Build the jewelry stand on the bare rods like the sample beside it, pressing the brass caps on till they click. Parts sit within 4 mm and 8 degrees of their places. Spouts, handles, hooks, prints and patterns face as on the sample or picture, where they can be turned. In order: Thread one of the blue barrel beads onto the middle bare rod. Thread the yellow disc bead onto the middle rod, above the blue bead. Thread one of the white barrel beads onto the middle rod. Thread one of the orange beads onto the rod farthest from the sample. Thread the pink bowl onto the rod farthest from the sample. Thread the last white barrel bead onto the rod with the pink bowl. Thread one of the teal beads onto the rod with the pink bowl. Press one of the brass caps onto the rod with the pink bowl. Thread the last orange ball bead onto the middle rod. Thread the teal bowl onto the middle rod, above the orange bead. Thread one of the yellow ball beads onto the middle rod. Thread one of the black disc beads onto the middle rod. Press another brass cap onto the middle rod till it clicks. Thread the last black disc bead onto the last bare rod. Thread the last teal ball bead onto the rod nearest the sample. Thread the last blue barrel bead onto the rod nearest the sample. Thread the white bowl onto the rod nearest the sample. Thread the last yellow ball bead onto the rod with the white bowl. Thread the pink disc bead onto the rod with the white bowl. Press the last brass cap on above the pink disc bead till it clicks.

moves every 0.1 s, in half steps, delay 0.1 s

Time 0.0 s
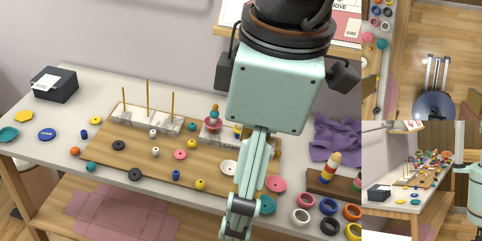C542 R528597323500600500472500404176e442433314

hold
B496500503
B487500512
B474500523
B462501534
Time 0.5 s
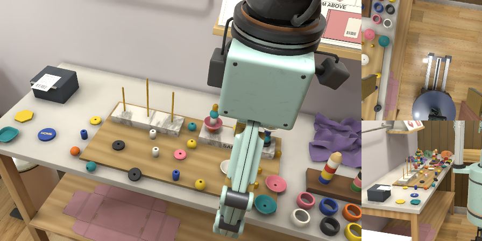C542 R525598327499600500475500403176e440433315

B451502542
B444503548
B441506552
B441508553
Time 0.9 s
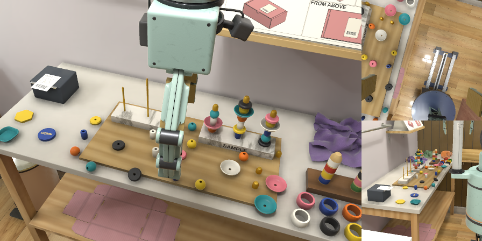C542 R501597352500600500487500401176e421433328

B443510551
B449511546
B458511538
B470509529
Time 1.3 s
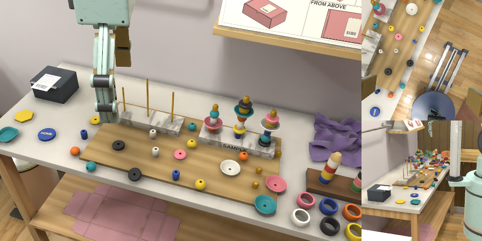C542 R471597380501600499502499400176e394433345

B481506518
hold
hold
hold
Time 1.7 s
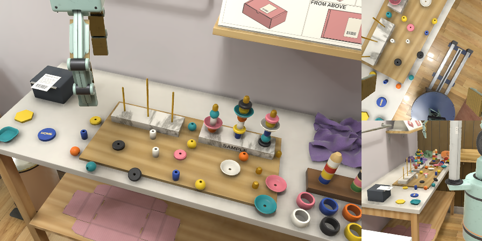C542 R461597388501600499507499400176e382433351

hold
hold
hold
R495510506500502500460
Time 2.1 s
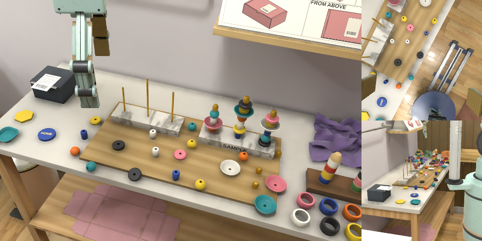C542 R462597388500600500506500400176e384433350

R489524516500504500460
R478544531500506500460
R468560541500508500460
R464572549500512500460
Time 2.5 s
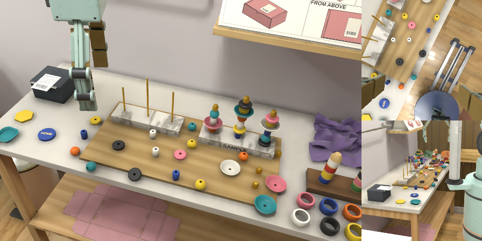C542 R458604392500600500503500400141e386434353

R464578552502512499460
R462580553503512500460
R460578553503512500460
R462576553503512500460
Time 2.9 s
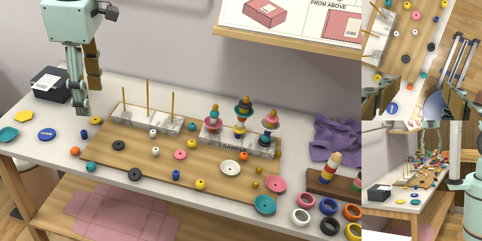C542 R450621404500600499493499400084e393439365

R460578553503512500460
R461578552503512500472
R462578553503512500500
R462578553503512500500
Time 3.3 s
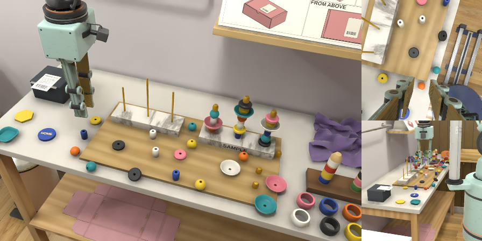C542 R442638415500600498484498401034e400447380

R461578554503512500500
R463574550506512501500
R466568545506510501500
R475550534503508500500
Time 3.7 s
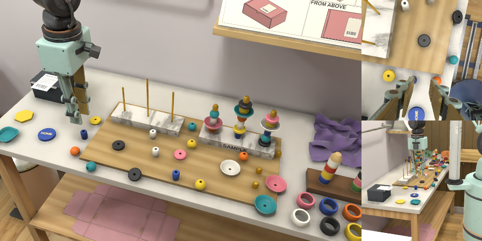C542 R434655426500600499475499403034e405458397

R484530522503506500500
R493512510
hold
hold
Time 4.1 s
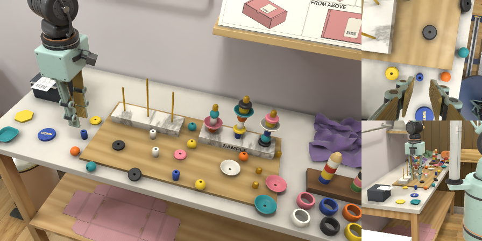C542 R431660430500600500472500404034e406463404

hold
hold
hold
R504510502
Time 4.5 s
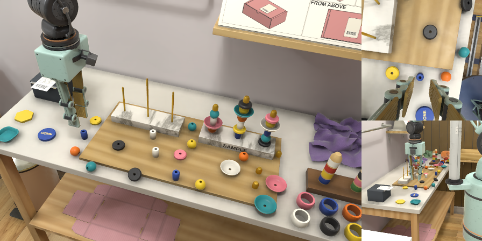C542 R431660430500600500472500404034e407463404

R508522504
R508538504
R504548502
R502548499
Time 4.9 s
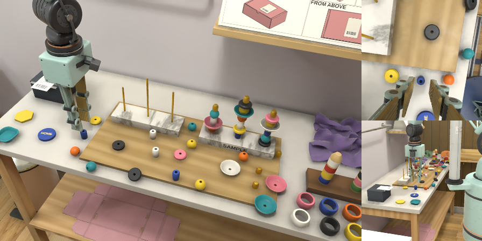C542 R432666431500600500472500404034e410467407

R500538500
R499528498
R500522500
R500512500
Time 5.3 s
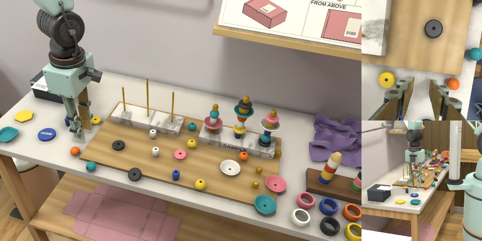C542 R432674431500600500472500404034e415474412

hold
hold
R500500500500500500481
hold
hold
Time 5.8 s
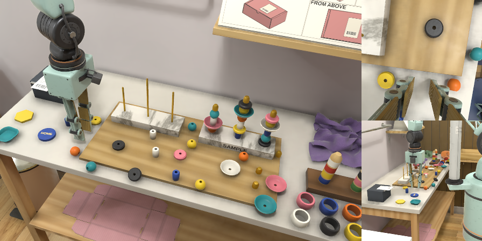C542 R432675431500600500472500404034e416475413

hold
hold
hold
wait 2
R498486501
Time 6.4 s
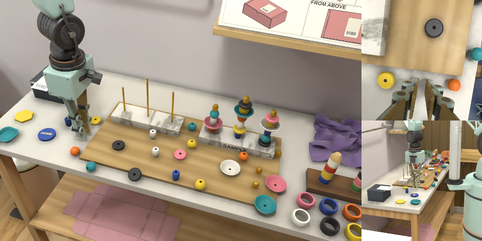C542 R432675431500600500472500404015e416475413

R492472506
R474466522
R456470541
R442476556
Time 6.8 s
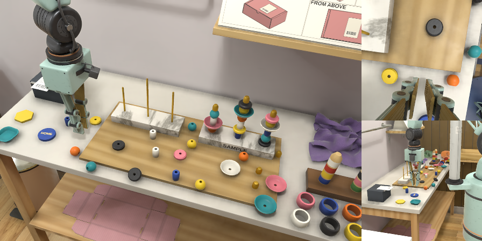C542 R430670432500600500472500404015e411471412

R436482558500500500519
R449490548
R467492530
R485496514
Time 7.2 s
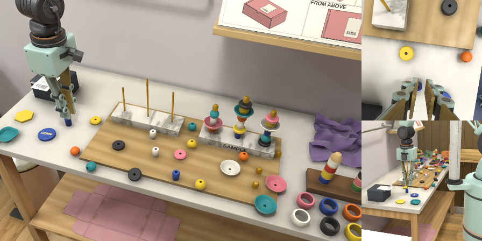C542 R418666444501600499472500404017e398468418

hold
hold
hold
hold
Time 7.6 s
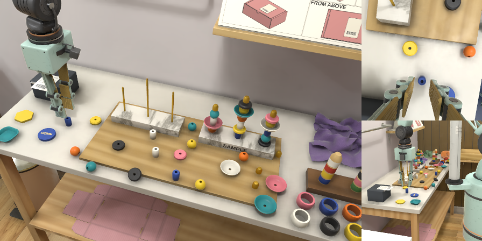C542 R416666446500600500472500404034e397468419

hold
hold
hold
R502500499
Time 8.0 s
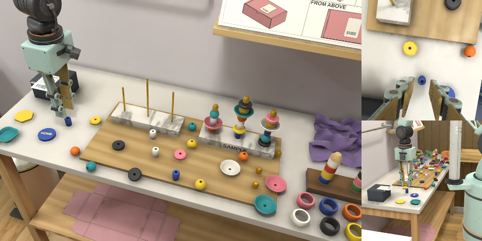C542 R416666446500600500472500404034e397468419

hold
hold
hold
R500512500
R500524500
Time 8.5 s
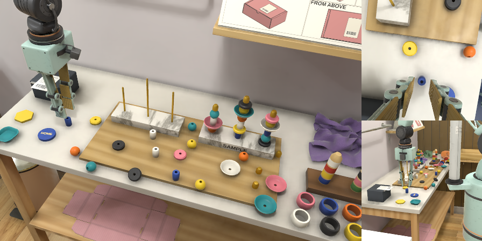C542 R416666446500600500472500404034e397468418

R501536502
R502538499
R500534500
R500526500
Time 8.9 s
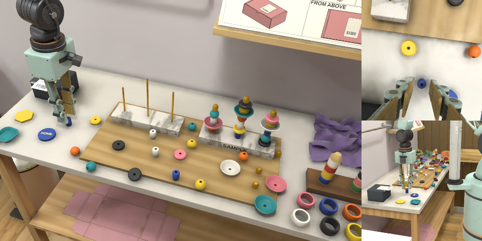C542 R416672446500600500472500404034e400473423

R500514500
hold
hold
R500500500500500500481
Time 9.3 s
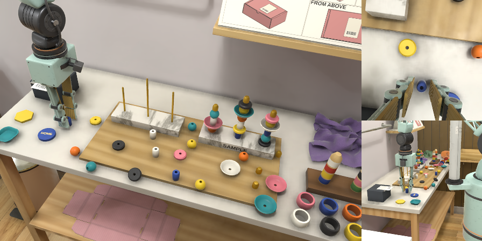C542 R416676445500600500472500404034e402476425

hold
hold
hold
hold
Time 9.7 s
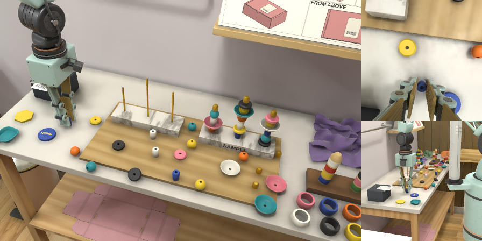C542 R416676445500600500472500404019e402476425

hold
R500500500500500500495
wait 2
R503484500
R508468501
R533448500
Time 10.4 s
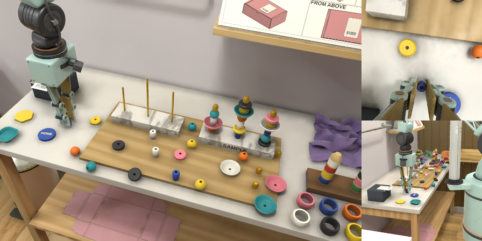C542 R416675446500600500472500404019e402475424

R560440503
R578434504
R586434505
R589434506
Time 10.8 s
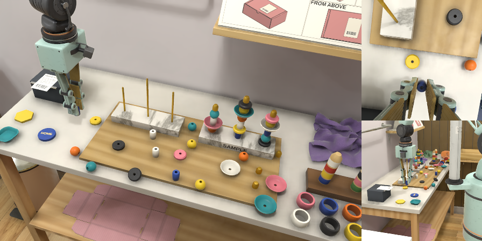C542 R427663446499600501472500404019e403467414

R590436503
R590436503
R590436503
R588436504
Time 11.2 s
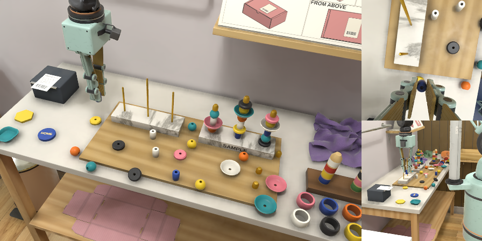C542 R446648447499600501472500404019e406462403

R589436506
R589434506
R588436504
R585440504
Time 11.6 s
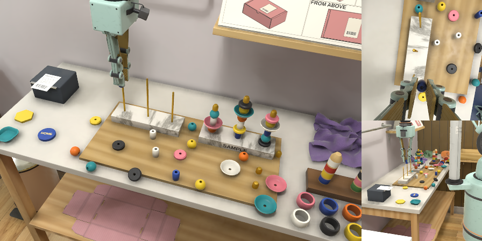C542 R465634448499600500472500404019e409460396

R580444503
R562458503
R540474503
R517490502
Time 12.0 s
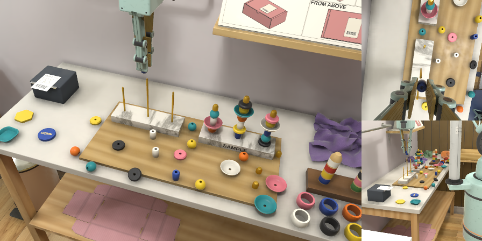C542 R481622448499600500472500404019e413460392

hold
hold
hold
R496512501
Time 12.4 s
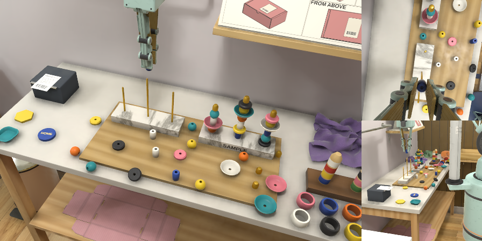C542 R484620449500600500472500404019e413460391

R491524502
R492532503
R496530501
R497528500
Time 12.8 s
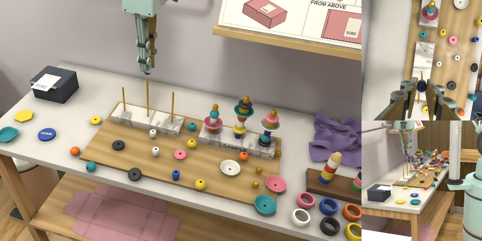C542 R482625449500600500472500404019e414461393

R500530500
R500540500
R500556500
R500572500
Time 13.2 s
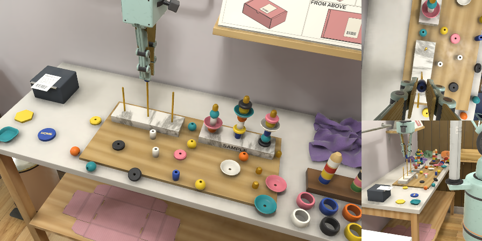C542 R482632449500600500472500404019e417465395

R500582500
R500586500
R500584500
R500582500
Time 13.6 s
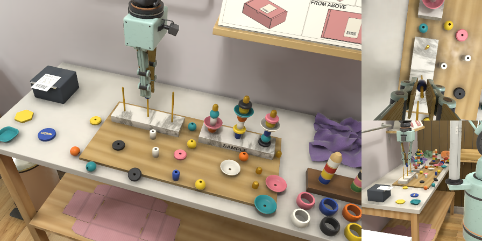C542 R482649449499600500472499404019e424474401

R500574500
R497554500
R497532500500500500510
R500512500
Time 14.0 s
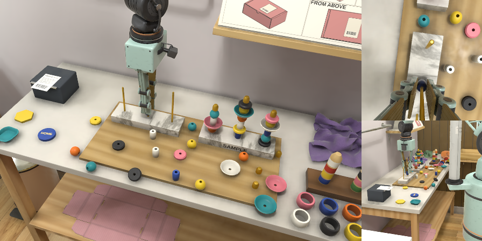C542 R482665449499600500472500404019e431483406

hold
R500500500
hold
hold
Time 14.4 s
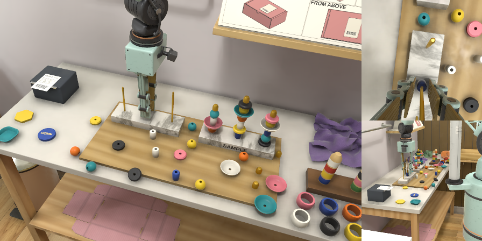C542 R482666449499600500472499404029e431484407

R500484500
R500464500
R500434500
R500412500
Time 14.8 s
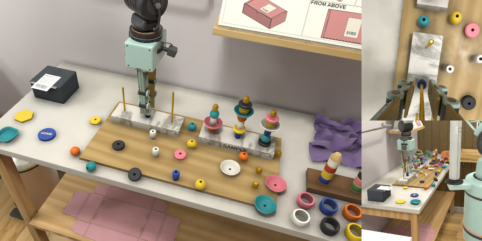C542 R482661449500600500472500404029e430482406

R500396500
R500392500
R500396500
R497406500
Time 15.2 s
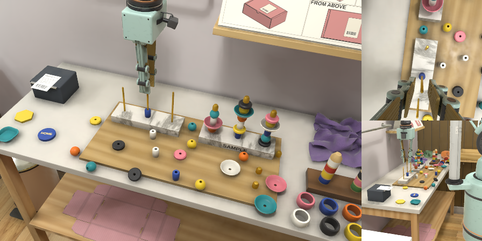C542 R482639449500600500472500404029e421469399

R481438502
R461476502
R437514502
R417538502
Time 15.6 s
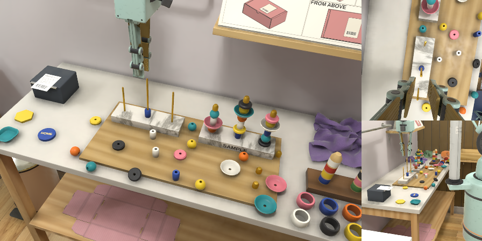C542 R476628449500600500472500404029e413461394

R405550503
R402552503501500502524
R404550502
R404552502
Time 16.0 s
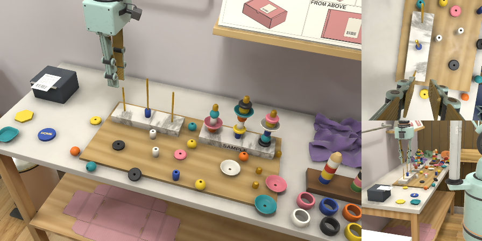C542 R456639450501600500472500404037e407460399

R411558501
R425566503
R454578502500498503500
R480588500
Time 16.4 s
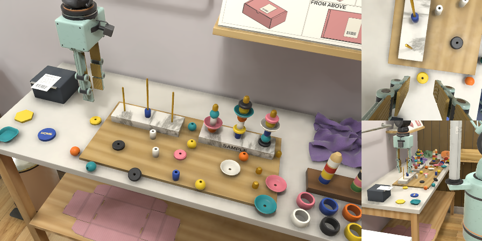C542 R438652450501600500472500404053e402462407

R497572500
R500546500
R500518500
R500506500
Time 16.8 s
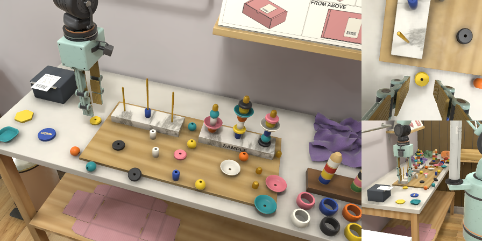C542 R437666450500600500473500404053e408472415

hold
hold
R500514500
R500530497
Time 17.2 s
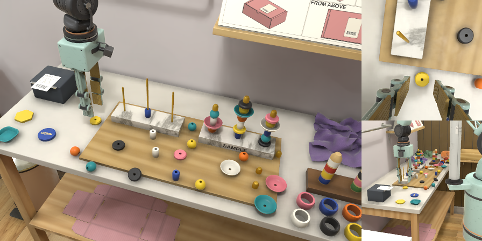C542 R437666450500600500473500404053e408472415

R502546499
R499550498
R499544498
R500532500
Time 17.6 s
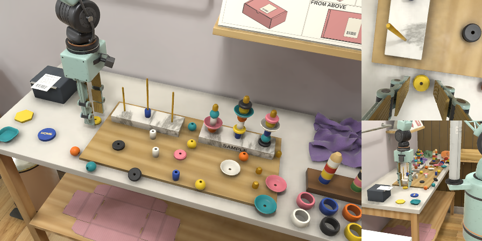C542 R437676450499600500473500404053e412479420

R500514500
hold
R500500500
R500500500500502500481
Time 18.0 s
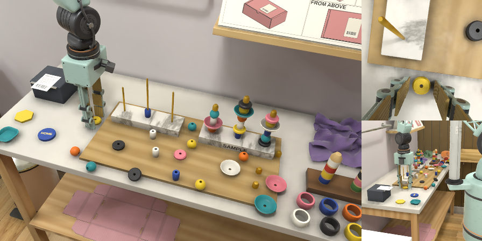C542 R437678450499600500473500404053e414482422

hold
R500500500500500500500
hold
hold
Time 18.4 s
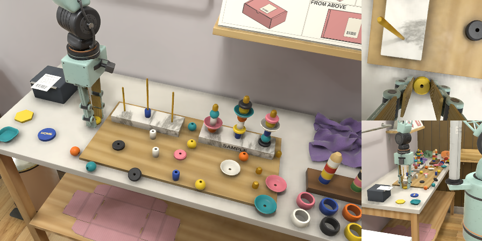C542 R437679450499600500472500404037e414482422

hold
R500500500500500500495
hold
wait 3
R500486500
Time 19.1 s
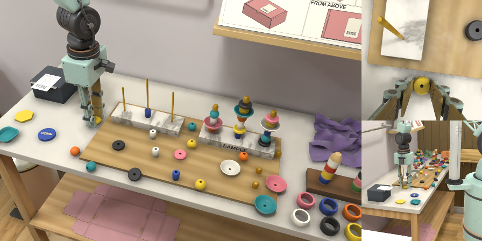C542 R437679450499600500472500404037e414482422

R500468500
R500440500
R500420500
R502402499
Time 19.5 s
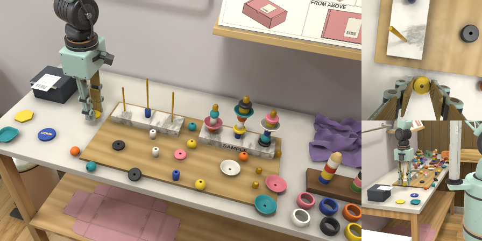C542 R437670450500600500472500404037e411476418

R507398500
R526404498
R548412497
R570430497
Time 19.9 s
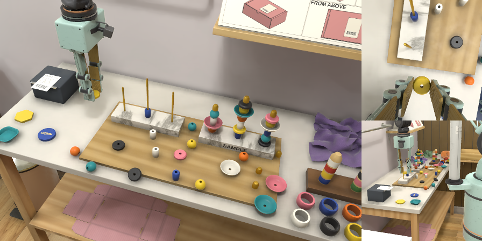C542 R441648450500600501472501404037e403462407

R585444497
R595454497
R596454495
R596456495
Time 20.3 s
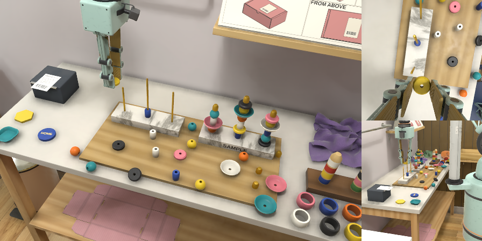C542 R459636449498600500472500404037e406459398

R596458495
R592460496
R583462498
R563472498
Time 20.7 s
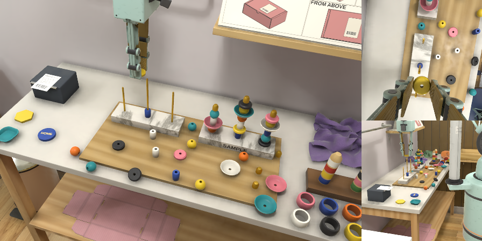C542 R478626448498600500472499404037e413461393

R540482497
R519492498
hold
hold
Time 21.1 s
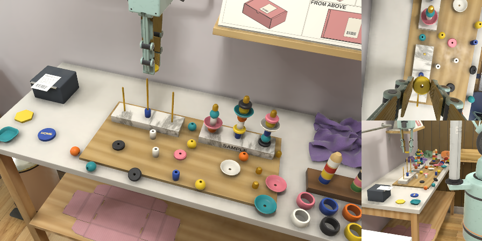C542 R486623448499600500472500404037e416462392

hold
R490510503
R480522507
R480530507
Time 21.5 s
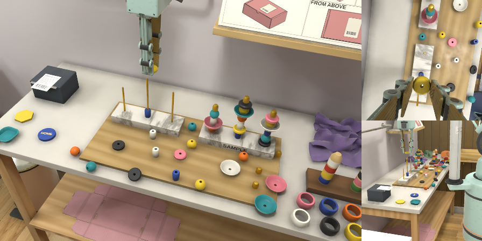C542 R484624448499600500472500404037e416462392

R486532505
R492532503
R498530501
R500540500
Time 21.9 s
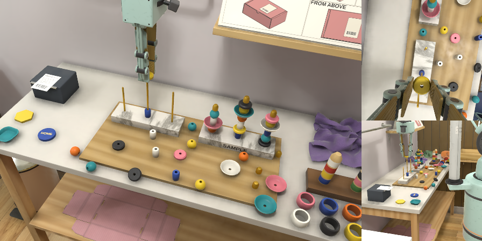C542 R482631449499600500472499404037e417464395

R500558500502500499500
R500578500
R500586500
R500588500
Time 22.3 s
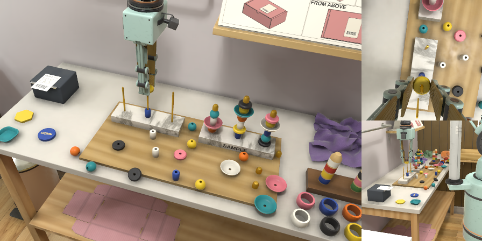C542 R482645449499600500472500404037e422470399

R500582500
R499558498
R500536500502500499511
R500514500
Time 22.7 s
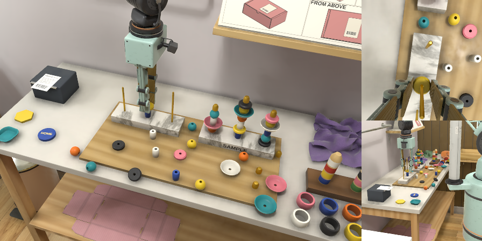C542 R482660449499600500472500404037e428480405

R500506500
hold
hold
hold
R500484500
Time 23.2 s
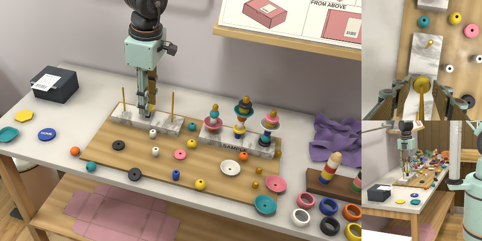C542 R482661449500600500472500404048e429481405

R500466500
R500434500
R500412500
R499396498
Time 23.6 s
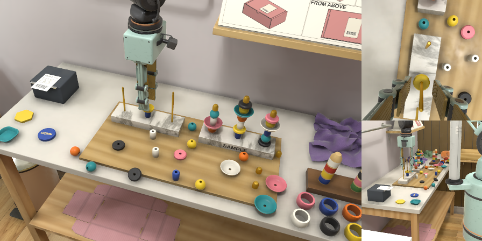C542 R482654449500600501472501404048e426476403

R499394496498498501500
R501398484498490501500
R499408468498482501500
R496440451498476501500
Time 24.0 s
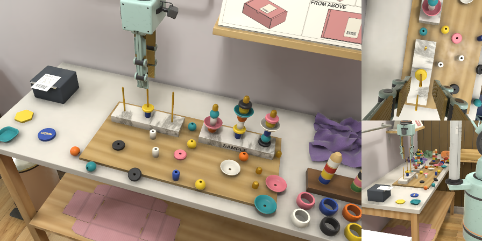C542 R482632447500600501475501403048e417464394

R494474439498470501500
R495506434498464501500
R494522432498462501486
R493534430498464501500
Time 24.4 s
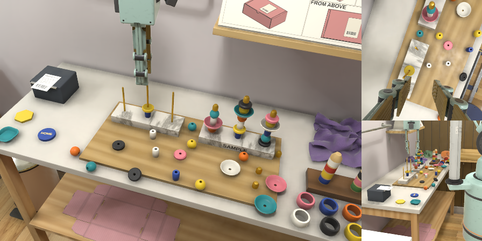C542 R481624435501600501497501400048e413456385

R494536429498464501500
R496536431498464501500
R494536435497464500500
R495538444497464500500
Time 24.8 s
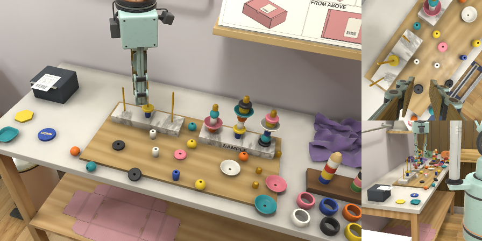C542 R479632420500600501525501403034e416456379

R496540455497464500500
R503542470497464500500
R504542485497464500500
R508542501497464500500
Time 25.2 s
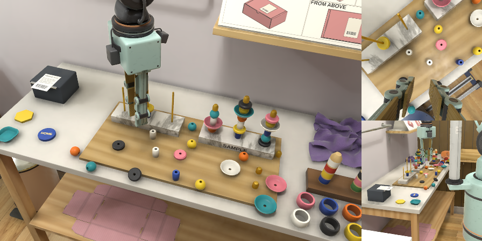C542 R479641410500600501550501413034e421458377

R511546514500464500500
R514546532500464500500
R517548542499464498500
R518550554500464497500
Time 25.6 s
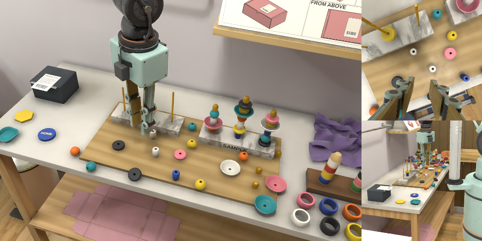C542 R481650413499600500572501430034e428465382

R519550556502464499500
R518548554502466499500
R517546552502468499500
R512532539503476498500
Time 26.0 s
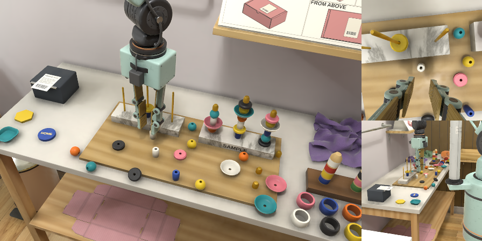C542 R485661425499600499588501452034e434476392

R508520524503486498500
R503508510503494498500
hold
R500500500
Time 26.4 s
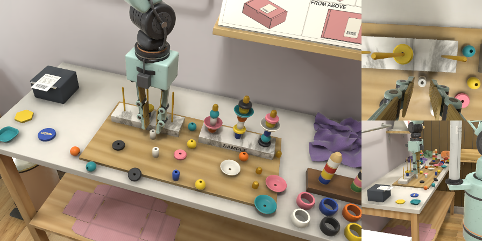C542 R487666431499600500593500464034e436481396

hold
R500502500
R500508500
R502516499
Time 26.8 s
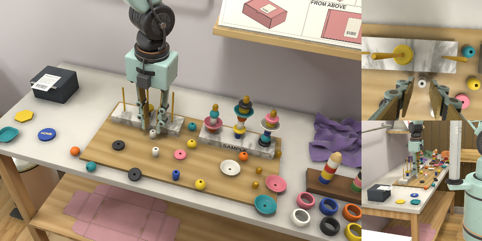C542 R487666431500600500593500464034e436481396

R502522499
R500526500
R500524500
R500518500
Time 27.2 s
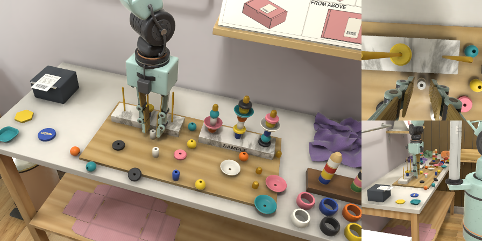C542 R487671431500600500593500464034e438484397

R500510500
hold
hold
R500498500500500500481
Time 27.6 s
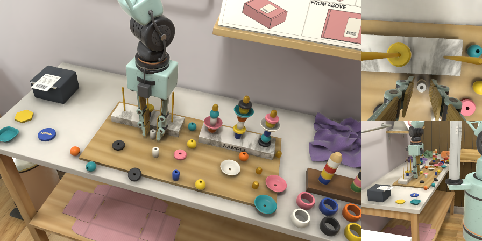C542 R487673431500600500593500464034e440486398

hold
hold
hold
hold
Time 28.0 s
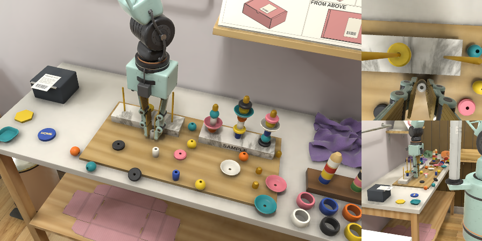C542 R487673431500600500593500464019e440486398

hold
R500500500500500500495
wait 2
R500486500
R500466500
R500436500
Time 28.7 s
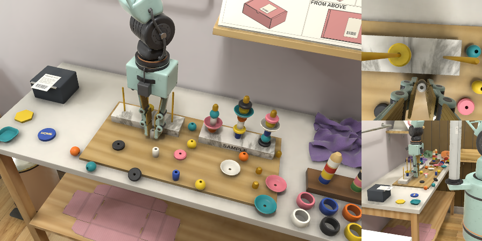C542 R487671431500600500593500464019e439485398

R500416500
R499398498
R500394500
R499396506498506501500
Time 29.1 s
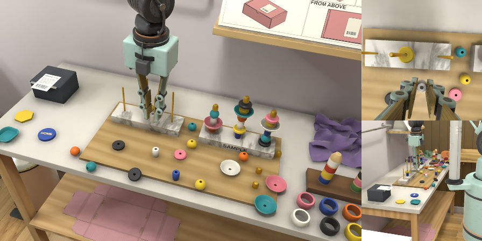C542 R487652431501600501593500464019e431474392

R498402514498512501500
R495420524498522501500
R494442532500530503500
R493462538500534503500
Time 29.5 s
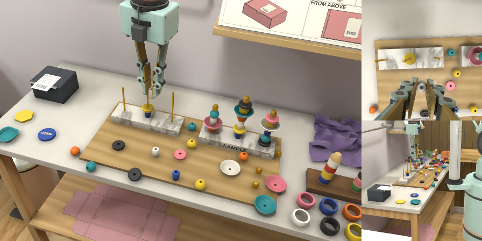C542 R486633434501600500588499453019e421463387

R493470540500534503500
R491470542500536500500
R493470540500536500500
R492472539500534500500
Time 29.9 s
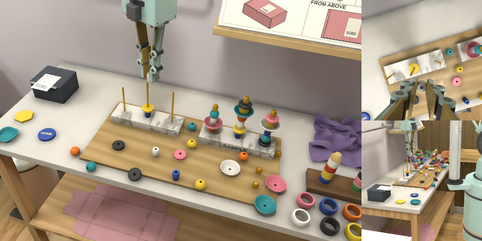C542 R485626443500600499573500431019e416461390

R494474535501532502500
R495480524501524502500
R498488517503514500500
R499496508
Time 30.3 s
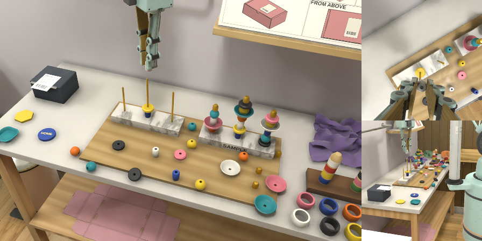C542 R483621449500600499557500418019e414460392

R500498503500502500500
R500500500
R500502500500500500500
R499502498
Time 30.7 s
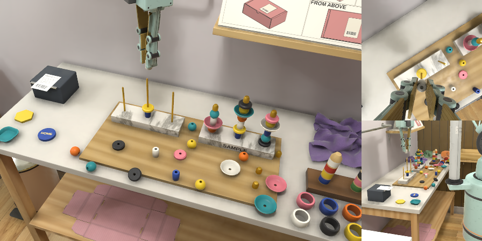C542 R483620450500600500555500417019e413460392

R496512498
R492522496
R495530496
R496530498
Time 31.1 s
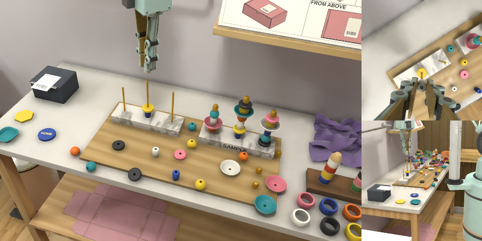C542 R482624449500600500556500417019e414461393

R499530498
R500530500
R500538500
R500552500
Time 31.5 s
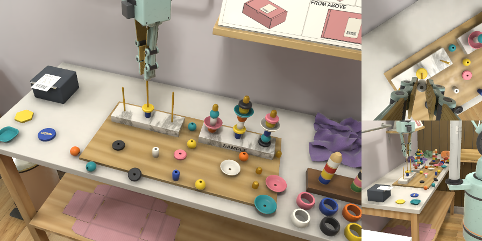C542 R482630449500600500556500417019e416464395

R500568500
R500580500
R501582502
R500574500
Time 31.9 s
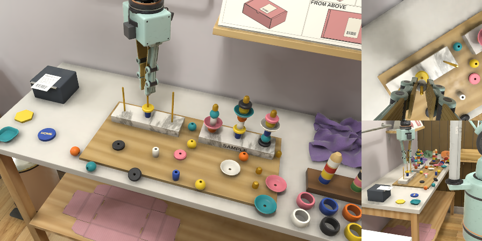C542 R482646449499600499556500417019e422471399

R499552498
R499532498502500499510
R500512500
hold
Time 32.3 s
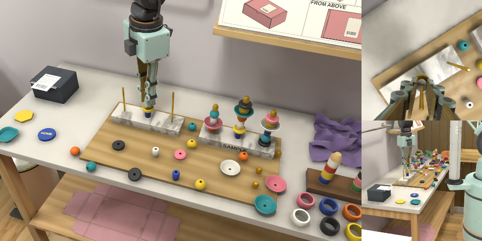C542 R482656449500600500556500417020e427477403

hold
hold
hold
R500486500
R500466500
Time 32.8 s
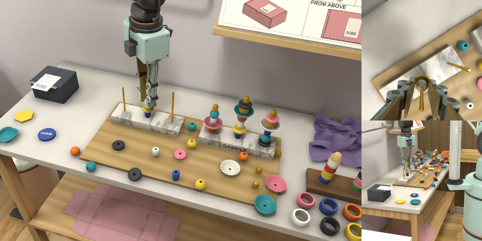C542 R482656449500600500556500417029e427477403

R500436500
R500412500
R497402500497498500500
R493408498496494501500
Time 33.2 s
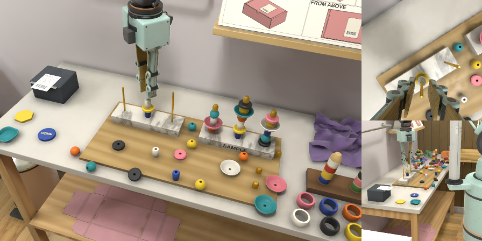C542 R482644449500600501556500417029e422470399

R488436494490488500500
R480466487486482501500
R472498486482476499500
R467518482479472498500
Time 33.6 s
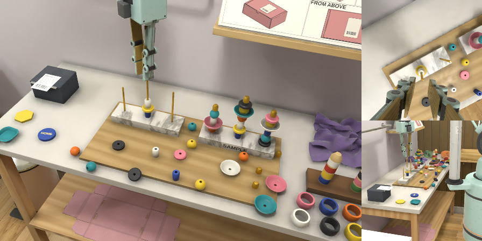C542 R479629448501600495562496422029e414463396

R465524484476470498500
R467526482476470498511
R467524482478470497500
R466524481478470497500
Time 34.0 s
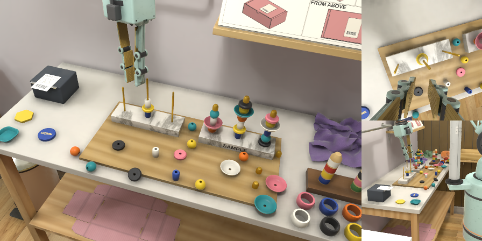C542 R472633444505598481577484439029e410464403

R466526481478470497500
R467526482478470497500
R467524482478470497500
R467524482478470497500
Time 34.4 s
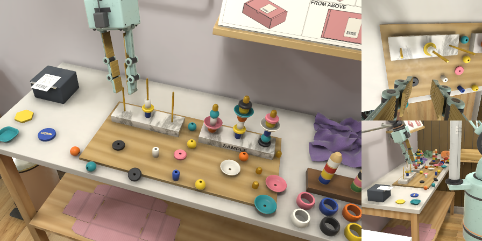C542 R465639440514594468588474461040e406467411

R465524484478470497500
R465524484478470497500
R466524481478472497500
R467524482478472497500
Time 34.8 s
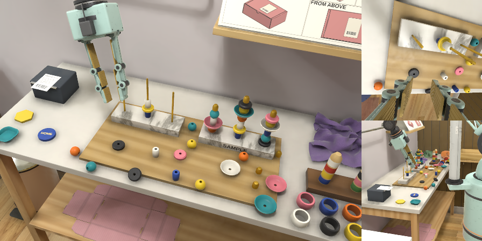C542 R458644436525587458594467487040e400470420

R468524484479470498500
R465524484479470498500
R466524481478470497500
R465524484478470497500
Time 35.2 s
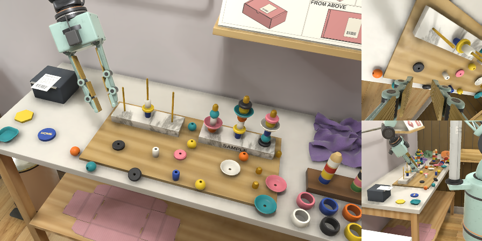C542 R451649432537580452593465514040e394475429

R467524482478472497500
R467524482479472498500
R467524482479472498500
R467524482479470498500
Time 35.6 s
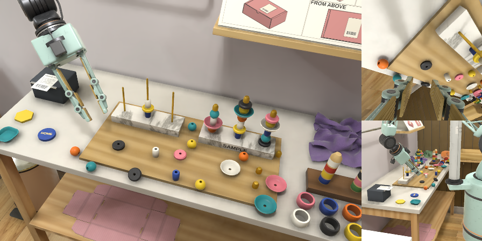C542 R444654428550571449586467539040e387482439

R465526484478470497500
R464524482478472497500
R466524485479472498500
R467524482479472498500
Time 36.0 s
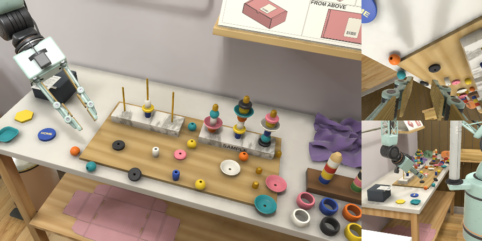C542 R436659425563561452574474562040e378491451

R467524482479470498500
R467524482479470498500
R467524482479472498500
R466526485479472498500
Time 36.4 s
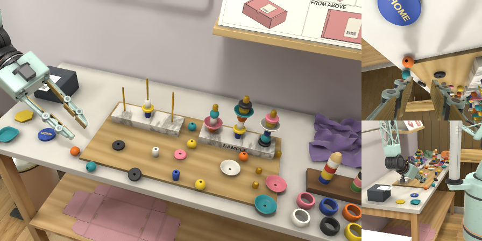C542 R429665421574553458557484581040e368502461

R468524484480472497500
R470520483480474497500
R478516487486482498500
R485510494490490500500
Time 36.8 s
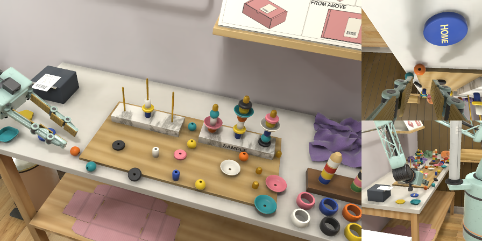C542 R422670417583546468538496593040e356516472

R495506496496496501500
hold
hold
hold
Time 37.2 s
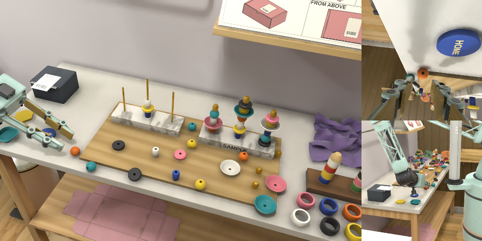C542 R420671416585544471533500595040e353521474

R508510497
R516520495
R522526493
R520526493
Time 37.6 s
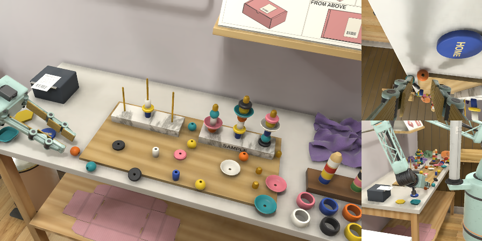C542 R422673416585544470533500594040e355523475

R515524494
R512520496
hold
hold
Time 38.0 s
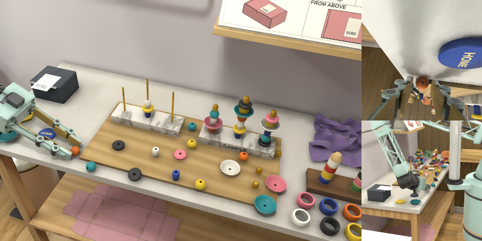C542 R426678415585544470533500594040e361529476

hold
R500500500500500500482
hold
hold
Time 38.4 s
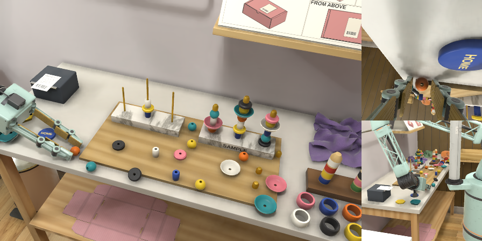C542 R426679415585544470533500594040e361529476

hold
hold
hold
R500500500500500500492
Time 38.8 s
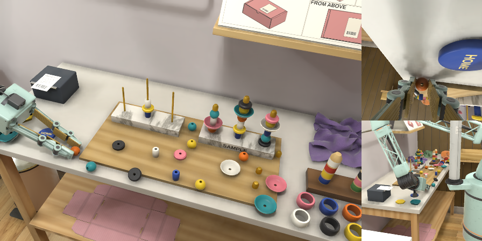C542 R426679415585544470533500594027e361529476

hold
R500500500500500500504
hold
hold
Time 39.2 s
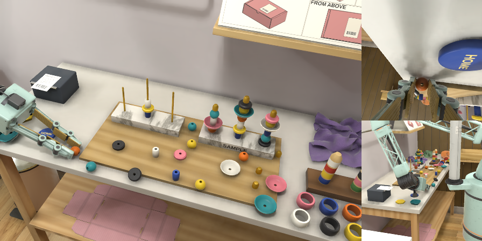C542 R426679415585544470533500594027e361529476

hold
hold
hold
R500486500
R501472502502502499500
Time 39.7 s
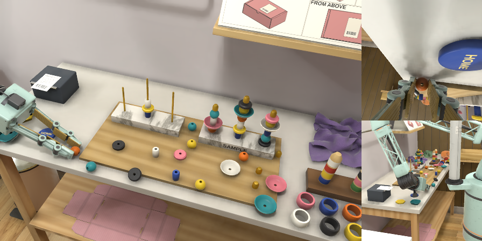C542 R426679415585544470533500594027e361529476

R502470503510506500500
R508478507516512501500
R509484508522518499500
R510486513527522500500
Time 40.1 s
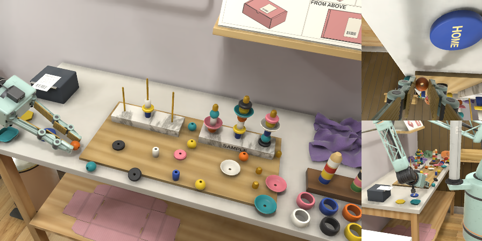C542 R427673415583547469539492592027e362521473

R511488512530522500500
R511488512531520502500
R511490512530520500500
R511488512530520500500
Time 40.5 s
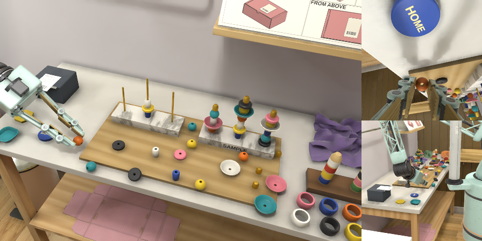C542 R429670418578554467553472580027e368510466

R512488513531520502500
R510488513531522502500
R510488513530522500500
R510488513528520501500
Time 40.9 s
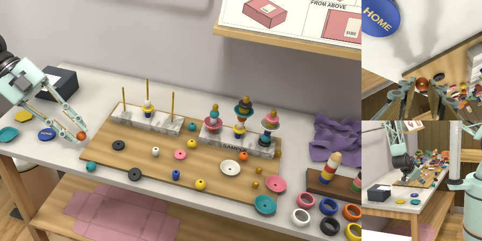C542 R431668421572561468565456562027e373500459

R511488512531520502500
R512488513531520502500
R511488512530522500500
R511488512530522500500
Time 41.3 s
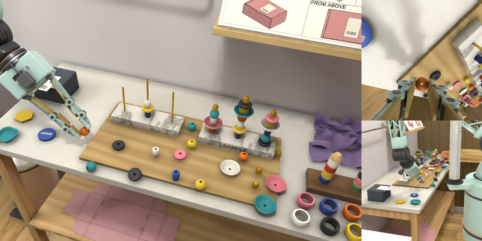C542 R434665424567568471573445540027e377490451

R511490512530520500500
R510488513531520502500
R510488513531520502500
R511488512530520500500
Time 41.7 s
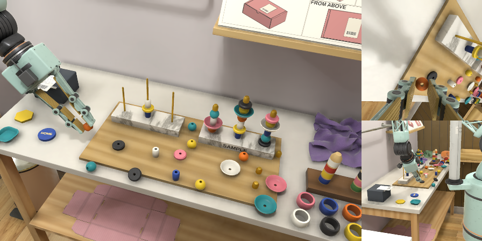C542 R436663426563574477578439514027e381483443

R512488513530522500500
R512488513530522500500
R510488513531520502500
R510488513531520502500
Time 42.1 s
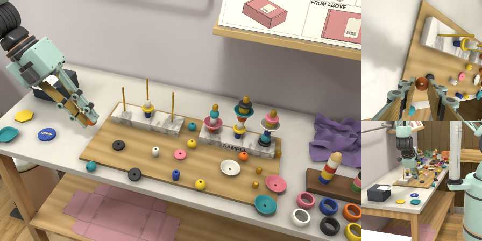C542 R438660429559579484578439487027e384477436

R511488512530520500500
R512488513530522500500
R512488513530522500500
R510486513530520500500
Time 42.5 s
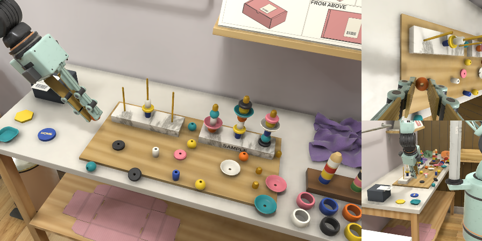C542 R441658432557582492574445461027e387472429

R510488513531520502500
R511490512531520502500
R512488513528522501500
R512486513526524501500
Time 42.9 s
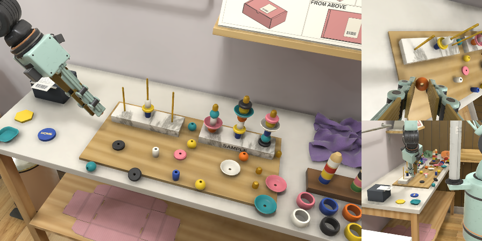C542 R443655434556583502566457439027e390468424

R511486512518530501500
R511488512513534500500
R510490513508536501500
R510490513508534504500
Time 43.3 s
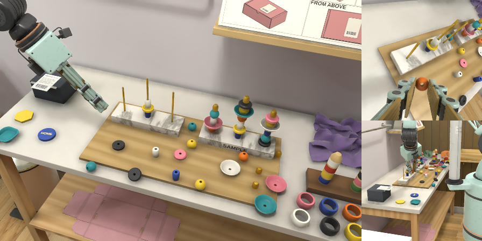C542 R445653437556583500550466420027e389466421

R511488512510534503500
R511488512510536503500
R511488512510536503500
R511488512510534503500
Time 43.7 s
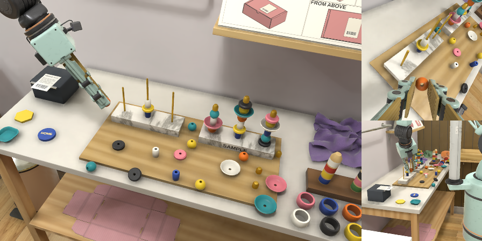C542 R448650440552585491527473408027e388465420

R511488512510534503500
R511486512511534504500
R512488513511536504500
R512488513510536503500
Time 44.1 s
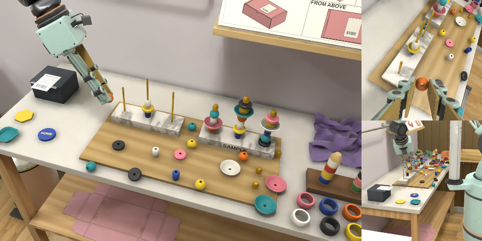C542 R450647442546587484502481402027e389464419

R510490513510534503500
R510488510510534503500
R511488512511534504500
R511488512511536504500
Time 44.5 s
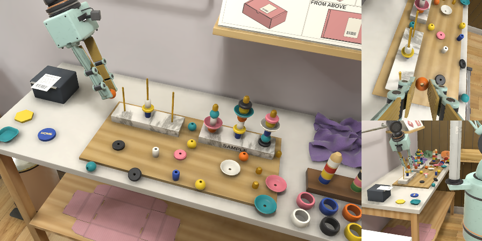C542 R452645445539590479477488404027e390464418

R510488513510536503500
R510488513510534503500
R511488512510534503500
R511488512511534504500
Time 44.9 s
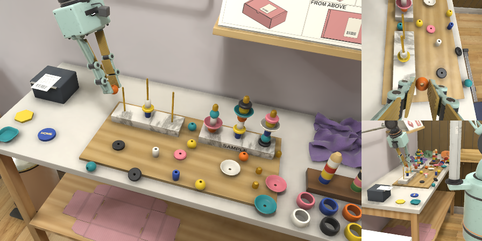C542 R454642447531592476452493413027e393464416

R511490512511534504500
R512490513510536503500
R511488512510536503500
R510488513511534504500
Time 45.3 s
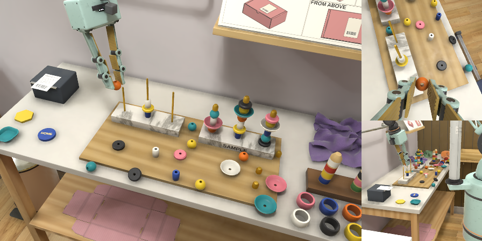C542 R457640450522595476430498428027e397465414

R511488512511534504500
R511490512511536504500
R512490513510536503500
R511488512510534503500
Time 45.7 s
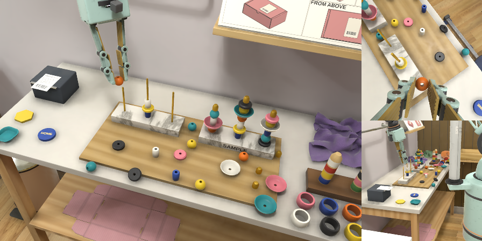C542 R459637453513597478414500449027e401465412

R511488512510534503500
R510490510511532504500
R507494510508522504500
R504496505504514502500
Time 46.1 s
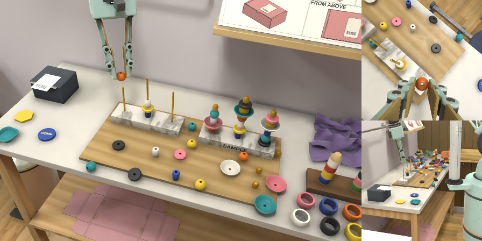C542 R461635455505598483404500472027e404465409

hold
R500498500502502499500
hold
R500500500500500500500
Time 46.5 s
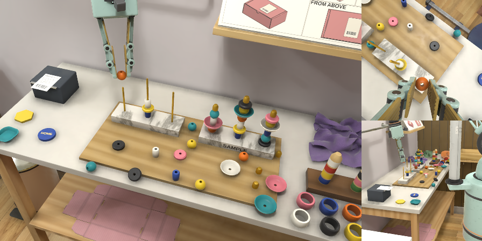C542 R462634456505599484403501476027e405465409

R501502502
R500512503
R501522504
R501530504
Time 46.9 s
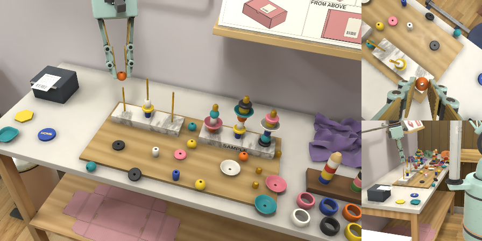C542 R462636456504599484403500476027e405466409

R500530503
R498526501500502500500
R500526500
R500534500
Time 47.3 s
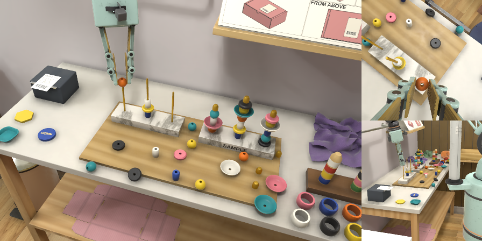C542 R462642457504598483403500477027e407469412

R500544500
R500560500
R500572500
R500576500
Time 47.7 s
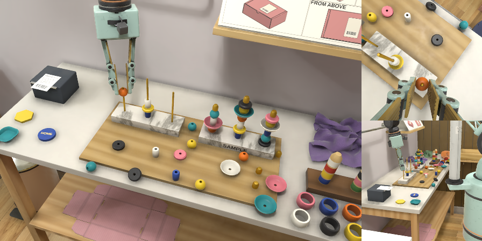C542 R462653457504598483403499477027e411475416

R499568498
R500548500
R500530500502498499511
R500510500
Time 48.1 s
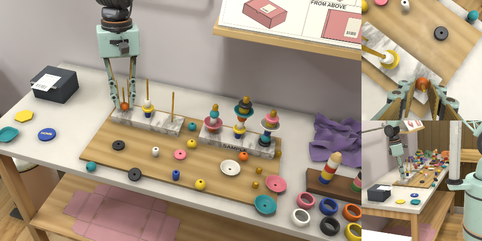C542 R462666457504598483403500477027e416484422

R500504500
hold
hold
hold
R500486500
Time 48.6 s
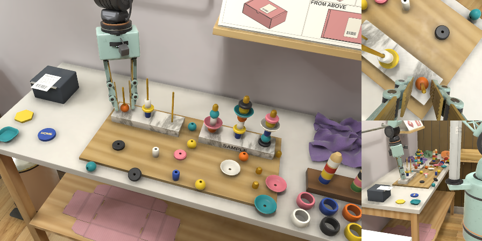C542 R462667457504598483403500476038e416484423

R500468500
R500440500
R500418500
R501402494
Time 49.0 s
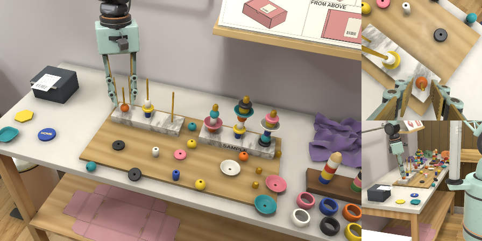C542 R462660457504599483403500476038e414480420

R506400485
R514412462500498503500
R520430437500496503500
R528456417500494503500
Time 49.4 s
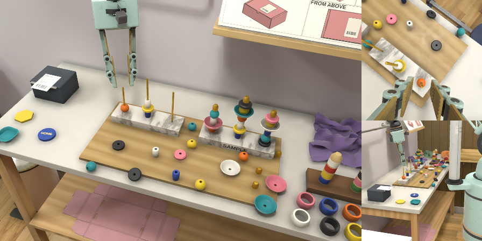C542 R463640453505599484403501475038e408467409

R535476406498492501534
R549494408498488501500
R559502416498484501500
R573514430498478504500
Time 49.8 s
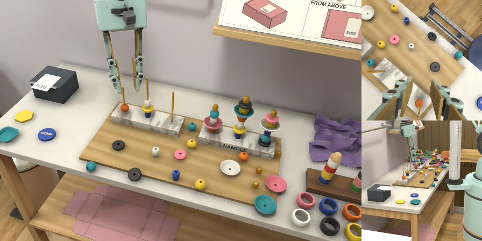C542 R471633434505599486405500469040e410460395

R582522443500472503500
R591528455500468503500
R594528459500466500500
R595530464500466500500
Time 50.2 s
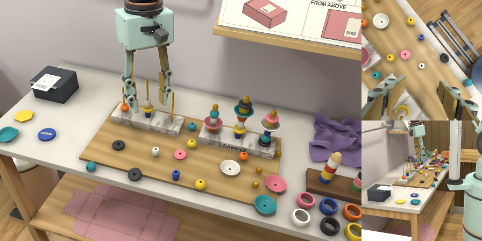C542 R487637421503599488413497451072e422464388

R595530464503466500500
R595530464503466500500
R595532464502466499500
R596532465502466499500
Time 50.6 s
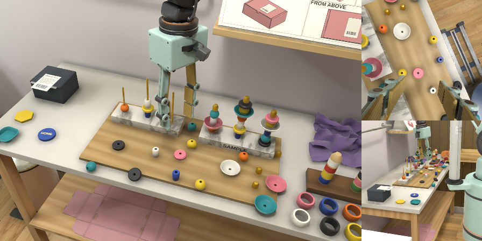C542 R508643413503600491428496430072e435472382

R595530464504466499500
R595530464504466499500
R595532464503466498500
R596532465502466499500
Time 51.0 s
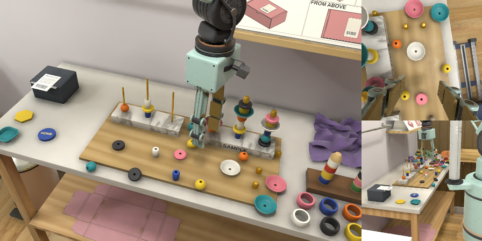C542 R528649405502600494448496415072e449482377

R595532464503466500500
R596532465504466499500
R595532464504466499500
R595530464503466498500
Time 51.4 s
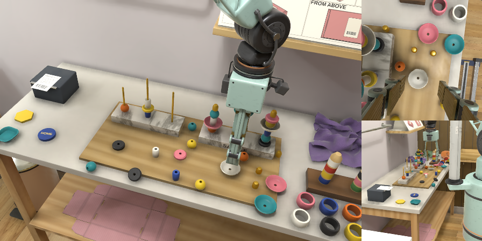C542 R548656397501600497472497404072e462496370

R595532464503466498500
R588530467503468498500
R578528471502472499500
R554524479502480499500
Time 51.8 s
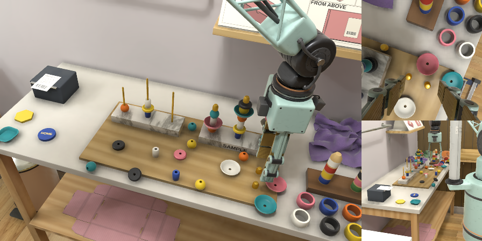C542 R568662389499600499496499400072e473512364

R532522489502490496500
R513510498501496494500
hold
R500500503
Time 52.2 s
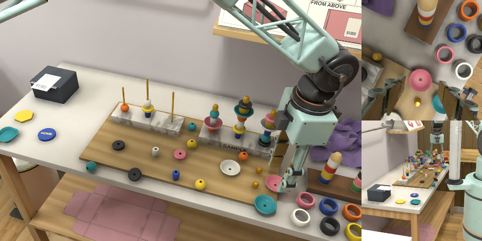C542 R576666386499600500506500400072e478521362

hold
R500502500
R501510502
R500520503
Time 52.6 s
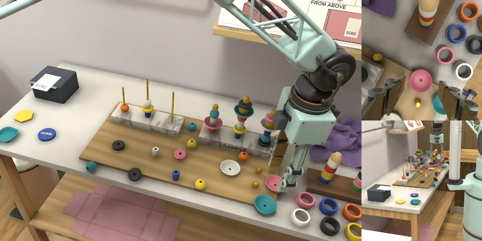C542 R576666386500600500507500400072e478520362

R500530503
R501534502
R501530502
R498524501
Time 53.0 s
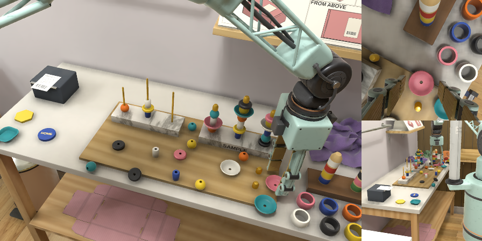C542 R576672387500600500506500400072e479524363

R497512500
R500504500
hold
R500498500500500500481
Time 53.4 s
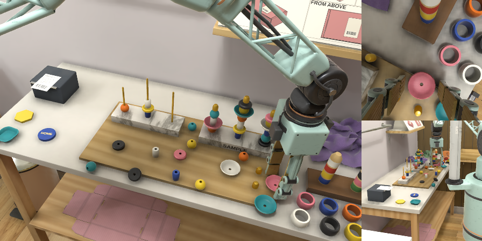C542 R576675387500600500506500400072e480526363

R500500500
hold
hold
R500500500500500500496
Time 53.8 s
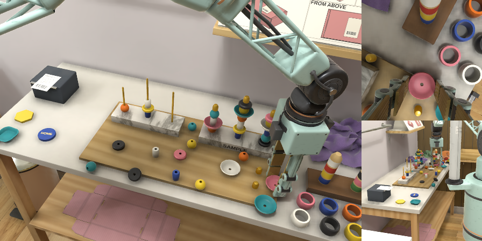C542 R576675387500600500506500400056e480526363

hold
hold
R500486500
R500468500
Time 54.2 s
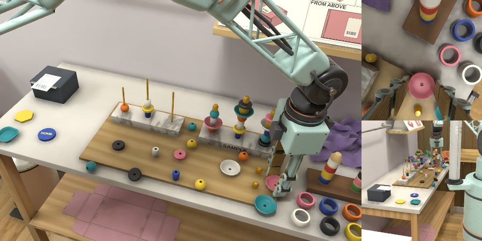C542 R576675387500600500506500400055e480526363

R500436500
R500416500
R496398501
R489398506
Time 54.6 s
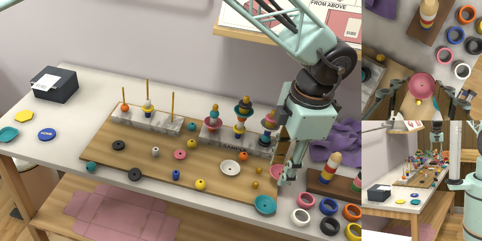C542 R576660387501600500506500400055e477518362

R470408520500504503500
R448426534500506503500
R428452547498506501500
R414470552500508503500
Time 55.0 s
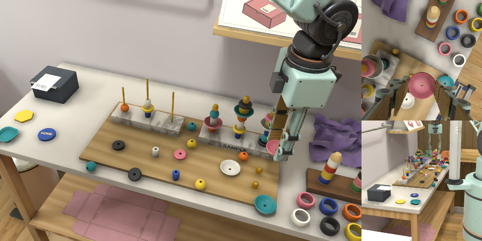C542 R568642392501600500504500400055e468503363

R409480555500508503500
R409482555501508504500
R409482555499508506500
R411482554499508506500
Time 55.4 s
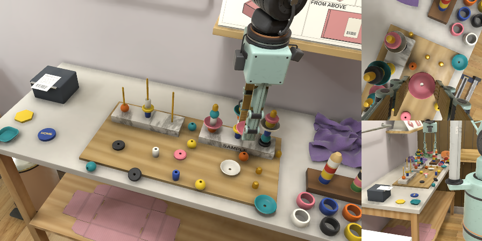C542 R548637404502600500497500400055e456488369

R410482557501508504500
R409482555501508504500
R409482555501508504500
R410482557501508504500
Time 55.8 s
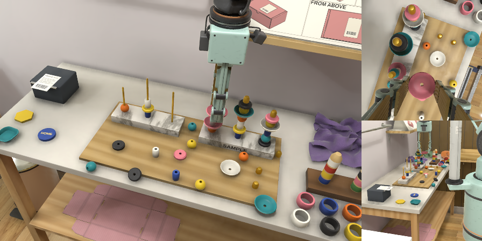C542 R529633416501600500491500400055e444478376

R410484557500508503500
R411482554500508503500
R411482554501508504500
R412482556501508504500
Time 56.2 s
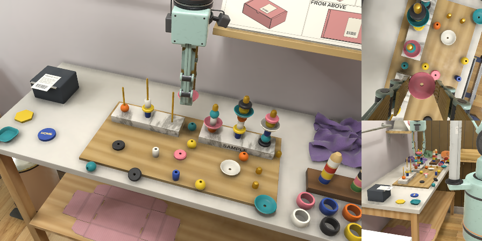C542 R509630427502600499485500401055e432469382

R410484557501508504500
R409482555501508504500
R412482556502508503500
R412484556502508503500
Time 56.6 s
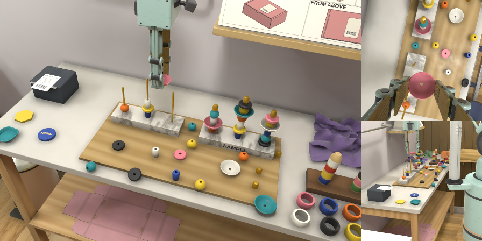C542 R490626439501600500479500402055e420463388

R412492556500508503500
R417502552500508503500
R436530541
R459554526502504503500
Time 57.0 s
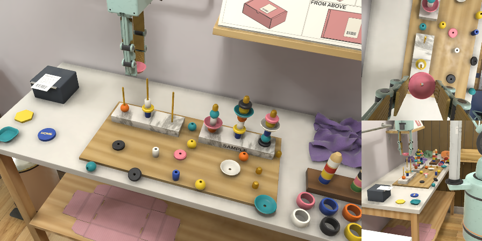C542 R472625451502600499473499404055e409458394

R481558514
R494542505
R499518498
R502506499
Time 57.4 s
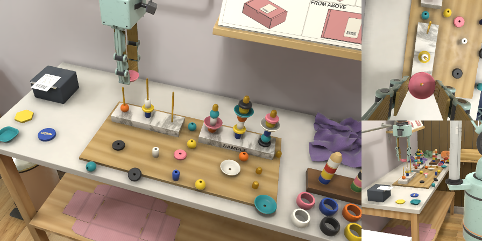C542 R468635453500600500472500404055e410462399

hold
hold
R488508504
R475516506
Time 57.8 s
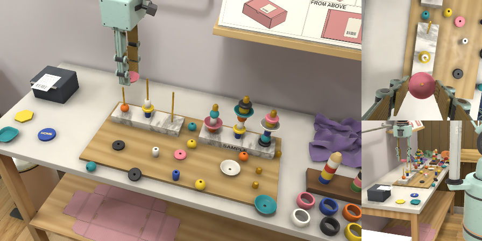C542 R468635453500600500472500404055e411463399

R469524508
R475528506
R486530505
R497530502
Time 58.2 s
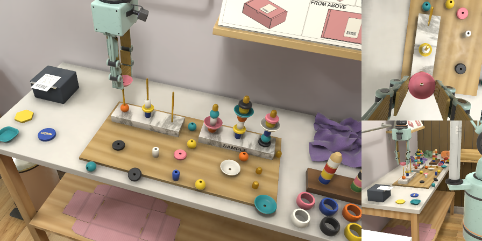C542 R462641455500600500472500404055e410464402

R500536500
R500548500
R500564500
R500572500
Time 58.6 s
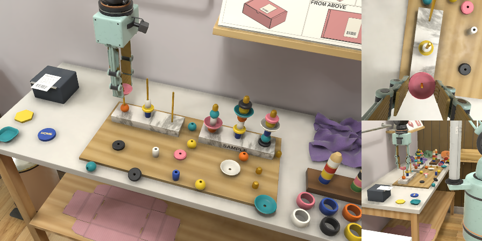C542 R462650455500600500472500404055e413468406

R500562500
R499540498500500500512
R499514498
hold
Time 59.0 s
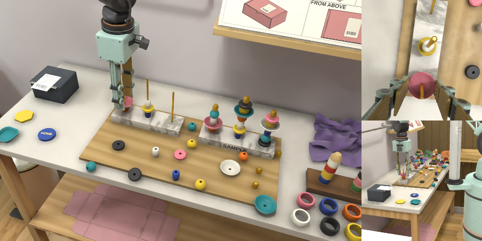C542 R462661455499600499472499404059e418476411

hold
hold
hold
R500486500
R500468500
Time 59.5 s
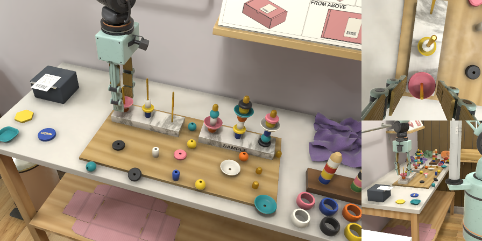C542 R462662455500600500472500404067e418476411

R500438500
R502416499
R507408490
R518416474
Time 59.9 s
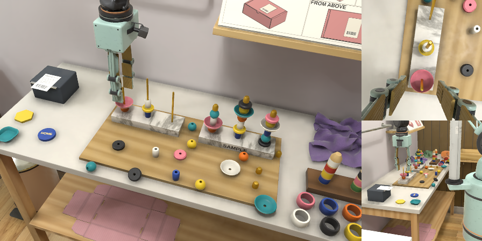C542 R462650455500600500472500404067e413469406

R536444451
R549472428
R557498415
R559506411498500501467
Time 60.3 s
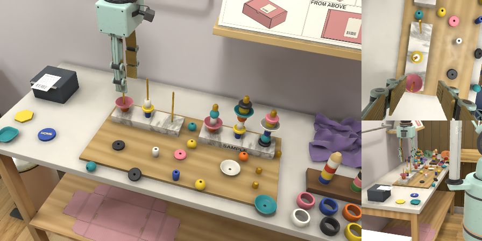C542 R469637445500600500472500404067e412461395

R559510411
R559514411
R557520412
R555532419
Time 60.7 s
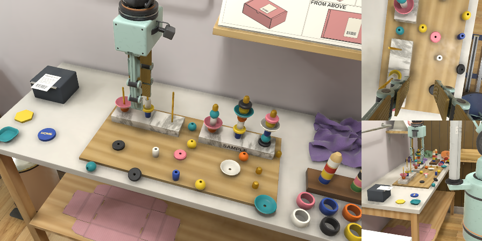C542 R481639426499600501472501404046e421462385

R542558439
R526582461
R511596482
R504594495
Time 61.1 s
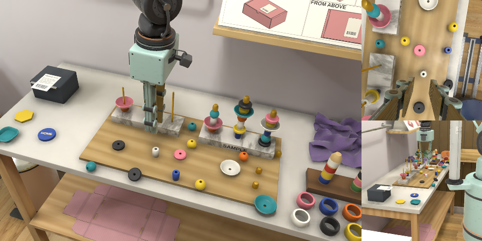C542 R490650412498600501472500404034e432468380

R500572503
R498544501
R498518501
hold
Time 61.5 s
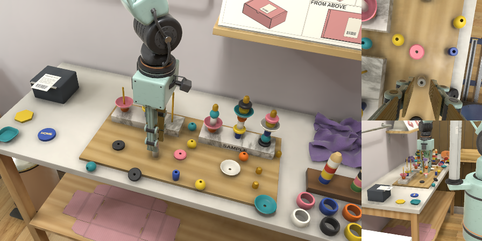C542 R490665412499600500472499404034e440478384

hold
R500500500
R500502500
R500508500
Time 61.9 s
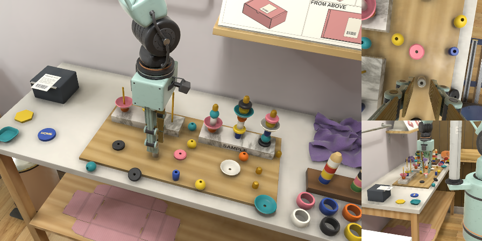C542 R490666412500600500472500404034e440478385

R500516500
R500524500
R500526500
R500524500
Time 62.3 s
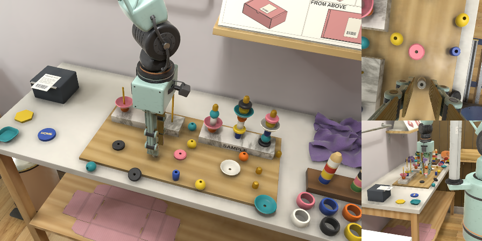C542 R490669412499600500472500404034e442480386

R500520500
R500510500
hold
hold
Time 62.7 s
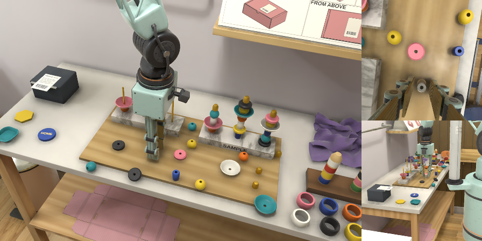C542 R490673412499600500472500404034e444483387

R500500500502500499481
hold
hold
hold
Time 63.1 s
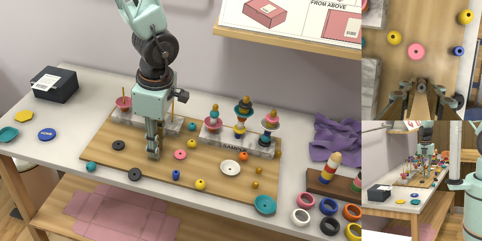C542 R490673412500600500472500404020e444483386

hold
hold
R500500500500500500495
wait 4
R500484500
R500464500
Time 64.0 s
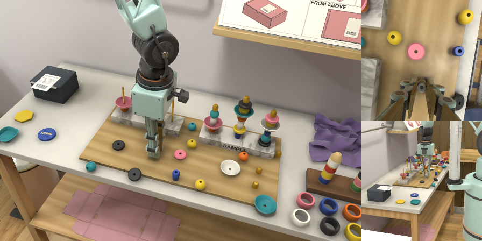C542 R490673412500600500472500404019e444483386

R500434500
R498414501
R494398509
R488400521
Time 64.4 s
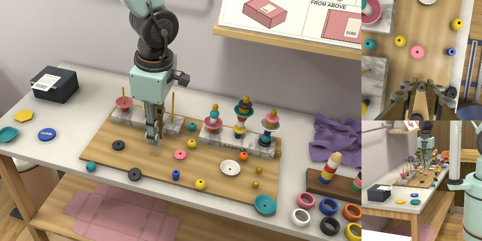C542 R490658412501600501472501404019e437474383

R472418546
R457440570
R446462585
R443474590
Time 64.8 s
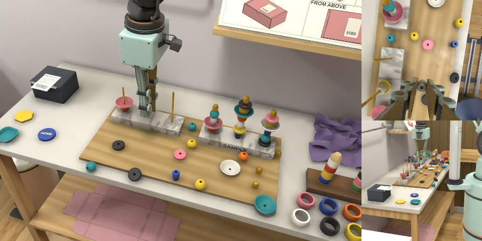C542 R483641423501600500472500404019e424463383

R444480592
R444480592
R444480589
R448482581
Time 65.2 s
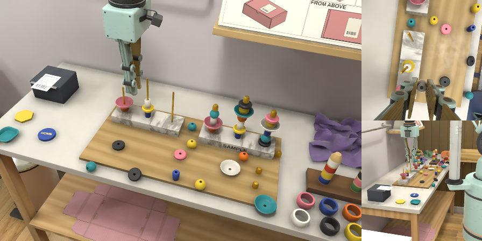C542 R471636443501600499472499404019e414461393

R461486562
R477490540
R489496518
hold
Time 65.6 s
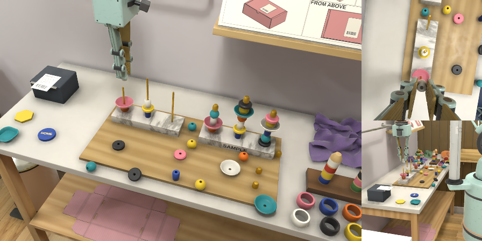C542 R464634454501600499472500404019e407461399

hold
hold
R496512501
R491524502
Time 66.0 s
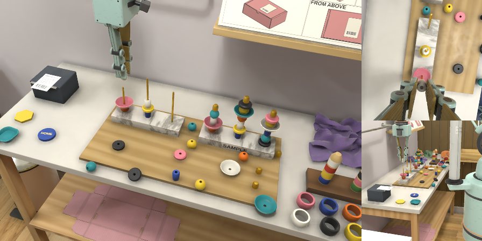C542 R464634454500600501472501404019e408461399

R494532502
R496530501
R498528501
R498526501
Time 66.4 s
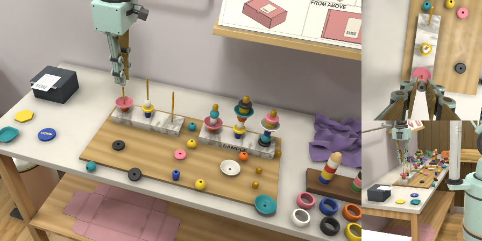C542 R462640455500600500472500404019e409463402

R500534500500498500500
R500548500
R500562500500500500500
R500564500
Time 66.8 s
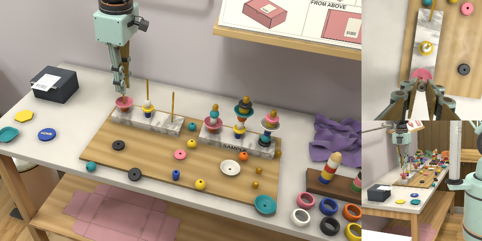C542 R462649455499600500473500404019e413468405

R500550500
R500532500502500499510
R499512498
R500504500
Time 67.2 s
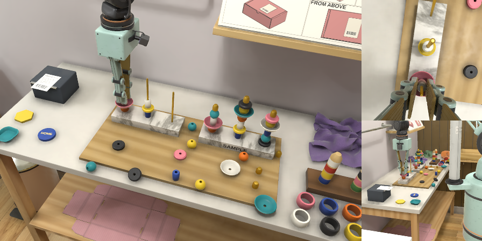C542 R462659455499600500472500404019e417474410

hold
hold
hold
R500486500
R500468500
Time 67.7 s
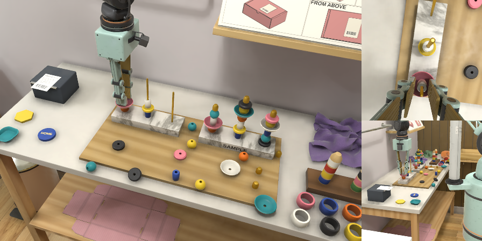C542 R462659455500600500472500404029e417474410

R502438499
R508420497
R526424491499500498500
R548448484
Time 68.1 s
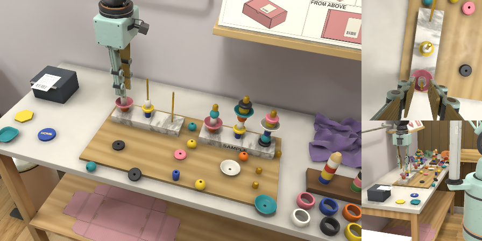C542 R463647454500600501472501404029e413467405

R574484479498500497500
R594508472496500495514
R602524469497500492500
R602528466497500492500
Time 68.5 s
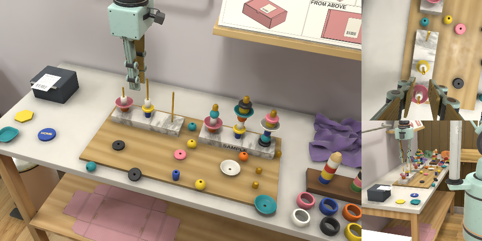C542 R477641450502600499473500404029e417467400

R600526467498500491500
R601530472497500490500
R596542475498500487500
R590556483498500487500
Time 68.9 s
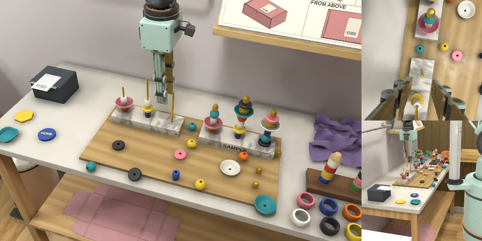C542 R498647443506600498473499404043e429475398

R575570494496500485500
R560576503496502485500
R539562506498500487500
R525540504499500488500
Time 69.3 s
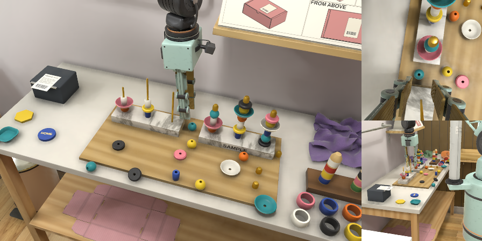C542 R514660442512599495472499404043e440488401

R511516502
R504506502
hold
hold
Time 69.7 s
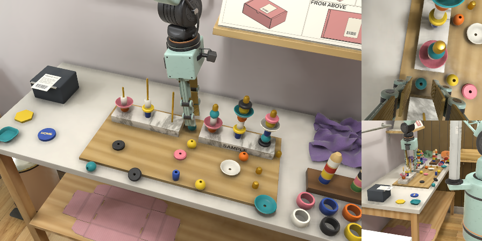C542 R518665442516598495472500404043e442492403

R498512501
R498522501
R500534500
R500534500
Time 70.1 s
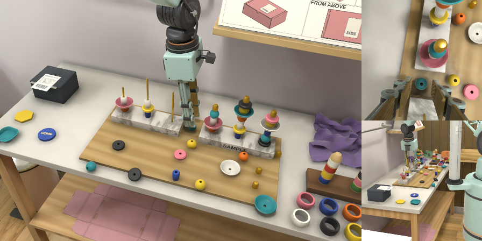C542 R518668442517598495472500404043e442493404

R500532500
R500524500
R500512500
hold
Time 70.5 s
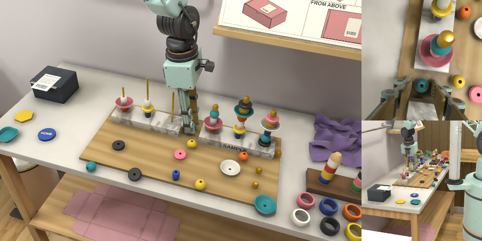C542 R518674442517598495472500404043e445497405

hold
R500500500500500500481
hold
hold
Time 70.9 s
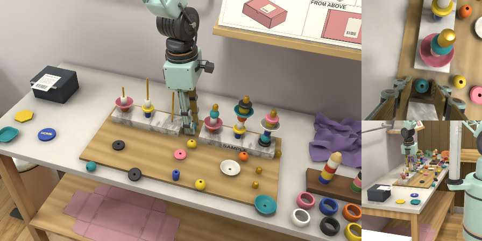C542 R518675442517598495472500404043e445497405

hold
hold
hold
R500500500500500500495
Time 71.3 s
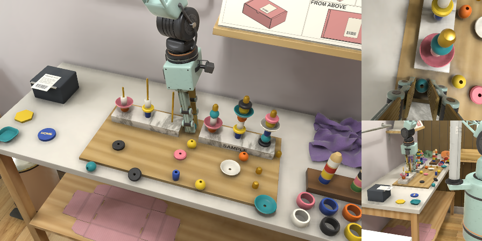C542 R518675442517598495472500404027e445497405

hold
hold
R499486498
R497472492
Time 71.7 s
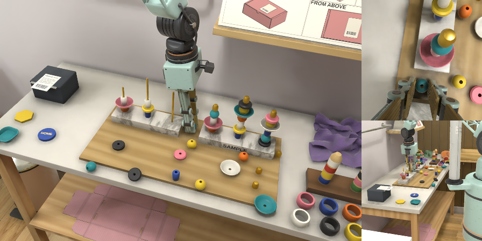C542 R518675442517598495472500404027e445497405

R486454471
R476444448
R469438431
R463440428
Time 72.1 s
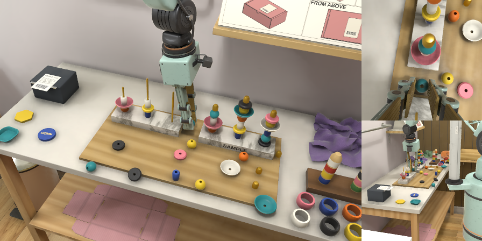C542 R515666437518598495472501404027e441489400

R450446443
R436446465
R422450493
R412450513
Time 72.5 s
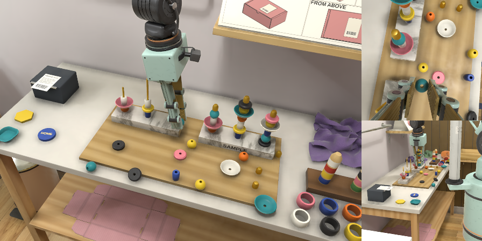C542 R504654425519598497472502404027e432474391

R410452523
R408454524
R410456530
R413460540
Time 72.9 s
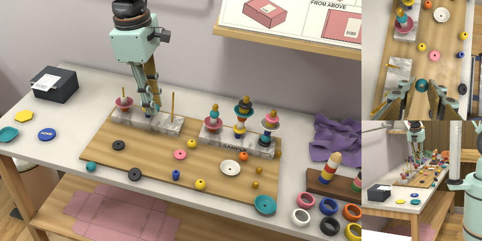C542 R485643428519598495472501404027e417462391

R427472562
R441484584
R451490592
R456492585
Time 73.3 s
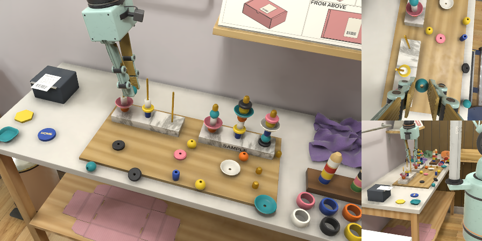C542 R469637440518598495472500404027e405458397

R468494564
R478498541
R490500520
hold
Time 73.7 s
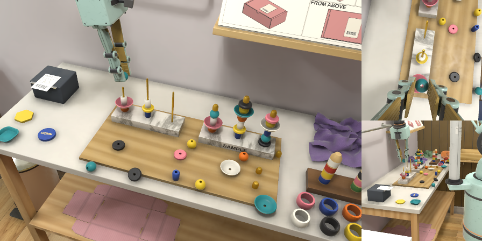C542 R462635454518598494472499404027e400459404

hold
hold
R500512503
R497524502
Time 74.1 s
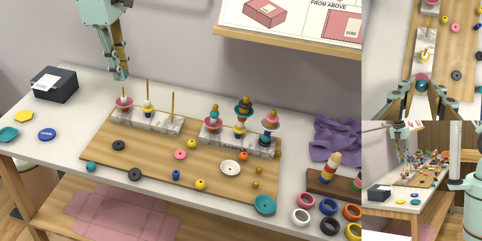C542 R462635455517598495472500404027e400459404

R497532502
R497530502
R498528501
R500528500
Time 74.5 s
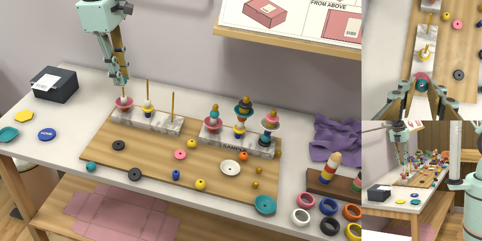C542 R461641455517598495472500404027e402462407

R500536500
R500544500
R500542500
R500530500503500500511
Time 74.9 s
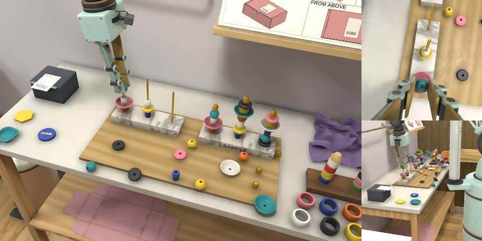C542 R461649455517598495472500404027e405467411

hold
R499502498500500500500
hold
hold
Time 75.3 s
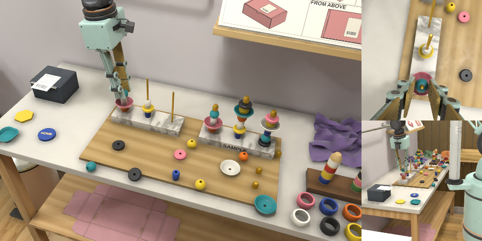C542 R461653455517598495472500404036e407469412

hold
hold
hold
R500486500
R502470499
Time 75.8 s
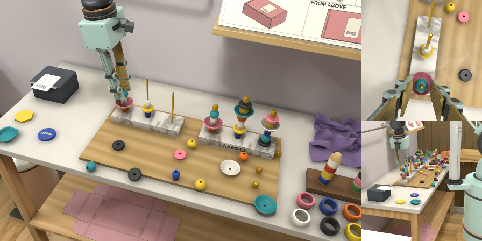C542 R461653455517598495472500404038e407469412

R504446495
R509434486
R523444460
R538464437
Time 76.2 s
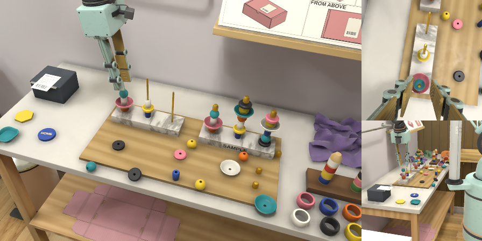C542 R462641453517598496472501404038e403463407

R550484420500500503500
R558492417500500503493
R573506428500500503500
R584518445
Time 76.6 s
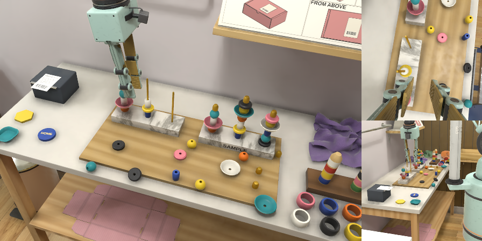C542 R474637436515599496472501404032e408458395

R592526456498500501500
R593530461498500501500
R596530461500500500500
R596532461500500500500
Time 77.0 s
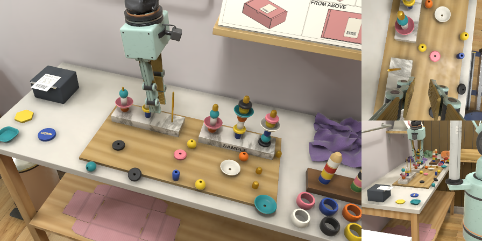C542 R493643426512599497472500404031e422464389

R596532461500500500500
R594532462500500500500
R594530462
R596530461502500499500
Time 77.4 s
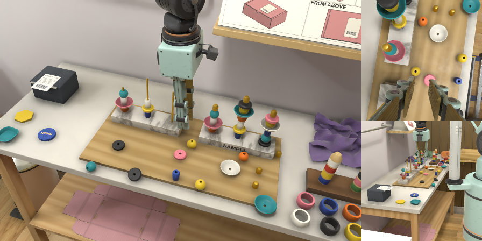C542 R513649418509600497473500404031e437474384

R596532461
R596532461500500500500
R594532462500500500500
R594532462502502499500
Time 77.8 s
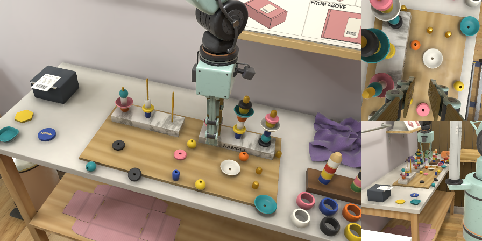C542 R534656409506600498473500404031e450486379

R596532465503502500500
R596532471502500503500
R594534475502500503500
R586530478502500503500
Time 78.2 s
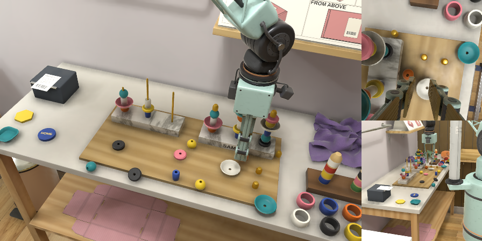C542 R554662402502600499472500404031e464501373

R565522484501500502500
R541516492502500499500
R519508498
hold
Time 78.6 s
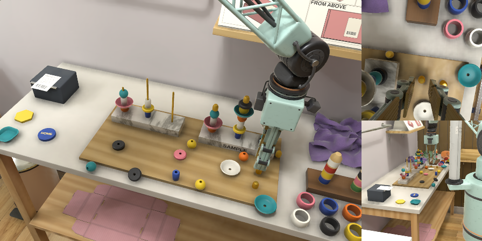C542 R566666399498600500472500404031e474516370

R500500500
hold
R500502500
R498512501
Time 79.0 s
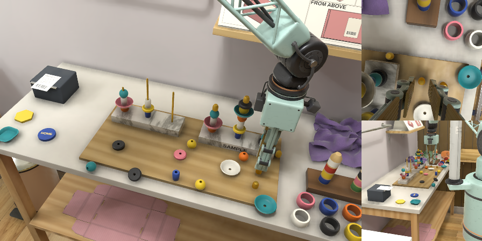C542 R567667399500600500472500404031e473515370

R500522503
R501530502
R501532502
R500530500
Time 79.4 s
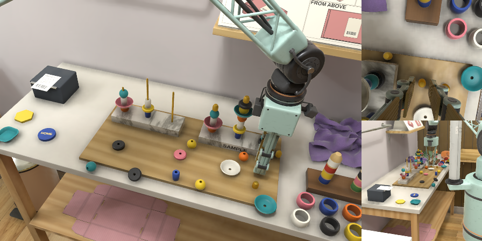C542 R566672399500600500472500404031e475518370

R500526500
R500514500
hold
hold
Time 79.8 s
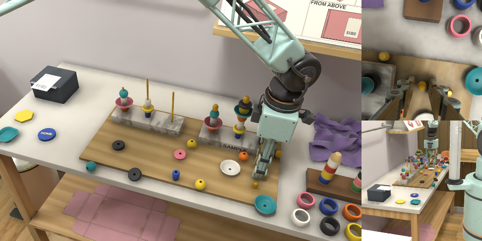C542 R567676399500600500472500404031e476521371

R500500500500500500479
hold
hold
hold
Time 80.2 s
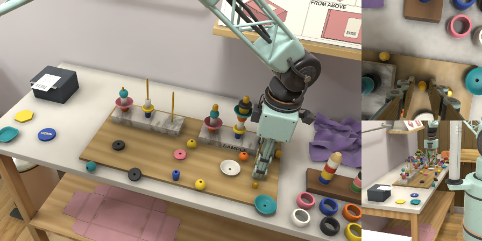C542 R567676399500600500472500404031e476521371

hold
hold
hold
hold
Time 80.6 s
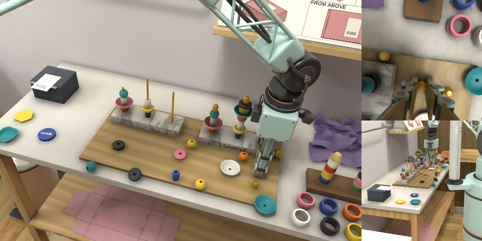C542 R567676399500600500472500404016e476521371

hold
R500500500500500500493
hold
hold
hold
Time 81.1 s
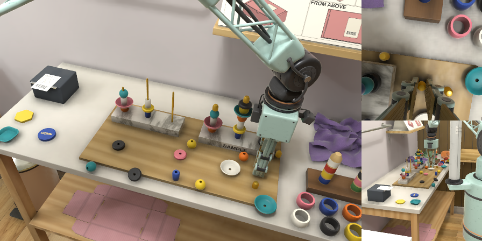C542 R567676399500600500472500404015e476521371

hold
R497486500
R494468502
R476448508
R453442518
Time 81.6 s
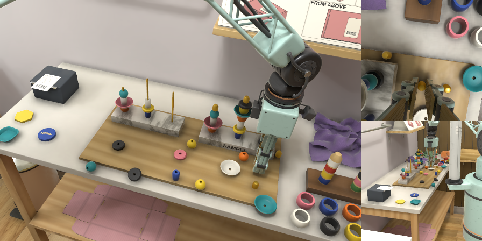C542 R565671399500600501472501404015e475519370

R428446527
R412458533
R405466533
R405466533
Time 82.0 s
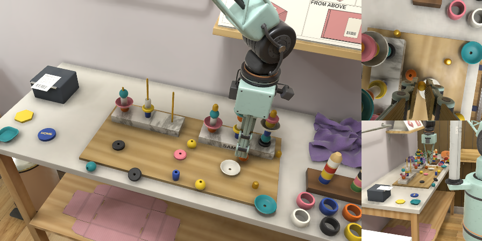C542 R549661405502600501472501404015e465502373

R405466533
R404466535
R404466535
R404466535
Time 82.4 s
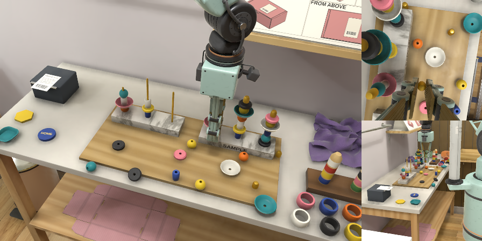C542 R529654412502600501472501404015e452487378

R406466535
R405466536
R405466536
R405468536
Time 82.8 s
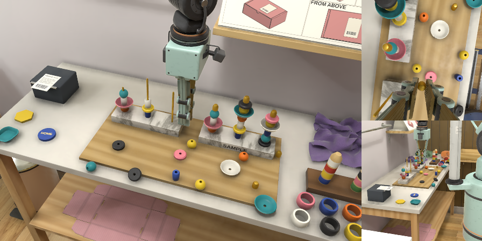C542 R508647420502600500472501404015e439475382

R406468541
R409472545
R411476551
R414480559
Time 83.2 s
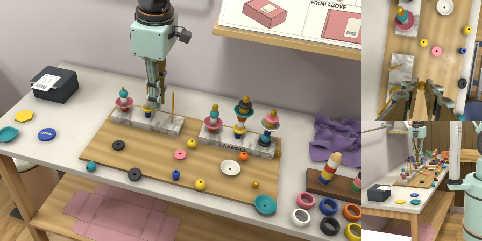C542 R488640429502600500472501404015e425466386

R419484568
R423488575
R431494579
R442498576
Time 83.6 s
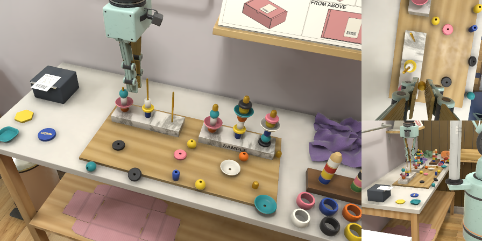C542 R471637443501600500472500404015e414461393

R459500558
R476500538
R492500519
hold
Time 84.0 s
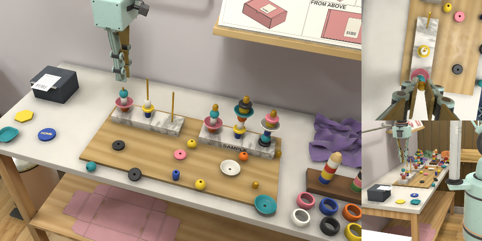C542 R463636454501600500472500404015e408462400

hold
R500500500
R498502501
R497512502
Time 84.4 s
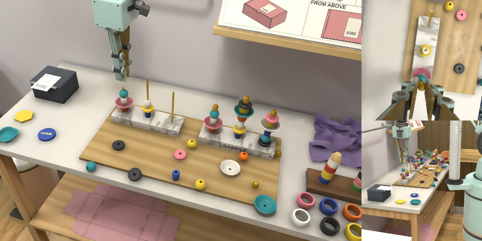C542 R463636454500600501472500404015e409462400

R494522502
R496530501
R498530501
R500528503
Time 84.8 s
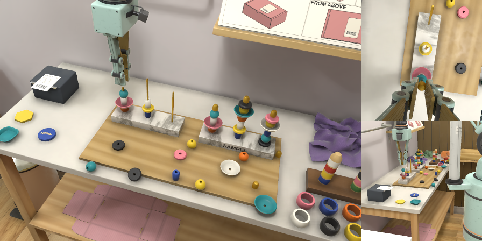C542 R462641455500600500472500404015e410464402

R498524501
R499520498
R500520500
R500520500
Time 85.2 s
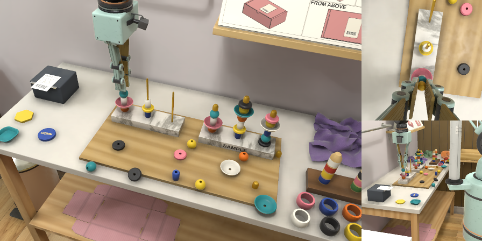C542 R462647455500600500472500404015e412467405

R500522500
R500528500
R500534500
R500534500
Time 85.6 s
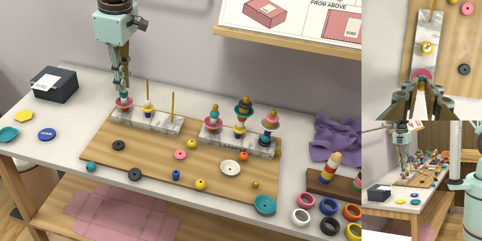C542 R462647455500600501472501404015e413468405

R500530500
hold
hold
R500518500
R500510500
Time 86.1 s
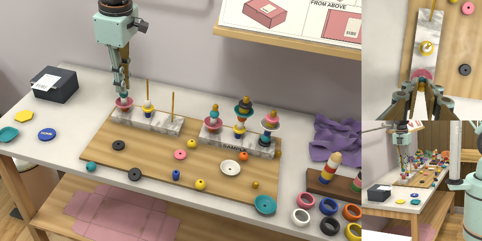C542 R462648455500600500472500404015e413468406

R500502500
R500496500
R500494500
hold
hold
R500494500500500500511
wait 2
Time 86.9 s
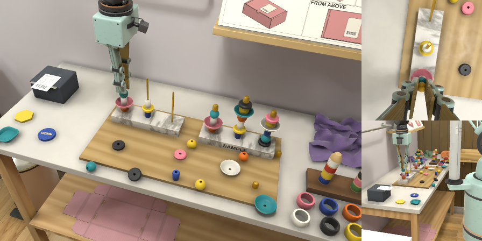C542 R462648455500600500472500404015e413468406

hold
hold
hold
hold
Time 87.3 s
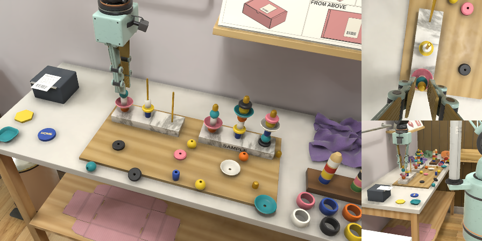C542 R462648455500600500472500404026e413468405

hold
R500486500
R502466499
R506440491500496500500
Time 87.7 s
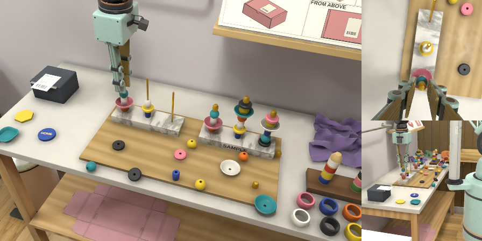C542 R462646455500600500472500404026e412467405

R512428479500490500500
R523440458498480501500
R534466439498472501500
R545496429498466501500
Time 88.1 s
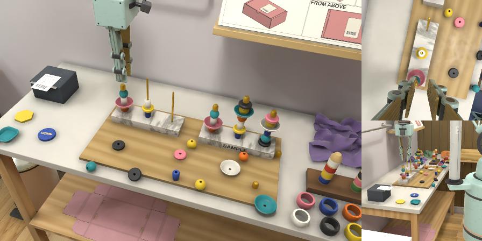C542 R466632448500600501483501402026e408459397

R544508425498464501517
R545516424500464500500
R545516424499464498500
R548514427499464498500
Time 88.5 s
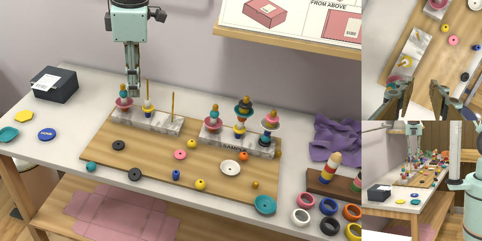C542 R475634432499600501510502400042e414459388

R551516434497464500500
R560522443496464498500
R570528457498464497500
R581532472498464497500
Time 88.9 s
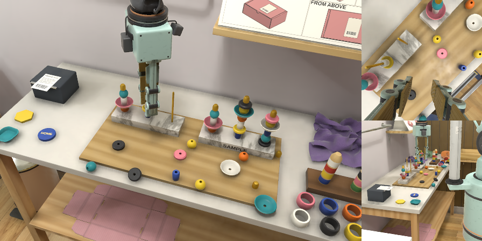C542 R487638419499600501536501407043e423461381

R591536482499464498500
R597540490499464498500
R598542491498464497500
R600542493499464496500
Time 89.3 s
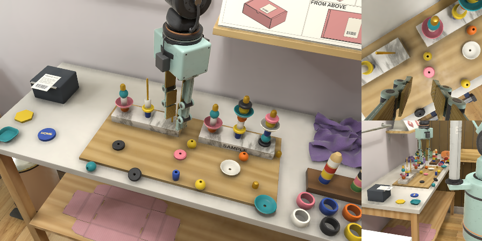C542 R507646415498600500560502420043e436472379

R600542493501464494500
R601542492501464494500
R600540493501464494500
R600540493501464494500
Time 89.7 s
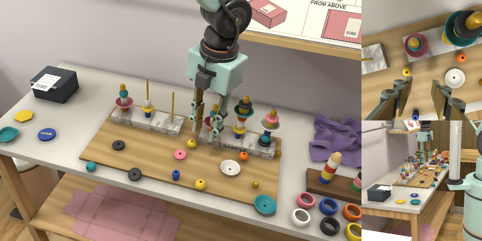C542 R528654413497600500580502440043e451486379

R600540493501464494500
R596540495501466494500
R588538494501468494500
R566528495501476494500
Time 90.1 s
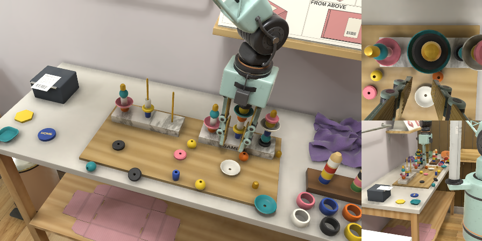C542 R549663411497600500593502463043e463503378

R543518498501486494500
R521508502501494494500
hold
hold
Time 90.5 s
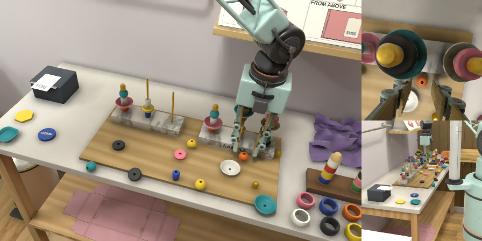C542 R557666411498600500596502472043e469512377

R500498500
hold
hold
R500510500
R500520503
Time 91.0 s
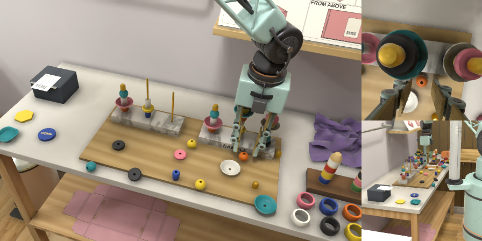C542 R557666411500600500596500472043e469511377

R500530503
R501530502
R502528499
R500522500
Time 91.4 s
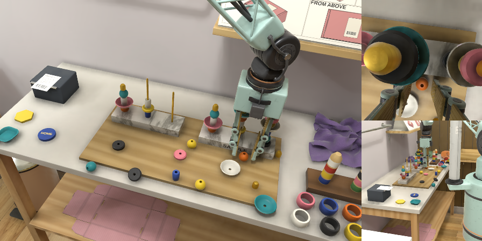C542 R557671411499600500596501472043e470515378

R500512500
R500504500
hold
R500498500500500500481
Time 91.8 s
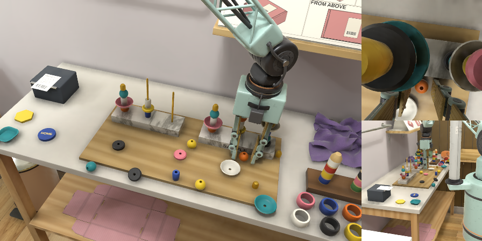C542 R557675411499600500596501472043e471516378

hold
R500500500
hold
hold
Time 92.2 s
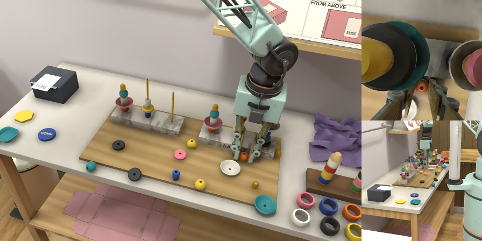C542 R557674411499600500596500472027e471516378

hold
R500500500500500500495
hold
hold
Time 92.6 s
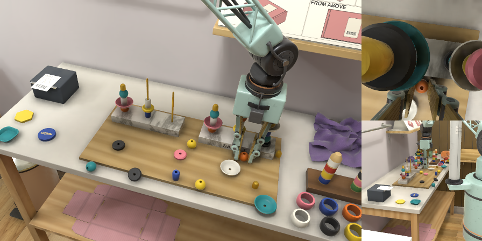C542 R557675411500600500596500472027e471516378

R500486500
R500468500
R500440500
R500420500500500500500
R500402500
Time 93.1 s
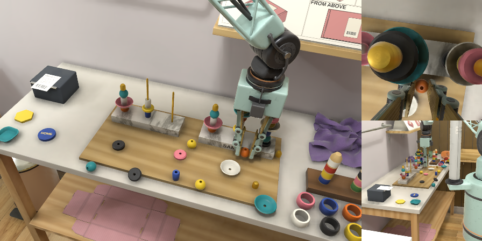C542 R557668411500600500596500472027e469512378

R500396500
R500396500
R497396500
R489400506500502503500
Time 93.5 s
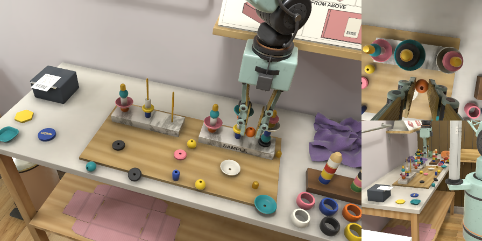C542 R557646411501600500596499472027e462499375

R477406512500506503500
R455430526498512501500
R432456539498518501500
R415480546498524501500
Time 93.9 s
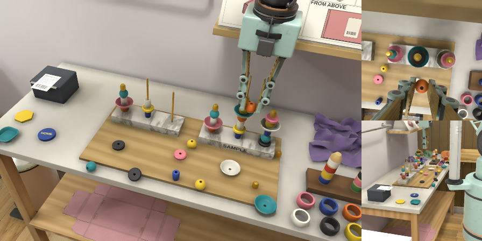C542 R552627414501600501594500467027e454487374

R409490548500526503500
R407496549500524503500
R407498549501524504500
R407496549501524504500
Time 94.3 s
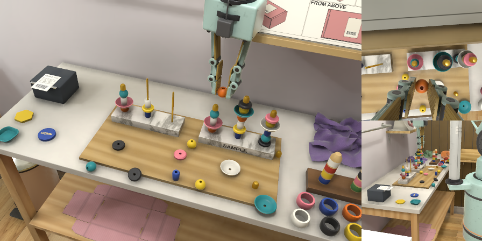C542 R533624424502600500587498451027e441476380

R408496551501524504500
R408496551501526504500
R407496549501526504500
R407496549501524504500
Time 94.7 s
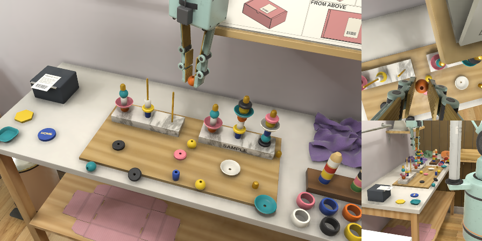C542 R513623435501600500576499435027e430469385

R410498550500524503500
R413498547500524503500
R420498543502522503500
R440496533502516503500
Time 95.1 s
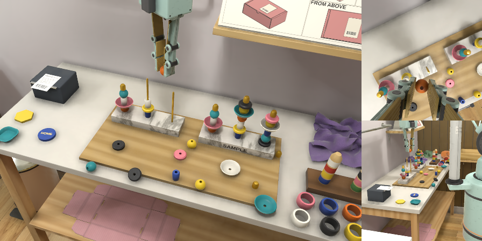C542 R493622445502600499563498422027e419463391

R463498520502510503500
R484500509
R497500502
hold
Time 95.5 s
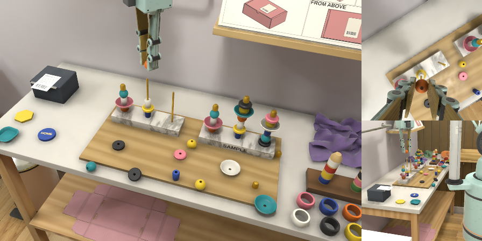C542 R483622450501600500556499417027e414461393

hold
R495512496
R491524494
R494532495
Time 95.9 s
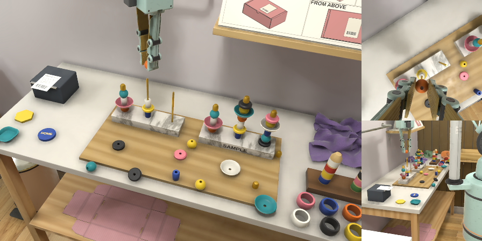C542 R483623450500600500556500417027e414461393

R495530496
R499530498
R499530498
R500542500
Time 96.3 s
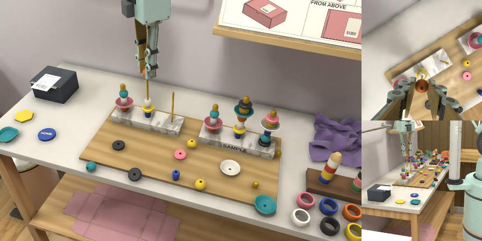C542 R482629449500600500556500417027e416463394

R500558500500500500500
R500572500
R500574500
R500556500
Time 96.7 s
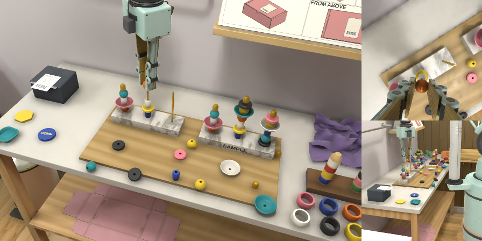C542 R482641449499600500556500417027e421470399

R500534500502500499511
R499514498
hold
hold
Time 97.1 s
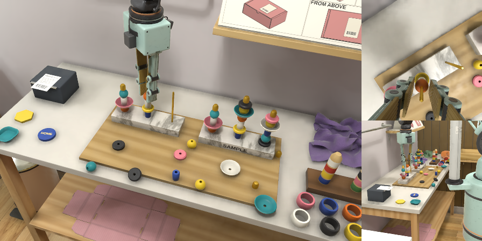C542 R482650449500600500556500417038e425474401

hold
hold
R501486502
R501468502
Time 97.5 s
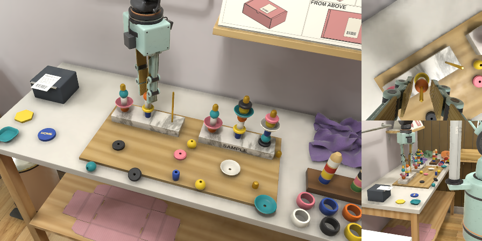C542 R482650449500600500556501417038e425474401

R498438501
R500416500
R500406497
R507416492498502501500
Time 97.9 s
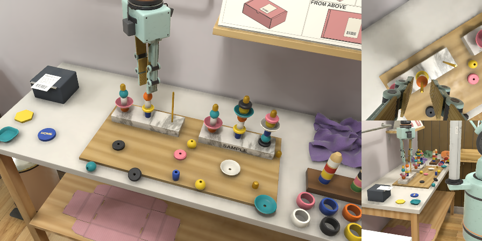C542 R482638449500600501556501417038e420467397

R523450480498504501500
R540482463498506501500
R556514445498508501500
R568528434498510501534
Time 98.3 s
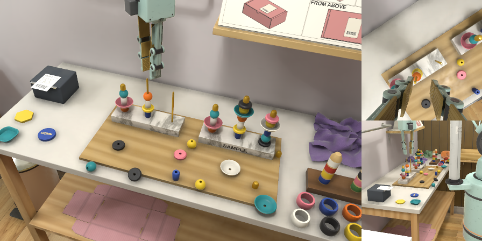C542 R487626445500600500554500416038e417462391

R574534429500512500500
R574534429500512500500
R572532429499510498500
R574534429498510497500
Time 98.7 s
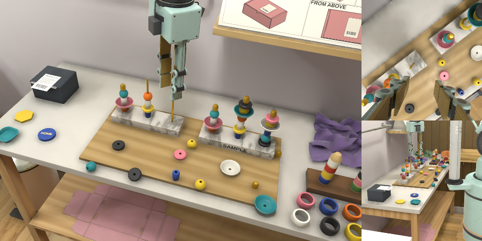C542 R502632430498600500547501412062e429468385

R574534429499512496500
R575534429499512496500
R573532428498510497500
R573534428498510497500
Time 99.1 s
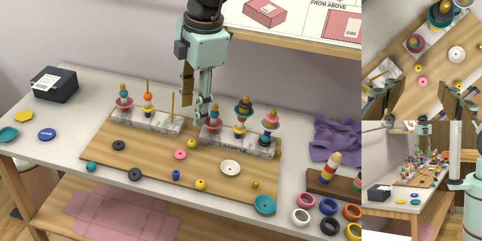C542 R518639415499600501539501408072e441475377

R573534431498512497500
R573534431499512496500
R574534429499510496500
R575532429499510496500
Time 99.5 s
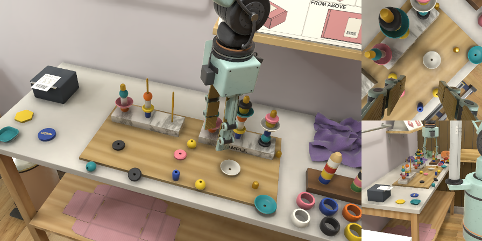C542 R533647400498600500531501405072e452483370

R575534429498512497500
R574534429498512497500
R574534429498512497500
R573534431499510496500
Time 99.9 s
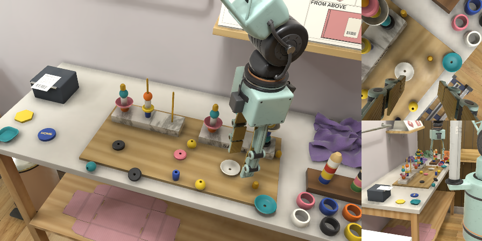C542 R549654385498600500523501403072e463494361

R566536438499510496500
R556538448499508496500
R534538469
R515532486499502496500
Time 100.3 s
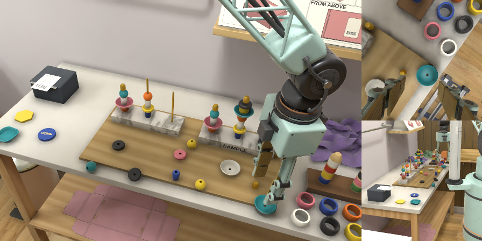C542 R563661371498600501516501401072e472505353

R502520499
R501506502498500497500
hold
hold
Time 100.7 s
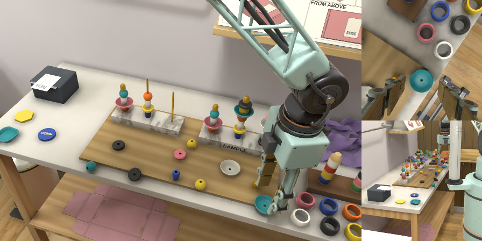C542 R565666369499600500515500401072e474509352

R498508501
R498518501
R500532503
R501536502
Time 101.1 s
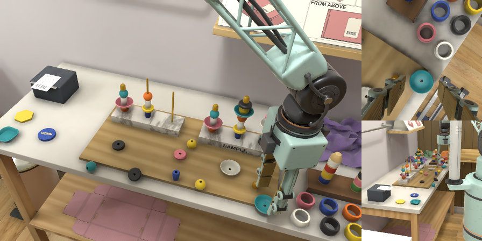C542 R565668369500600500515500401072e475510353

R501532502
R500522500
R500510500
hold
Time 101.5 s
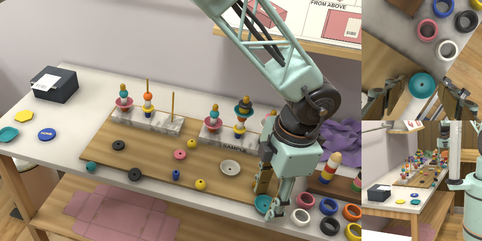C542 R565674370499600500515500401072e477514353

hold
R500500500500500500481
R500500500
hold
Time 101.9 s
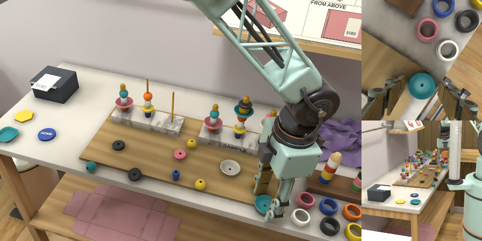C542 R565675370500600500515500401071e477514353

hold
hold
hold
R500500500500500500495
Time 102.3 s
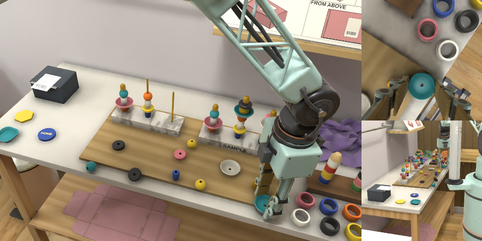C542 R565675370500600500515500401056e477514353

hold
hold
R498484501
R494468505500502500500
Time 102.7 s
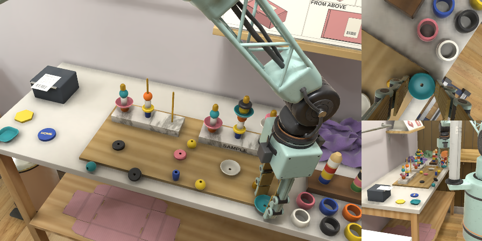C542 R565675370500600500515500401056e477514353

R478448521500504500500
R463440540500506500500
R443442558498508501500
R433452568500510503500
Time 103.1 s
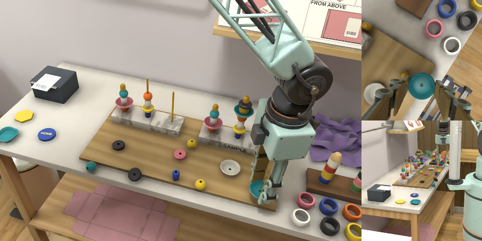C542 R559663376501600500512500401056e471505355

R428460574500512503500
R427458572501512504500
R427458572501512504500
R429458573501512504500
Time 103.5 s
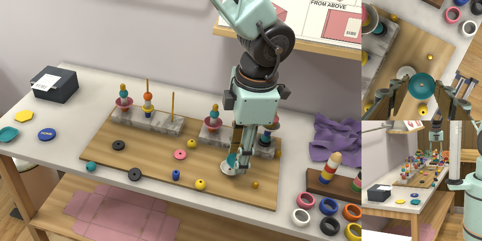C542 R544654391502600500503500400056e460492364

R429458573501512504500
R430458573501510504500
R427460572501510504500
R428458574501512504500
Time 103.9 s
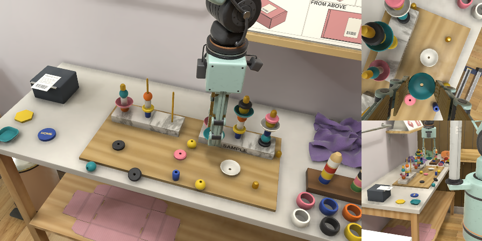C542 R528645407501600500495500400056e449481373

R428458574500512503500
R427458572500512503500
R430460573502512503500
R429458573502512503500
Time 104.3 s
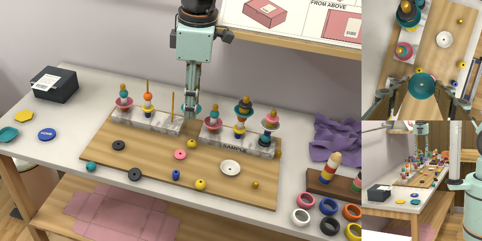C542 R513636422501600499485499401056e437473381

R429458573502510503500
R427458572501510504500
R431460572501512504500
R438464567501510504500
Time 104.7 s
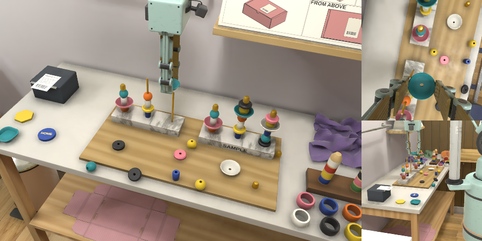C542 R497627438501600499477500403056e424466387

R453474550501508502500
R471482532
R488492514502502503500
R498498504
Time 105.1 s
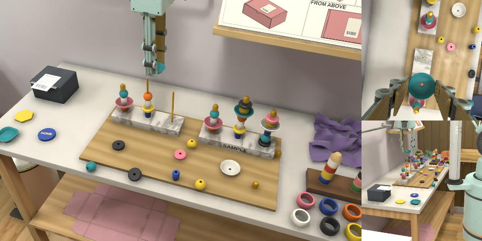C542 R488622447501600499472500404056e416462392

hold
hold
R490506503
R478514507
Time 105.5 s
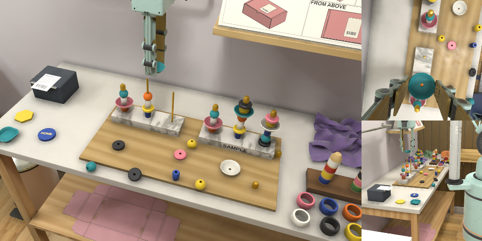C542 R488622447499600500472500404056e417462391

R472522509
R475528506
R485530504
R494528502
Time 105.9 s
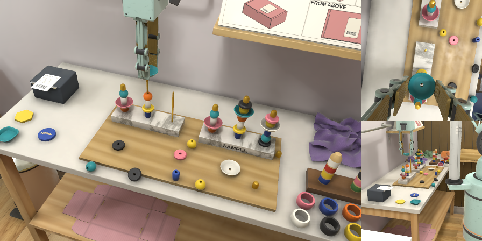C542 R483627449500600500472500404056e415462394

R498530501
R500534500
R500548500502500499500
R500558500
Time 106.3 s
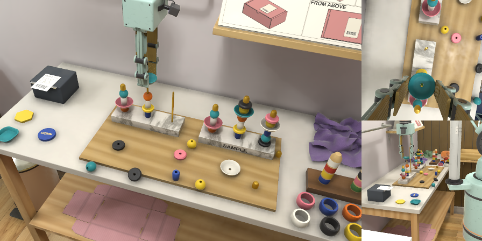C542 R482634449499600500472500404056e418466396

R500552500
R500532500500500500511
R500514500
hold
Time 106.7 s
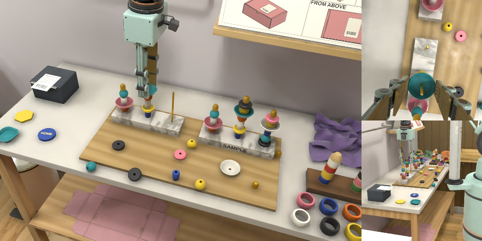C542 R482644449499600500472500404063e422471399

hold
hold
hold
hold
R500486500
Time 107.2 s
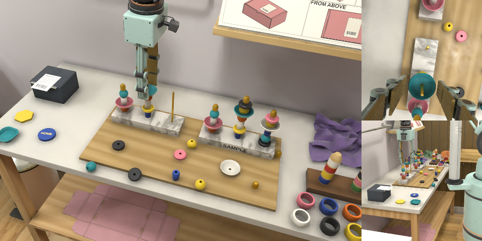C542 R482644449500600500472500404067e422471399

R500470500
R499442498
R500426497
R504426492
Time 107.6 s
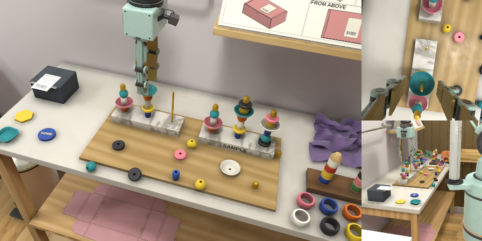C542 R482638449500600500472500404067e419467397

R511446484
R523484468
R533514448
R544536432500500500500
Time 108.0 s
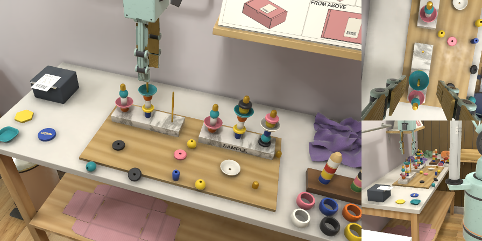C542 R484626445500600500472500404067e416462391

R547542425500500500476
R548544421
R549546421
R547546420
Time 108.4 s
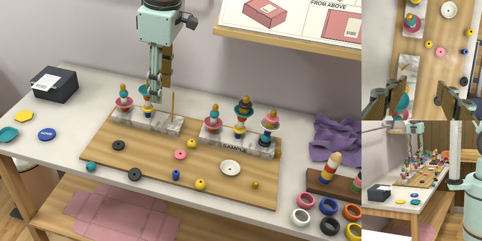C542 R494635430499600501472501404067e426465385

R549546421
R549544421
R550544423
R548544424
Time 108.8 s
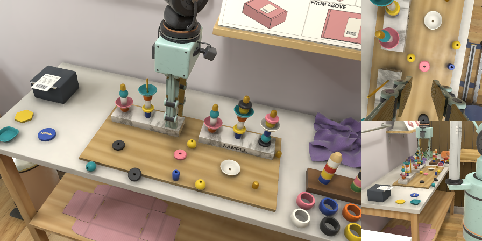C542 R505644413499600501472501404043e436471377

R547544422
R549544421
R548546424
R541546432
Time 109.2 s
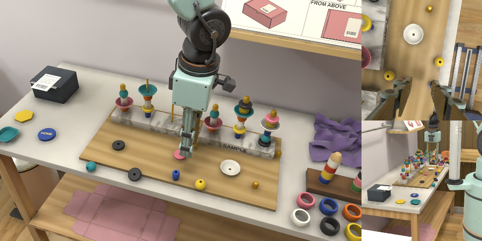C542 R515654396499600501472501404043e447477369

R535546444
R522542466
R508532487
R499516498
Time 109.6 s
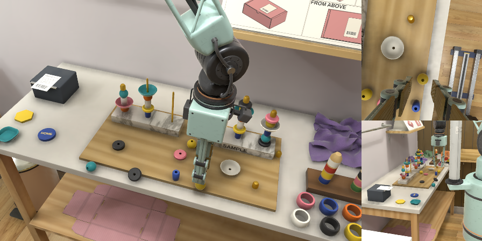C542 R523664384499600501472501404043e456485363

hold
R501500502
hold
R500502500
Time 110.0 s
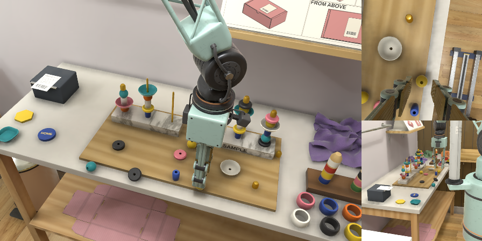C542 R523666384500600501472500404043e456486363

R500510500
R500520500
R501528502
R498530501
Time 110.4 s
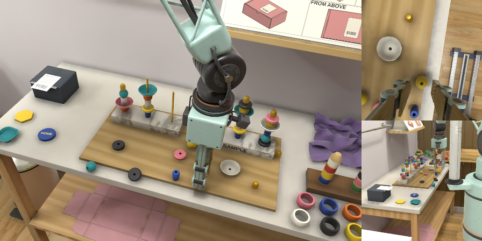C542 R523668384500600500472500404043e457487364

R500530500
R500524500499500498500
R500512500
hold
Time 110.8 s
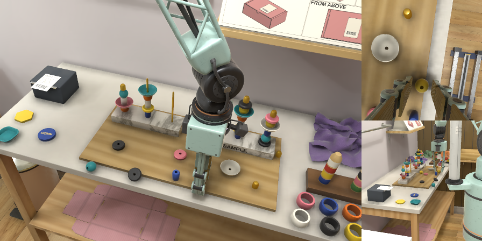C542 R523674384500600500472500404043e460492365

hold
R500500500500500500481
hold
hold
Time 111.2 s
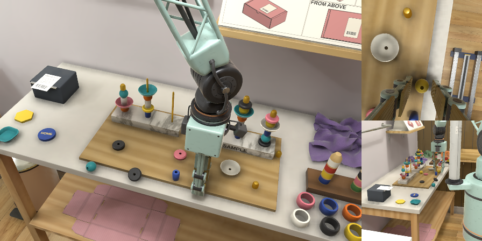C542 R523675384500600500472500404043e460492365

hold
hold
hold
R500486503500500500496
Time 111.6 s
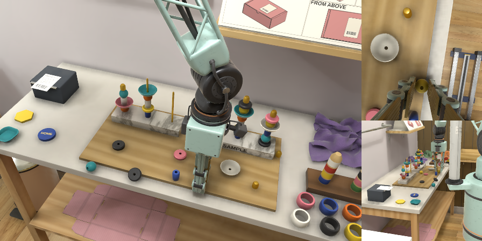C542 R523675384500600500472500404027e460492365

R498470507
R484454525
R472448546
R461444564
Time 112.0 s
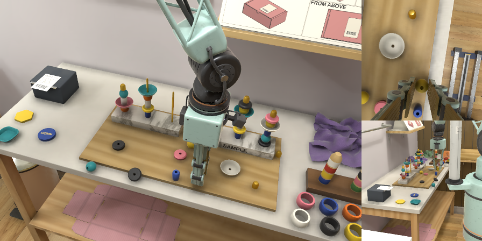C542 R520668387500600500472500404027e457487366

R457444572
R455446576
R456446575
R456444575
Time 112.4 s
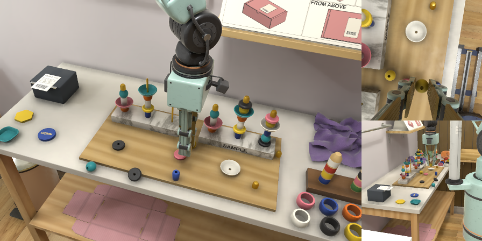C542 R511656403501600499472499404027e446478374

R456446575
R456446575
R455446576
R455444576
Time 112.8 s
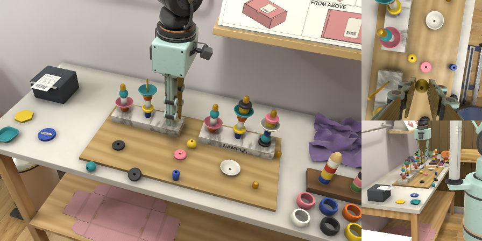C542 R502644419501600499472499404027e435471381

R456444575
R456446575
R455446574
R458450571
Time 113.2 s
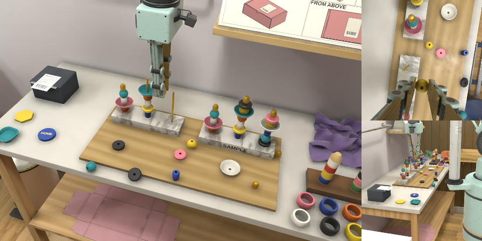C542 R492632435501600499472499404027e423465387

R462452566
R472466549
R482480529
R494492512
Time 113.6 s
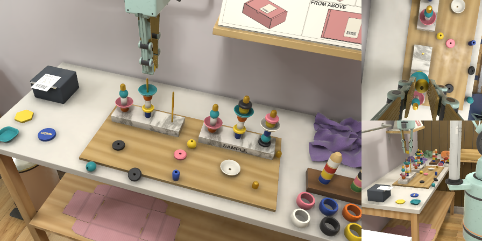C542 R484623448501600499472499404027e415461392

hold
hold
R500500500
R498500501
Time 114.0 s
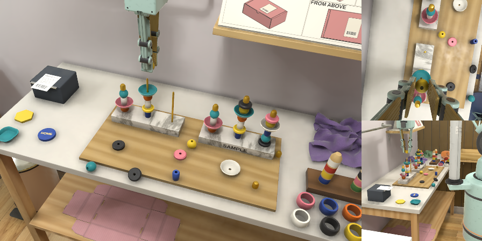C542 R484622448500600500472500404027e414461392

R494510502
R490522503
R492532503
R494534502
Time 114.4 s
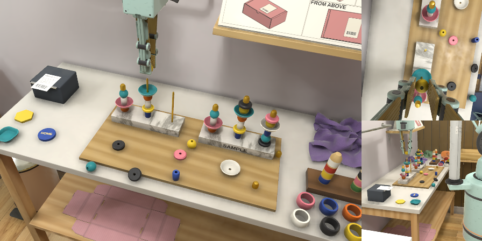C542 R483625449500600500472500404027e414462393

R497532500
R499530498503500500500
R500540500
R501552502
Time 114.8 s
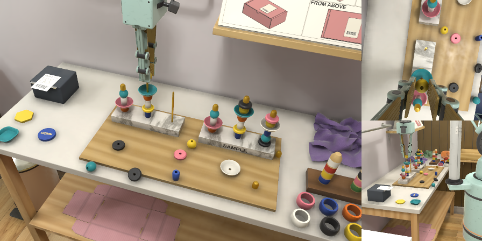C542 R482632449500600500472500404027e417464395

R500548500
R500532500499500498511
R500514500
hold
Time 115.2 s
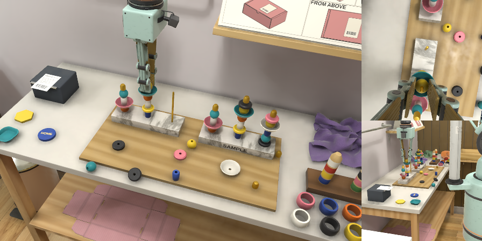C542 R482641449500600500472500404027e421469398

R499500498
hold
hold
hold
R500484500
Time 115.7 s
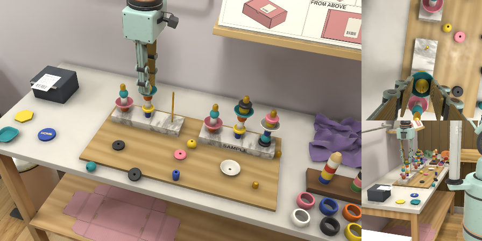C542 R482641449500600500472500404038e421469399

R500466500
R499438498
R496426495
R484440479
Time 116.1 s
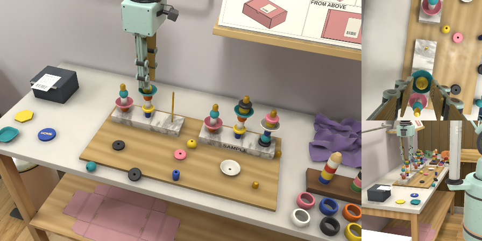C542 R482634449500600500472500404038e418465396

R473470460
R456502438
R444520422500500503515
R438530414
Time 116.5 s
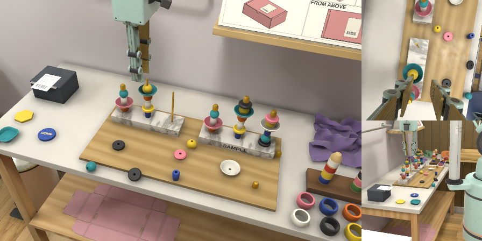C542 R476627441501600500472501404038e412458389

R441532414498500501500
R449542428
R463558448
R482584473
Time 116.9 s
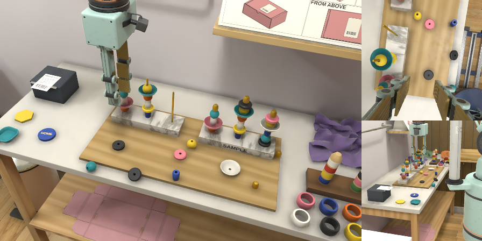C542 R464634424501600502472502404053e409453382

R493602490
R498608501
R500598500
R500572500
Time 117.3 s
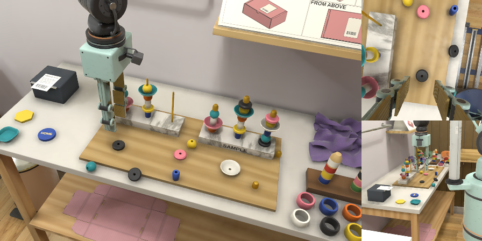C542 R461655420500600500472500404053e420464390

R500546500
R498520501
hold
hold
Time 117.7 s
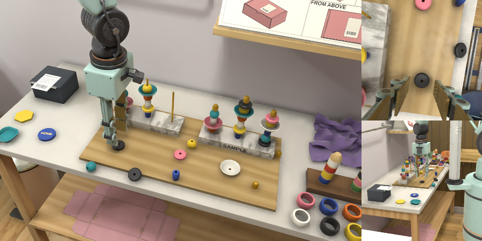C542 R461666420500600500472500404053e427472395

hold
R499510498
R499522498
R502534499
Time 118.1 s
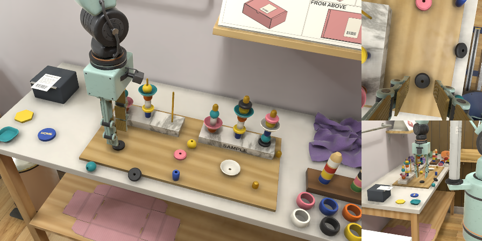C542 R461666420500600500472500404053e427472395

R502538499
R500534500
R498524501
R500512500
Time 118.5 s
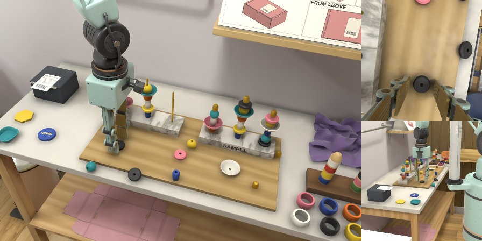C542 R461674420500600500472500404053e431477398

hold
hold
R500500500500500500481
hold
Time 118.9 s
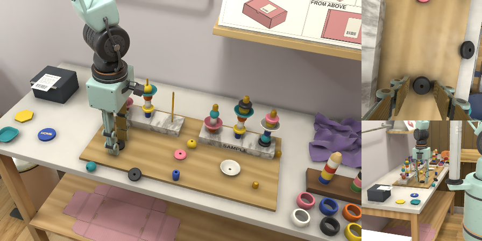C542 R461676420500600500472500404053e432479399

hold
hold
hold
R500500500500500500494
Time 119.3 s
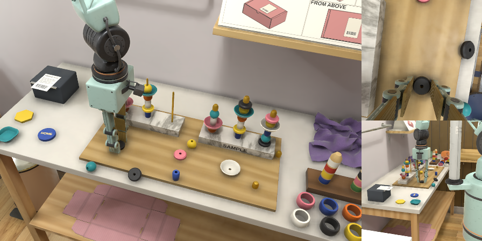C542 R461676420500600500472500404038e432479399

hold
hold
R500484500
R500466500
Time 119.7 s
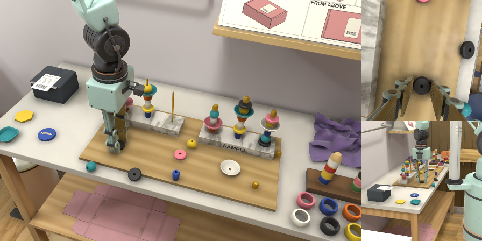C542 R461676420500600500472500404037e432479399

R498438501
R500418500
R500400500
R504398502
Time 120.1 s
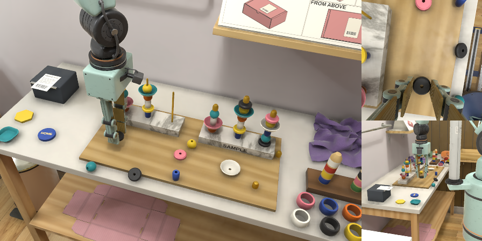C542 R461663420500600500472500404037e425469394

R512400513
R525406526
R542422549
R555440564
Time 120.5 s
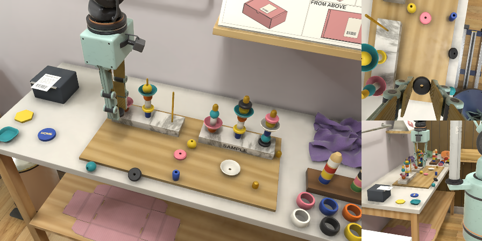C542 R464642423500600500472500404037e413457385

R563450570
R566456571
R563458570
R558464567
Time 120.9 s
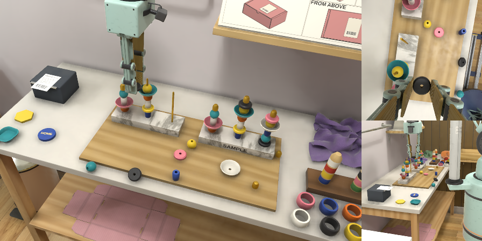C542 R476629436499600499472499404037e413458388

R543474550
R528484531
R514492515
hold
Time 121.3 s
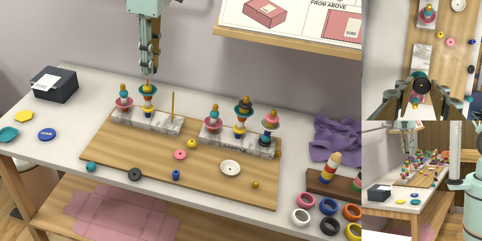C542 R485623447499600499472499404037e416462392

hold
R502502499
hold
hold
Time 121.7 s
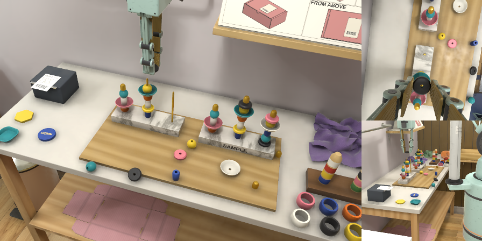C542 R486623448500600500472500404037e416462392

hold
R501500502
hold
hold
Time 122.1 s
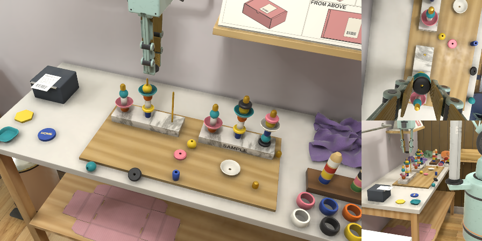C542 R486623448500600500472500404037e416462392

hold
R491508502
R484518505
R480526507
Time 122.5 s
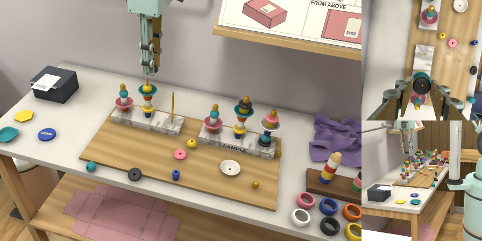C542 R485624448500600500472500404037e416462392

R484528505
R490528503
R497528502
R500528500
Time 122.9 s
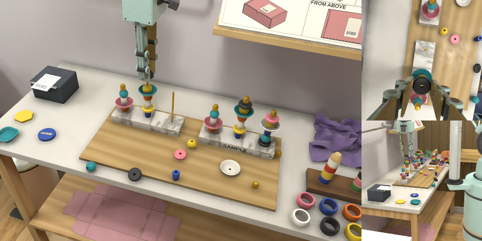C542 R482630449500600500472500404037e416463395

R502530499
R500528500
R501524502502500499510
R500514500
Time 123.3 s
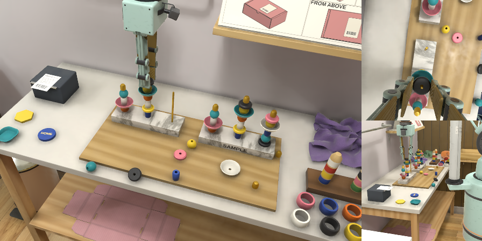C542 R482636449500600500472500404037e419467397

hold
hold
hold
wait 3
R498498501
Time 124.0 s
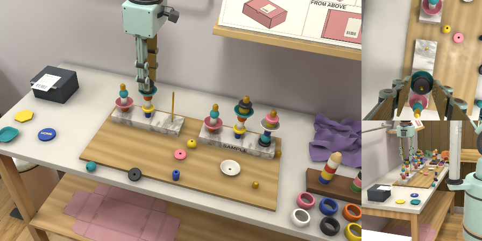C542 R482637449500600501472501404047e419467397

hold
hold
hold
R500486500
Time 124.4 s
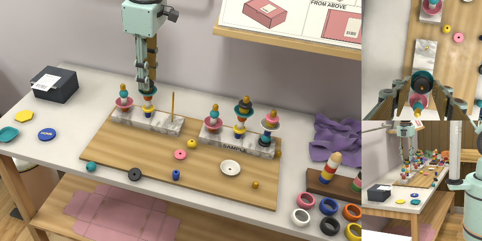C542 R482637449500600501472501404048e419467397

R503470498
R515454486
R529454476
R550476457
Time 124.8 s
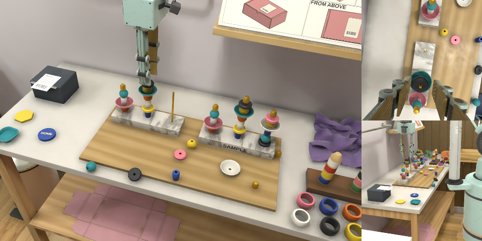C542 R484630447500600501472501404048e417464394

R568502444
R579524436
R581526435500500500480
R581528434
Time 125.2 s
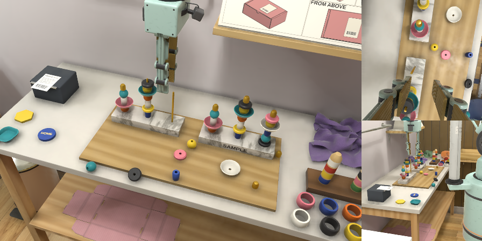C542 R499630435499600501472501404047e425466388

R581530435502502499500
R578528434
R581528435
R580530437
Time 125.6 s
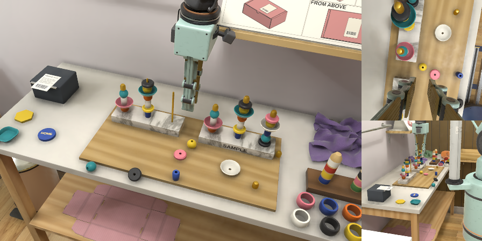C542 R516636421498600502472502404027e437473380

R583532438500500497500
R586532445
R590532453502500496500
R594534465505500496500
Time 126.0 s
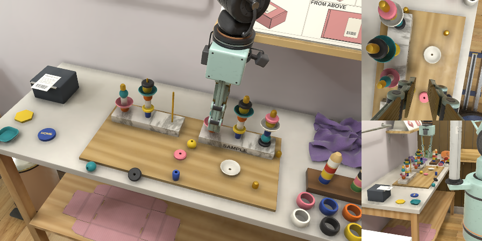C542 R534643409497600503472502404027e449482373

R597534473505500496500
R600536477506500498500
R599538479506500498500
R599538479508500497500
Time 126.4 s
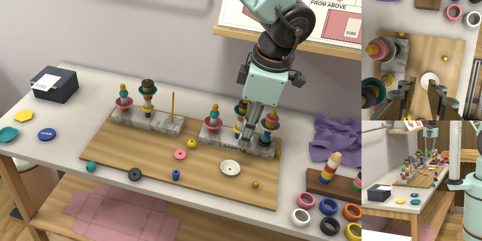C542 R554650403496600507472506404028e463497368

R598538481506500495500
R600536480506500495500
R598538487508500497500
R585538504508500497500
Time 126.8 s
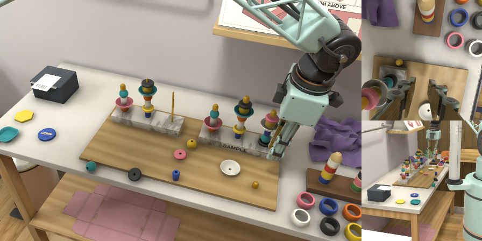C542 R575657398495599511472509404028e476517364

R567536530506500495500
R538530561
R512524579
R495514571
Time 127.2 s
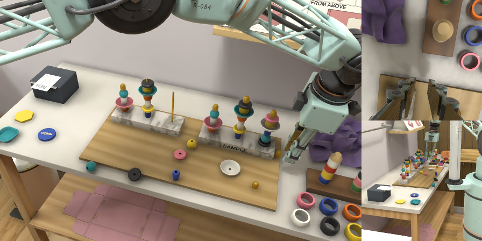C542 R587664406495599514472512405027e484538364

R495506546
R498502521
hold
hold
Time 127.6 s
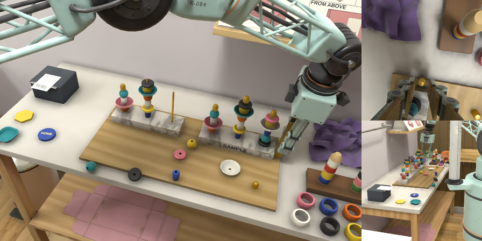C542 R586666414497599514472512405028e483541371

hold
R500510503502502496500
R500520503501502492500
R498528501502500489500
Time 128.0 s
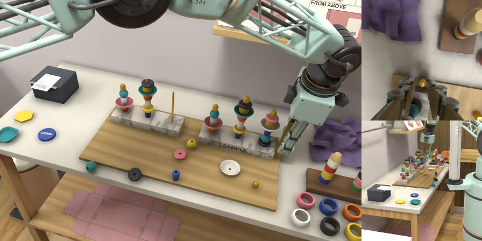C542 R586667414499599515472514405028e483539371

R500534500503500490500
R499532498501502494500
R500526500
R501512502
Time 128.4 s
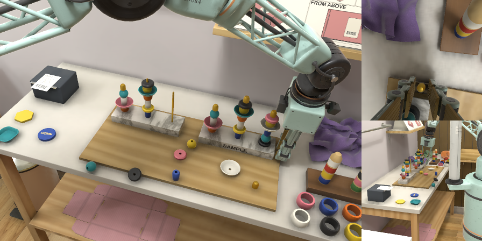C542 R586674414504599516472516405027e482537371

hold
hold
R500500500500500500483
hold
hold
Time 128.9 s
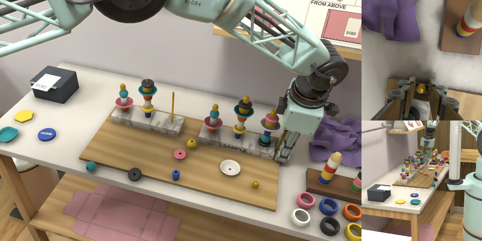C542 R586675415504599516472516405028e482538371

hold
hold
hold
hold
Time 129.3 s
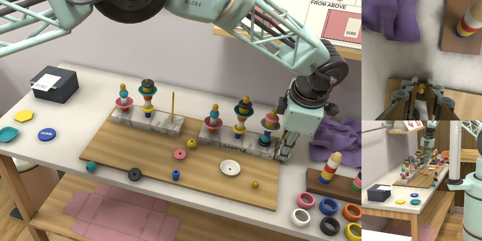C542 R586675415504599516472516405016e482538371

R500500500500500500492
hold
hold
hold
hold
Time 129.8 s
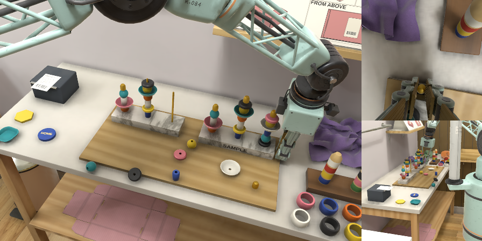C542 R586675415504599516472516405015e482538371

R500486497
R501470492
R505454466
R507448442
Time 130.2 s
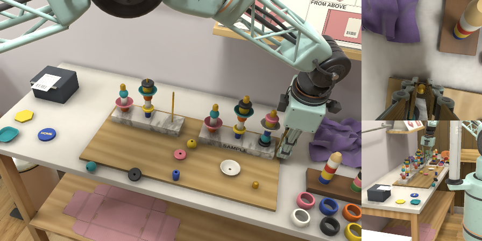C542 R587671413505599516472516405015e482536370

R489442436
R465438444
R436440468
R415444494495500504500
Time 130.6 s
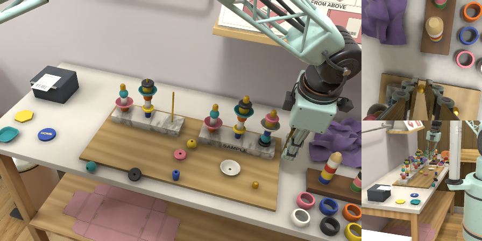C542 R583659400506598517472518406015e478522362

R405454516
R403460527494498505500
R405464533495498506500
R404464535495498506500
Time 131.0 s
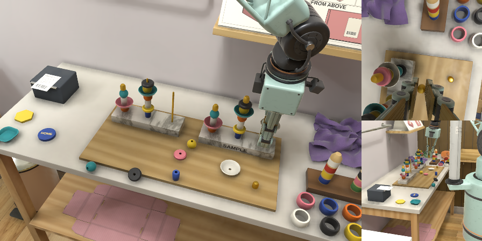C542 R563649404506599515472516405015e466500364

R404464535495500506500
R403466537495500506500
R406466541495500506500
R406468545495498506500
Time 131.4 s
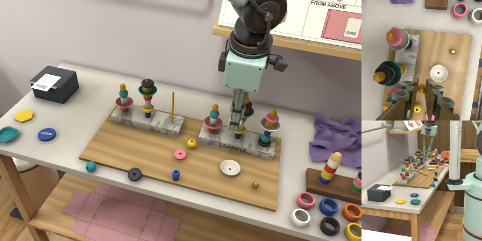C542 R542641411505599512472513405015e453484369

R409468548495498506500
R408468551495500506500
R411470554495500506500
R413470557495500506500
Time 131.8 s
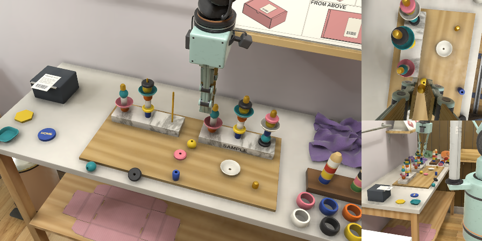C542 R523634421504600508472509405015e440473375

R415472563495500506500
R416474565495498506500
R416474565495498504500
R418474564495500504500
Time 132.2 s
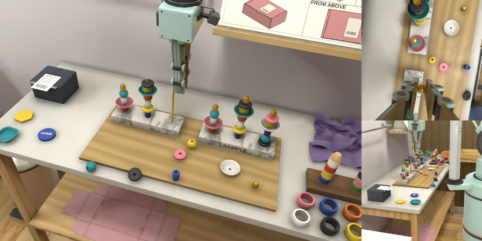C542 R504628433502600504472505404015e428466383

R420474563496500505500
R428476557496500505500
R445482544496500505500
R466488528
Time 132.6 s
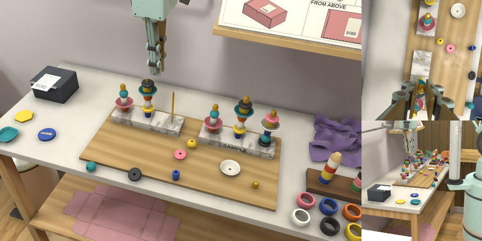C542 R488623445502600501472501404015e417462390

R485496514
hold
hold
hold
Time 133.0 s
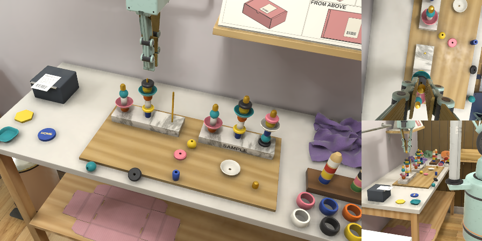C542 R485622448500600500472500404015e415461392

R500504500503500498500
R497508500508500497500
R494514499514500495500
R493516498515500494500
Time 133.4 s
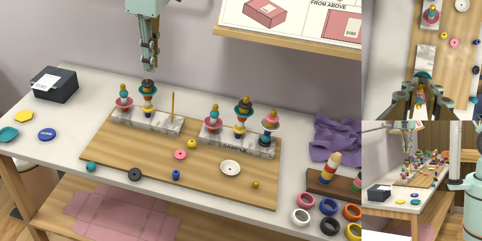C542 R485623448501600504472504404015e415460391

R496522498512500496500
R497524500506500498500
R498526501
R498524501
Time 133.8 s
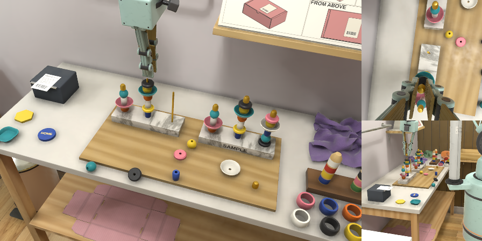C542 R484628448504599511472512405015e415459388

R500520500
R500516500
R500508500502500499500
hold
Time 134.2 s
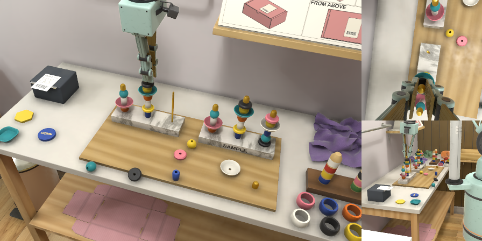C542 R484632448504599511472512405015e417461390

hold
R500500500500500500510
R500500500498500501508
hold
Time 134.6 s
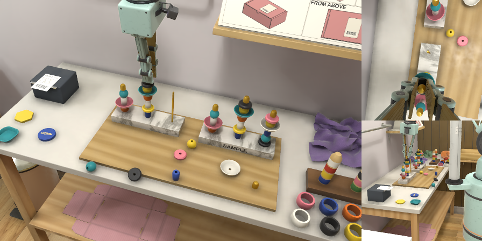C542 R484632448504599511472512405023e417461390

R500500500500500500500
hold
R498496501498500501500
R498492504494500502500
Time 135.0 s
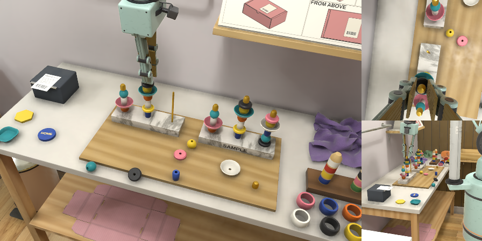C542 R484632448504599511472512405023e417461390

R494486505488500504500
R492482506486500505500
R495484504488500504500
R498490501490500503500
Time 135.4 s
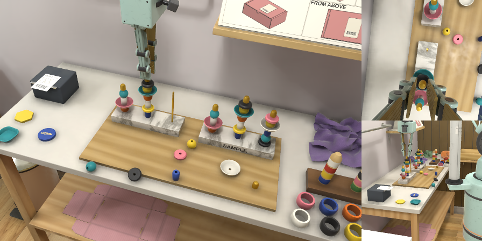C542 R482629449501600504472504404023e416462392

hold
hold
hold
R498500501500500500477
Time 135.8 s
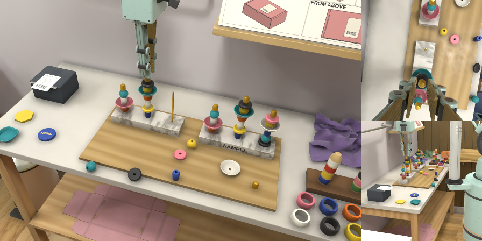C542 R482628449500600500472500404023e416463394

hold
hold
hold
hold
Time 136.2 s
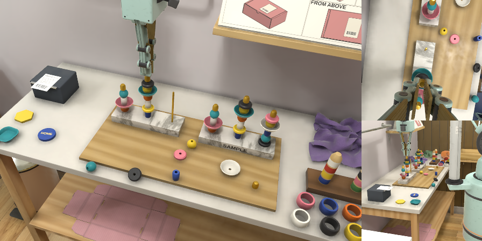C542 R482628449500600500472500404003e415463394

hold
hold
R500506500
R500514500
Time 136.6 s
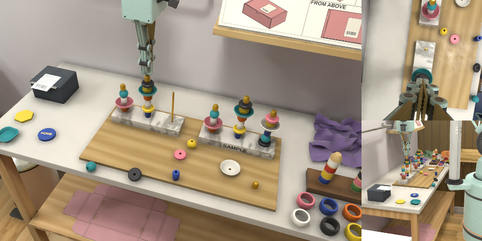C542 R482628449500600500472500404000e415463394

R500522500
R500524500
R500530500
R500536500
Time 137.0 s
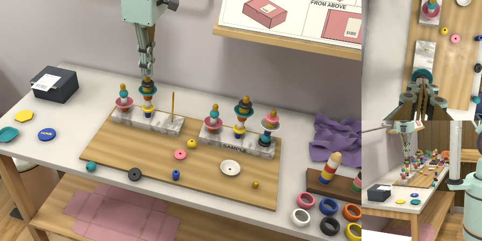C542 R482630449500600500472500404000e416464395

R500538500
hold
R501502502
hold
R501504502
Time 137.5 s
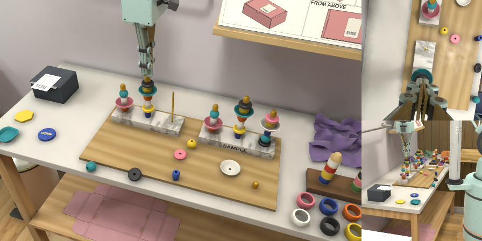C542 R482630449500600500472500404000e416464395

hold
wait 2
R500502500
R500498500
hold
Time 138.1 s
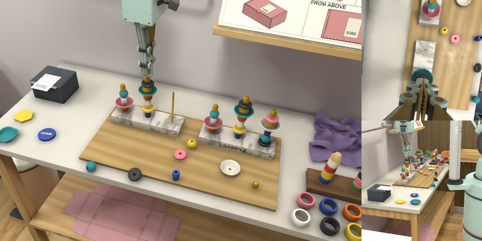C542 R482630449500600500472500404000e416464395

R502496499
R500494497500500500526
R499494498
hold
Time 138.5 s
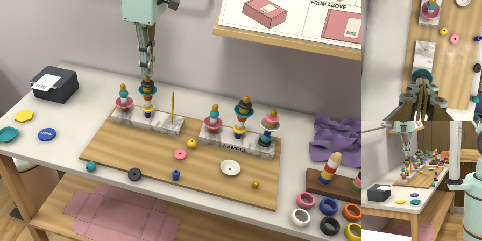C542 R482629449500600500472500404000e416463395

hold
hold
hold
hold
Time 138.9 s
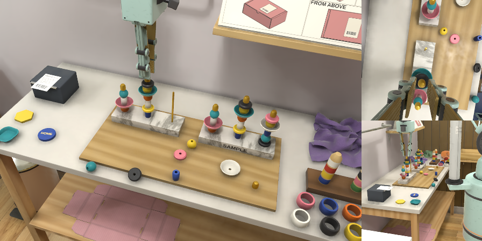C542 R482629449500600500472500404026e416463394

R500506500
R500512500
R500514500
R500512500
R500508500
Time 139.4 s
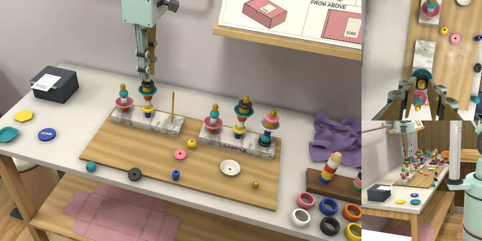C542 R482631449500600500472500404026e417464395

hold
hold
R501500502502500499484
hold
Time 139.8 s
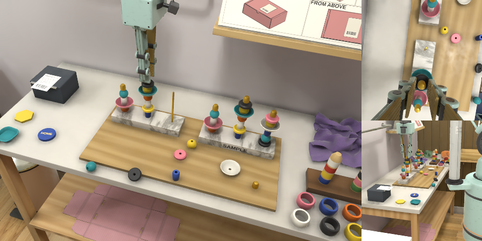C542 R482632449500600500472500404026e417465395

hold
hold
R500500500
hold
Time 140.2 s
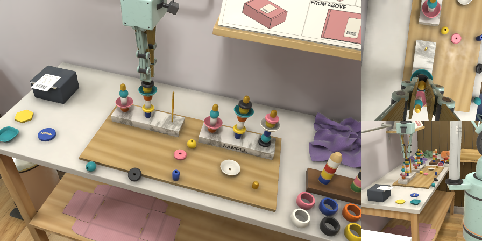C542 R482632449501600500472501404016e417464395

R500500500498500501493
hold
hold
R500500500500500500500
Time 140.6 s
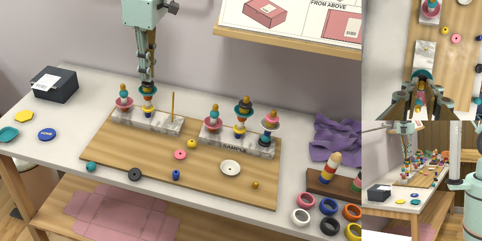C542 R482632449500600500472500404015e417464395

hold
hold
R500496500
R500494500
hold
hold
R500494500500500500511
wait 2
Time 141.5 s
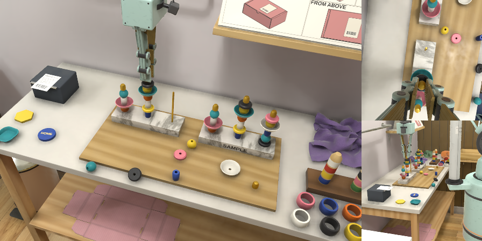C542 R482632449500600500472501404017e417464395

hold
hold
hold
hold
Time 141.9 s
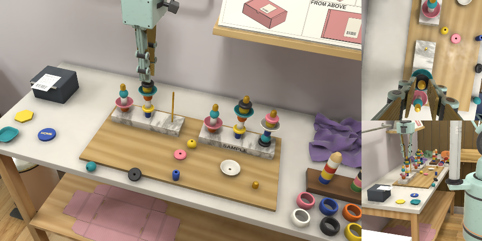C542 R482631449500600500472500404026e417464395

hold
hold
R498500501
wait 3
R500486500
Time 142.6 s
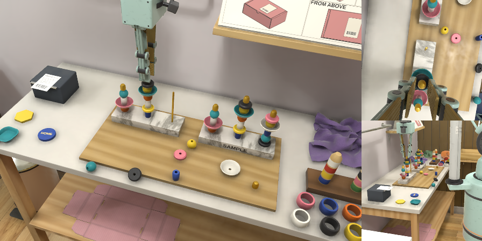C542 R482631449500600500472500404026e417464395

R500468497
R500454490501506502500
R498454481505514504500
R497476470508522504500
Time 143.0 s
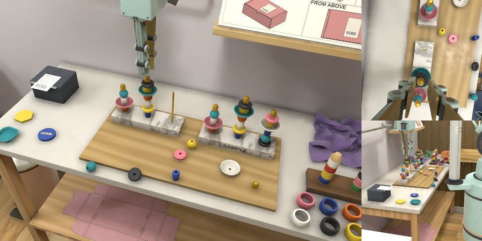C542 R482624448500600501469501405026e414461392

R494502459510528507500
R494524452512532509500
R494526449513534508524
R494524449513534508500
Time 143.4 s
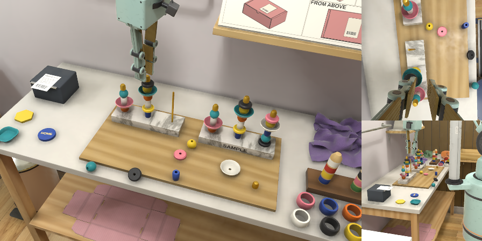C542 R481625439497599510449507414026e415457384

R496526451512532509500
R496526451512532509500
R493526450510534507500
R491526452510534507500
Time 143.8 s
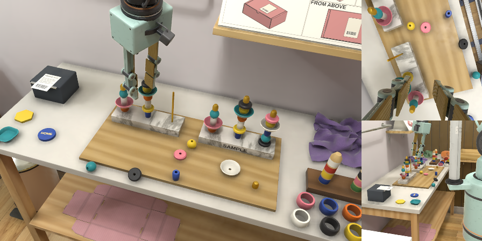C542 R480631428495598520429511431050e419456376

R492528453512534509500
R496526451513532508500
R496526451512532506500
R493526450510534507500
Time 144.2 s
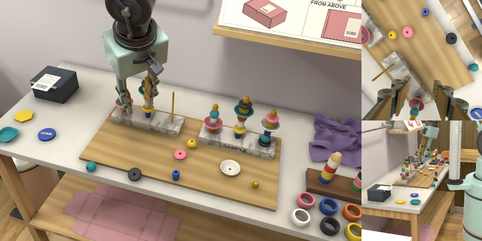C542 R478636418496595531413512452050e423456367

R494528452512534509500
R496528451512534509500
R496526451510534507500
R493524450510532507500
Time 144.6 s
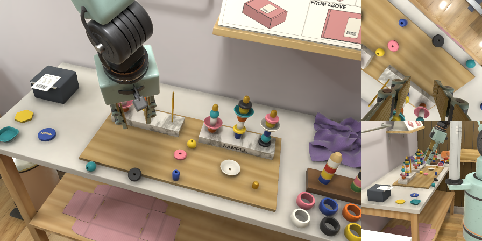C542 R477642407500592540403510477050e428458359

R493526450512532506500
R494528452512534506500
R494528452510534507500
R497532452510532507500
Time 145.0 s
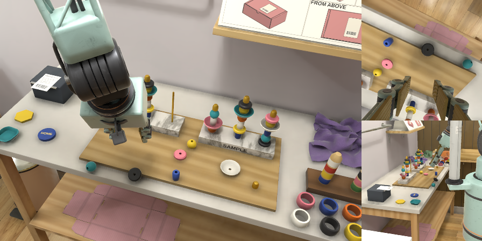C542 R476648397507588547400506503050e435461350

R496540455510530507500
R496562465508524507500
R498576477505518504500
R499568488
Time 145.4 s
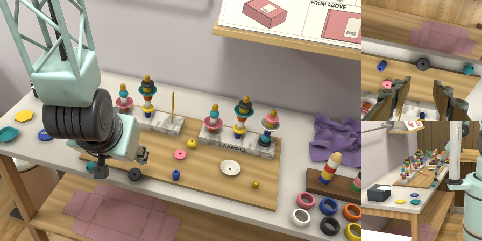C542 R475659388513585552403501523050e445468342

R501544494
R499520498
hold
hold
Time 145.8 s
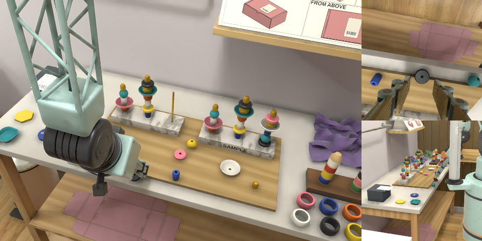C542 R475667387514584552403500525050e455478342

hold
R501508502498502501500
R501518504497504502500
R502530509496506501500
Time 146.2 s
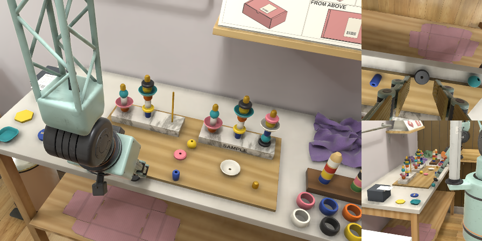C542 R475668387514585551403500526050e455479342

R502534509496506501500
R502530506496506501500
R502522506
R502518506
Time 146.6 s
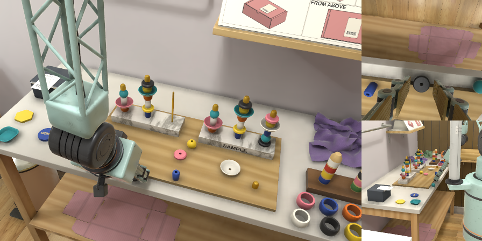C542 R475675389515586548405500530050e458484347

R502516503
R501510502
hold
hold
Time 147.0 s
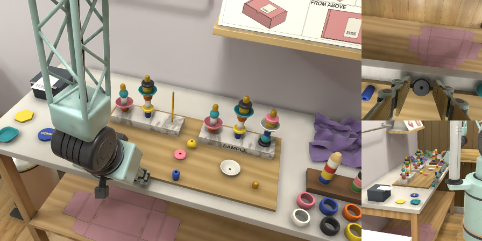C542 R476678390515586548405500530050e460487348

R500498500500500500482
hold
R500500500
hold
hold
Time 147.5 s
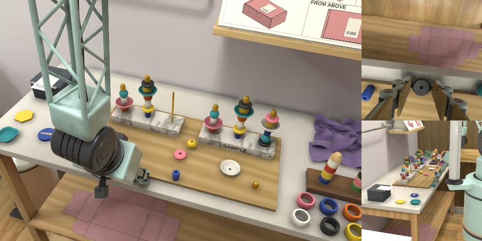C542 R476677390515586548405500530041e460486348

hold
hold
R500500500500500500492
hold
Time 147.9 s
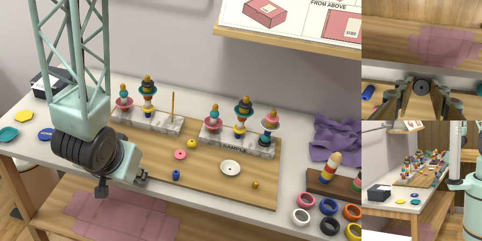C542 R476677390515586548405500530037e460486348

hold
R501488502
R504472505497498500500
R509458518494490499500
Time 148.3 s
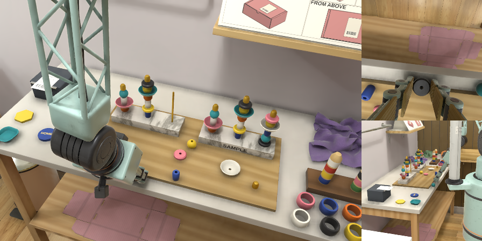C542 R476677390515586548405500530037e460486348

R518454534490482500500
R522456543487478500500
R526458545486478498500
R527462542488480497500
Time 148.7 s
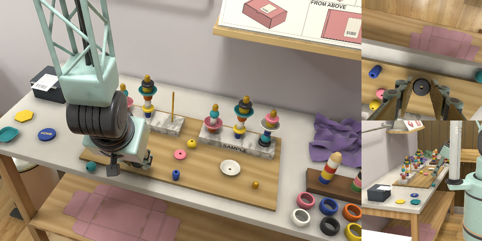C542 R479667396510589544402502519037e450476354

R523466538488482497500
R521470534490482497500
R521470534490484497500
R521470534490484497500
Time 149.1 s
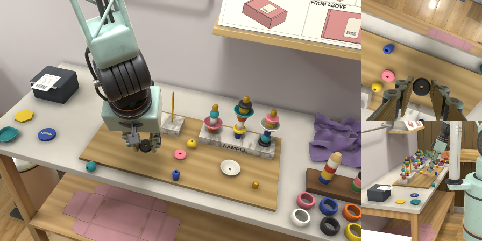C542 R484660404506593536400505504037e442470361

R521470534490484497500
R521470534490482497500
R520468537490482497500
R523466540488480497500
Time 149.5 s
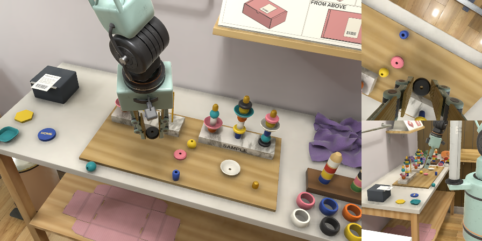C542 R488654411503595530401506491037e437467367

R527462542486478498500
R529458548485476496500
R532454553482474496500
R533452558482472496500
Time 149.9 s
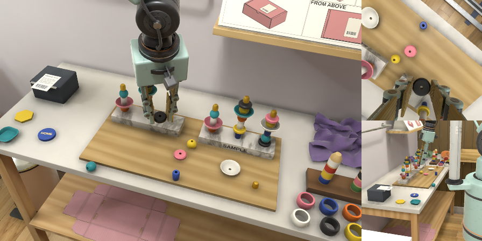C542 R494645421500598520404505474037e433466374

R535452556482470496500
R534454555484472495500
R531456552485476496500
R522468539489480496500
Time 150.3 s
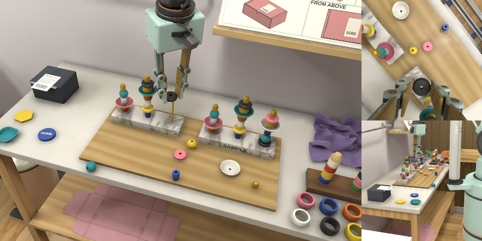C542 R501635433499600507411502454037e429468384

R514480525493486498500
R504492512
hold
R500502500
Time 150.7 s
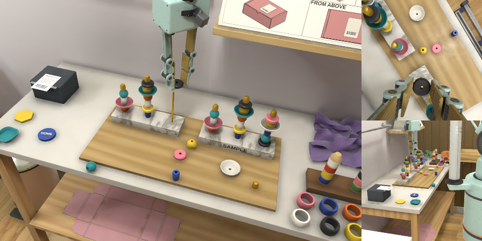C542 R505629439500600500417500445037e428469389

hold
hold
R494510509
R489520518
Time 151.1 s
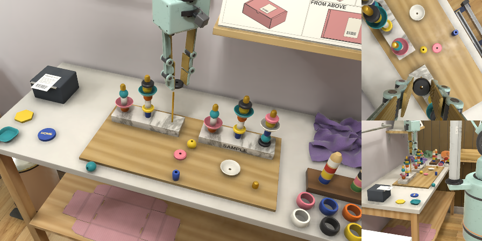C542 R505630439500600501417501445037e428469389

R489530518498498501500
R492532513
R498530507
R500530503
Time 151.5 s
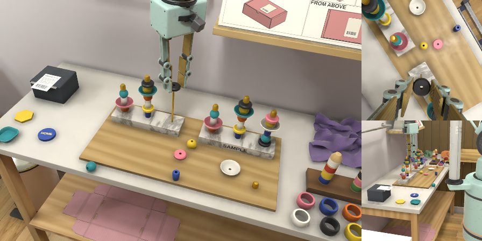C542 R503635442500600500417499444037e430473392

R500540500
R500556500
R500574500
R499586498
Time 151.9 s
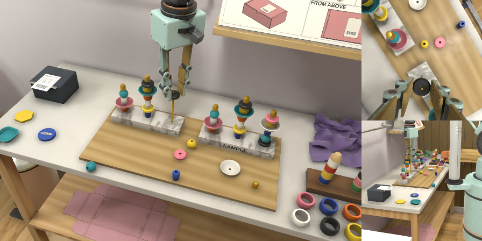C542 R503644443499600500417499444037e433477395

R500590500
R500584500
R498562501
R497538500502500499510
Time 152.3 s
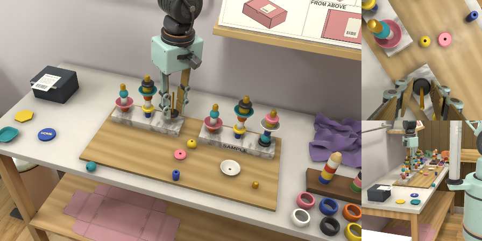C542 R503663442499600500417499444037e441488400

R499516498
hold
hold
hold
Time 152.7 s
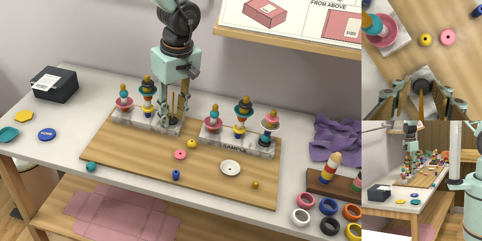C542 R502668442499600500417499444047e443491401

hold
R501486502
R501466502
R500436500
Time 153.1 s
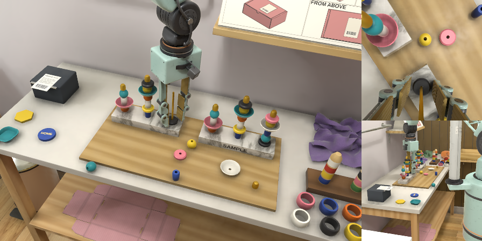C542 R503667442499600500417500444047e442490401

R499412498
R500398500
R499396498
R494410495498494501500
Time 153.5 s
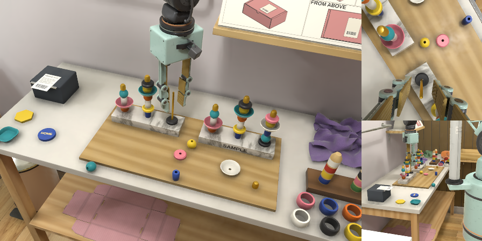C542 R503650442500600501417501444047e435480396

R484428489498486501500
R474462482498476501500
R466490475498470501500
R463508470498466501500
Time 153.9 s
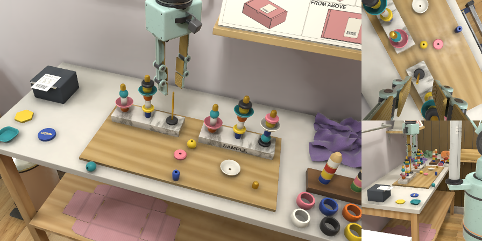C542 R499634440501600501423501436047e427470391

R462516469500464503493
R460516470500464503500
R461516472498464501500
R460516470498464501500
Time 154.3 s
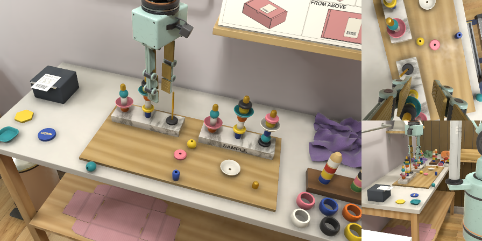C542 R491637434500600501443501418047e424466388

R462518469498464501500
R462516469498464501500
R461514472498464501500
R461516472498464501500
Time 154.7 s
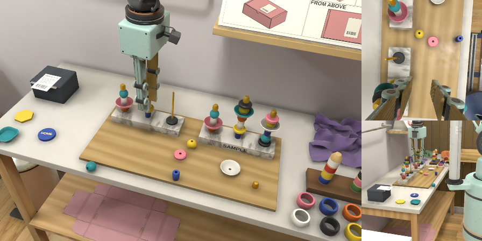C542 R483641427501600501467501406040e422463386

R460516470498464501500
R460516470500464503500
R460516470500464503500
R463516470498464501500
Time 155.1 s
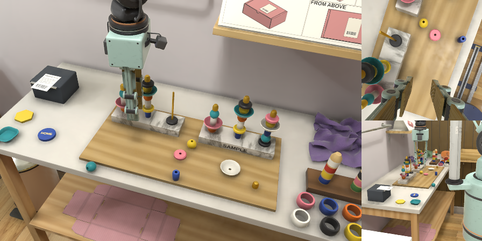C542 R474644421500600501494501400040e420461384

R460516470498464501500
R460516470498464501500
R463518470498464501500
R461516472498466501500
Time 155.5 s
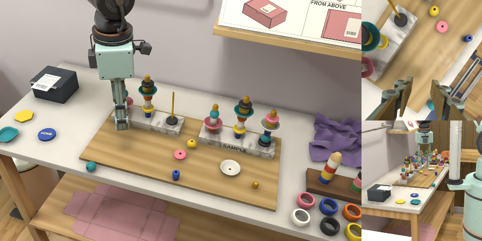C542 R466648414500600501522500402040e419459383

R460516470498466501500
R460516470498464501500
R463516470500464503500
R463516470500464503500
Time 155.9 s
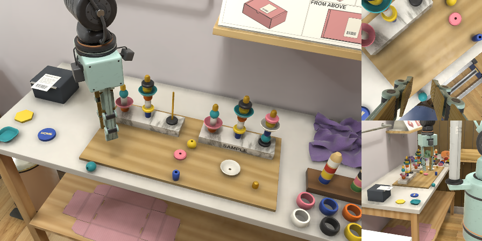C542 R457651408501600500547500412040e418458382

R460516470498464501500
R460516470500464500500
R463518470500466500500
R469528476498472501500
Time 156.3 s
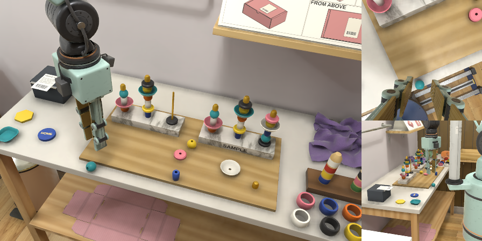C542 R449655402500600501569500428040e418458381

R475540484498480501500
R487544490498488501500
R496536495
R500520500
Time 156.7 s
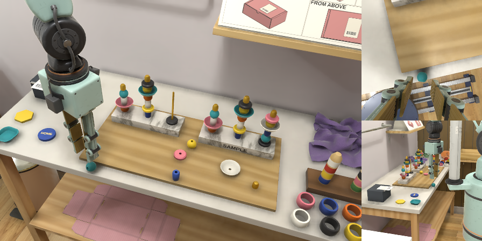C542 R444663397501600500580500440040e423463384

hold
hold
hold
hold
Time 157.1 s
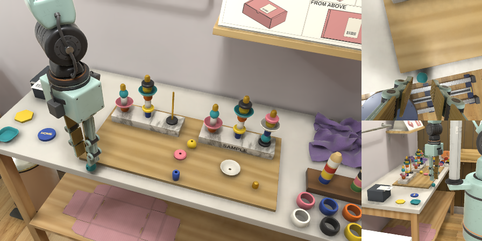C542 R444665397500600500580500440040e425465385

R499510498
R499522498500502500500
R499534498
R496536498500502500500
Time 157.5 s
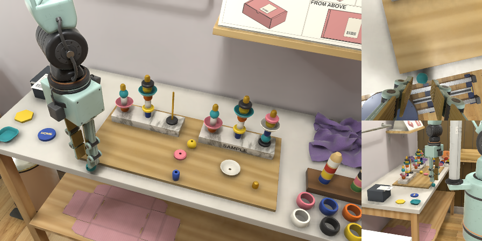C542 R444668397500600500580500440040e426466386

R499532498500502500500
R499526498
R500520500
R499518498
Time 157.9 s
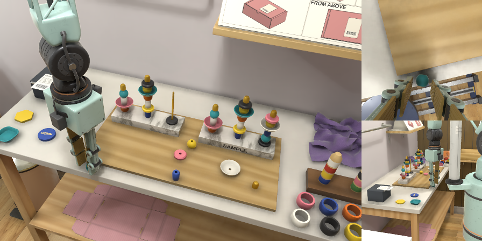C542 R443675397500600500579500439040e432472389

hold
hold
hold
R501500502500500500482
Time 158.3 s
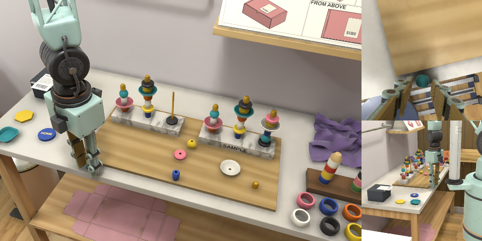C542 R443677397500600500579500439040e433475390

hold
hold
hold
hold
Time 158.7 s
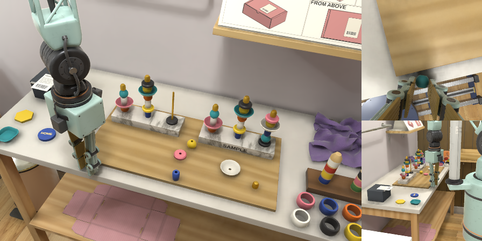C542 R443677397500600500579500439028e433475390

hold
R500500500500500500493
hold
hold
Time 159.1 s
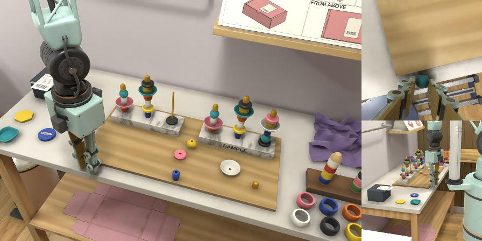C542 R443677397500600500579500439027e433475390

hold
R500486500
R500470500501502502500
R500454503499506506500
R503450508497510510500
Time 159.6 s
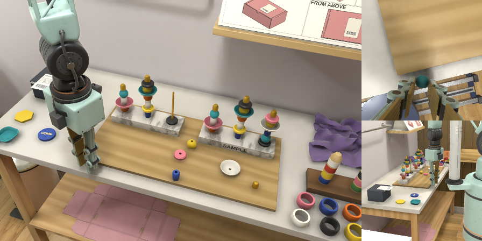C542 R443672397499600500578500438027e431472389

R506466511493516518500
R508486514492520523500
R509502518492522526500
R509504518492524526500
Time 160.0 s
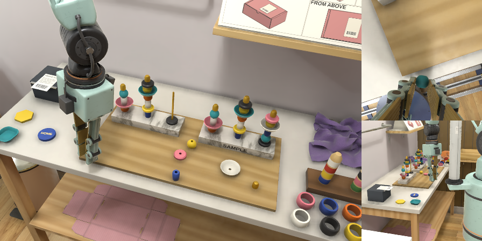C542 R445666399486599496570507428027e428468386

R510506520494526525500
R509506518494526525500
R508506517494524525500
R509506518494524525500
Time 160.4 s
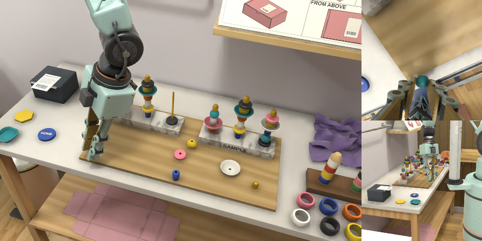C542 R446667404467594494553513416027e437476387

R509506518494526525500
R509504518494526525500
R510506517494524525500
R509506516494524525500
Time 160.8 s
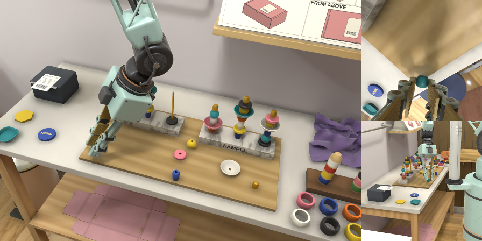C542 R448668408450586496534516407027e446486388

R509506518494526525500
R509506518494526525500
R509506518495526526500
R509506518495526526500
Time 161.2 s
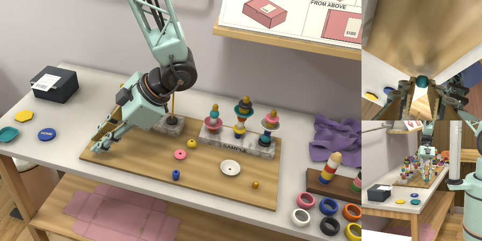C542 R450669412435576501514514402027e456498387

R509506516494526525500
R508506517494528525500
R509506518492528526500
R509506518494526525500
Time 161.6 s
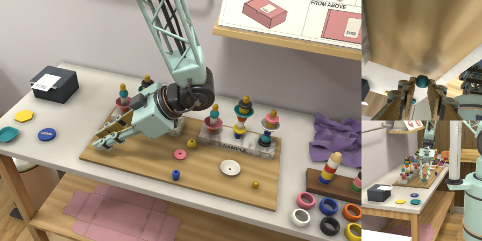C542 R452669415423563511493508401027e465510385

R508504517495522524500
R505504514497520520500
R504510509498516514500
R501514504499510508500
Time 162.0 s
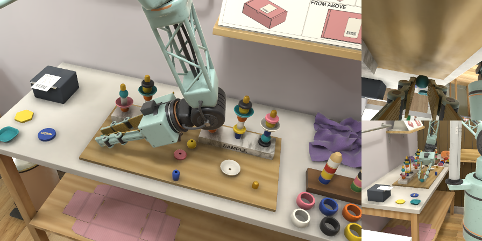C542 R454670419417551520477502403027e472522382

R500518503498506504500
R500520500498502501514
hold
R500504500
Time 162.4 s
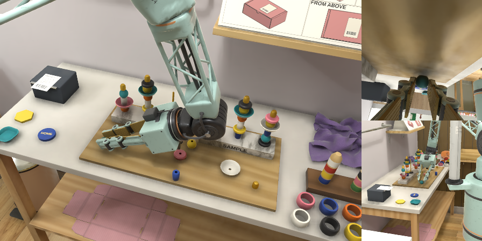C542 R454674419416549523474500404028e475527381

hold
hold
hold
R504490499
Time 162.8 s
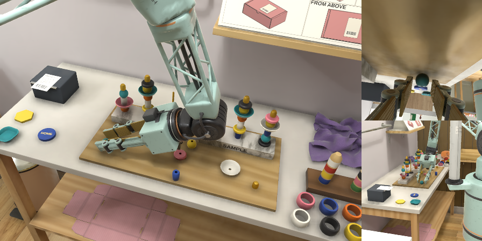C542 R454674419416549523474500404041e475528381

R507480500
R512468496
R512464496
R508472497499500498500
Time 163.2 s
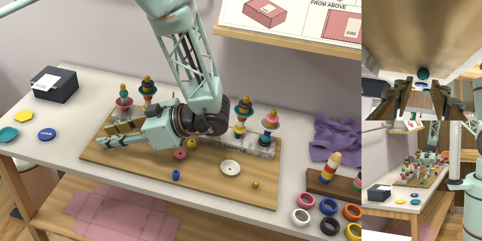C542 R456669419416549523474500404041e474525380

R503484500499500496500
R498492501496500488500
R496498501494500479500
R492500503491500472500
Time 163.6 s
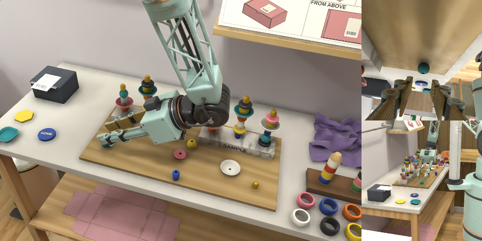C542 R456666419419555522473500404041e471518379

R494500502490500467500
R494498502489500466500
R493498500488500464500
R494498502490500463500
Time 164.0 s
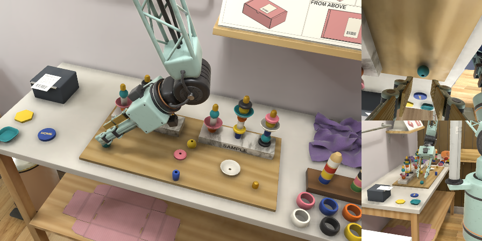C542 R455666419434573519472500404041e462502381

R494498502490498463500
R494498502489498466500
R492498503489500466500
R494498502488500464500
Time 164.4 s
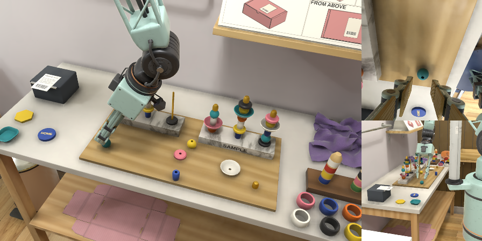C542 R453666420455588513473500404041e448487385

R494498502488500464500
R494498502489500466500
R493498500489500466503
R493498500488500467500
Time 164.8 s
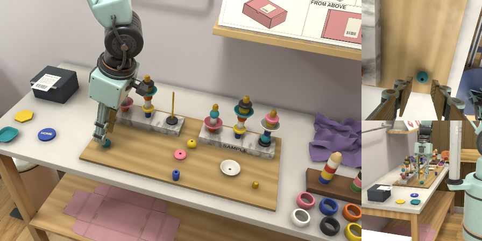C542 R452666420479597507472501404041e435475390

R492498503490500470500
R495500504492500479500
R497500502495500486500
R500500500497498492500
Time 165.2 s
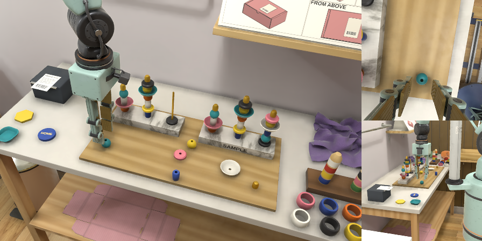C542 R451666420498600501472501404044e424470396

R499500498
hold
hold
R504506499
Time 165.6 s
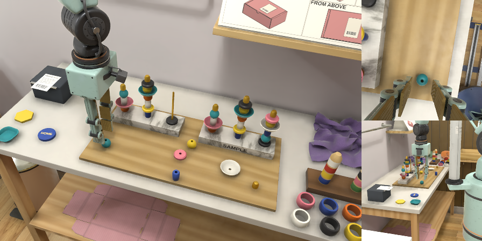C542 R451666420500600500473500404044e422469397

R507516500
R506528498
R502532499500502500500
R500532500
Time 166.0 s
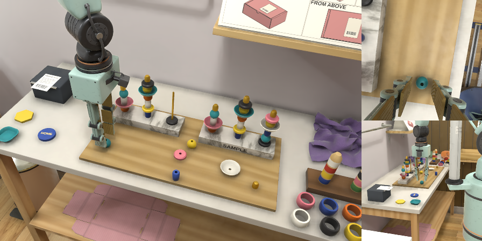C542 R452670420499600500472500404044e425472398

R500526500
R500514500
hold
hold
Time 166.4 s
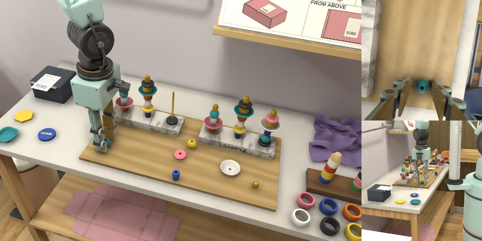C542 R452674420500600500472500404044e428476401

R500500500500500500480
hold
hold
hold
hold
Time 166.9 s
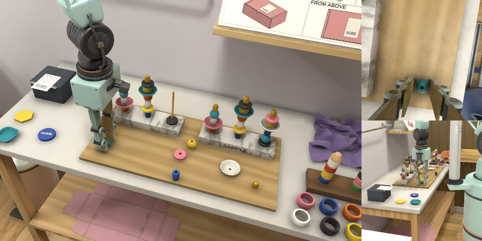C542 R452674420500600500472500404028e428476401

hold
R500500500500500500495
hold
hold
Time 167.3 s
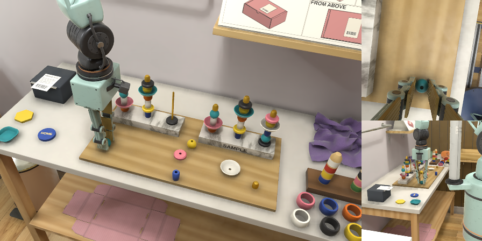C542 R452674420500600500472500404027e428476401

R500484500
R500464500
R499434498
R500412500
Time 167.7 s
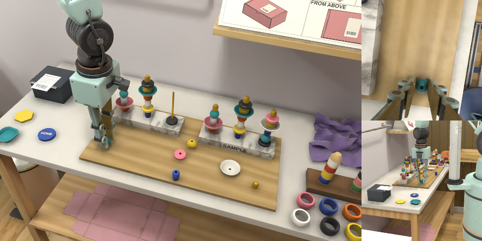C542 R452671420500600500472500404027e426473399

R501396502
R508394504
R528402511
R551416522
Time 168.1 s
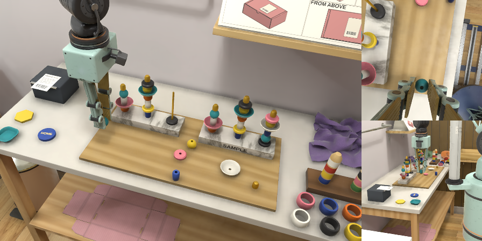C542 R452650421500600501472501404027e413458389

R575444534
R593466541
R602480543
R602482543
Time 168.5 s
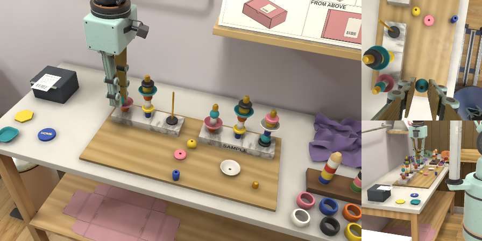C542 R467636427499600500472499404027e412456385

R602482543
R602484543
R600484543
R592486539
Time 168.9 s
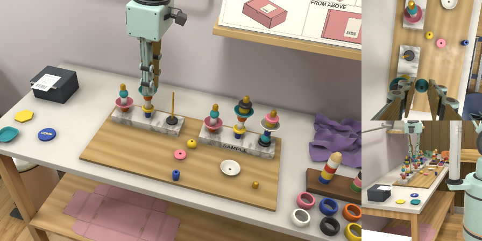C542 R488632436498600499472499404027e422464388

R567490530
R544494519
R522498509
hold
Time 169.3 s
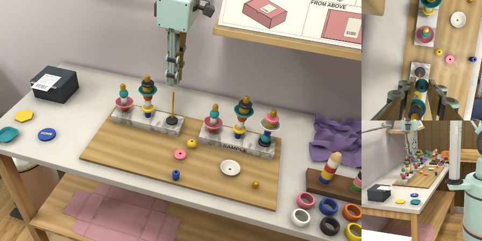C542 R503629442498600500472499404027e428471391

hold
hold
R494512505
R489524506
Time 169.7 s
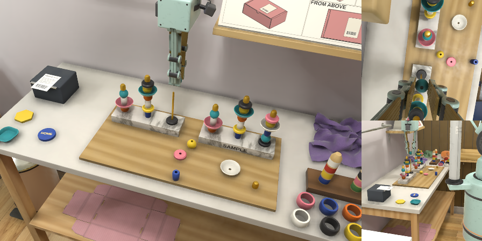C542 R504629442500600500472500404027e428470391

R489532506
R493530500
R497528500
R500528500
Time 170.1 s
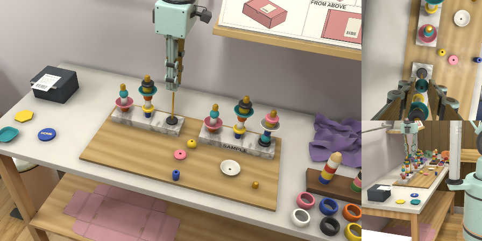C542 R502635443500600500472500404027e429472393

R500538500
R500552500
R500570500
R500580500
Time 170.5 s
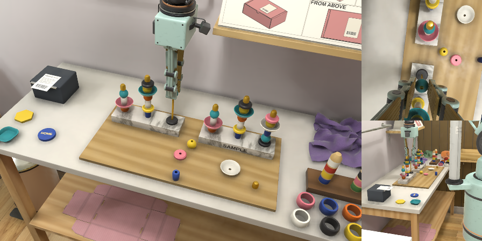C542 R502643443499600500472500404027e433477395

R500582500
R499574498
R500554500
R500532500500500497511
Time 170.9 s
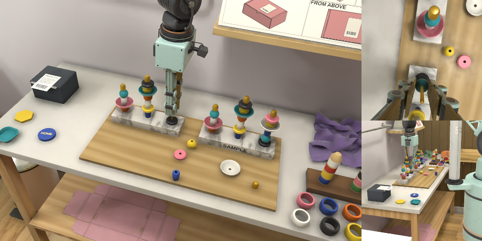C542 R502660443499600500472499404027e439486400

R500512500
hold
hold
hold
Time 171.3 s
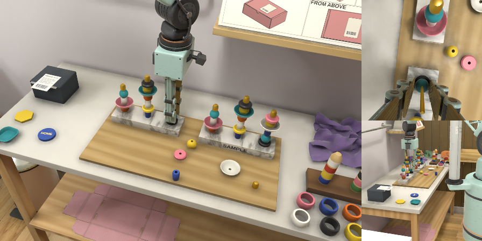C542 R502665443500600500472500404038e441489401

hold
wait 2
R500484500
R500466500
R500434500
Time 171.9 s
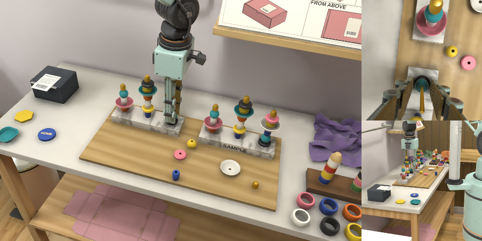C542 R502664443500600500472500404038e440488400

R500412500
R500394500
R502396499
R502412486
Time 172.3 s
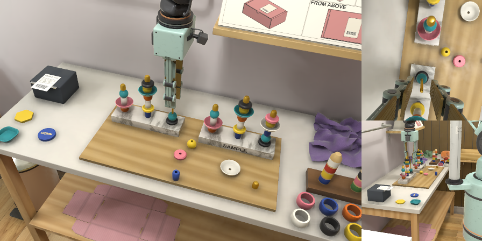C542 R502646443501600500472501404038e433478396

R503438470
R505484446
R506524428
R507552415
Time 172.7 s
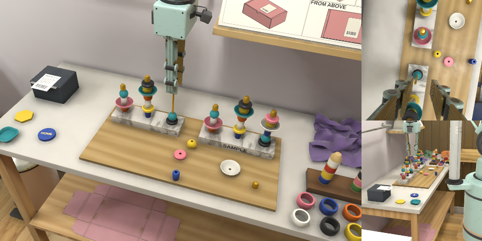C542 R502633437501600500472500404038e429469389

R504562412498500501496
R506566411
R507566412
R507564412
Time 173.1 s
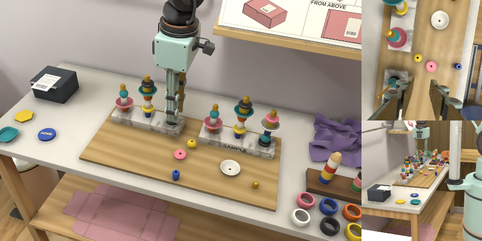C542 R504645418500600501472500404034e436472381

R507564412
R505562414
R504556422
R503542440
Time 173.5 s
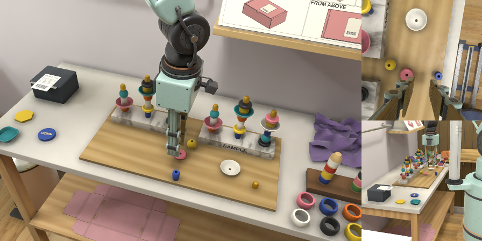C542 R505659400500600501472501404034e445477373

R502528463
R501512484
hold
hold
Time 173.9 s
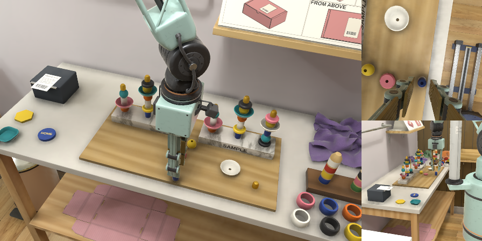C542 R506666391500600501472501404034e449480369

hold
R500508500
R498516501
R498524501
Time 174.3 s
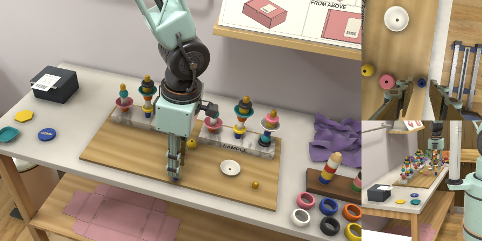C542 R506667391500600500472500404034e450480370

R500526500
R500522500
R500518500
R500510500
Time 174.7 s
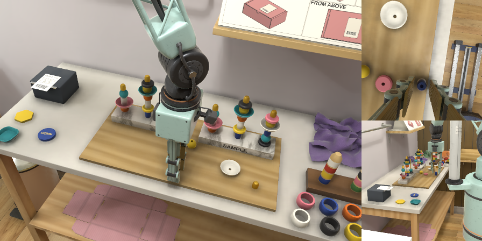C542 R506672391500600500472500404034e452484371

hold
hold
R500498500500498500482
R500500500
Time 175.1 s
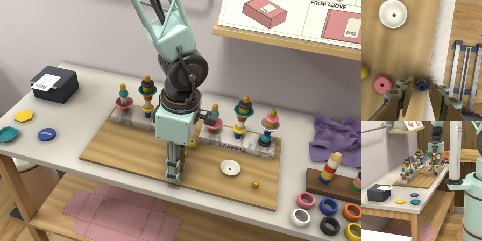C542 R506673391500600500472500404034e453485371

hold
hold
hold
R500500500500500500494
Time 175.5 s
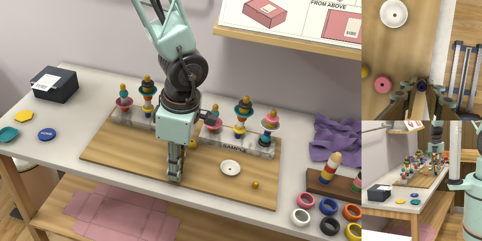C542 R506673391500600500473500404019e453485371

hold
hold
R498488501
R500472507
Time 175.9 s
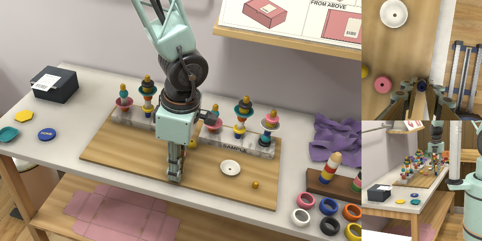C542 R506673391500600500473500404018e453485371

R499452528
R498442551
R496436568
R498438577
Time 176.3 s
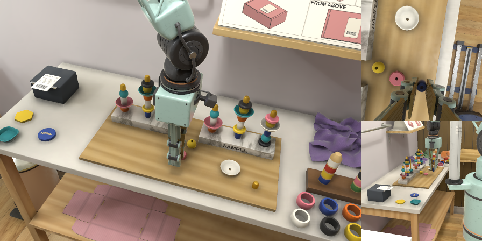C542 R505662398500600500472500404018e447479373

R498438581501500502500
R495440581
R495438581
R497438582
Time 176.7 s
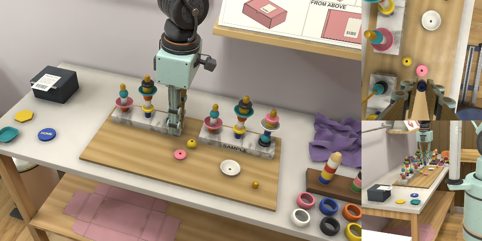C542 R505649415500600499472499404018e439474380

R497440580
R497440580
R497440577
R498446571
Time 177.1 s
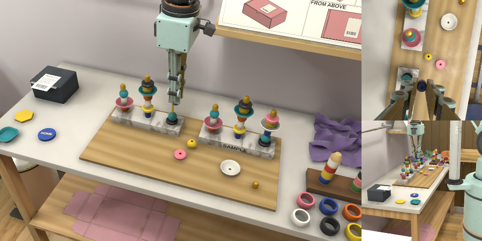C542 R504635433500600499472499404018e431471387

R498462551
R498478531
R501492514
hold
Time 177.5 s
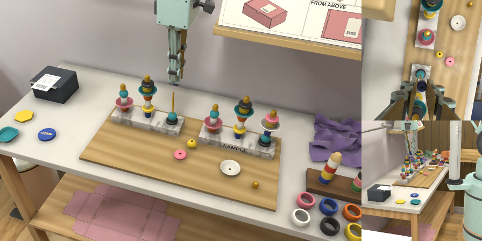C542 R503628443500600499472499404018e427470391

hold
hold
R494512502
R491524502
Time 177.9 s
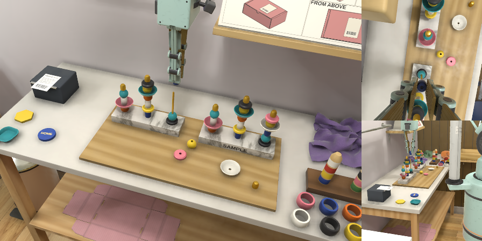C542 R504628443500600500472500404018e428470391

R491534502
R496532501
R499530498
R500530500
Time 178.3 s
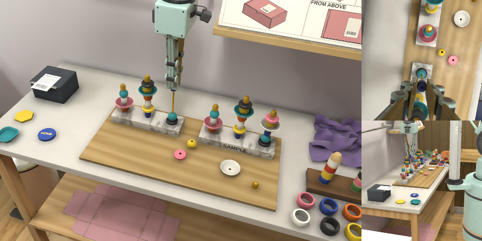C542 R502635443500600500472499404018e429472393

R500546500
R500564500
R500574500
R500574500
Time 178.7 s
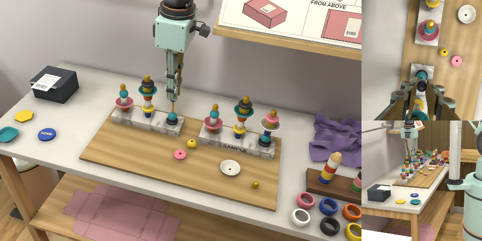C542 R502646443499600499472499404018e433477395

R500558500
R499538498502500499511
R499514498
hold
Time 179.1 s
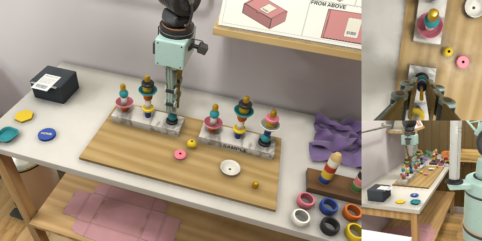C542 R502657443499600500472500404018e438484398

hold
hold
hold
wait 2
R501486502
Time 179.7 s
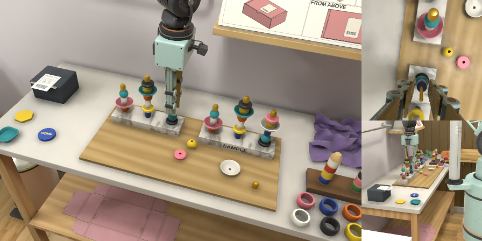C542 R502657443500600500472500404030e438484398

R500470500
R500442500
R500422500
R499410496
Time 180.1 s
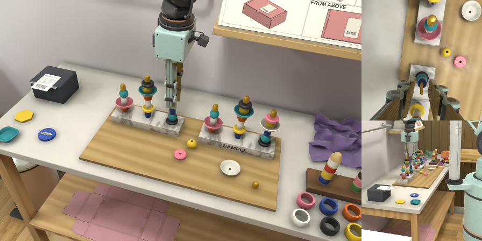C542 R502648443500600500472500404030e435480397

R502416489
R507444470
R512474449
R516508428
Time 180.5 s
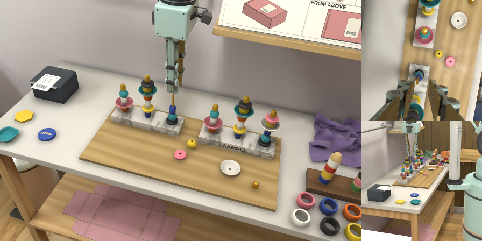C542 R503633439500600500472501404030e429471390

R523530418498500501540
R537546420500500500540
R550550427500502500540
R560550437497502500535
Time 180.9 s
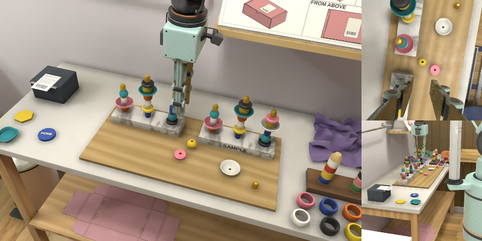C542 R509640422500600501472501404044e434471382

R566552445497500500500
R569554448
R570552447
R571554452
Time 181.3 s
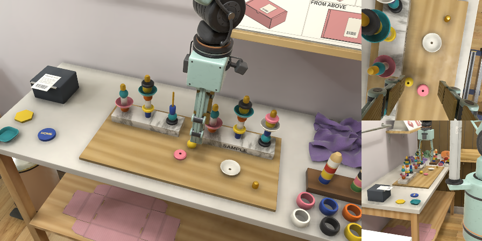C542 R524651410498600501472500404072e447481377

R571554454
R572550463
R569546476
R553534488
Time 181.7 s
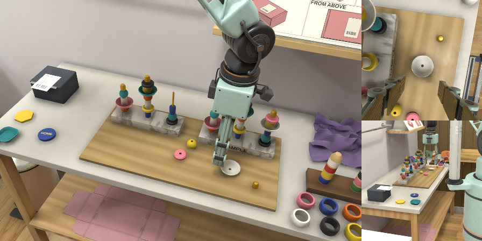C542 R539662401498600501472500404072e459494372

R534522495
R516508501
R506502501
hold
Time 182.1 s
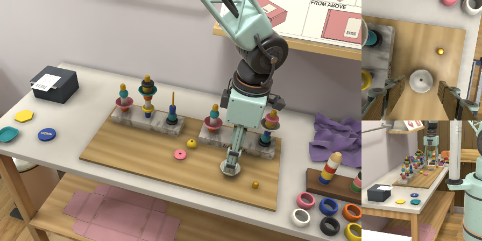C542 R545666400499600500472500404072e465501371

hold
R501508502
R500518503
R500530503
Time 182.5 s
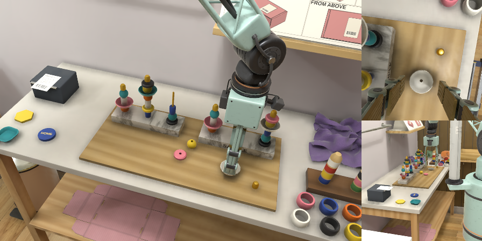C542 R545667400500600500472500404072e465501372

R498536501
R500532500
R500522500
R500510500
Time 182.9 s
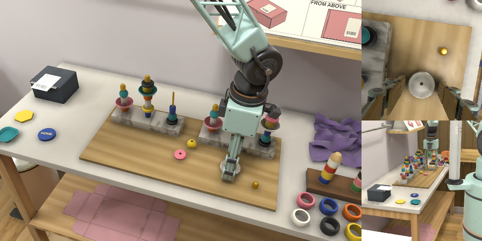C542 R545674400499600500472500404072e467505373

hold
hold
R500500500500500500481
hold
hold
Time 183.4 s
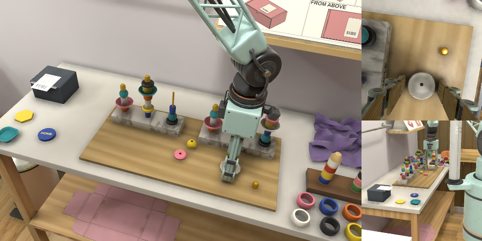C542 R545675400500600500472500404072e467506373

hold
hold
R500500500500500500495
hold
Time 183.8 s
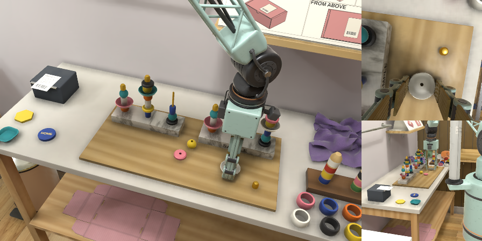C542 R545675400500600500472500404056e467506373

hold
R498488501
R495472504
R476454515500498500500
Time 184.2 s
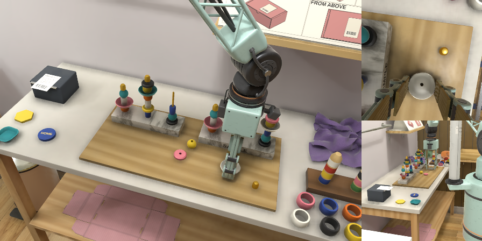C542 R545673400500600500472500404056e467505373

R458446527500494500500
R440440537500492500500
R433440540498492501500
R430442543500492503500
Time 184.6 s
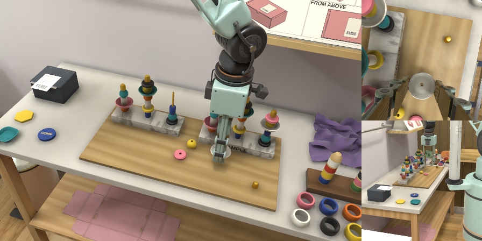C542 R535662406502600501476501403056e459494375

R429444545498492504500
R429444545499492506500
R431444544499492506500
R432442546501492504500
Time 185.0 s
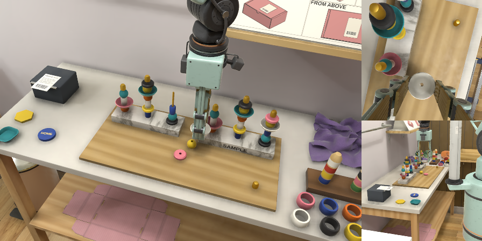C542 R520649416502600500482500402056e446481380

R434442549501492504500
R447442560500492503500
R466446571500494503500
R486454578501496504500
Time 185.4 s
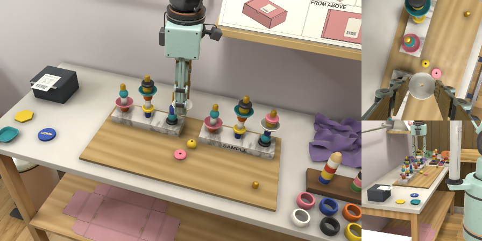C542 R507637427502600500487500401056e434471384

R503462575
R512476559501498502500
R510488537
R508496517
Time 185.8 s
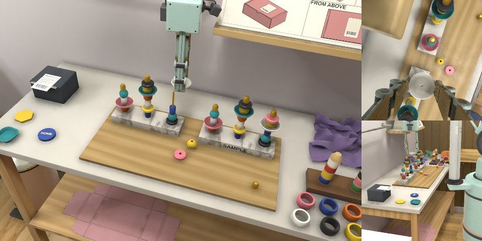C542 R507630441500600499489499401056e430472390

hold
hold
hold
R488506501
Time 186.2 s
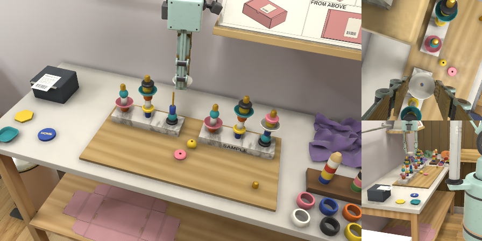C542 R508629442500600500489500401056e430472391

R477514502
R471522504
R474526505
R482528503
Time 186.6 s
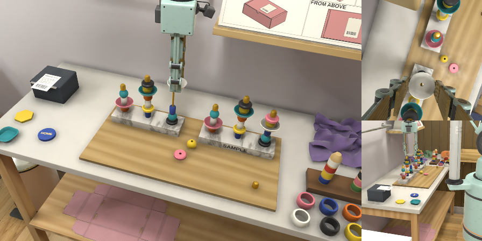C542 R503633443501600500489500401056e429472392

R496528501
R500530500501500502500
R502536499
R500548500
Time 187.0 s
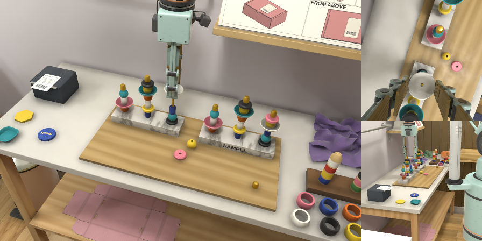C542 R502639443500600500489500401056e431474394

R500558500
R500550500
R500532500500500500511
R500512500
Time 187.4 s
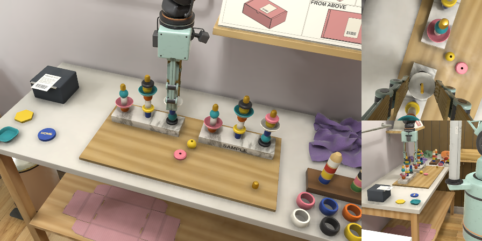C542 R502650443500600500489500401056e435480397

hold
hold
hold
hold
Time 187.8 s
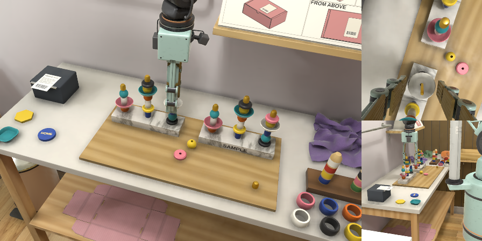C542 R502651443500600500489500401067e436481397

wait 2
R500488500
R500472500
R499446498
R501428494
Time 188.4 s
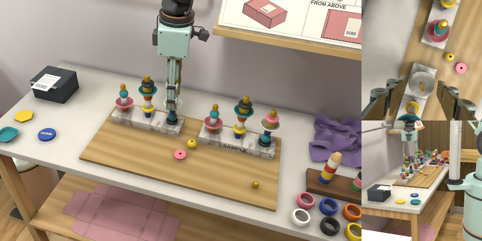C542 R502647443500600500489500401067e434479396

R505428476500496500500
R509448456500492500500
R515484434500488503500
R521512422498484501476
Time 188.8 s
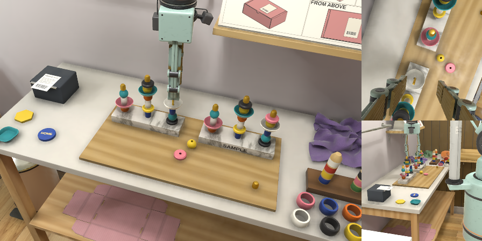C542 R503634437501600501493501400067e429471390

R527548430498482501500
R528572447498482501500
R533588468499482498500
R534590479499480498500
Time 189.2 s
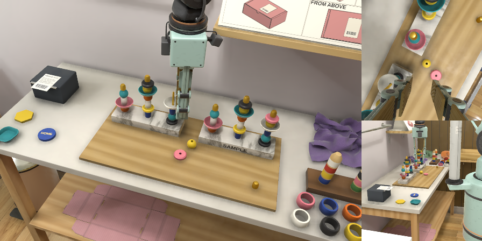C542 R509645423499600501507501400043e437474383

R534584492499480498500
R533578500499482498500
R525558504500486497500
R516534505500490497500
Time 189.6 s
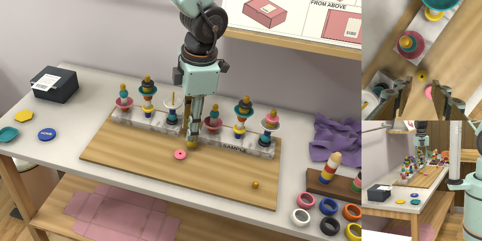C542 R516663422498600500521501402043e448487386

R508514504
hold
hold
R500500500500500497500
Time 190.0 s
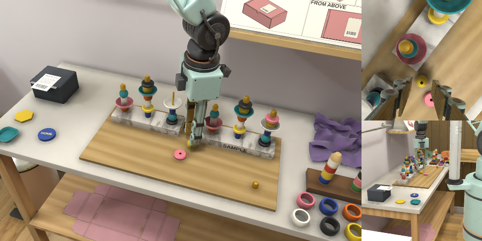C542 R518666422499600500524501403043e451491387

hold
hold
R498508501
R498520501
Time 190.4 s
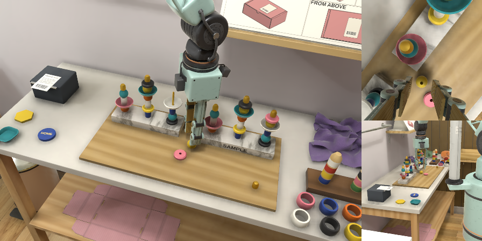C542 R518666422500600501524501403043e451491387

R500530500
R500532500
R500528500
R500522500
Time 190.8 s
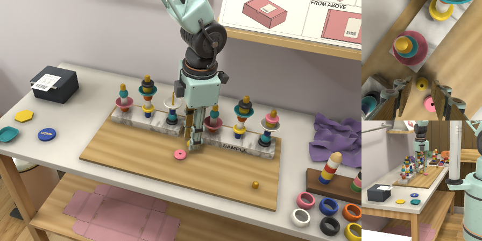C542 R518672422500600500524500403043e453494388

R500512500
hold
hold
R500498500500500500481
R500500500
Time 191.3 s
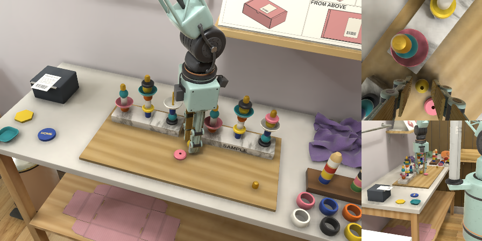C542 R518674422500600500524500403043e454496389

hold
hold
hold
hold
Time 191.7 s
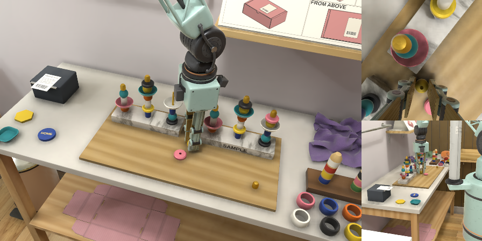C542 R518674422500600500524500403027e454496389

R500500500500500500495
hold
hold
R500488500
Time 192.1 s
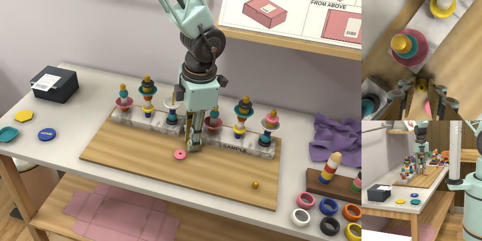C542 R518674422500600500524500403027e454496389

R497472500500502500500
R489446498500508500500
R482428496498516501500
R474414495498522501500
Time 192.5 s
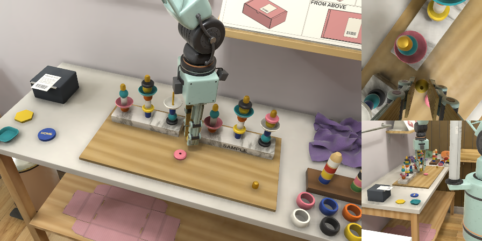C542 R516667422501600501520501402027e451492388

R470410500500526503500
R466410515500528503500
R472414533500530503500
R474424552498530504500
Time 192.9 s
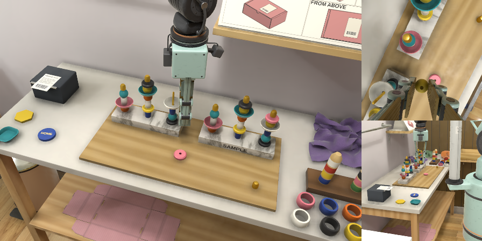C542 R510647424501600501500501400027e440477384

R479434566498530504500
R483442570500526503500
R485450566501524502500
R488462551501518502500
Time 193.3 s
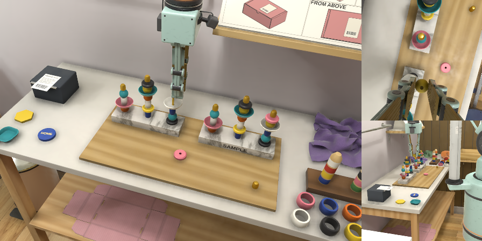C542 R505633437500600500479500402027e431471388

R494478532501510502500
R498492514501504502500
hold
hold
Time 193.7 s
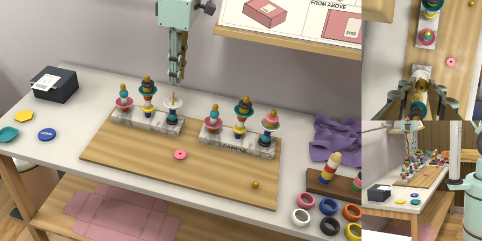C542 R504629443500600500472499404027e428471391

R500500500502500499500
hold
hold
R494514502
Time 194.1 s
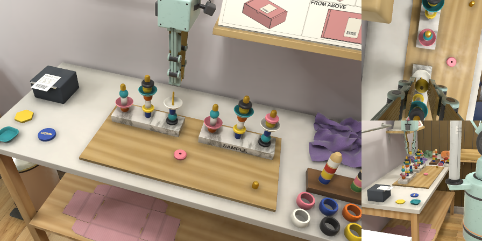C542 R504629443500600500472500404027e428470391

R488526504
R491534504
R494532502
R498530501
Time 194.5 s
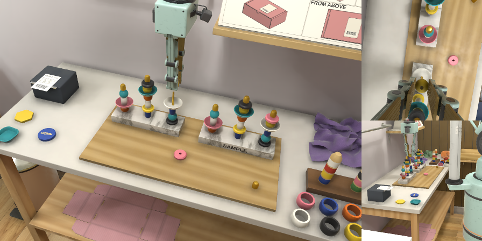C542 R502634443500600500472500404027e429472392

R500530500
R500542500
R500554500
R500550500
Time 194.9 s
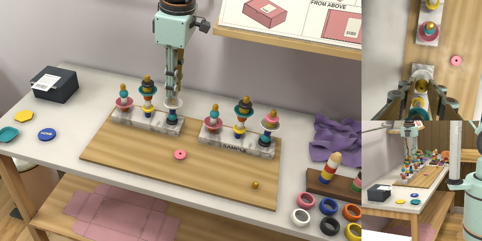C542 R502643443500600500472500404027e432475394

R500534500500500500511
R500516500
hold
hold
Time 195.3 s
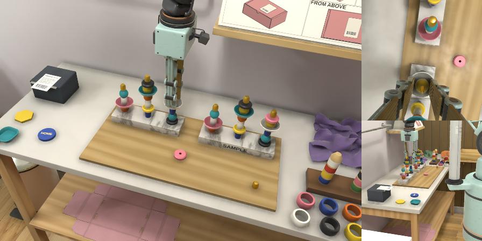C542 R502649443499600500472500404038e435480396

hold
hold
R500484500
R500466500
R500438497
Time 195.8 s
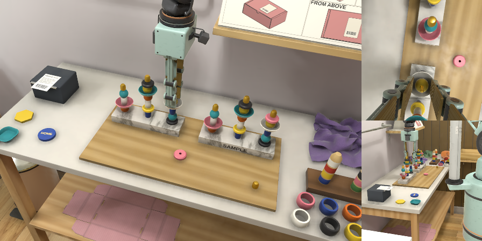C542 R502648443500600500472500404038e434479396

R501426494
R505442476
R511474454
R518510427
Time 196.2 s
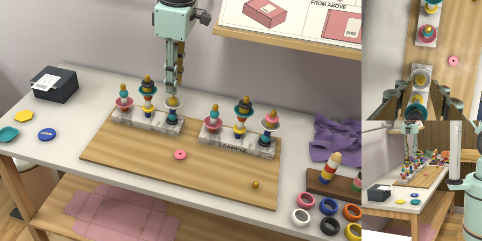C542 R502634441500600500472501404038e429472391

R519528408498500501515
R523538400
R521542404
R515556426
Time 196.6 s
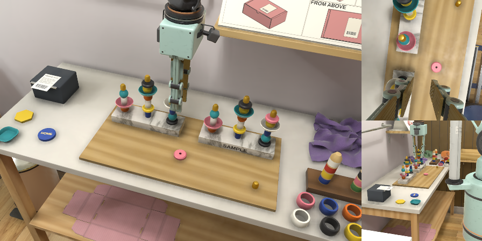C542 R507639423500600501472500404038e434471382

R509576456
R503594480
R501596494
R500574500
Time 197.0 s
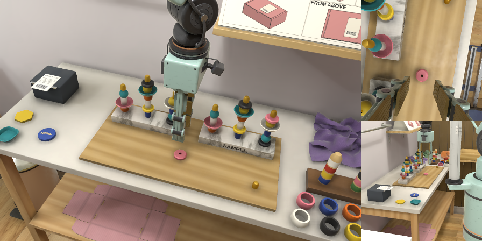C542 R509654412499600501472500404053e443478379

R500546503
R498518501500500497500
hold
R500500500
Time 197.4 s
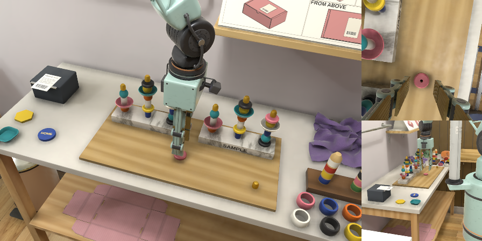C542 R509666412499600500472500404053e448485382

R500500500
R500504500
R500510500
R500522500
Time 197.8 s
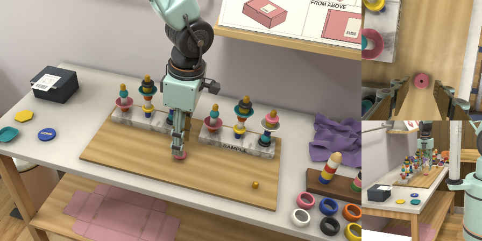C542 R509666412500600500472500404053e448485382

R500534500
R500538500
R501534502
R500524500
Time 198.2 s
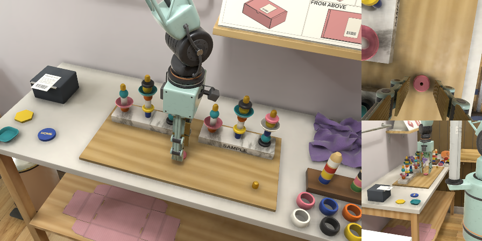C542 R509672412500600500472500404053e451489384

R500512500
hold
hold
R500500500500500500481
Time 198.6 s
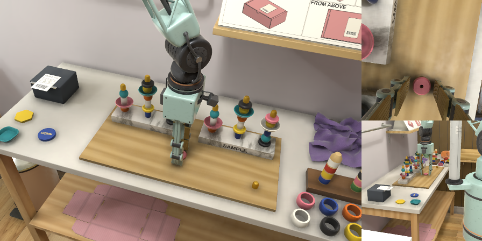C542 R509676412500600500472500404053e452491384

hold
hold
hold
hold
hold
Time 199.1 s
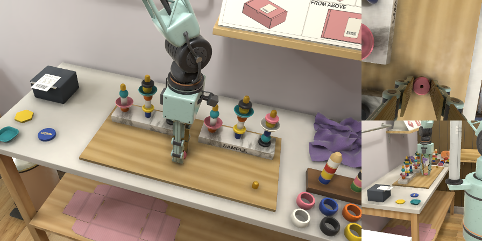C542 R509676412500600500472500404038e452491384

hold
R500500500500500500495
hold
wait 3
R500486500
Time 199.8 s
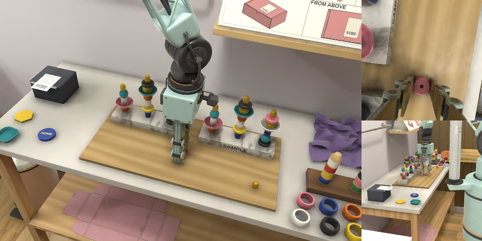C542 R509676412500600500472500404037e452491384

R500466500
R500436500
R500416500
R500400500
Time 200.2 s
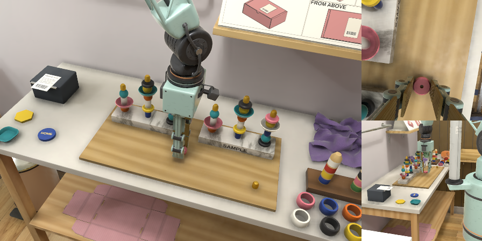C542 R509669412501600500472500404037e449486383

R500396503
R498398511
R498402527
R495416554
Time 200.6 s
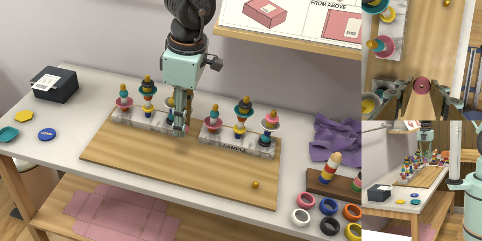C542 R509647413501600500472501404037e439473378

R493434578
R492450593
R492460596
R491474584
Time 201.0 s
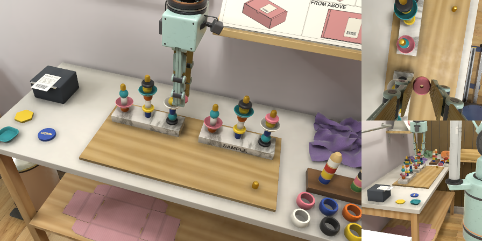C542 R507631427500600499472499404037e431469383

R494490565
R497510540
R499522518
R499520506
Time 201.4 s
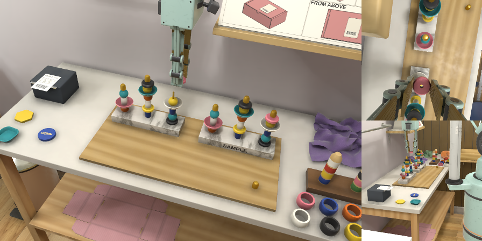C542 R506628441500600499472499404037e429471391

hold
hold
hold
R492508503
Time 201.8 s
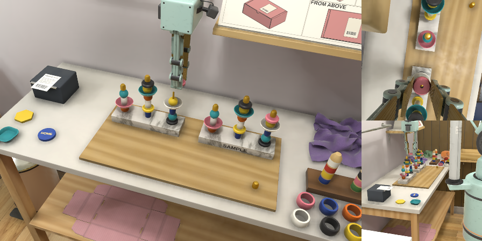C542 R506630442500600500472500404037e430472391

R485516506
R483524508
R486528505
R491530502
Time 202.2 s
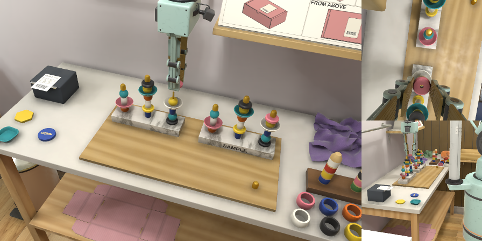C542 R503633443500600500472500404037e429472392

R497528500
R500528500
R502530499
R500528500
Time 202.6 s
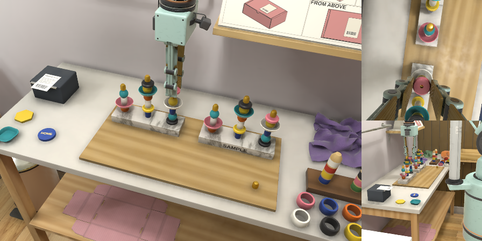C542 R502640443500600500472500404037e431475394

R500522500502500499510
R500514500
hold
hold
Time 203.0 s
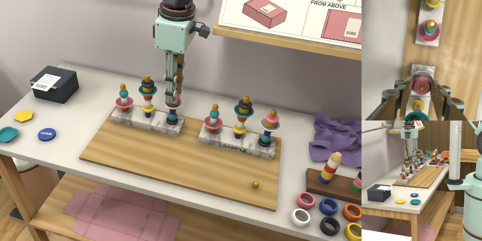C542 R502645443500600500472500404046e433477395

hold
hold
R500486500
R500472497
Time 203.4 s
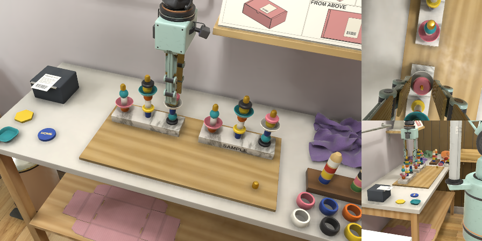C542 R502644443500600500472500404047e433477395

R505454484
R509448466
R516460438
R525486419
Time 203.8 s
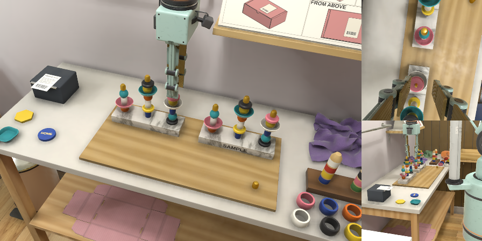C542 R504635438500600501472501404047e430472391

R539508411
R545518414498500501484
R557530422
R565540434
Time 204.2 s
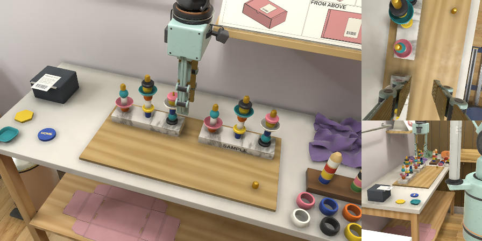C542 R512636420500600501472501404045e435470380

R572544443
R574546449
R577546453
R578546451
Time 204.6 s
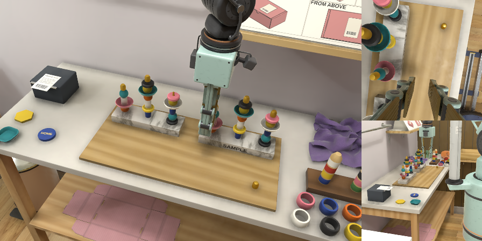C542 R528646408498600501472500404031e447480374

R577546450
R576548451
R577548453
R577546453
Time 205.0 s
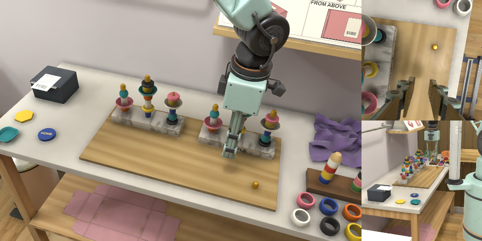C542 R544656397498600501472500404031e459492369

R572544453
R568540457
R550530470
R532518483
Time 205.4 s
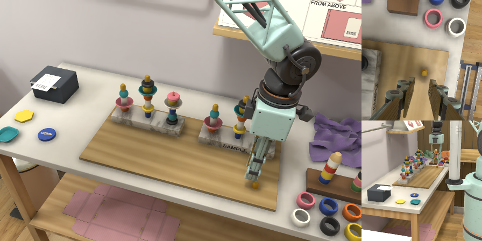C542 R559665387498600501472500404031e470506363

R515508494
hold
hold
hold
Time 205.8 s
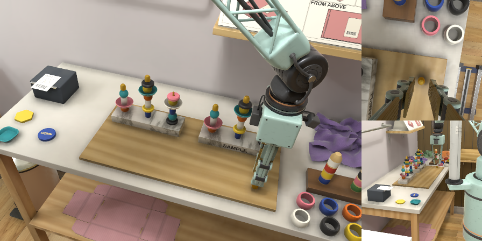C542 R562666386499600500472500404031e472509362

R500510500
R500522503
R500532503
R500534503
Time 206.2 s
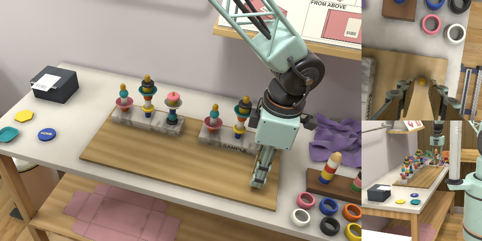C542 R561669386500600500472500404031e473510362

R500532500
R500526500
R500512500
hold
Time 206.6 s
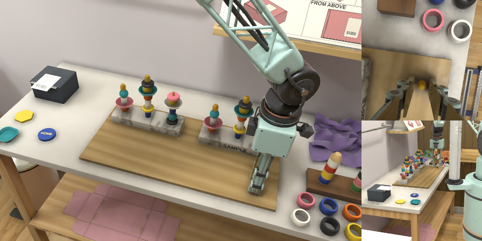C542 R561676386500600500472500404031e475514363

R500500500
R500500500500500500479
hold
hold
hold
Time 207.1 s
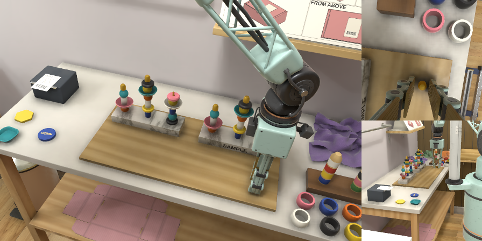C542 R561676386500600500472500404026e475514363

hold
hold
R500500500500500500493
hold
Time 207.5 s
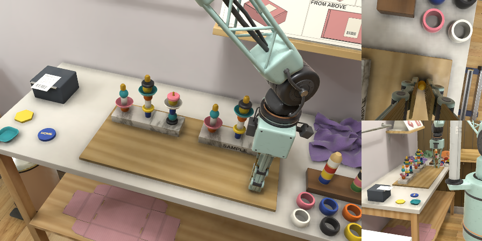C542 R561676386500600500472500404016e475514363

hold
hold
R498486501
R492470506
R470454520
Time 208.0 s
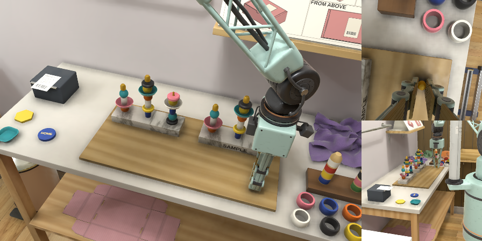C542 R561674386500600500472500404015e474514363

R448450534
R429450546
R420450553
R418452554
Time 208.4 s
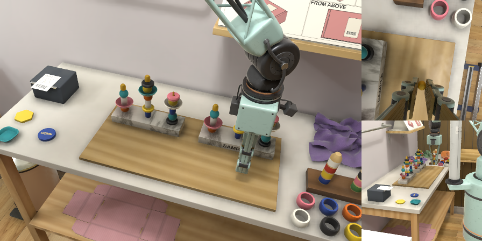C542 R549663394502600500472501404015e466501367

R418452554
R418452554
R416452555
R418452554
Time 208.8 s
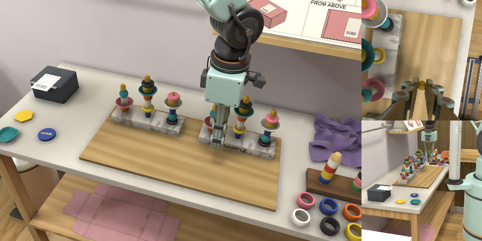C542 R531653406502600500472501404015e454487373

R419452555
R422452559
R426452565
R438454574
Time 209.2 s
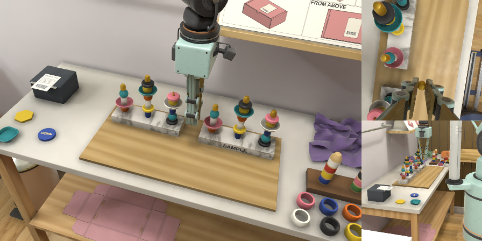C542 R514643418502600500472501404015e440475379

R449454583
R463458588
R477462587
R488474567
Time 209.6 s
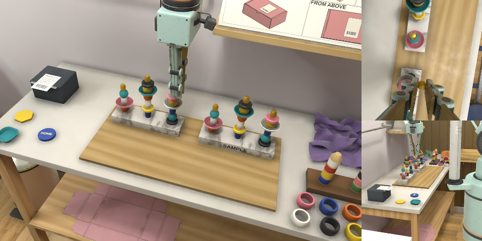C542 R504633435501600499472499404015e430470387

R495484544
R498492521
hold
hold
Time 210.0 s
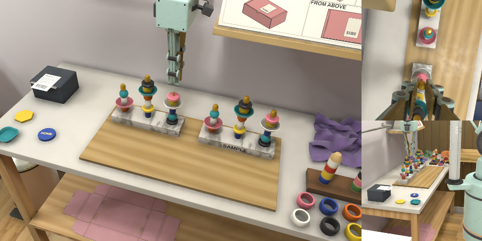C542 R503630443500600500472500404015e428471392

hold
R497512500
R496524501
R496532501
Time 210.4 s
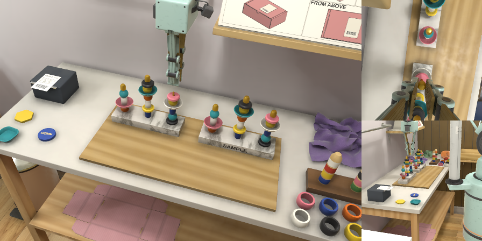C542 R503632443500600500472500404015e428471392

R497530500
R500526500
R500524500
R500522500
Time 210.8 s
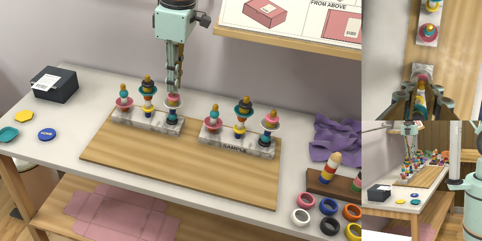C542 R502638443500600500472500404015e430474393

R500520500
R500520500
R500522500
R503528500
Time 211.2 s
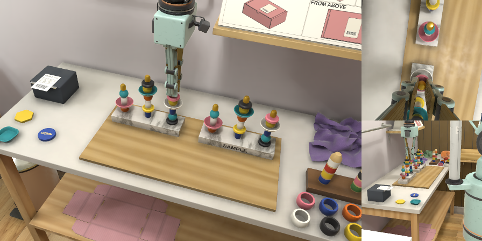C542 R502641443500600500472500404015e431475394

R502534499
R502536499
hold
R500528500
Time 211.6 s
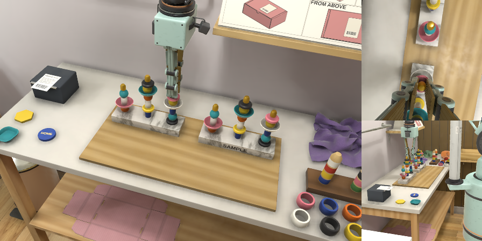C542 R502642443500600500473500404015e432476395

hold
R500526500
R500520500
R500512500
R500504500
R500496500
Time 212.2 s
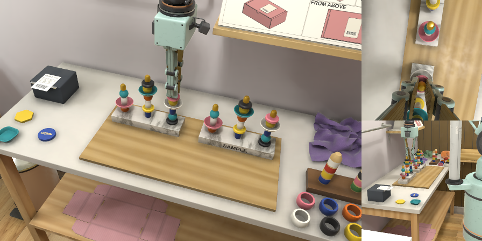C542 R502642443500600500472500404015e432476395

hold
R500494500
hold
hold
R500494500500502500511
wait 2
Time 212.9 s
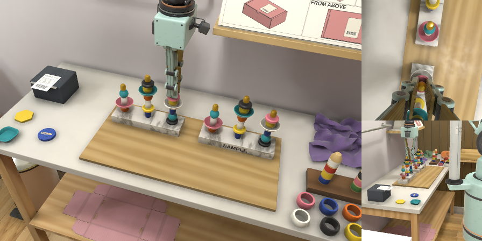C542 R502642443500600500472500404015e432476394

hold
R500502500
hold
hold
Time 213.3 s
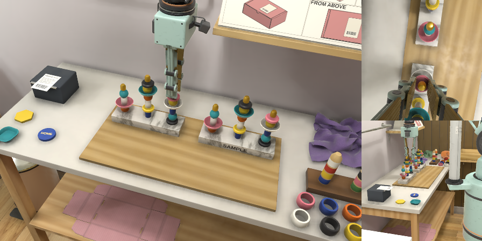C542 R502641443500600500471500404027e431475394

hold
R500486500
R499470498
R497446492
R495434484
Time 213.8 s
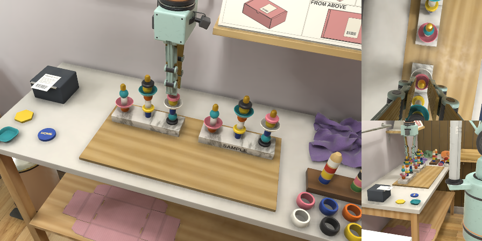C542 R502637443500600500471500404027e430474393

R488438457
R480454430
R476466411
R472470406500500503533
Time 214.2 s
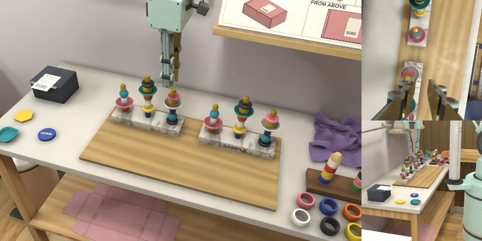C542 R499625432501600501471501404027e424464385

R473472408
R477476415
R482482436
R487488460
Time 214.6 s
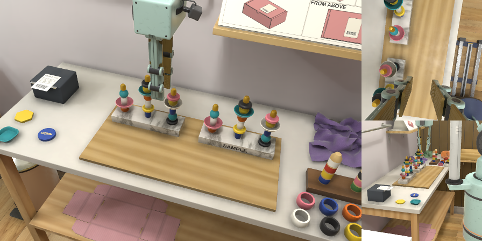C542 R493619413501600502471502404048e418454372

R494496482
hold
hold
hold
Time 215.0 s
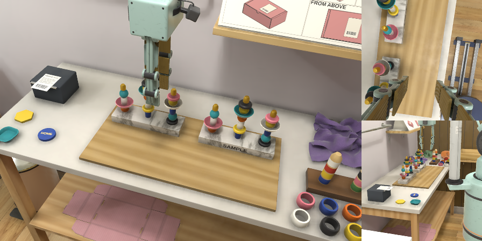C542 R492618410500600501471501404060e416452369

hold
hold
hold
hold
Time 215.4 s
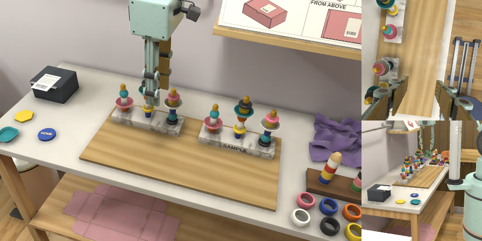C542 R492618410500600501471500404060e416453369

hold
hold
hold
hold
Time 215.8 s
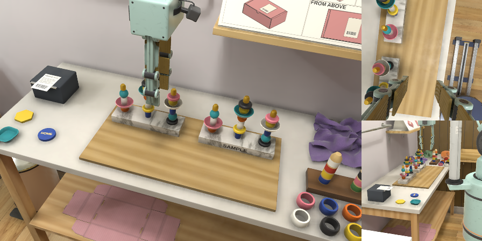C542 R492618410500600501471500404060e416453370

hold
hold
hold
hold
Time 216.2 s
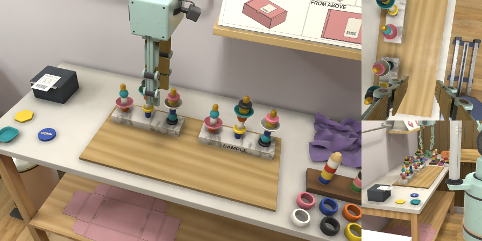C542 R492618410500600501471500404060e416453370

done
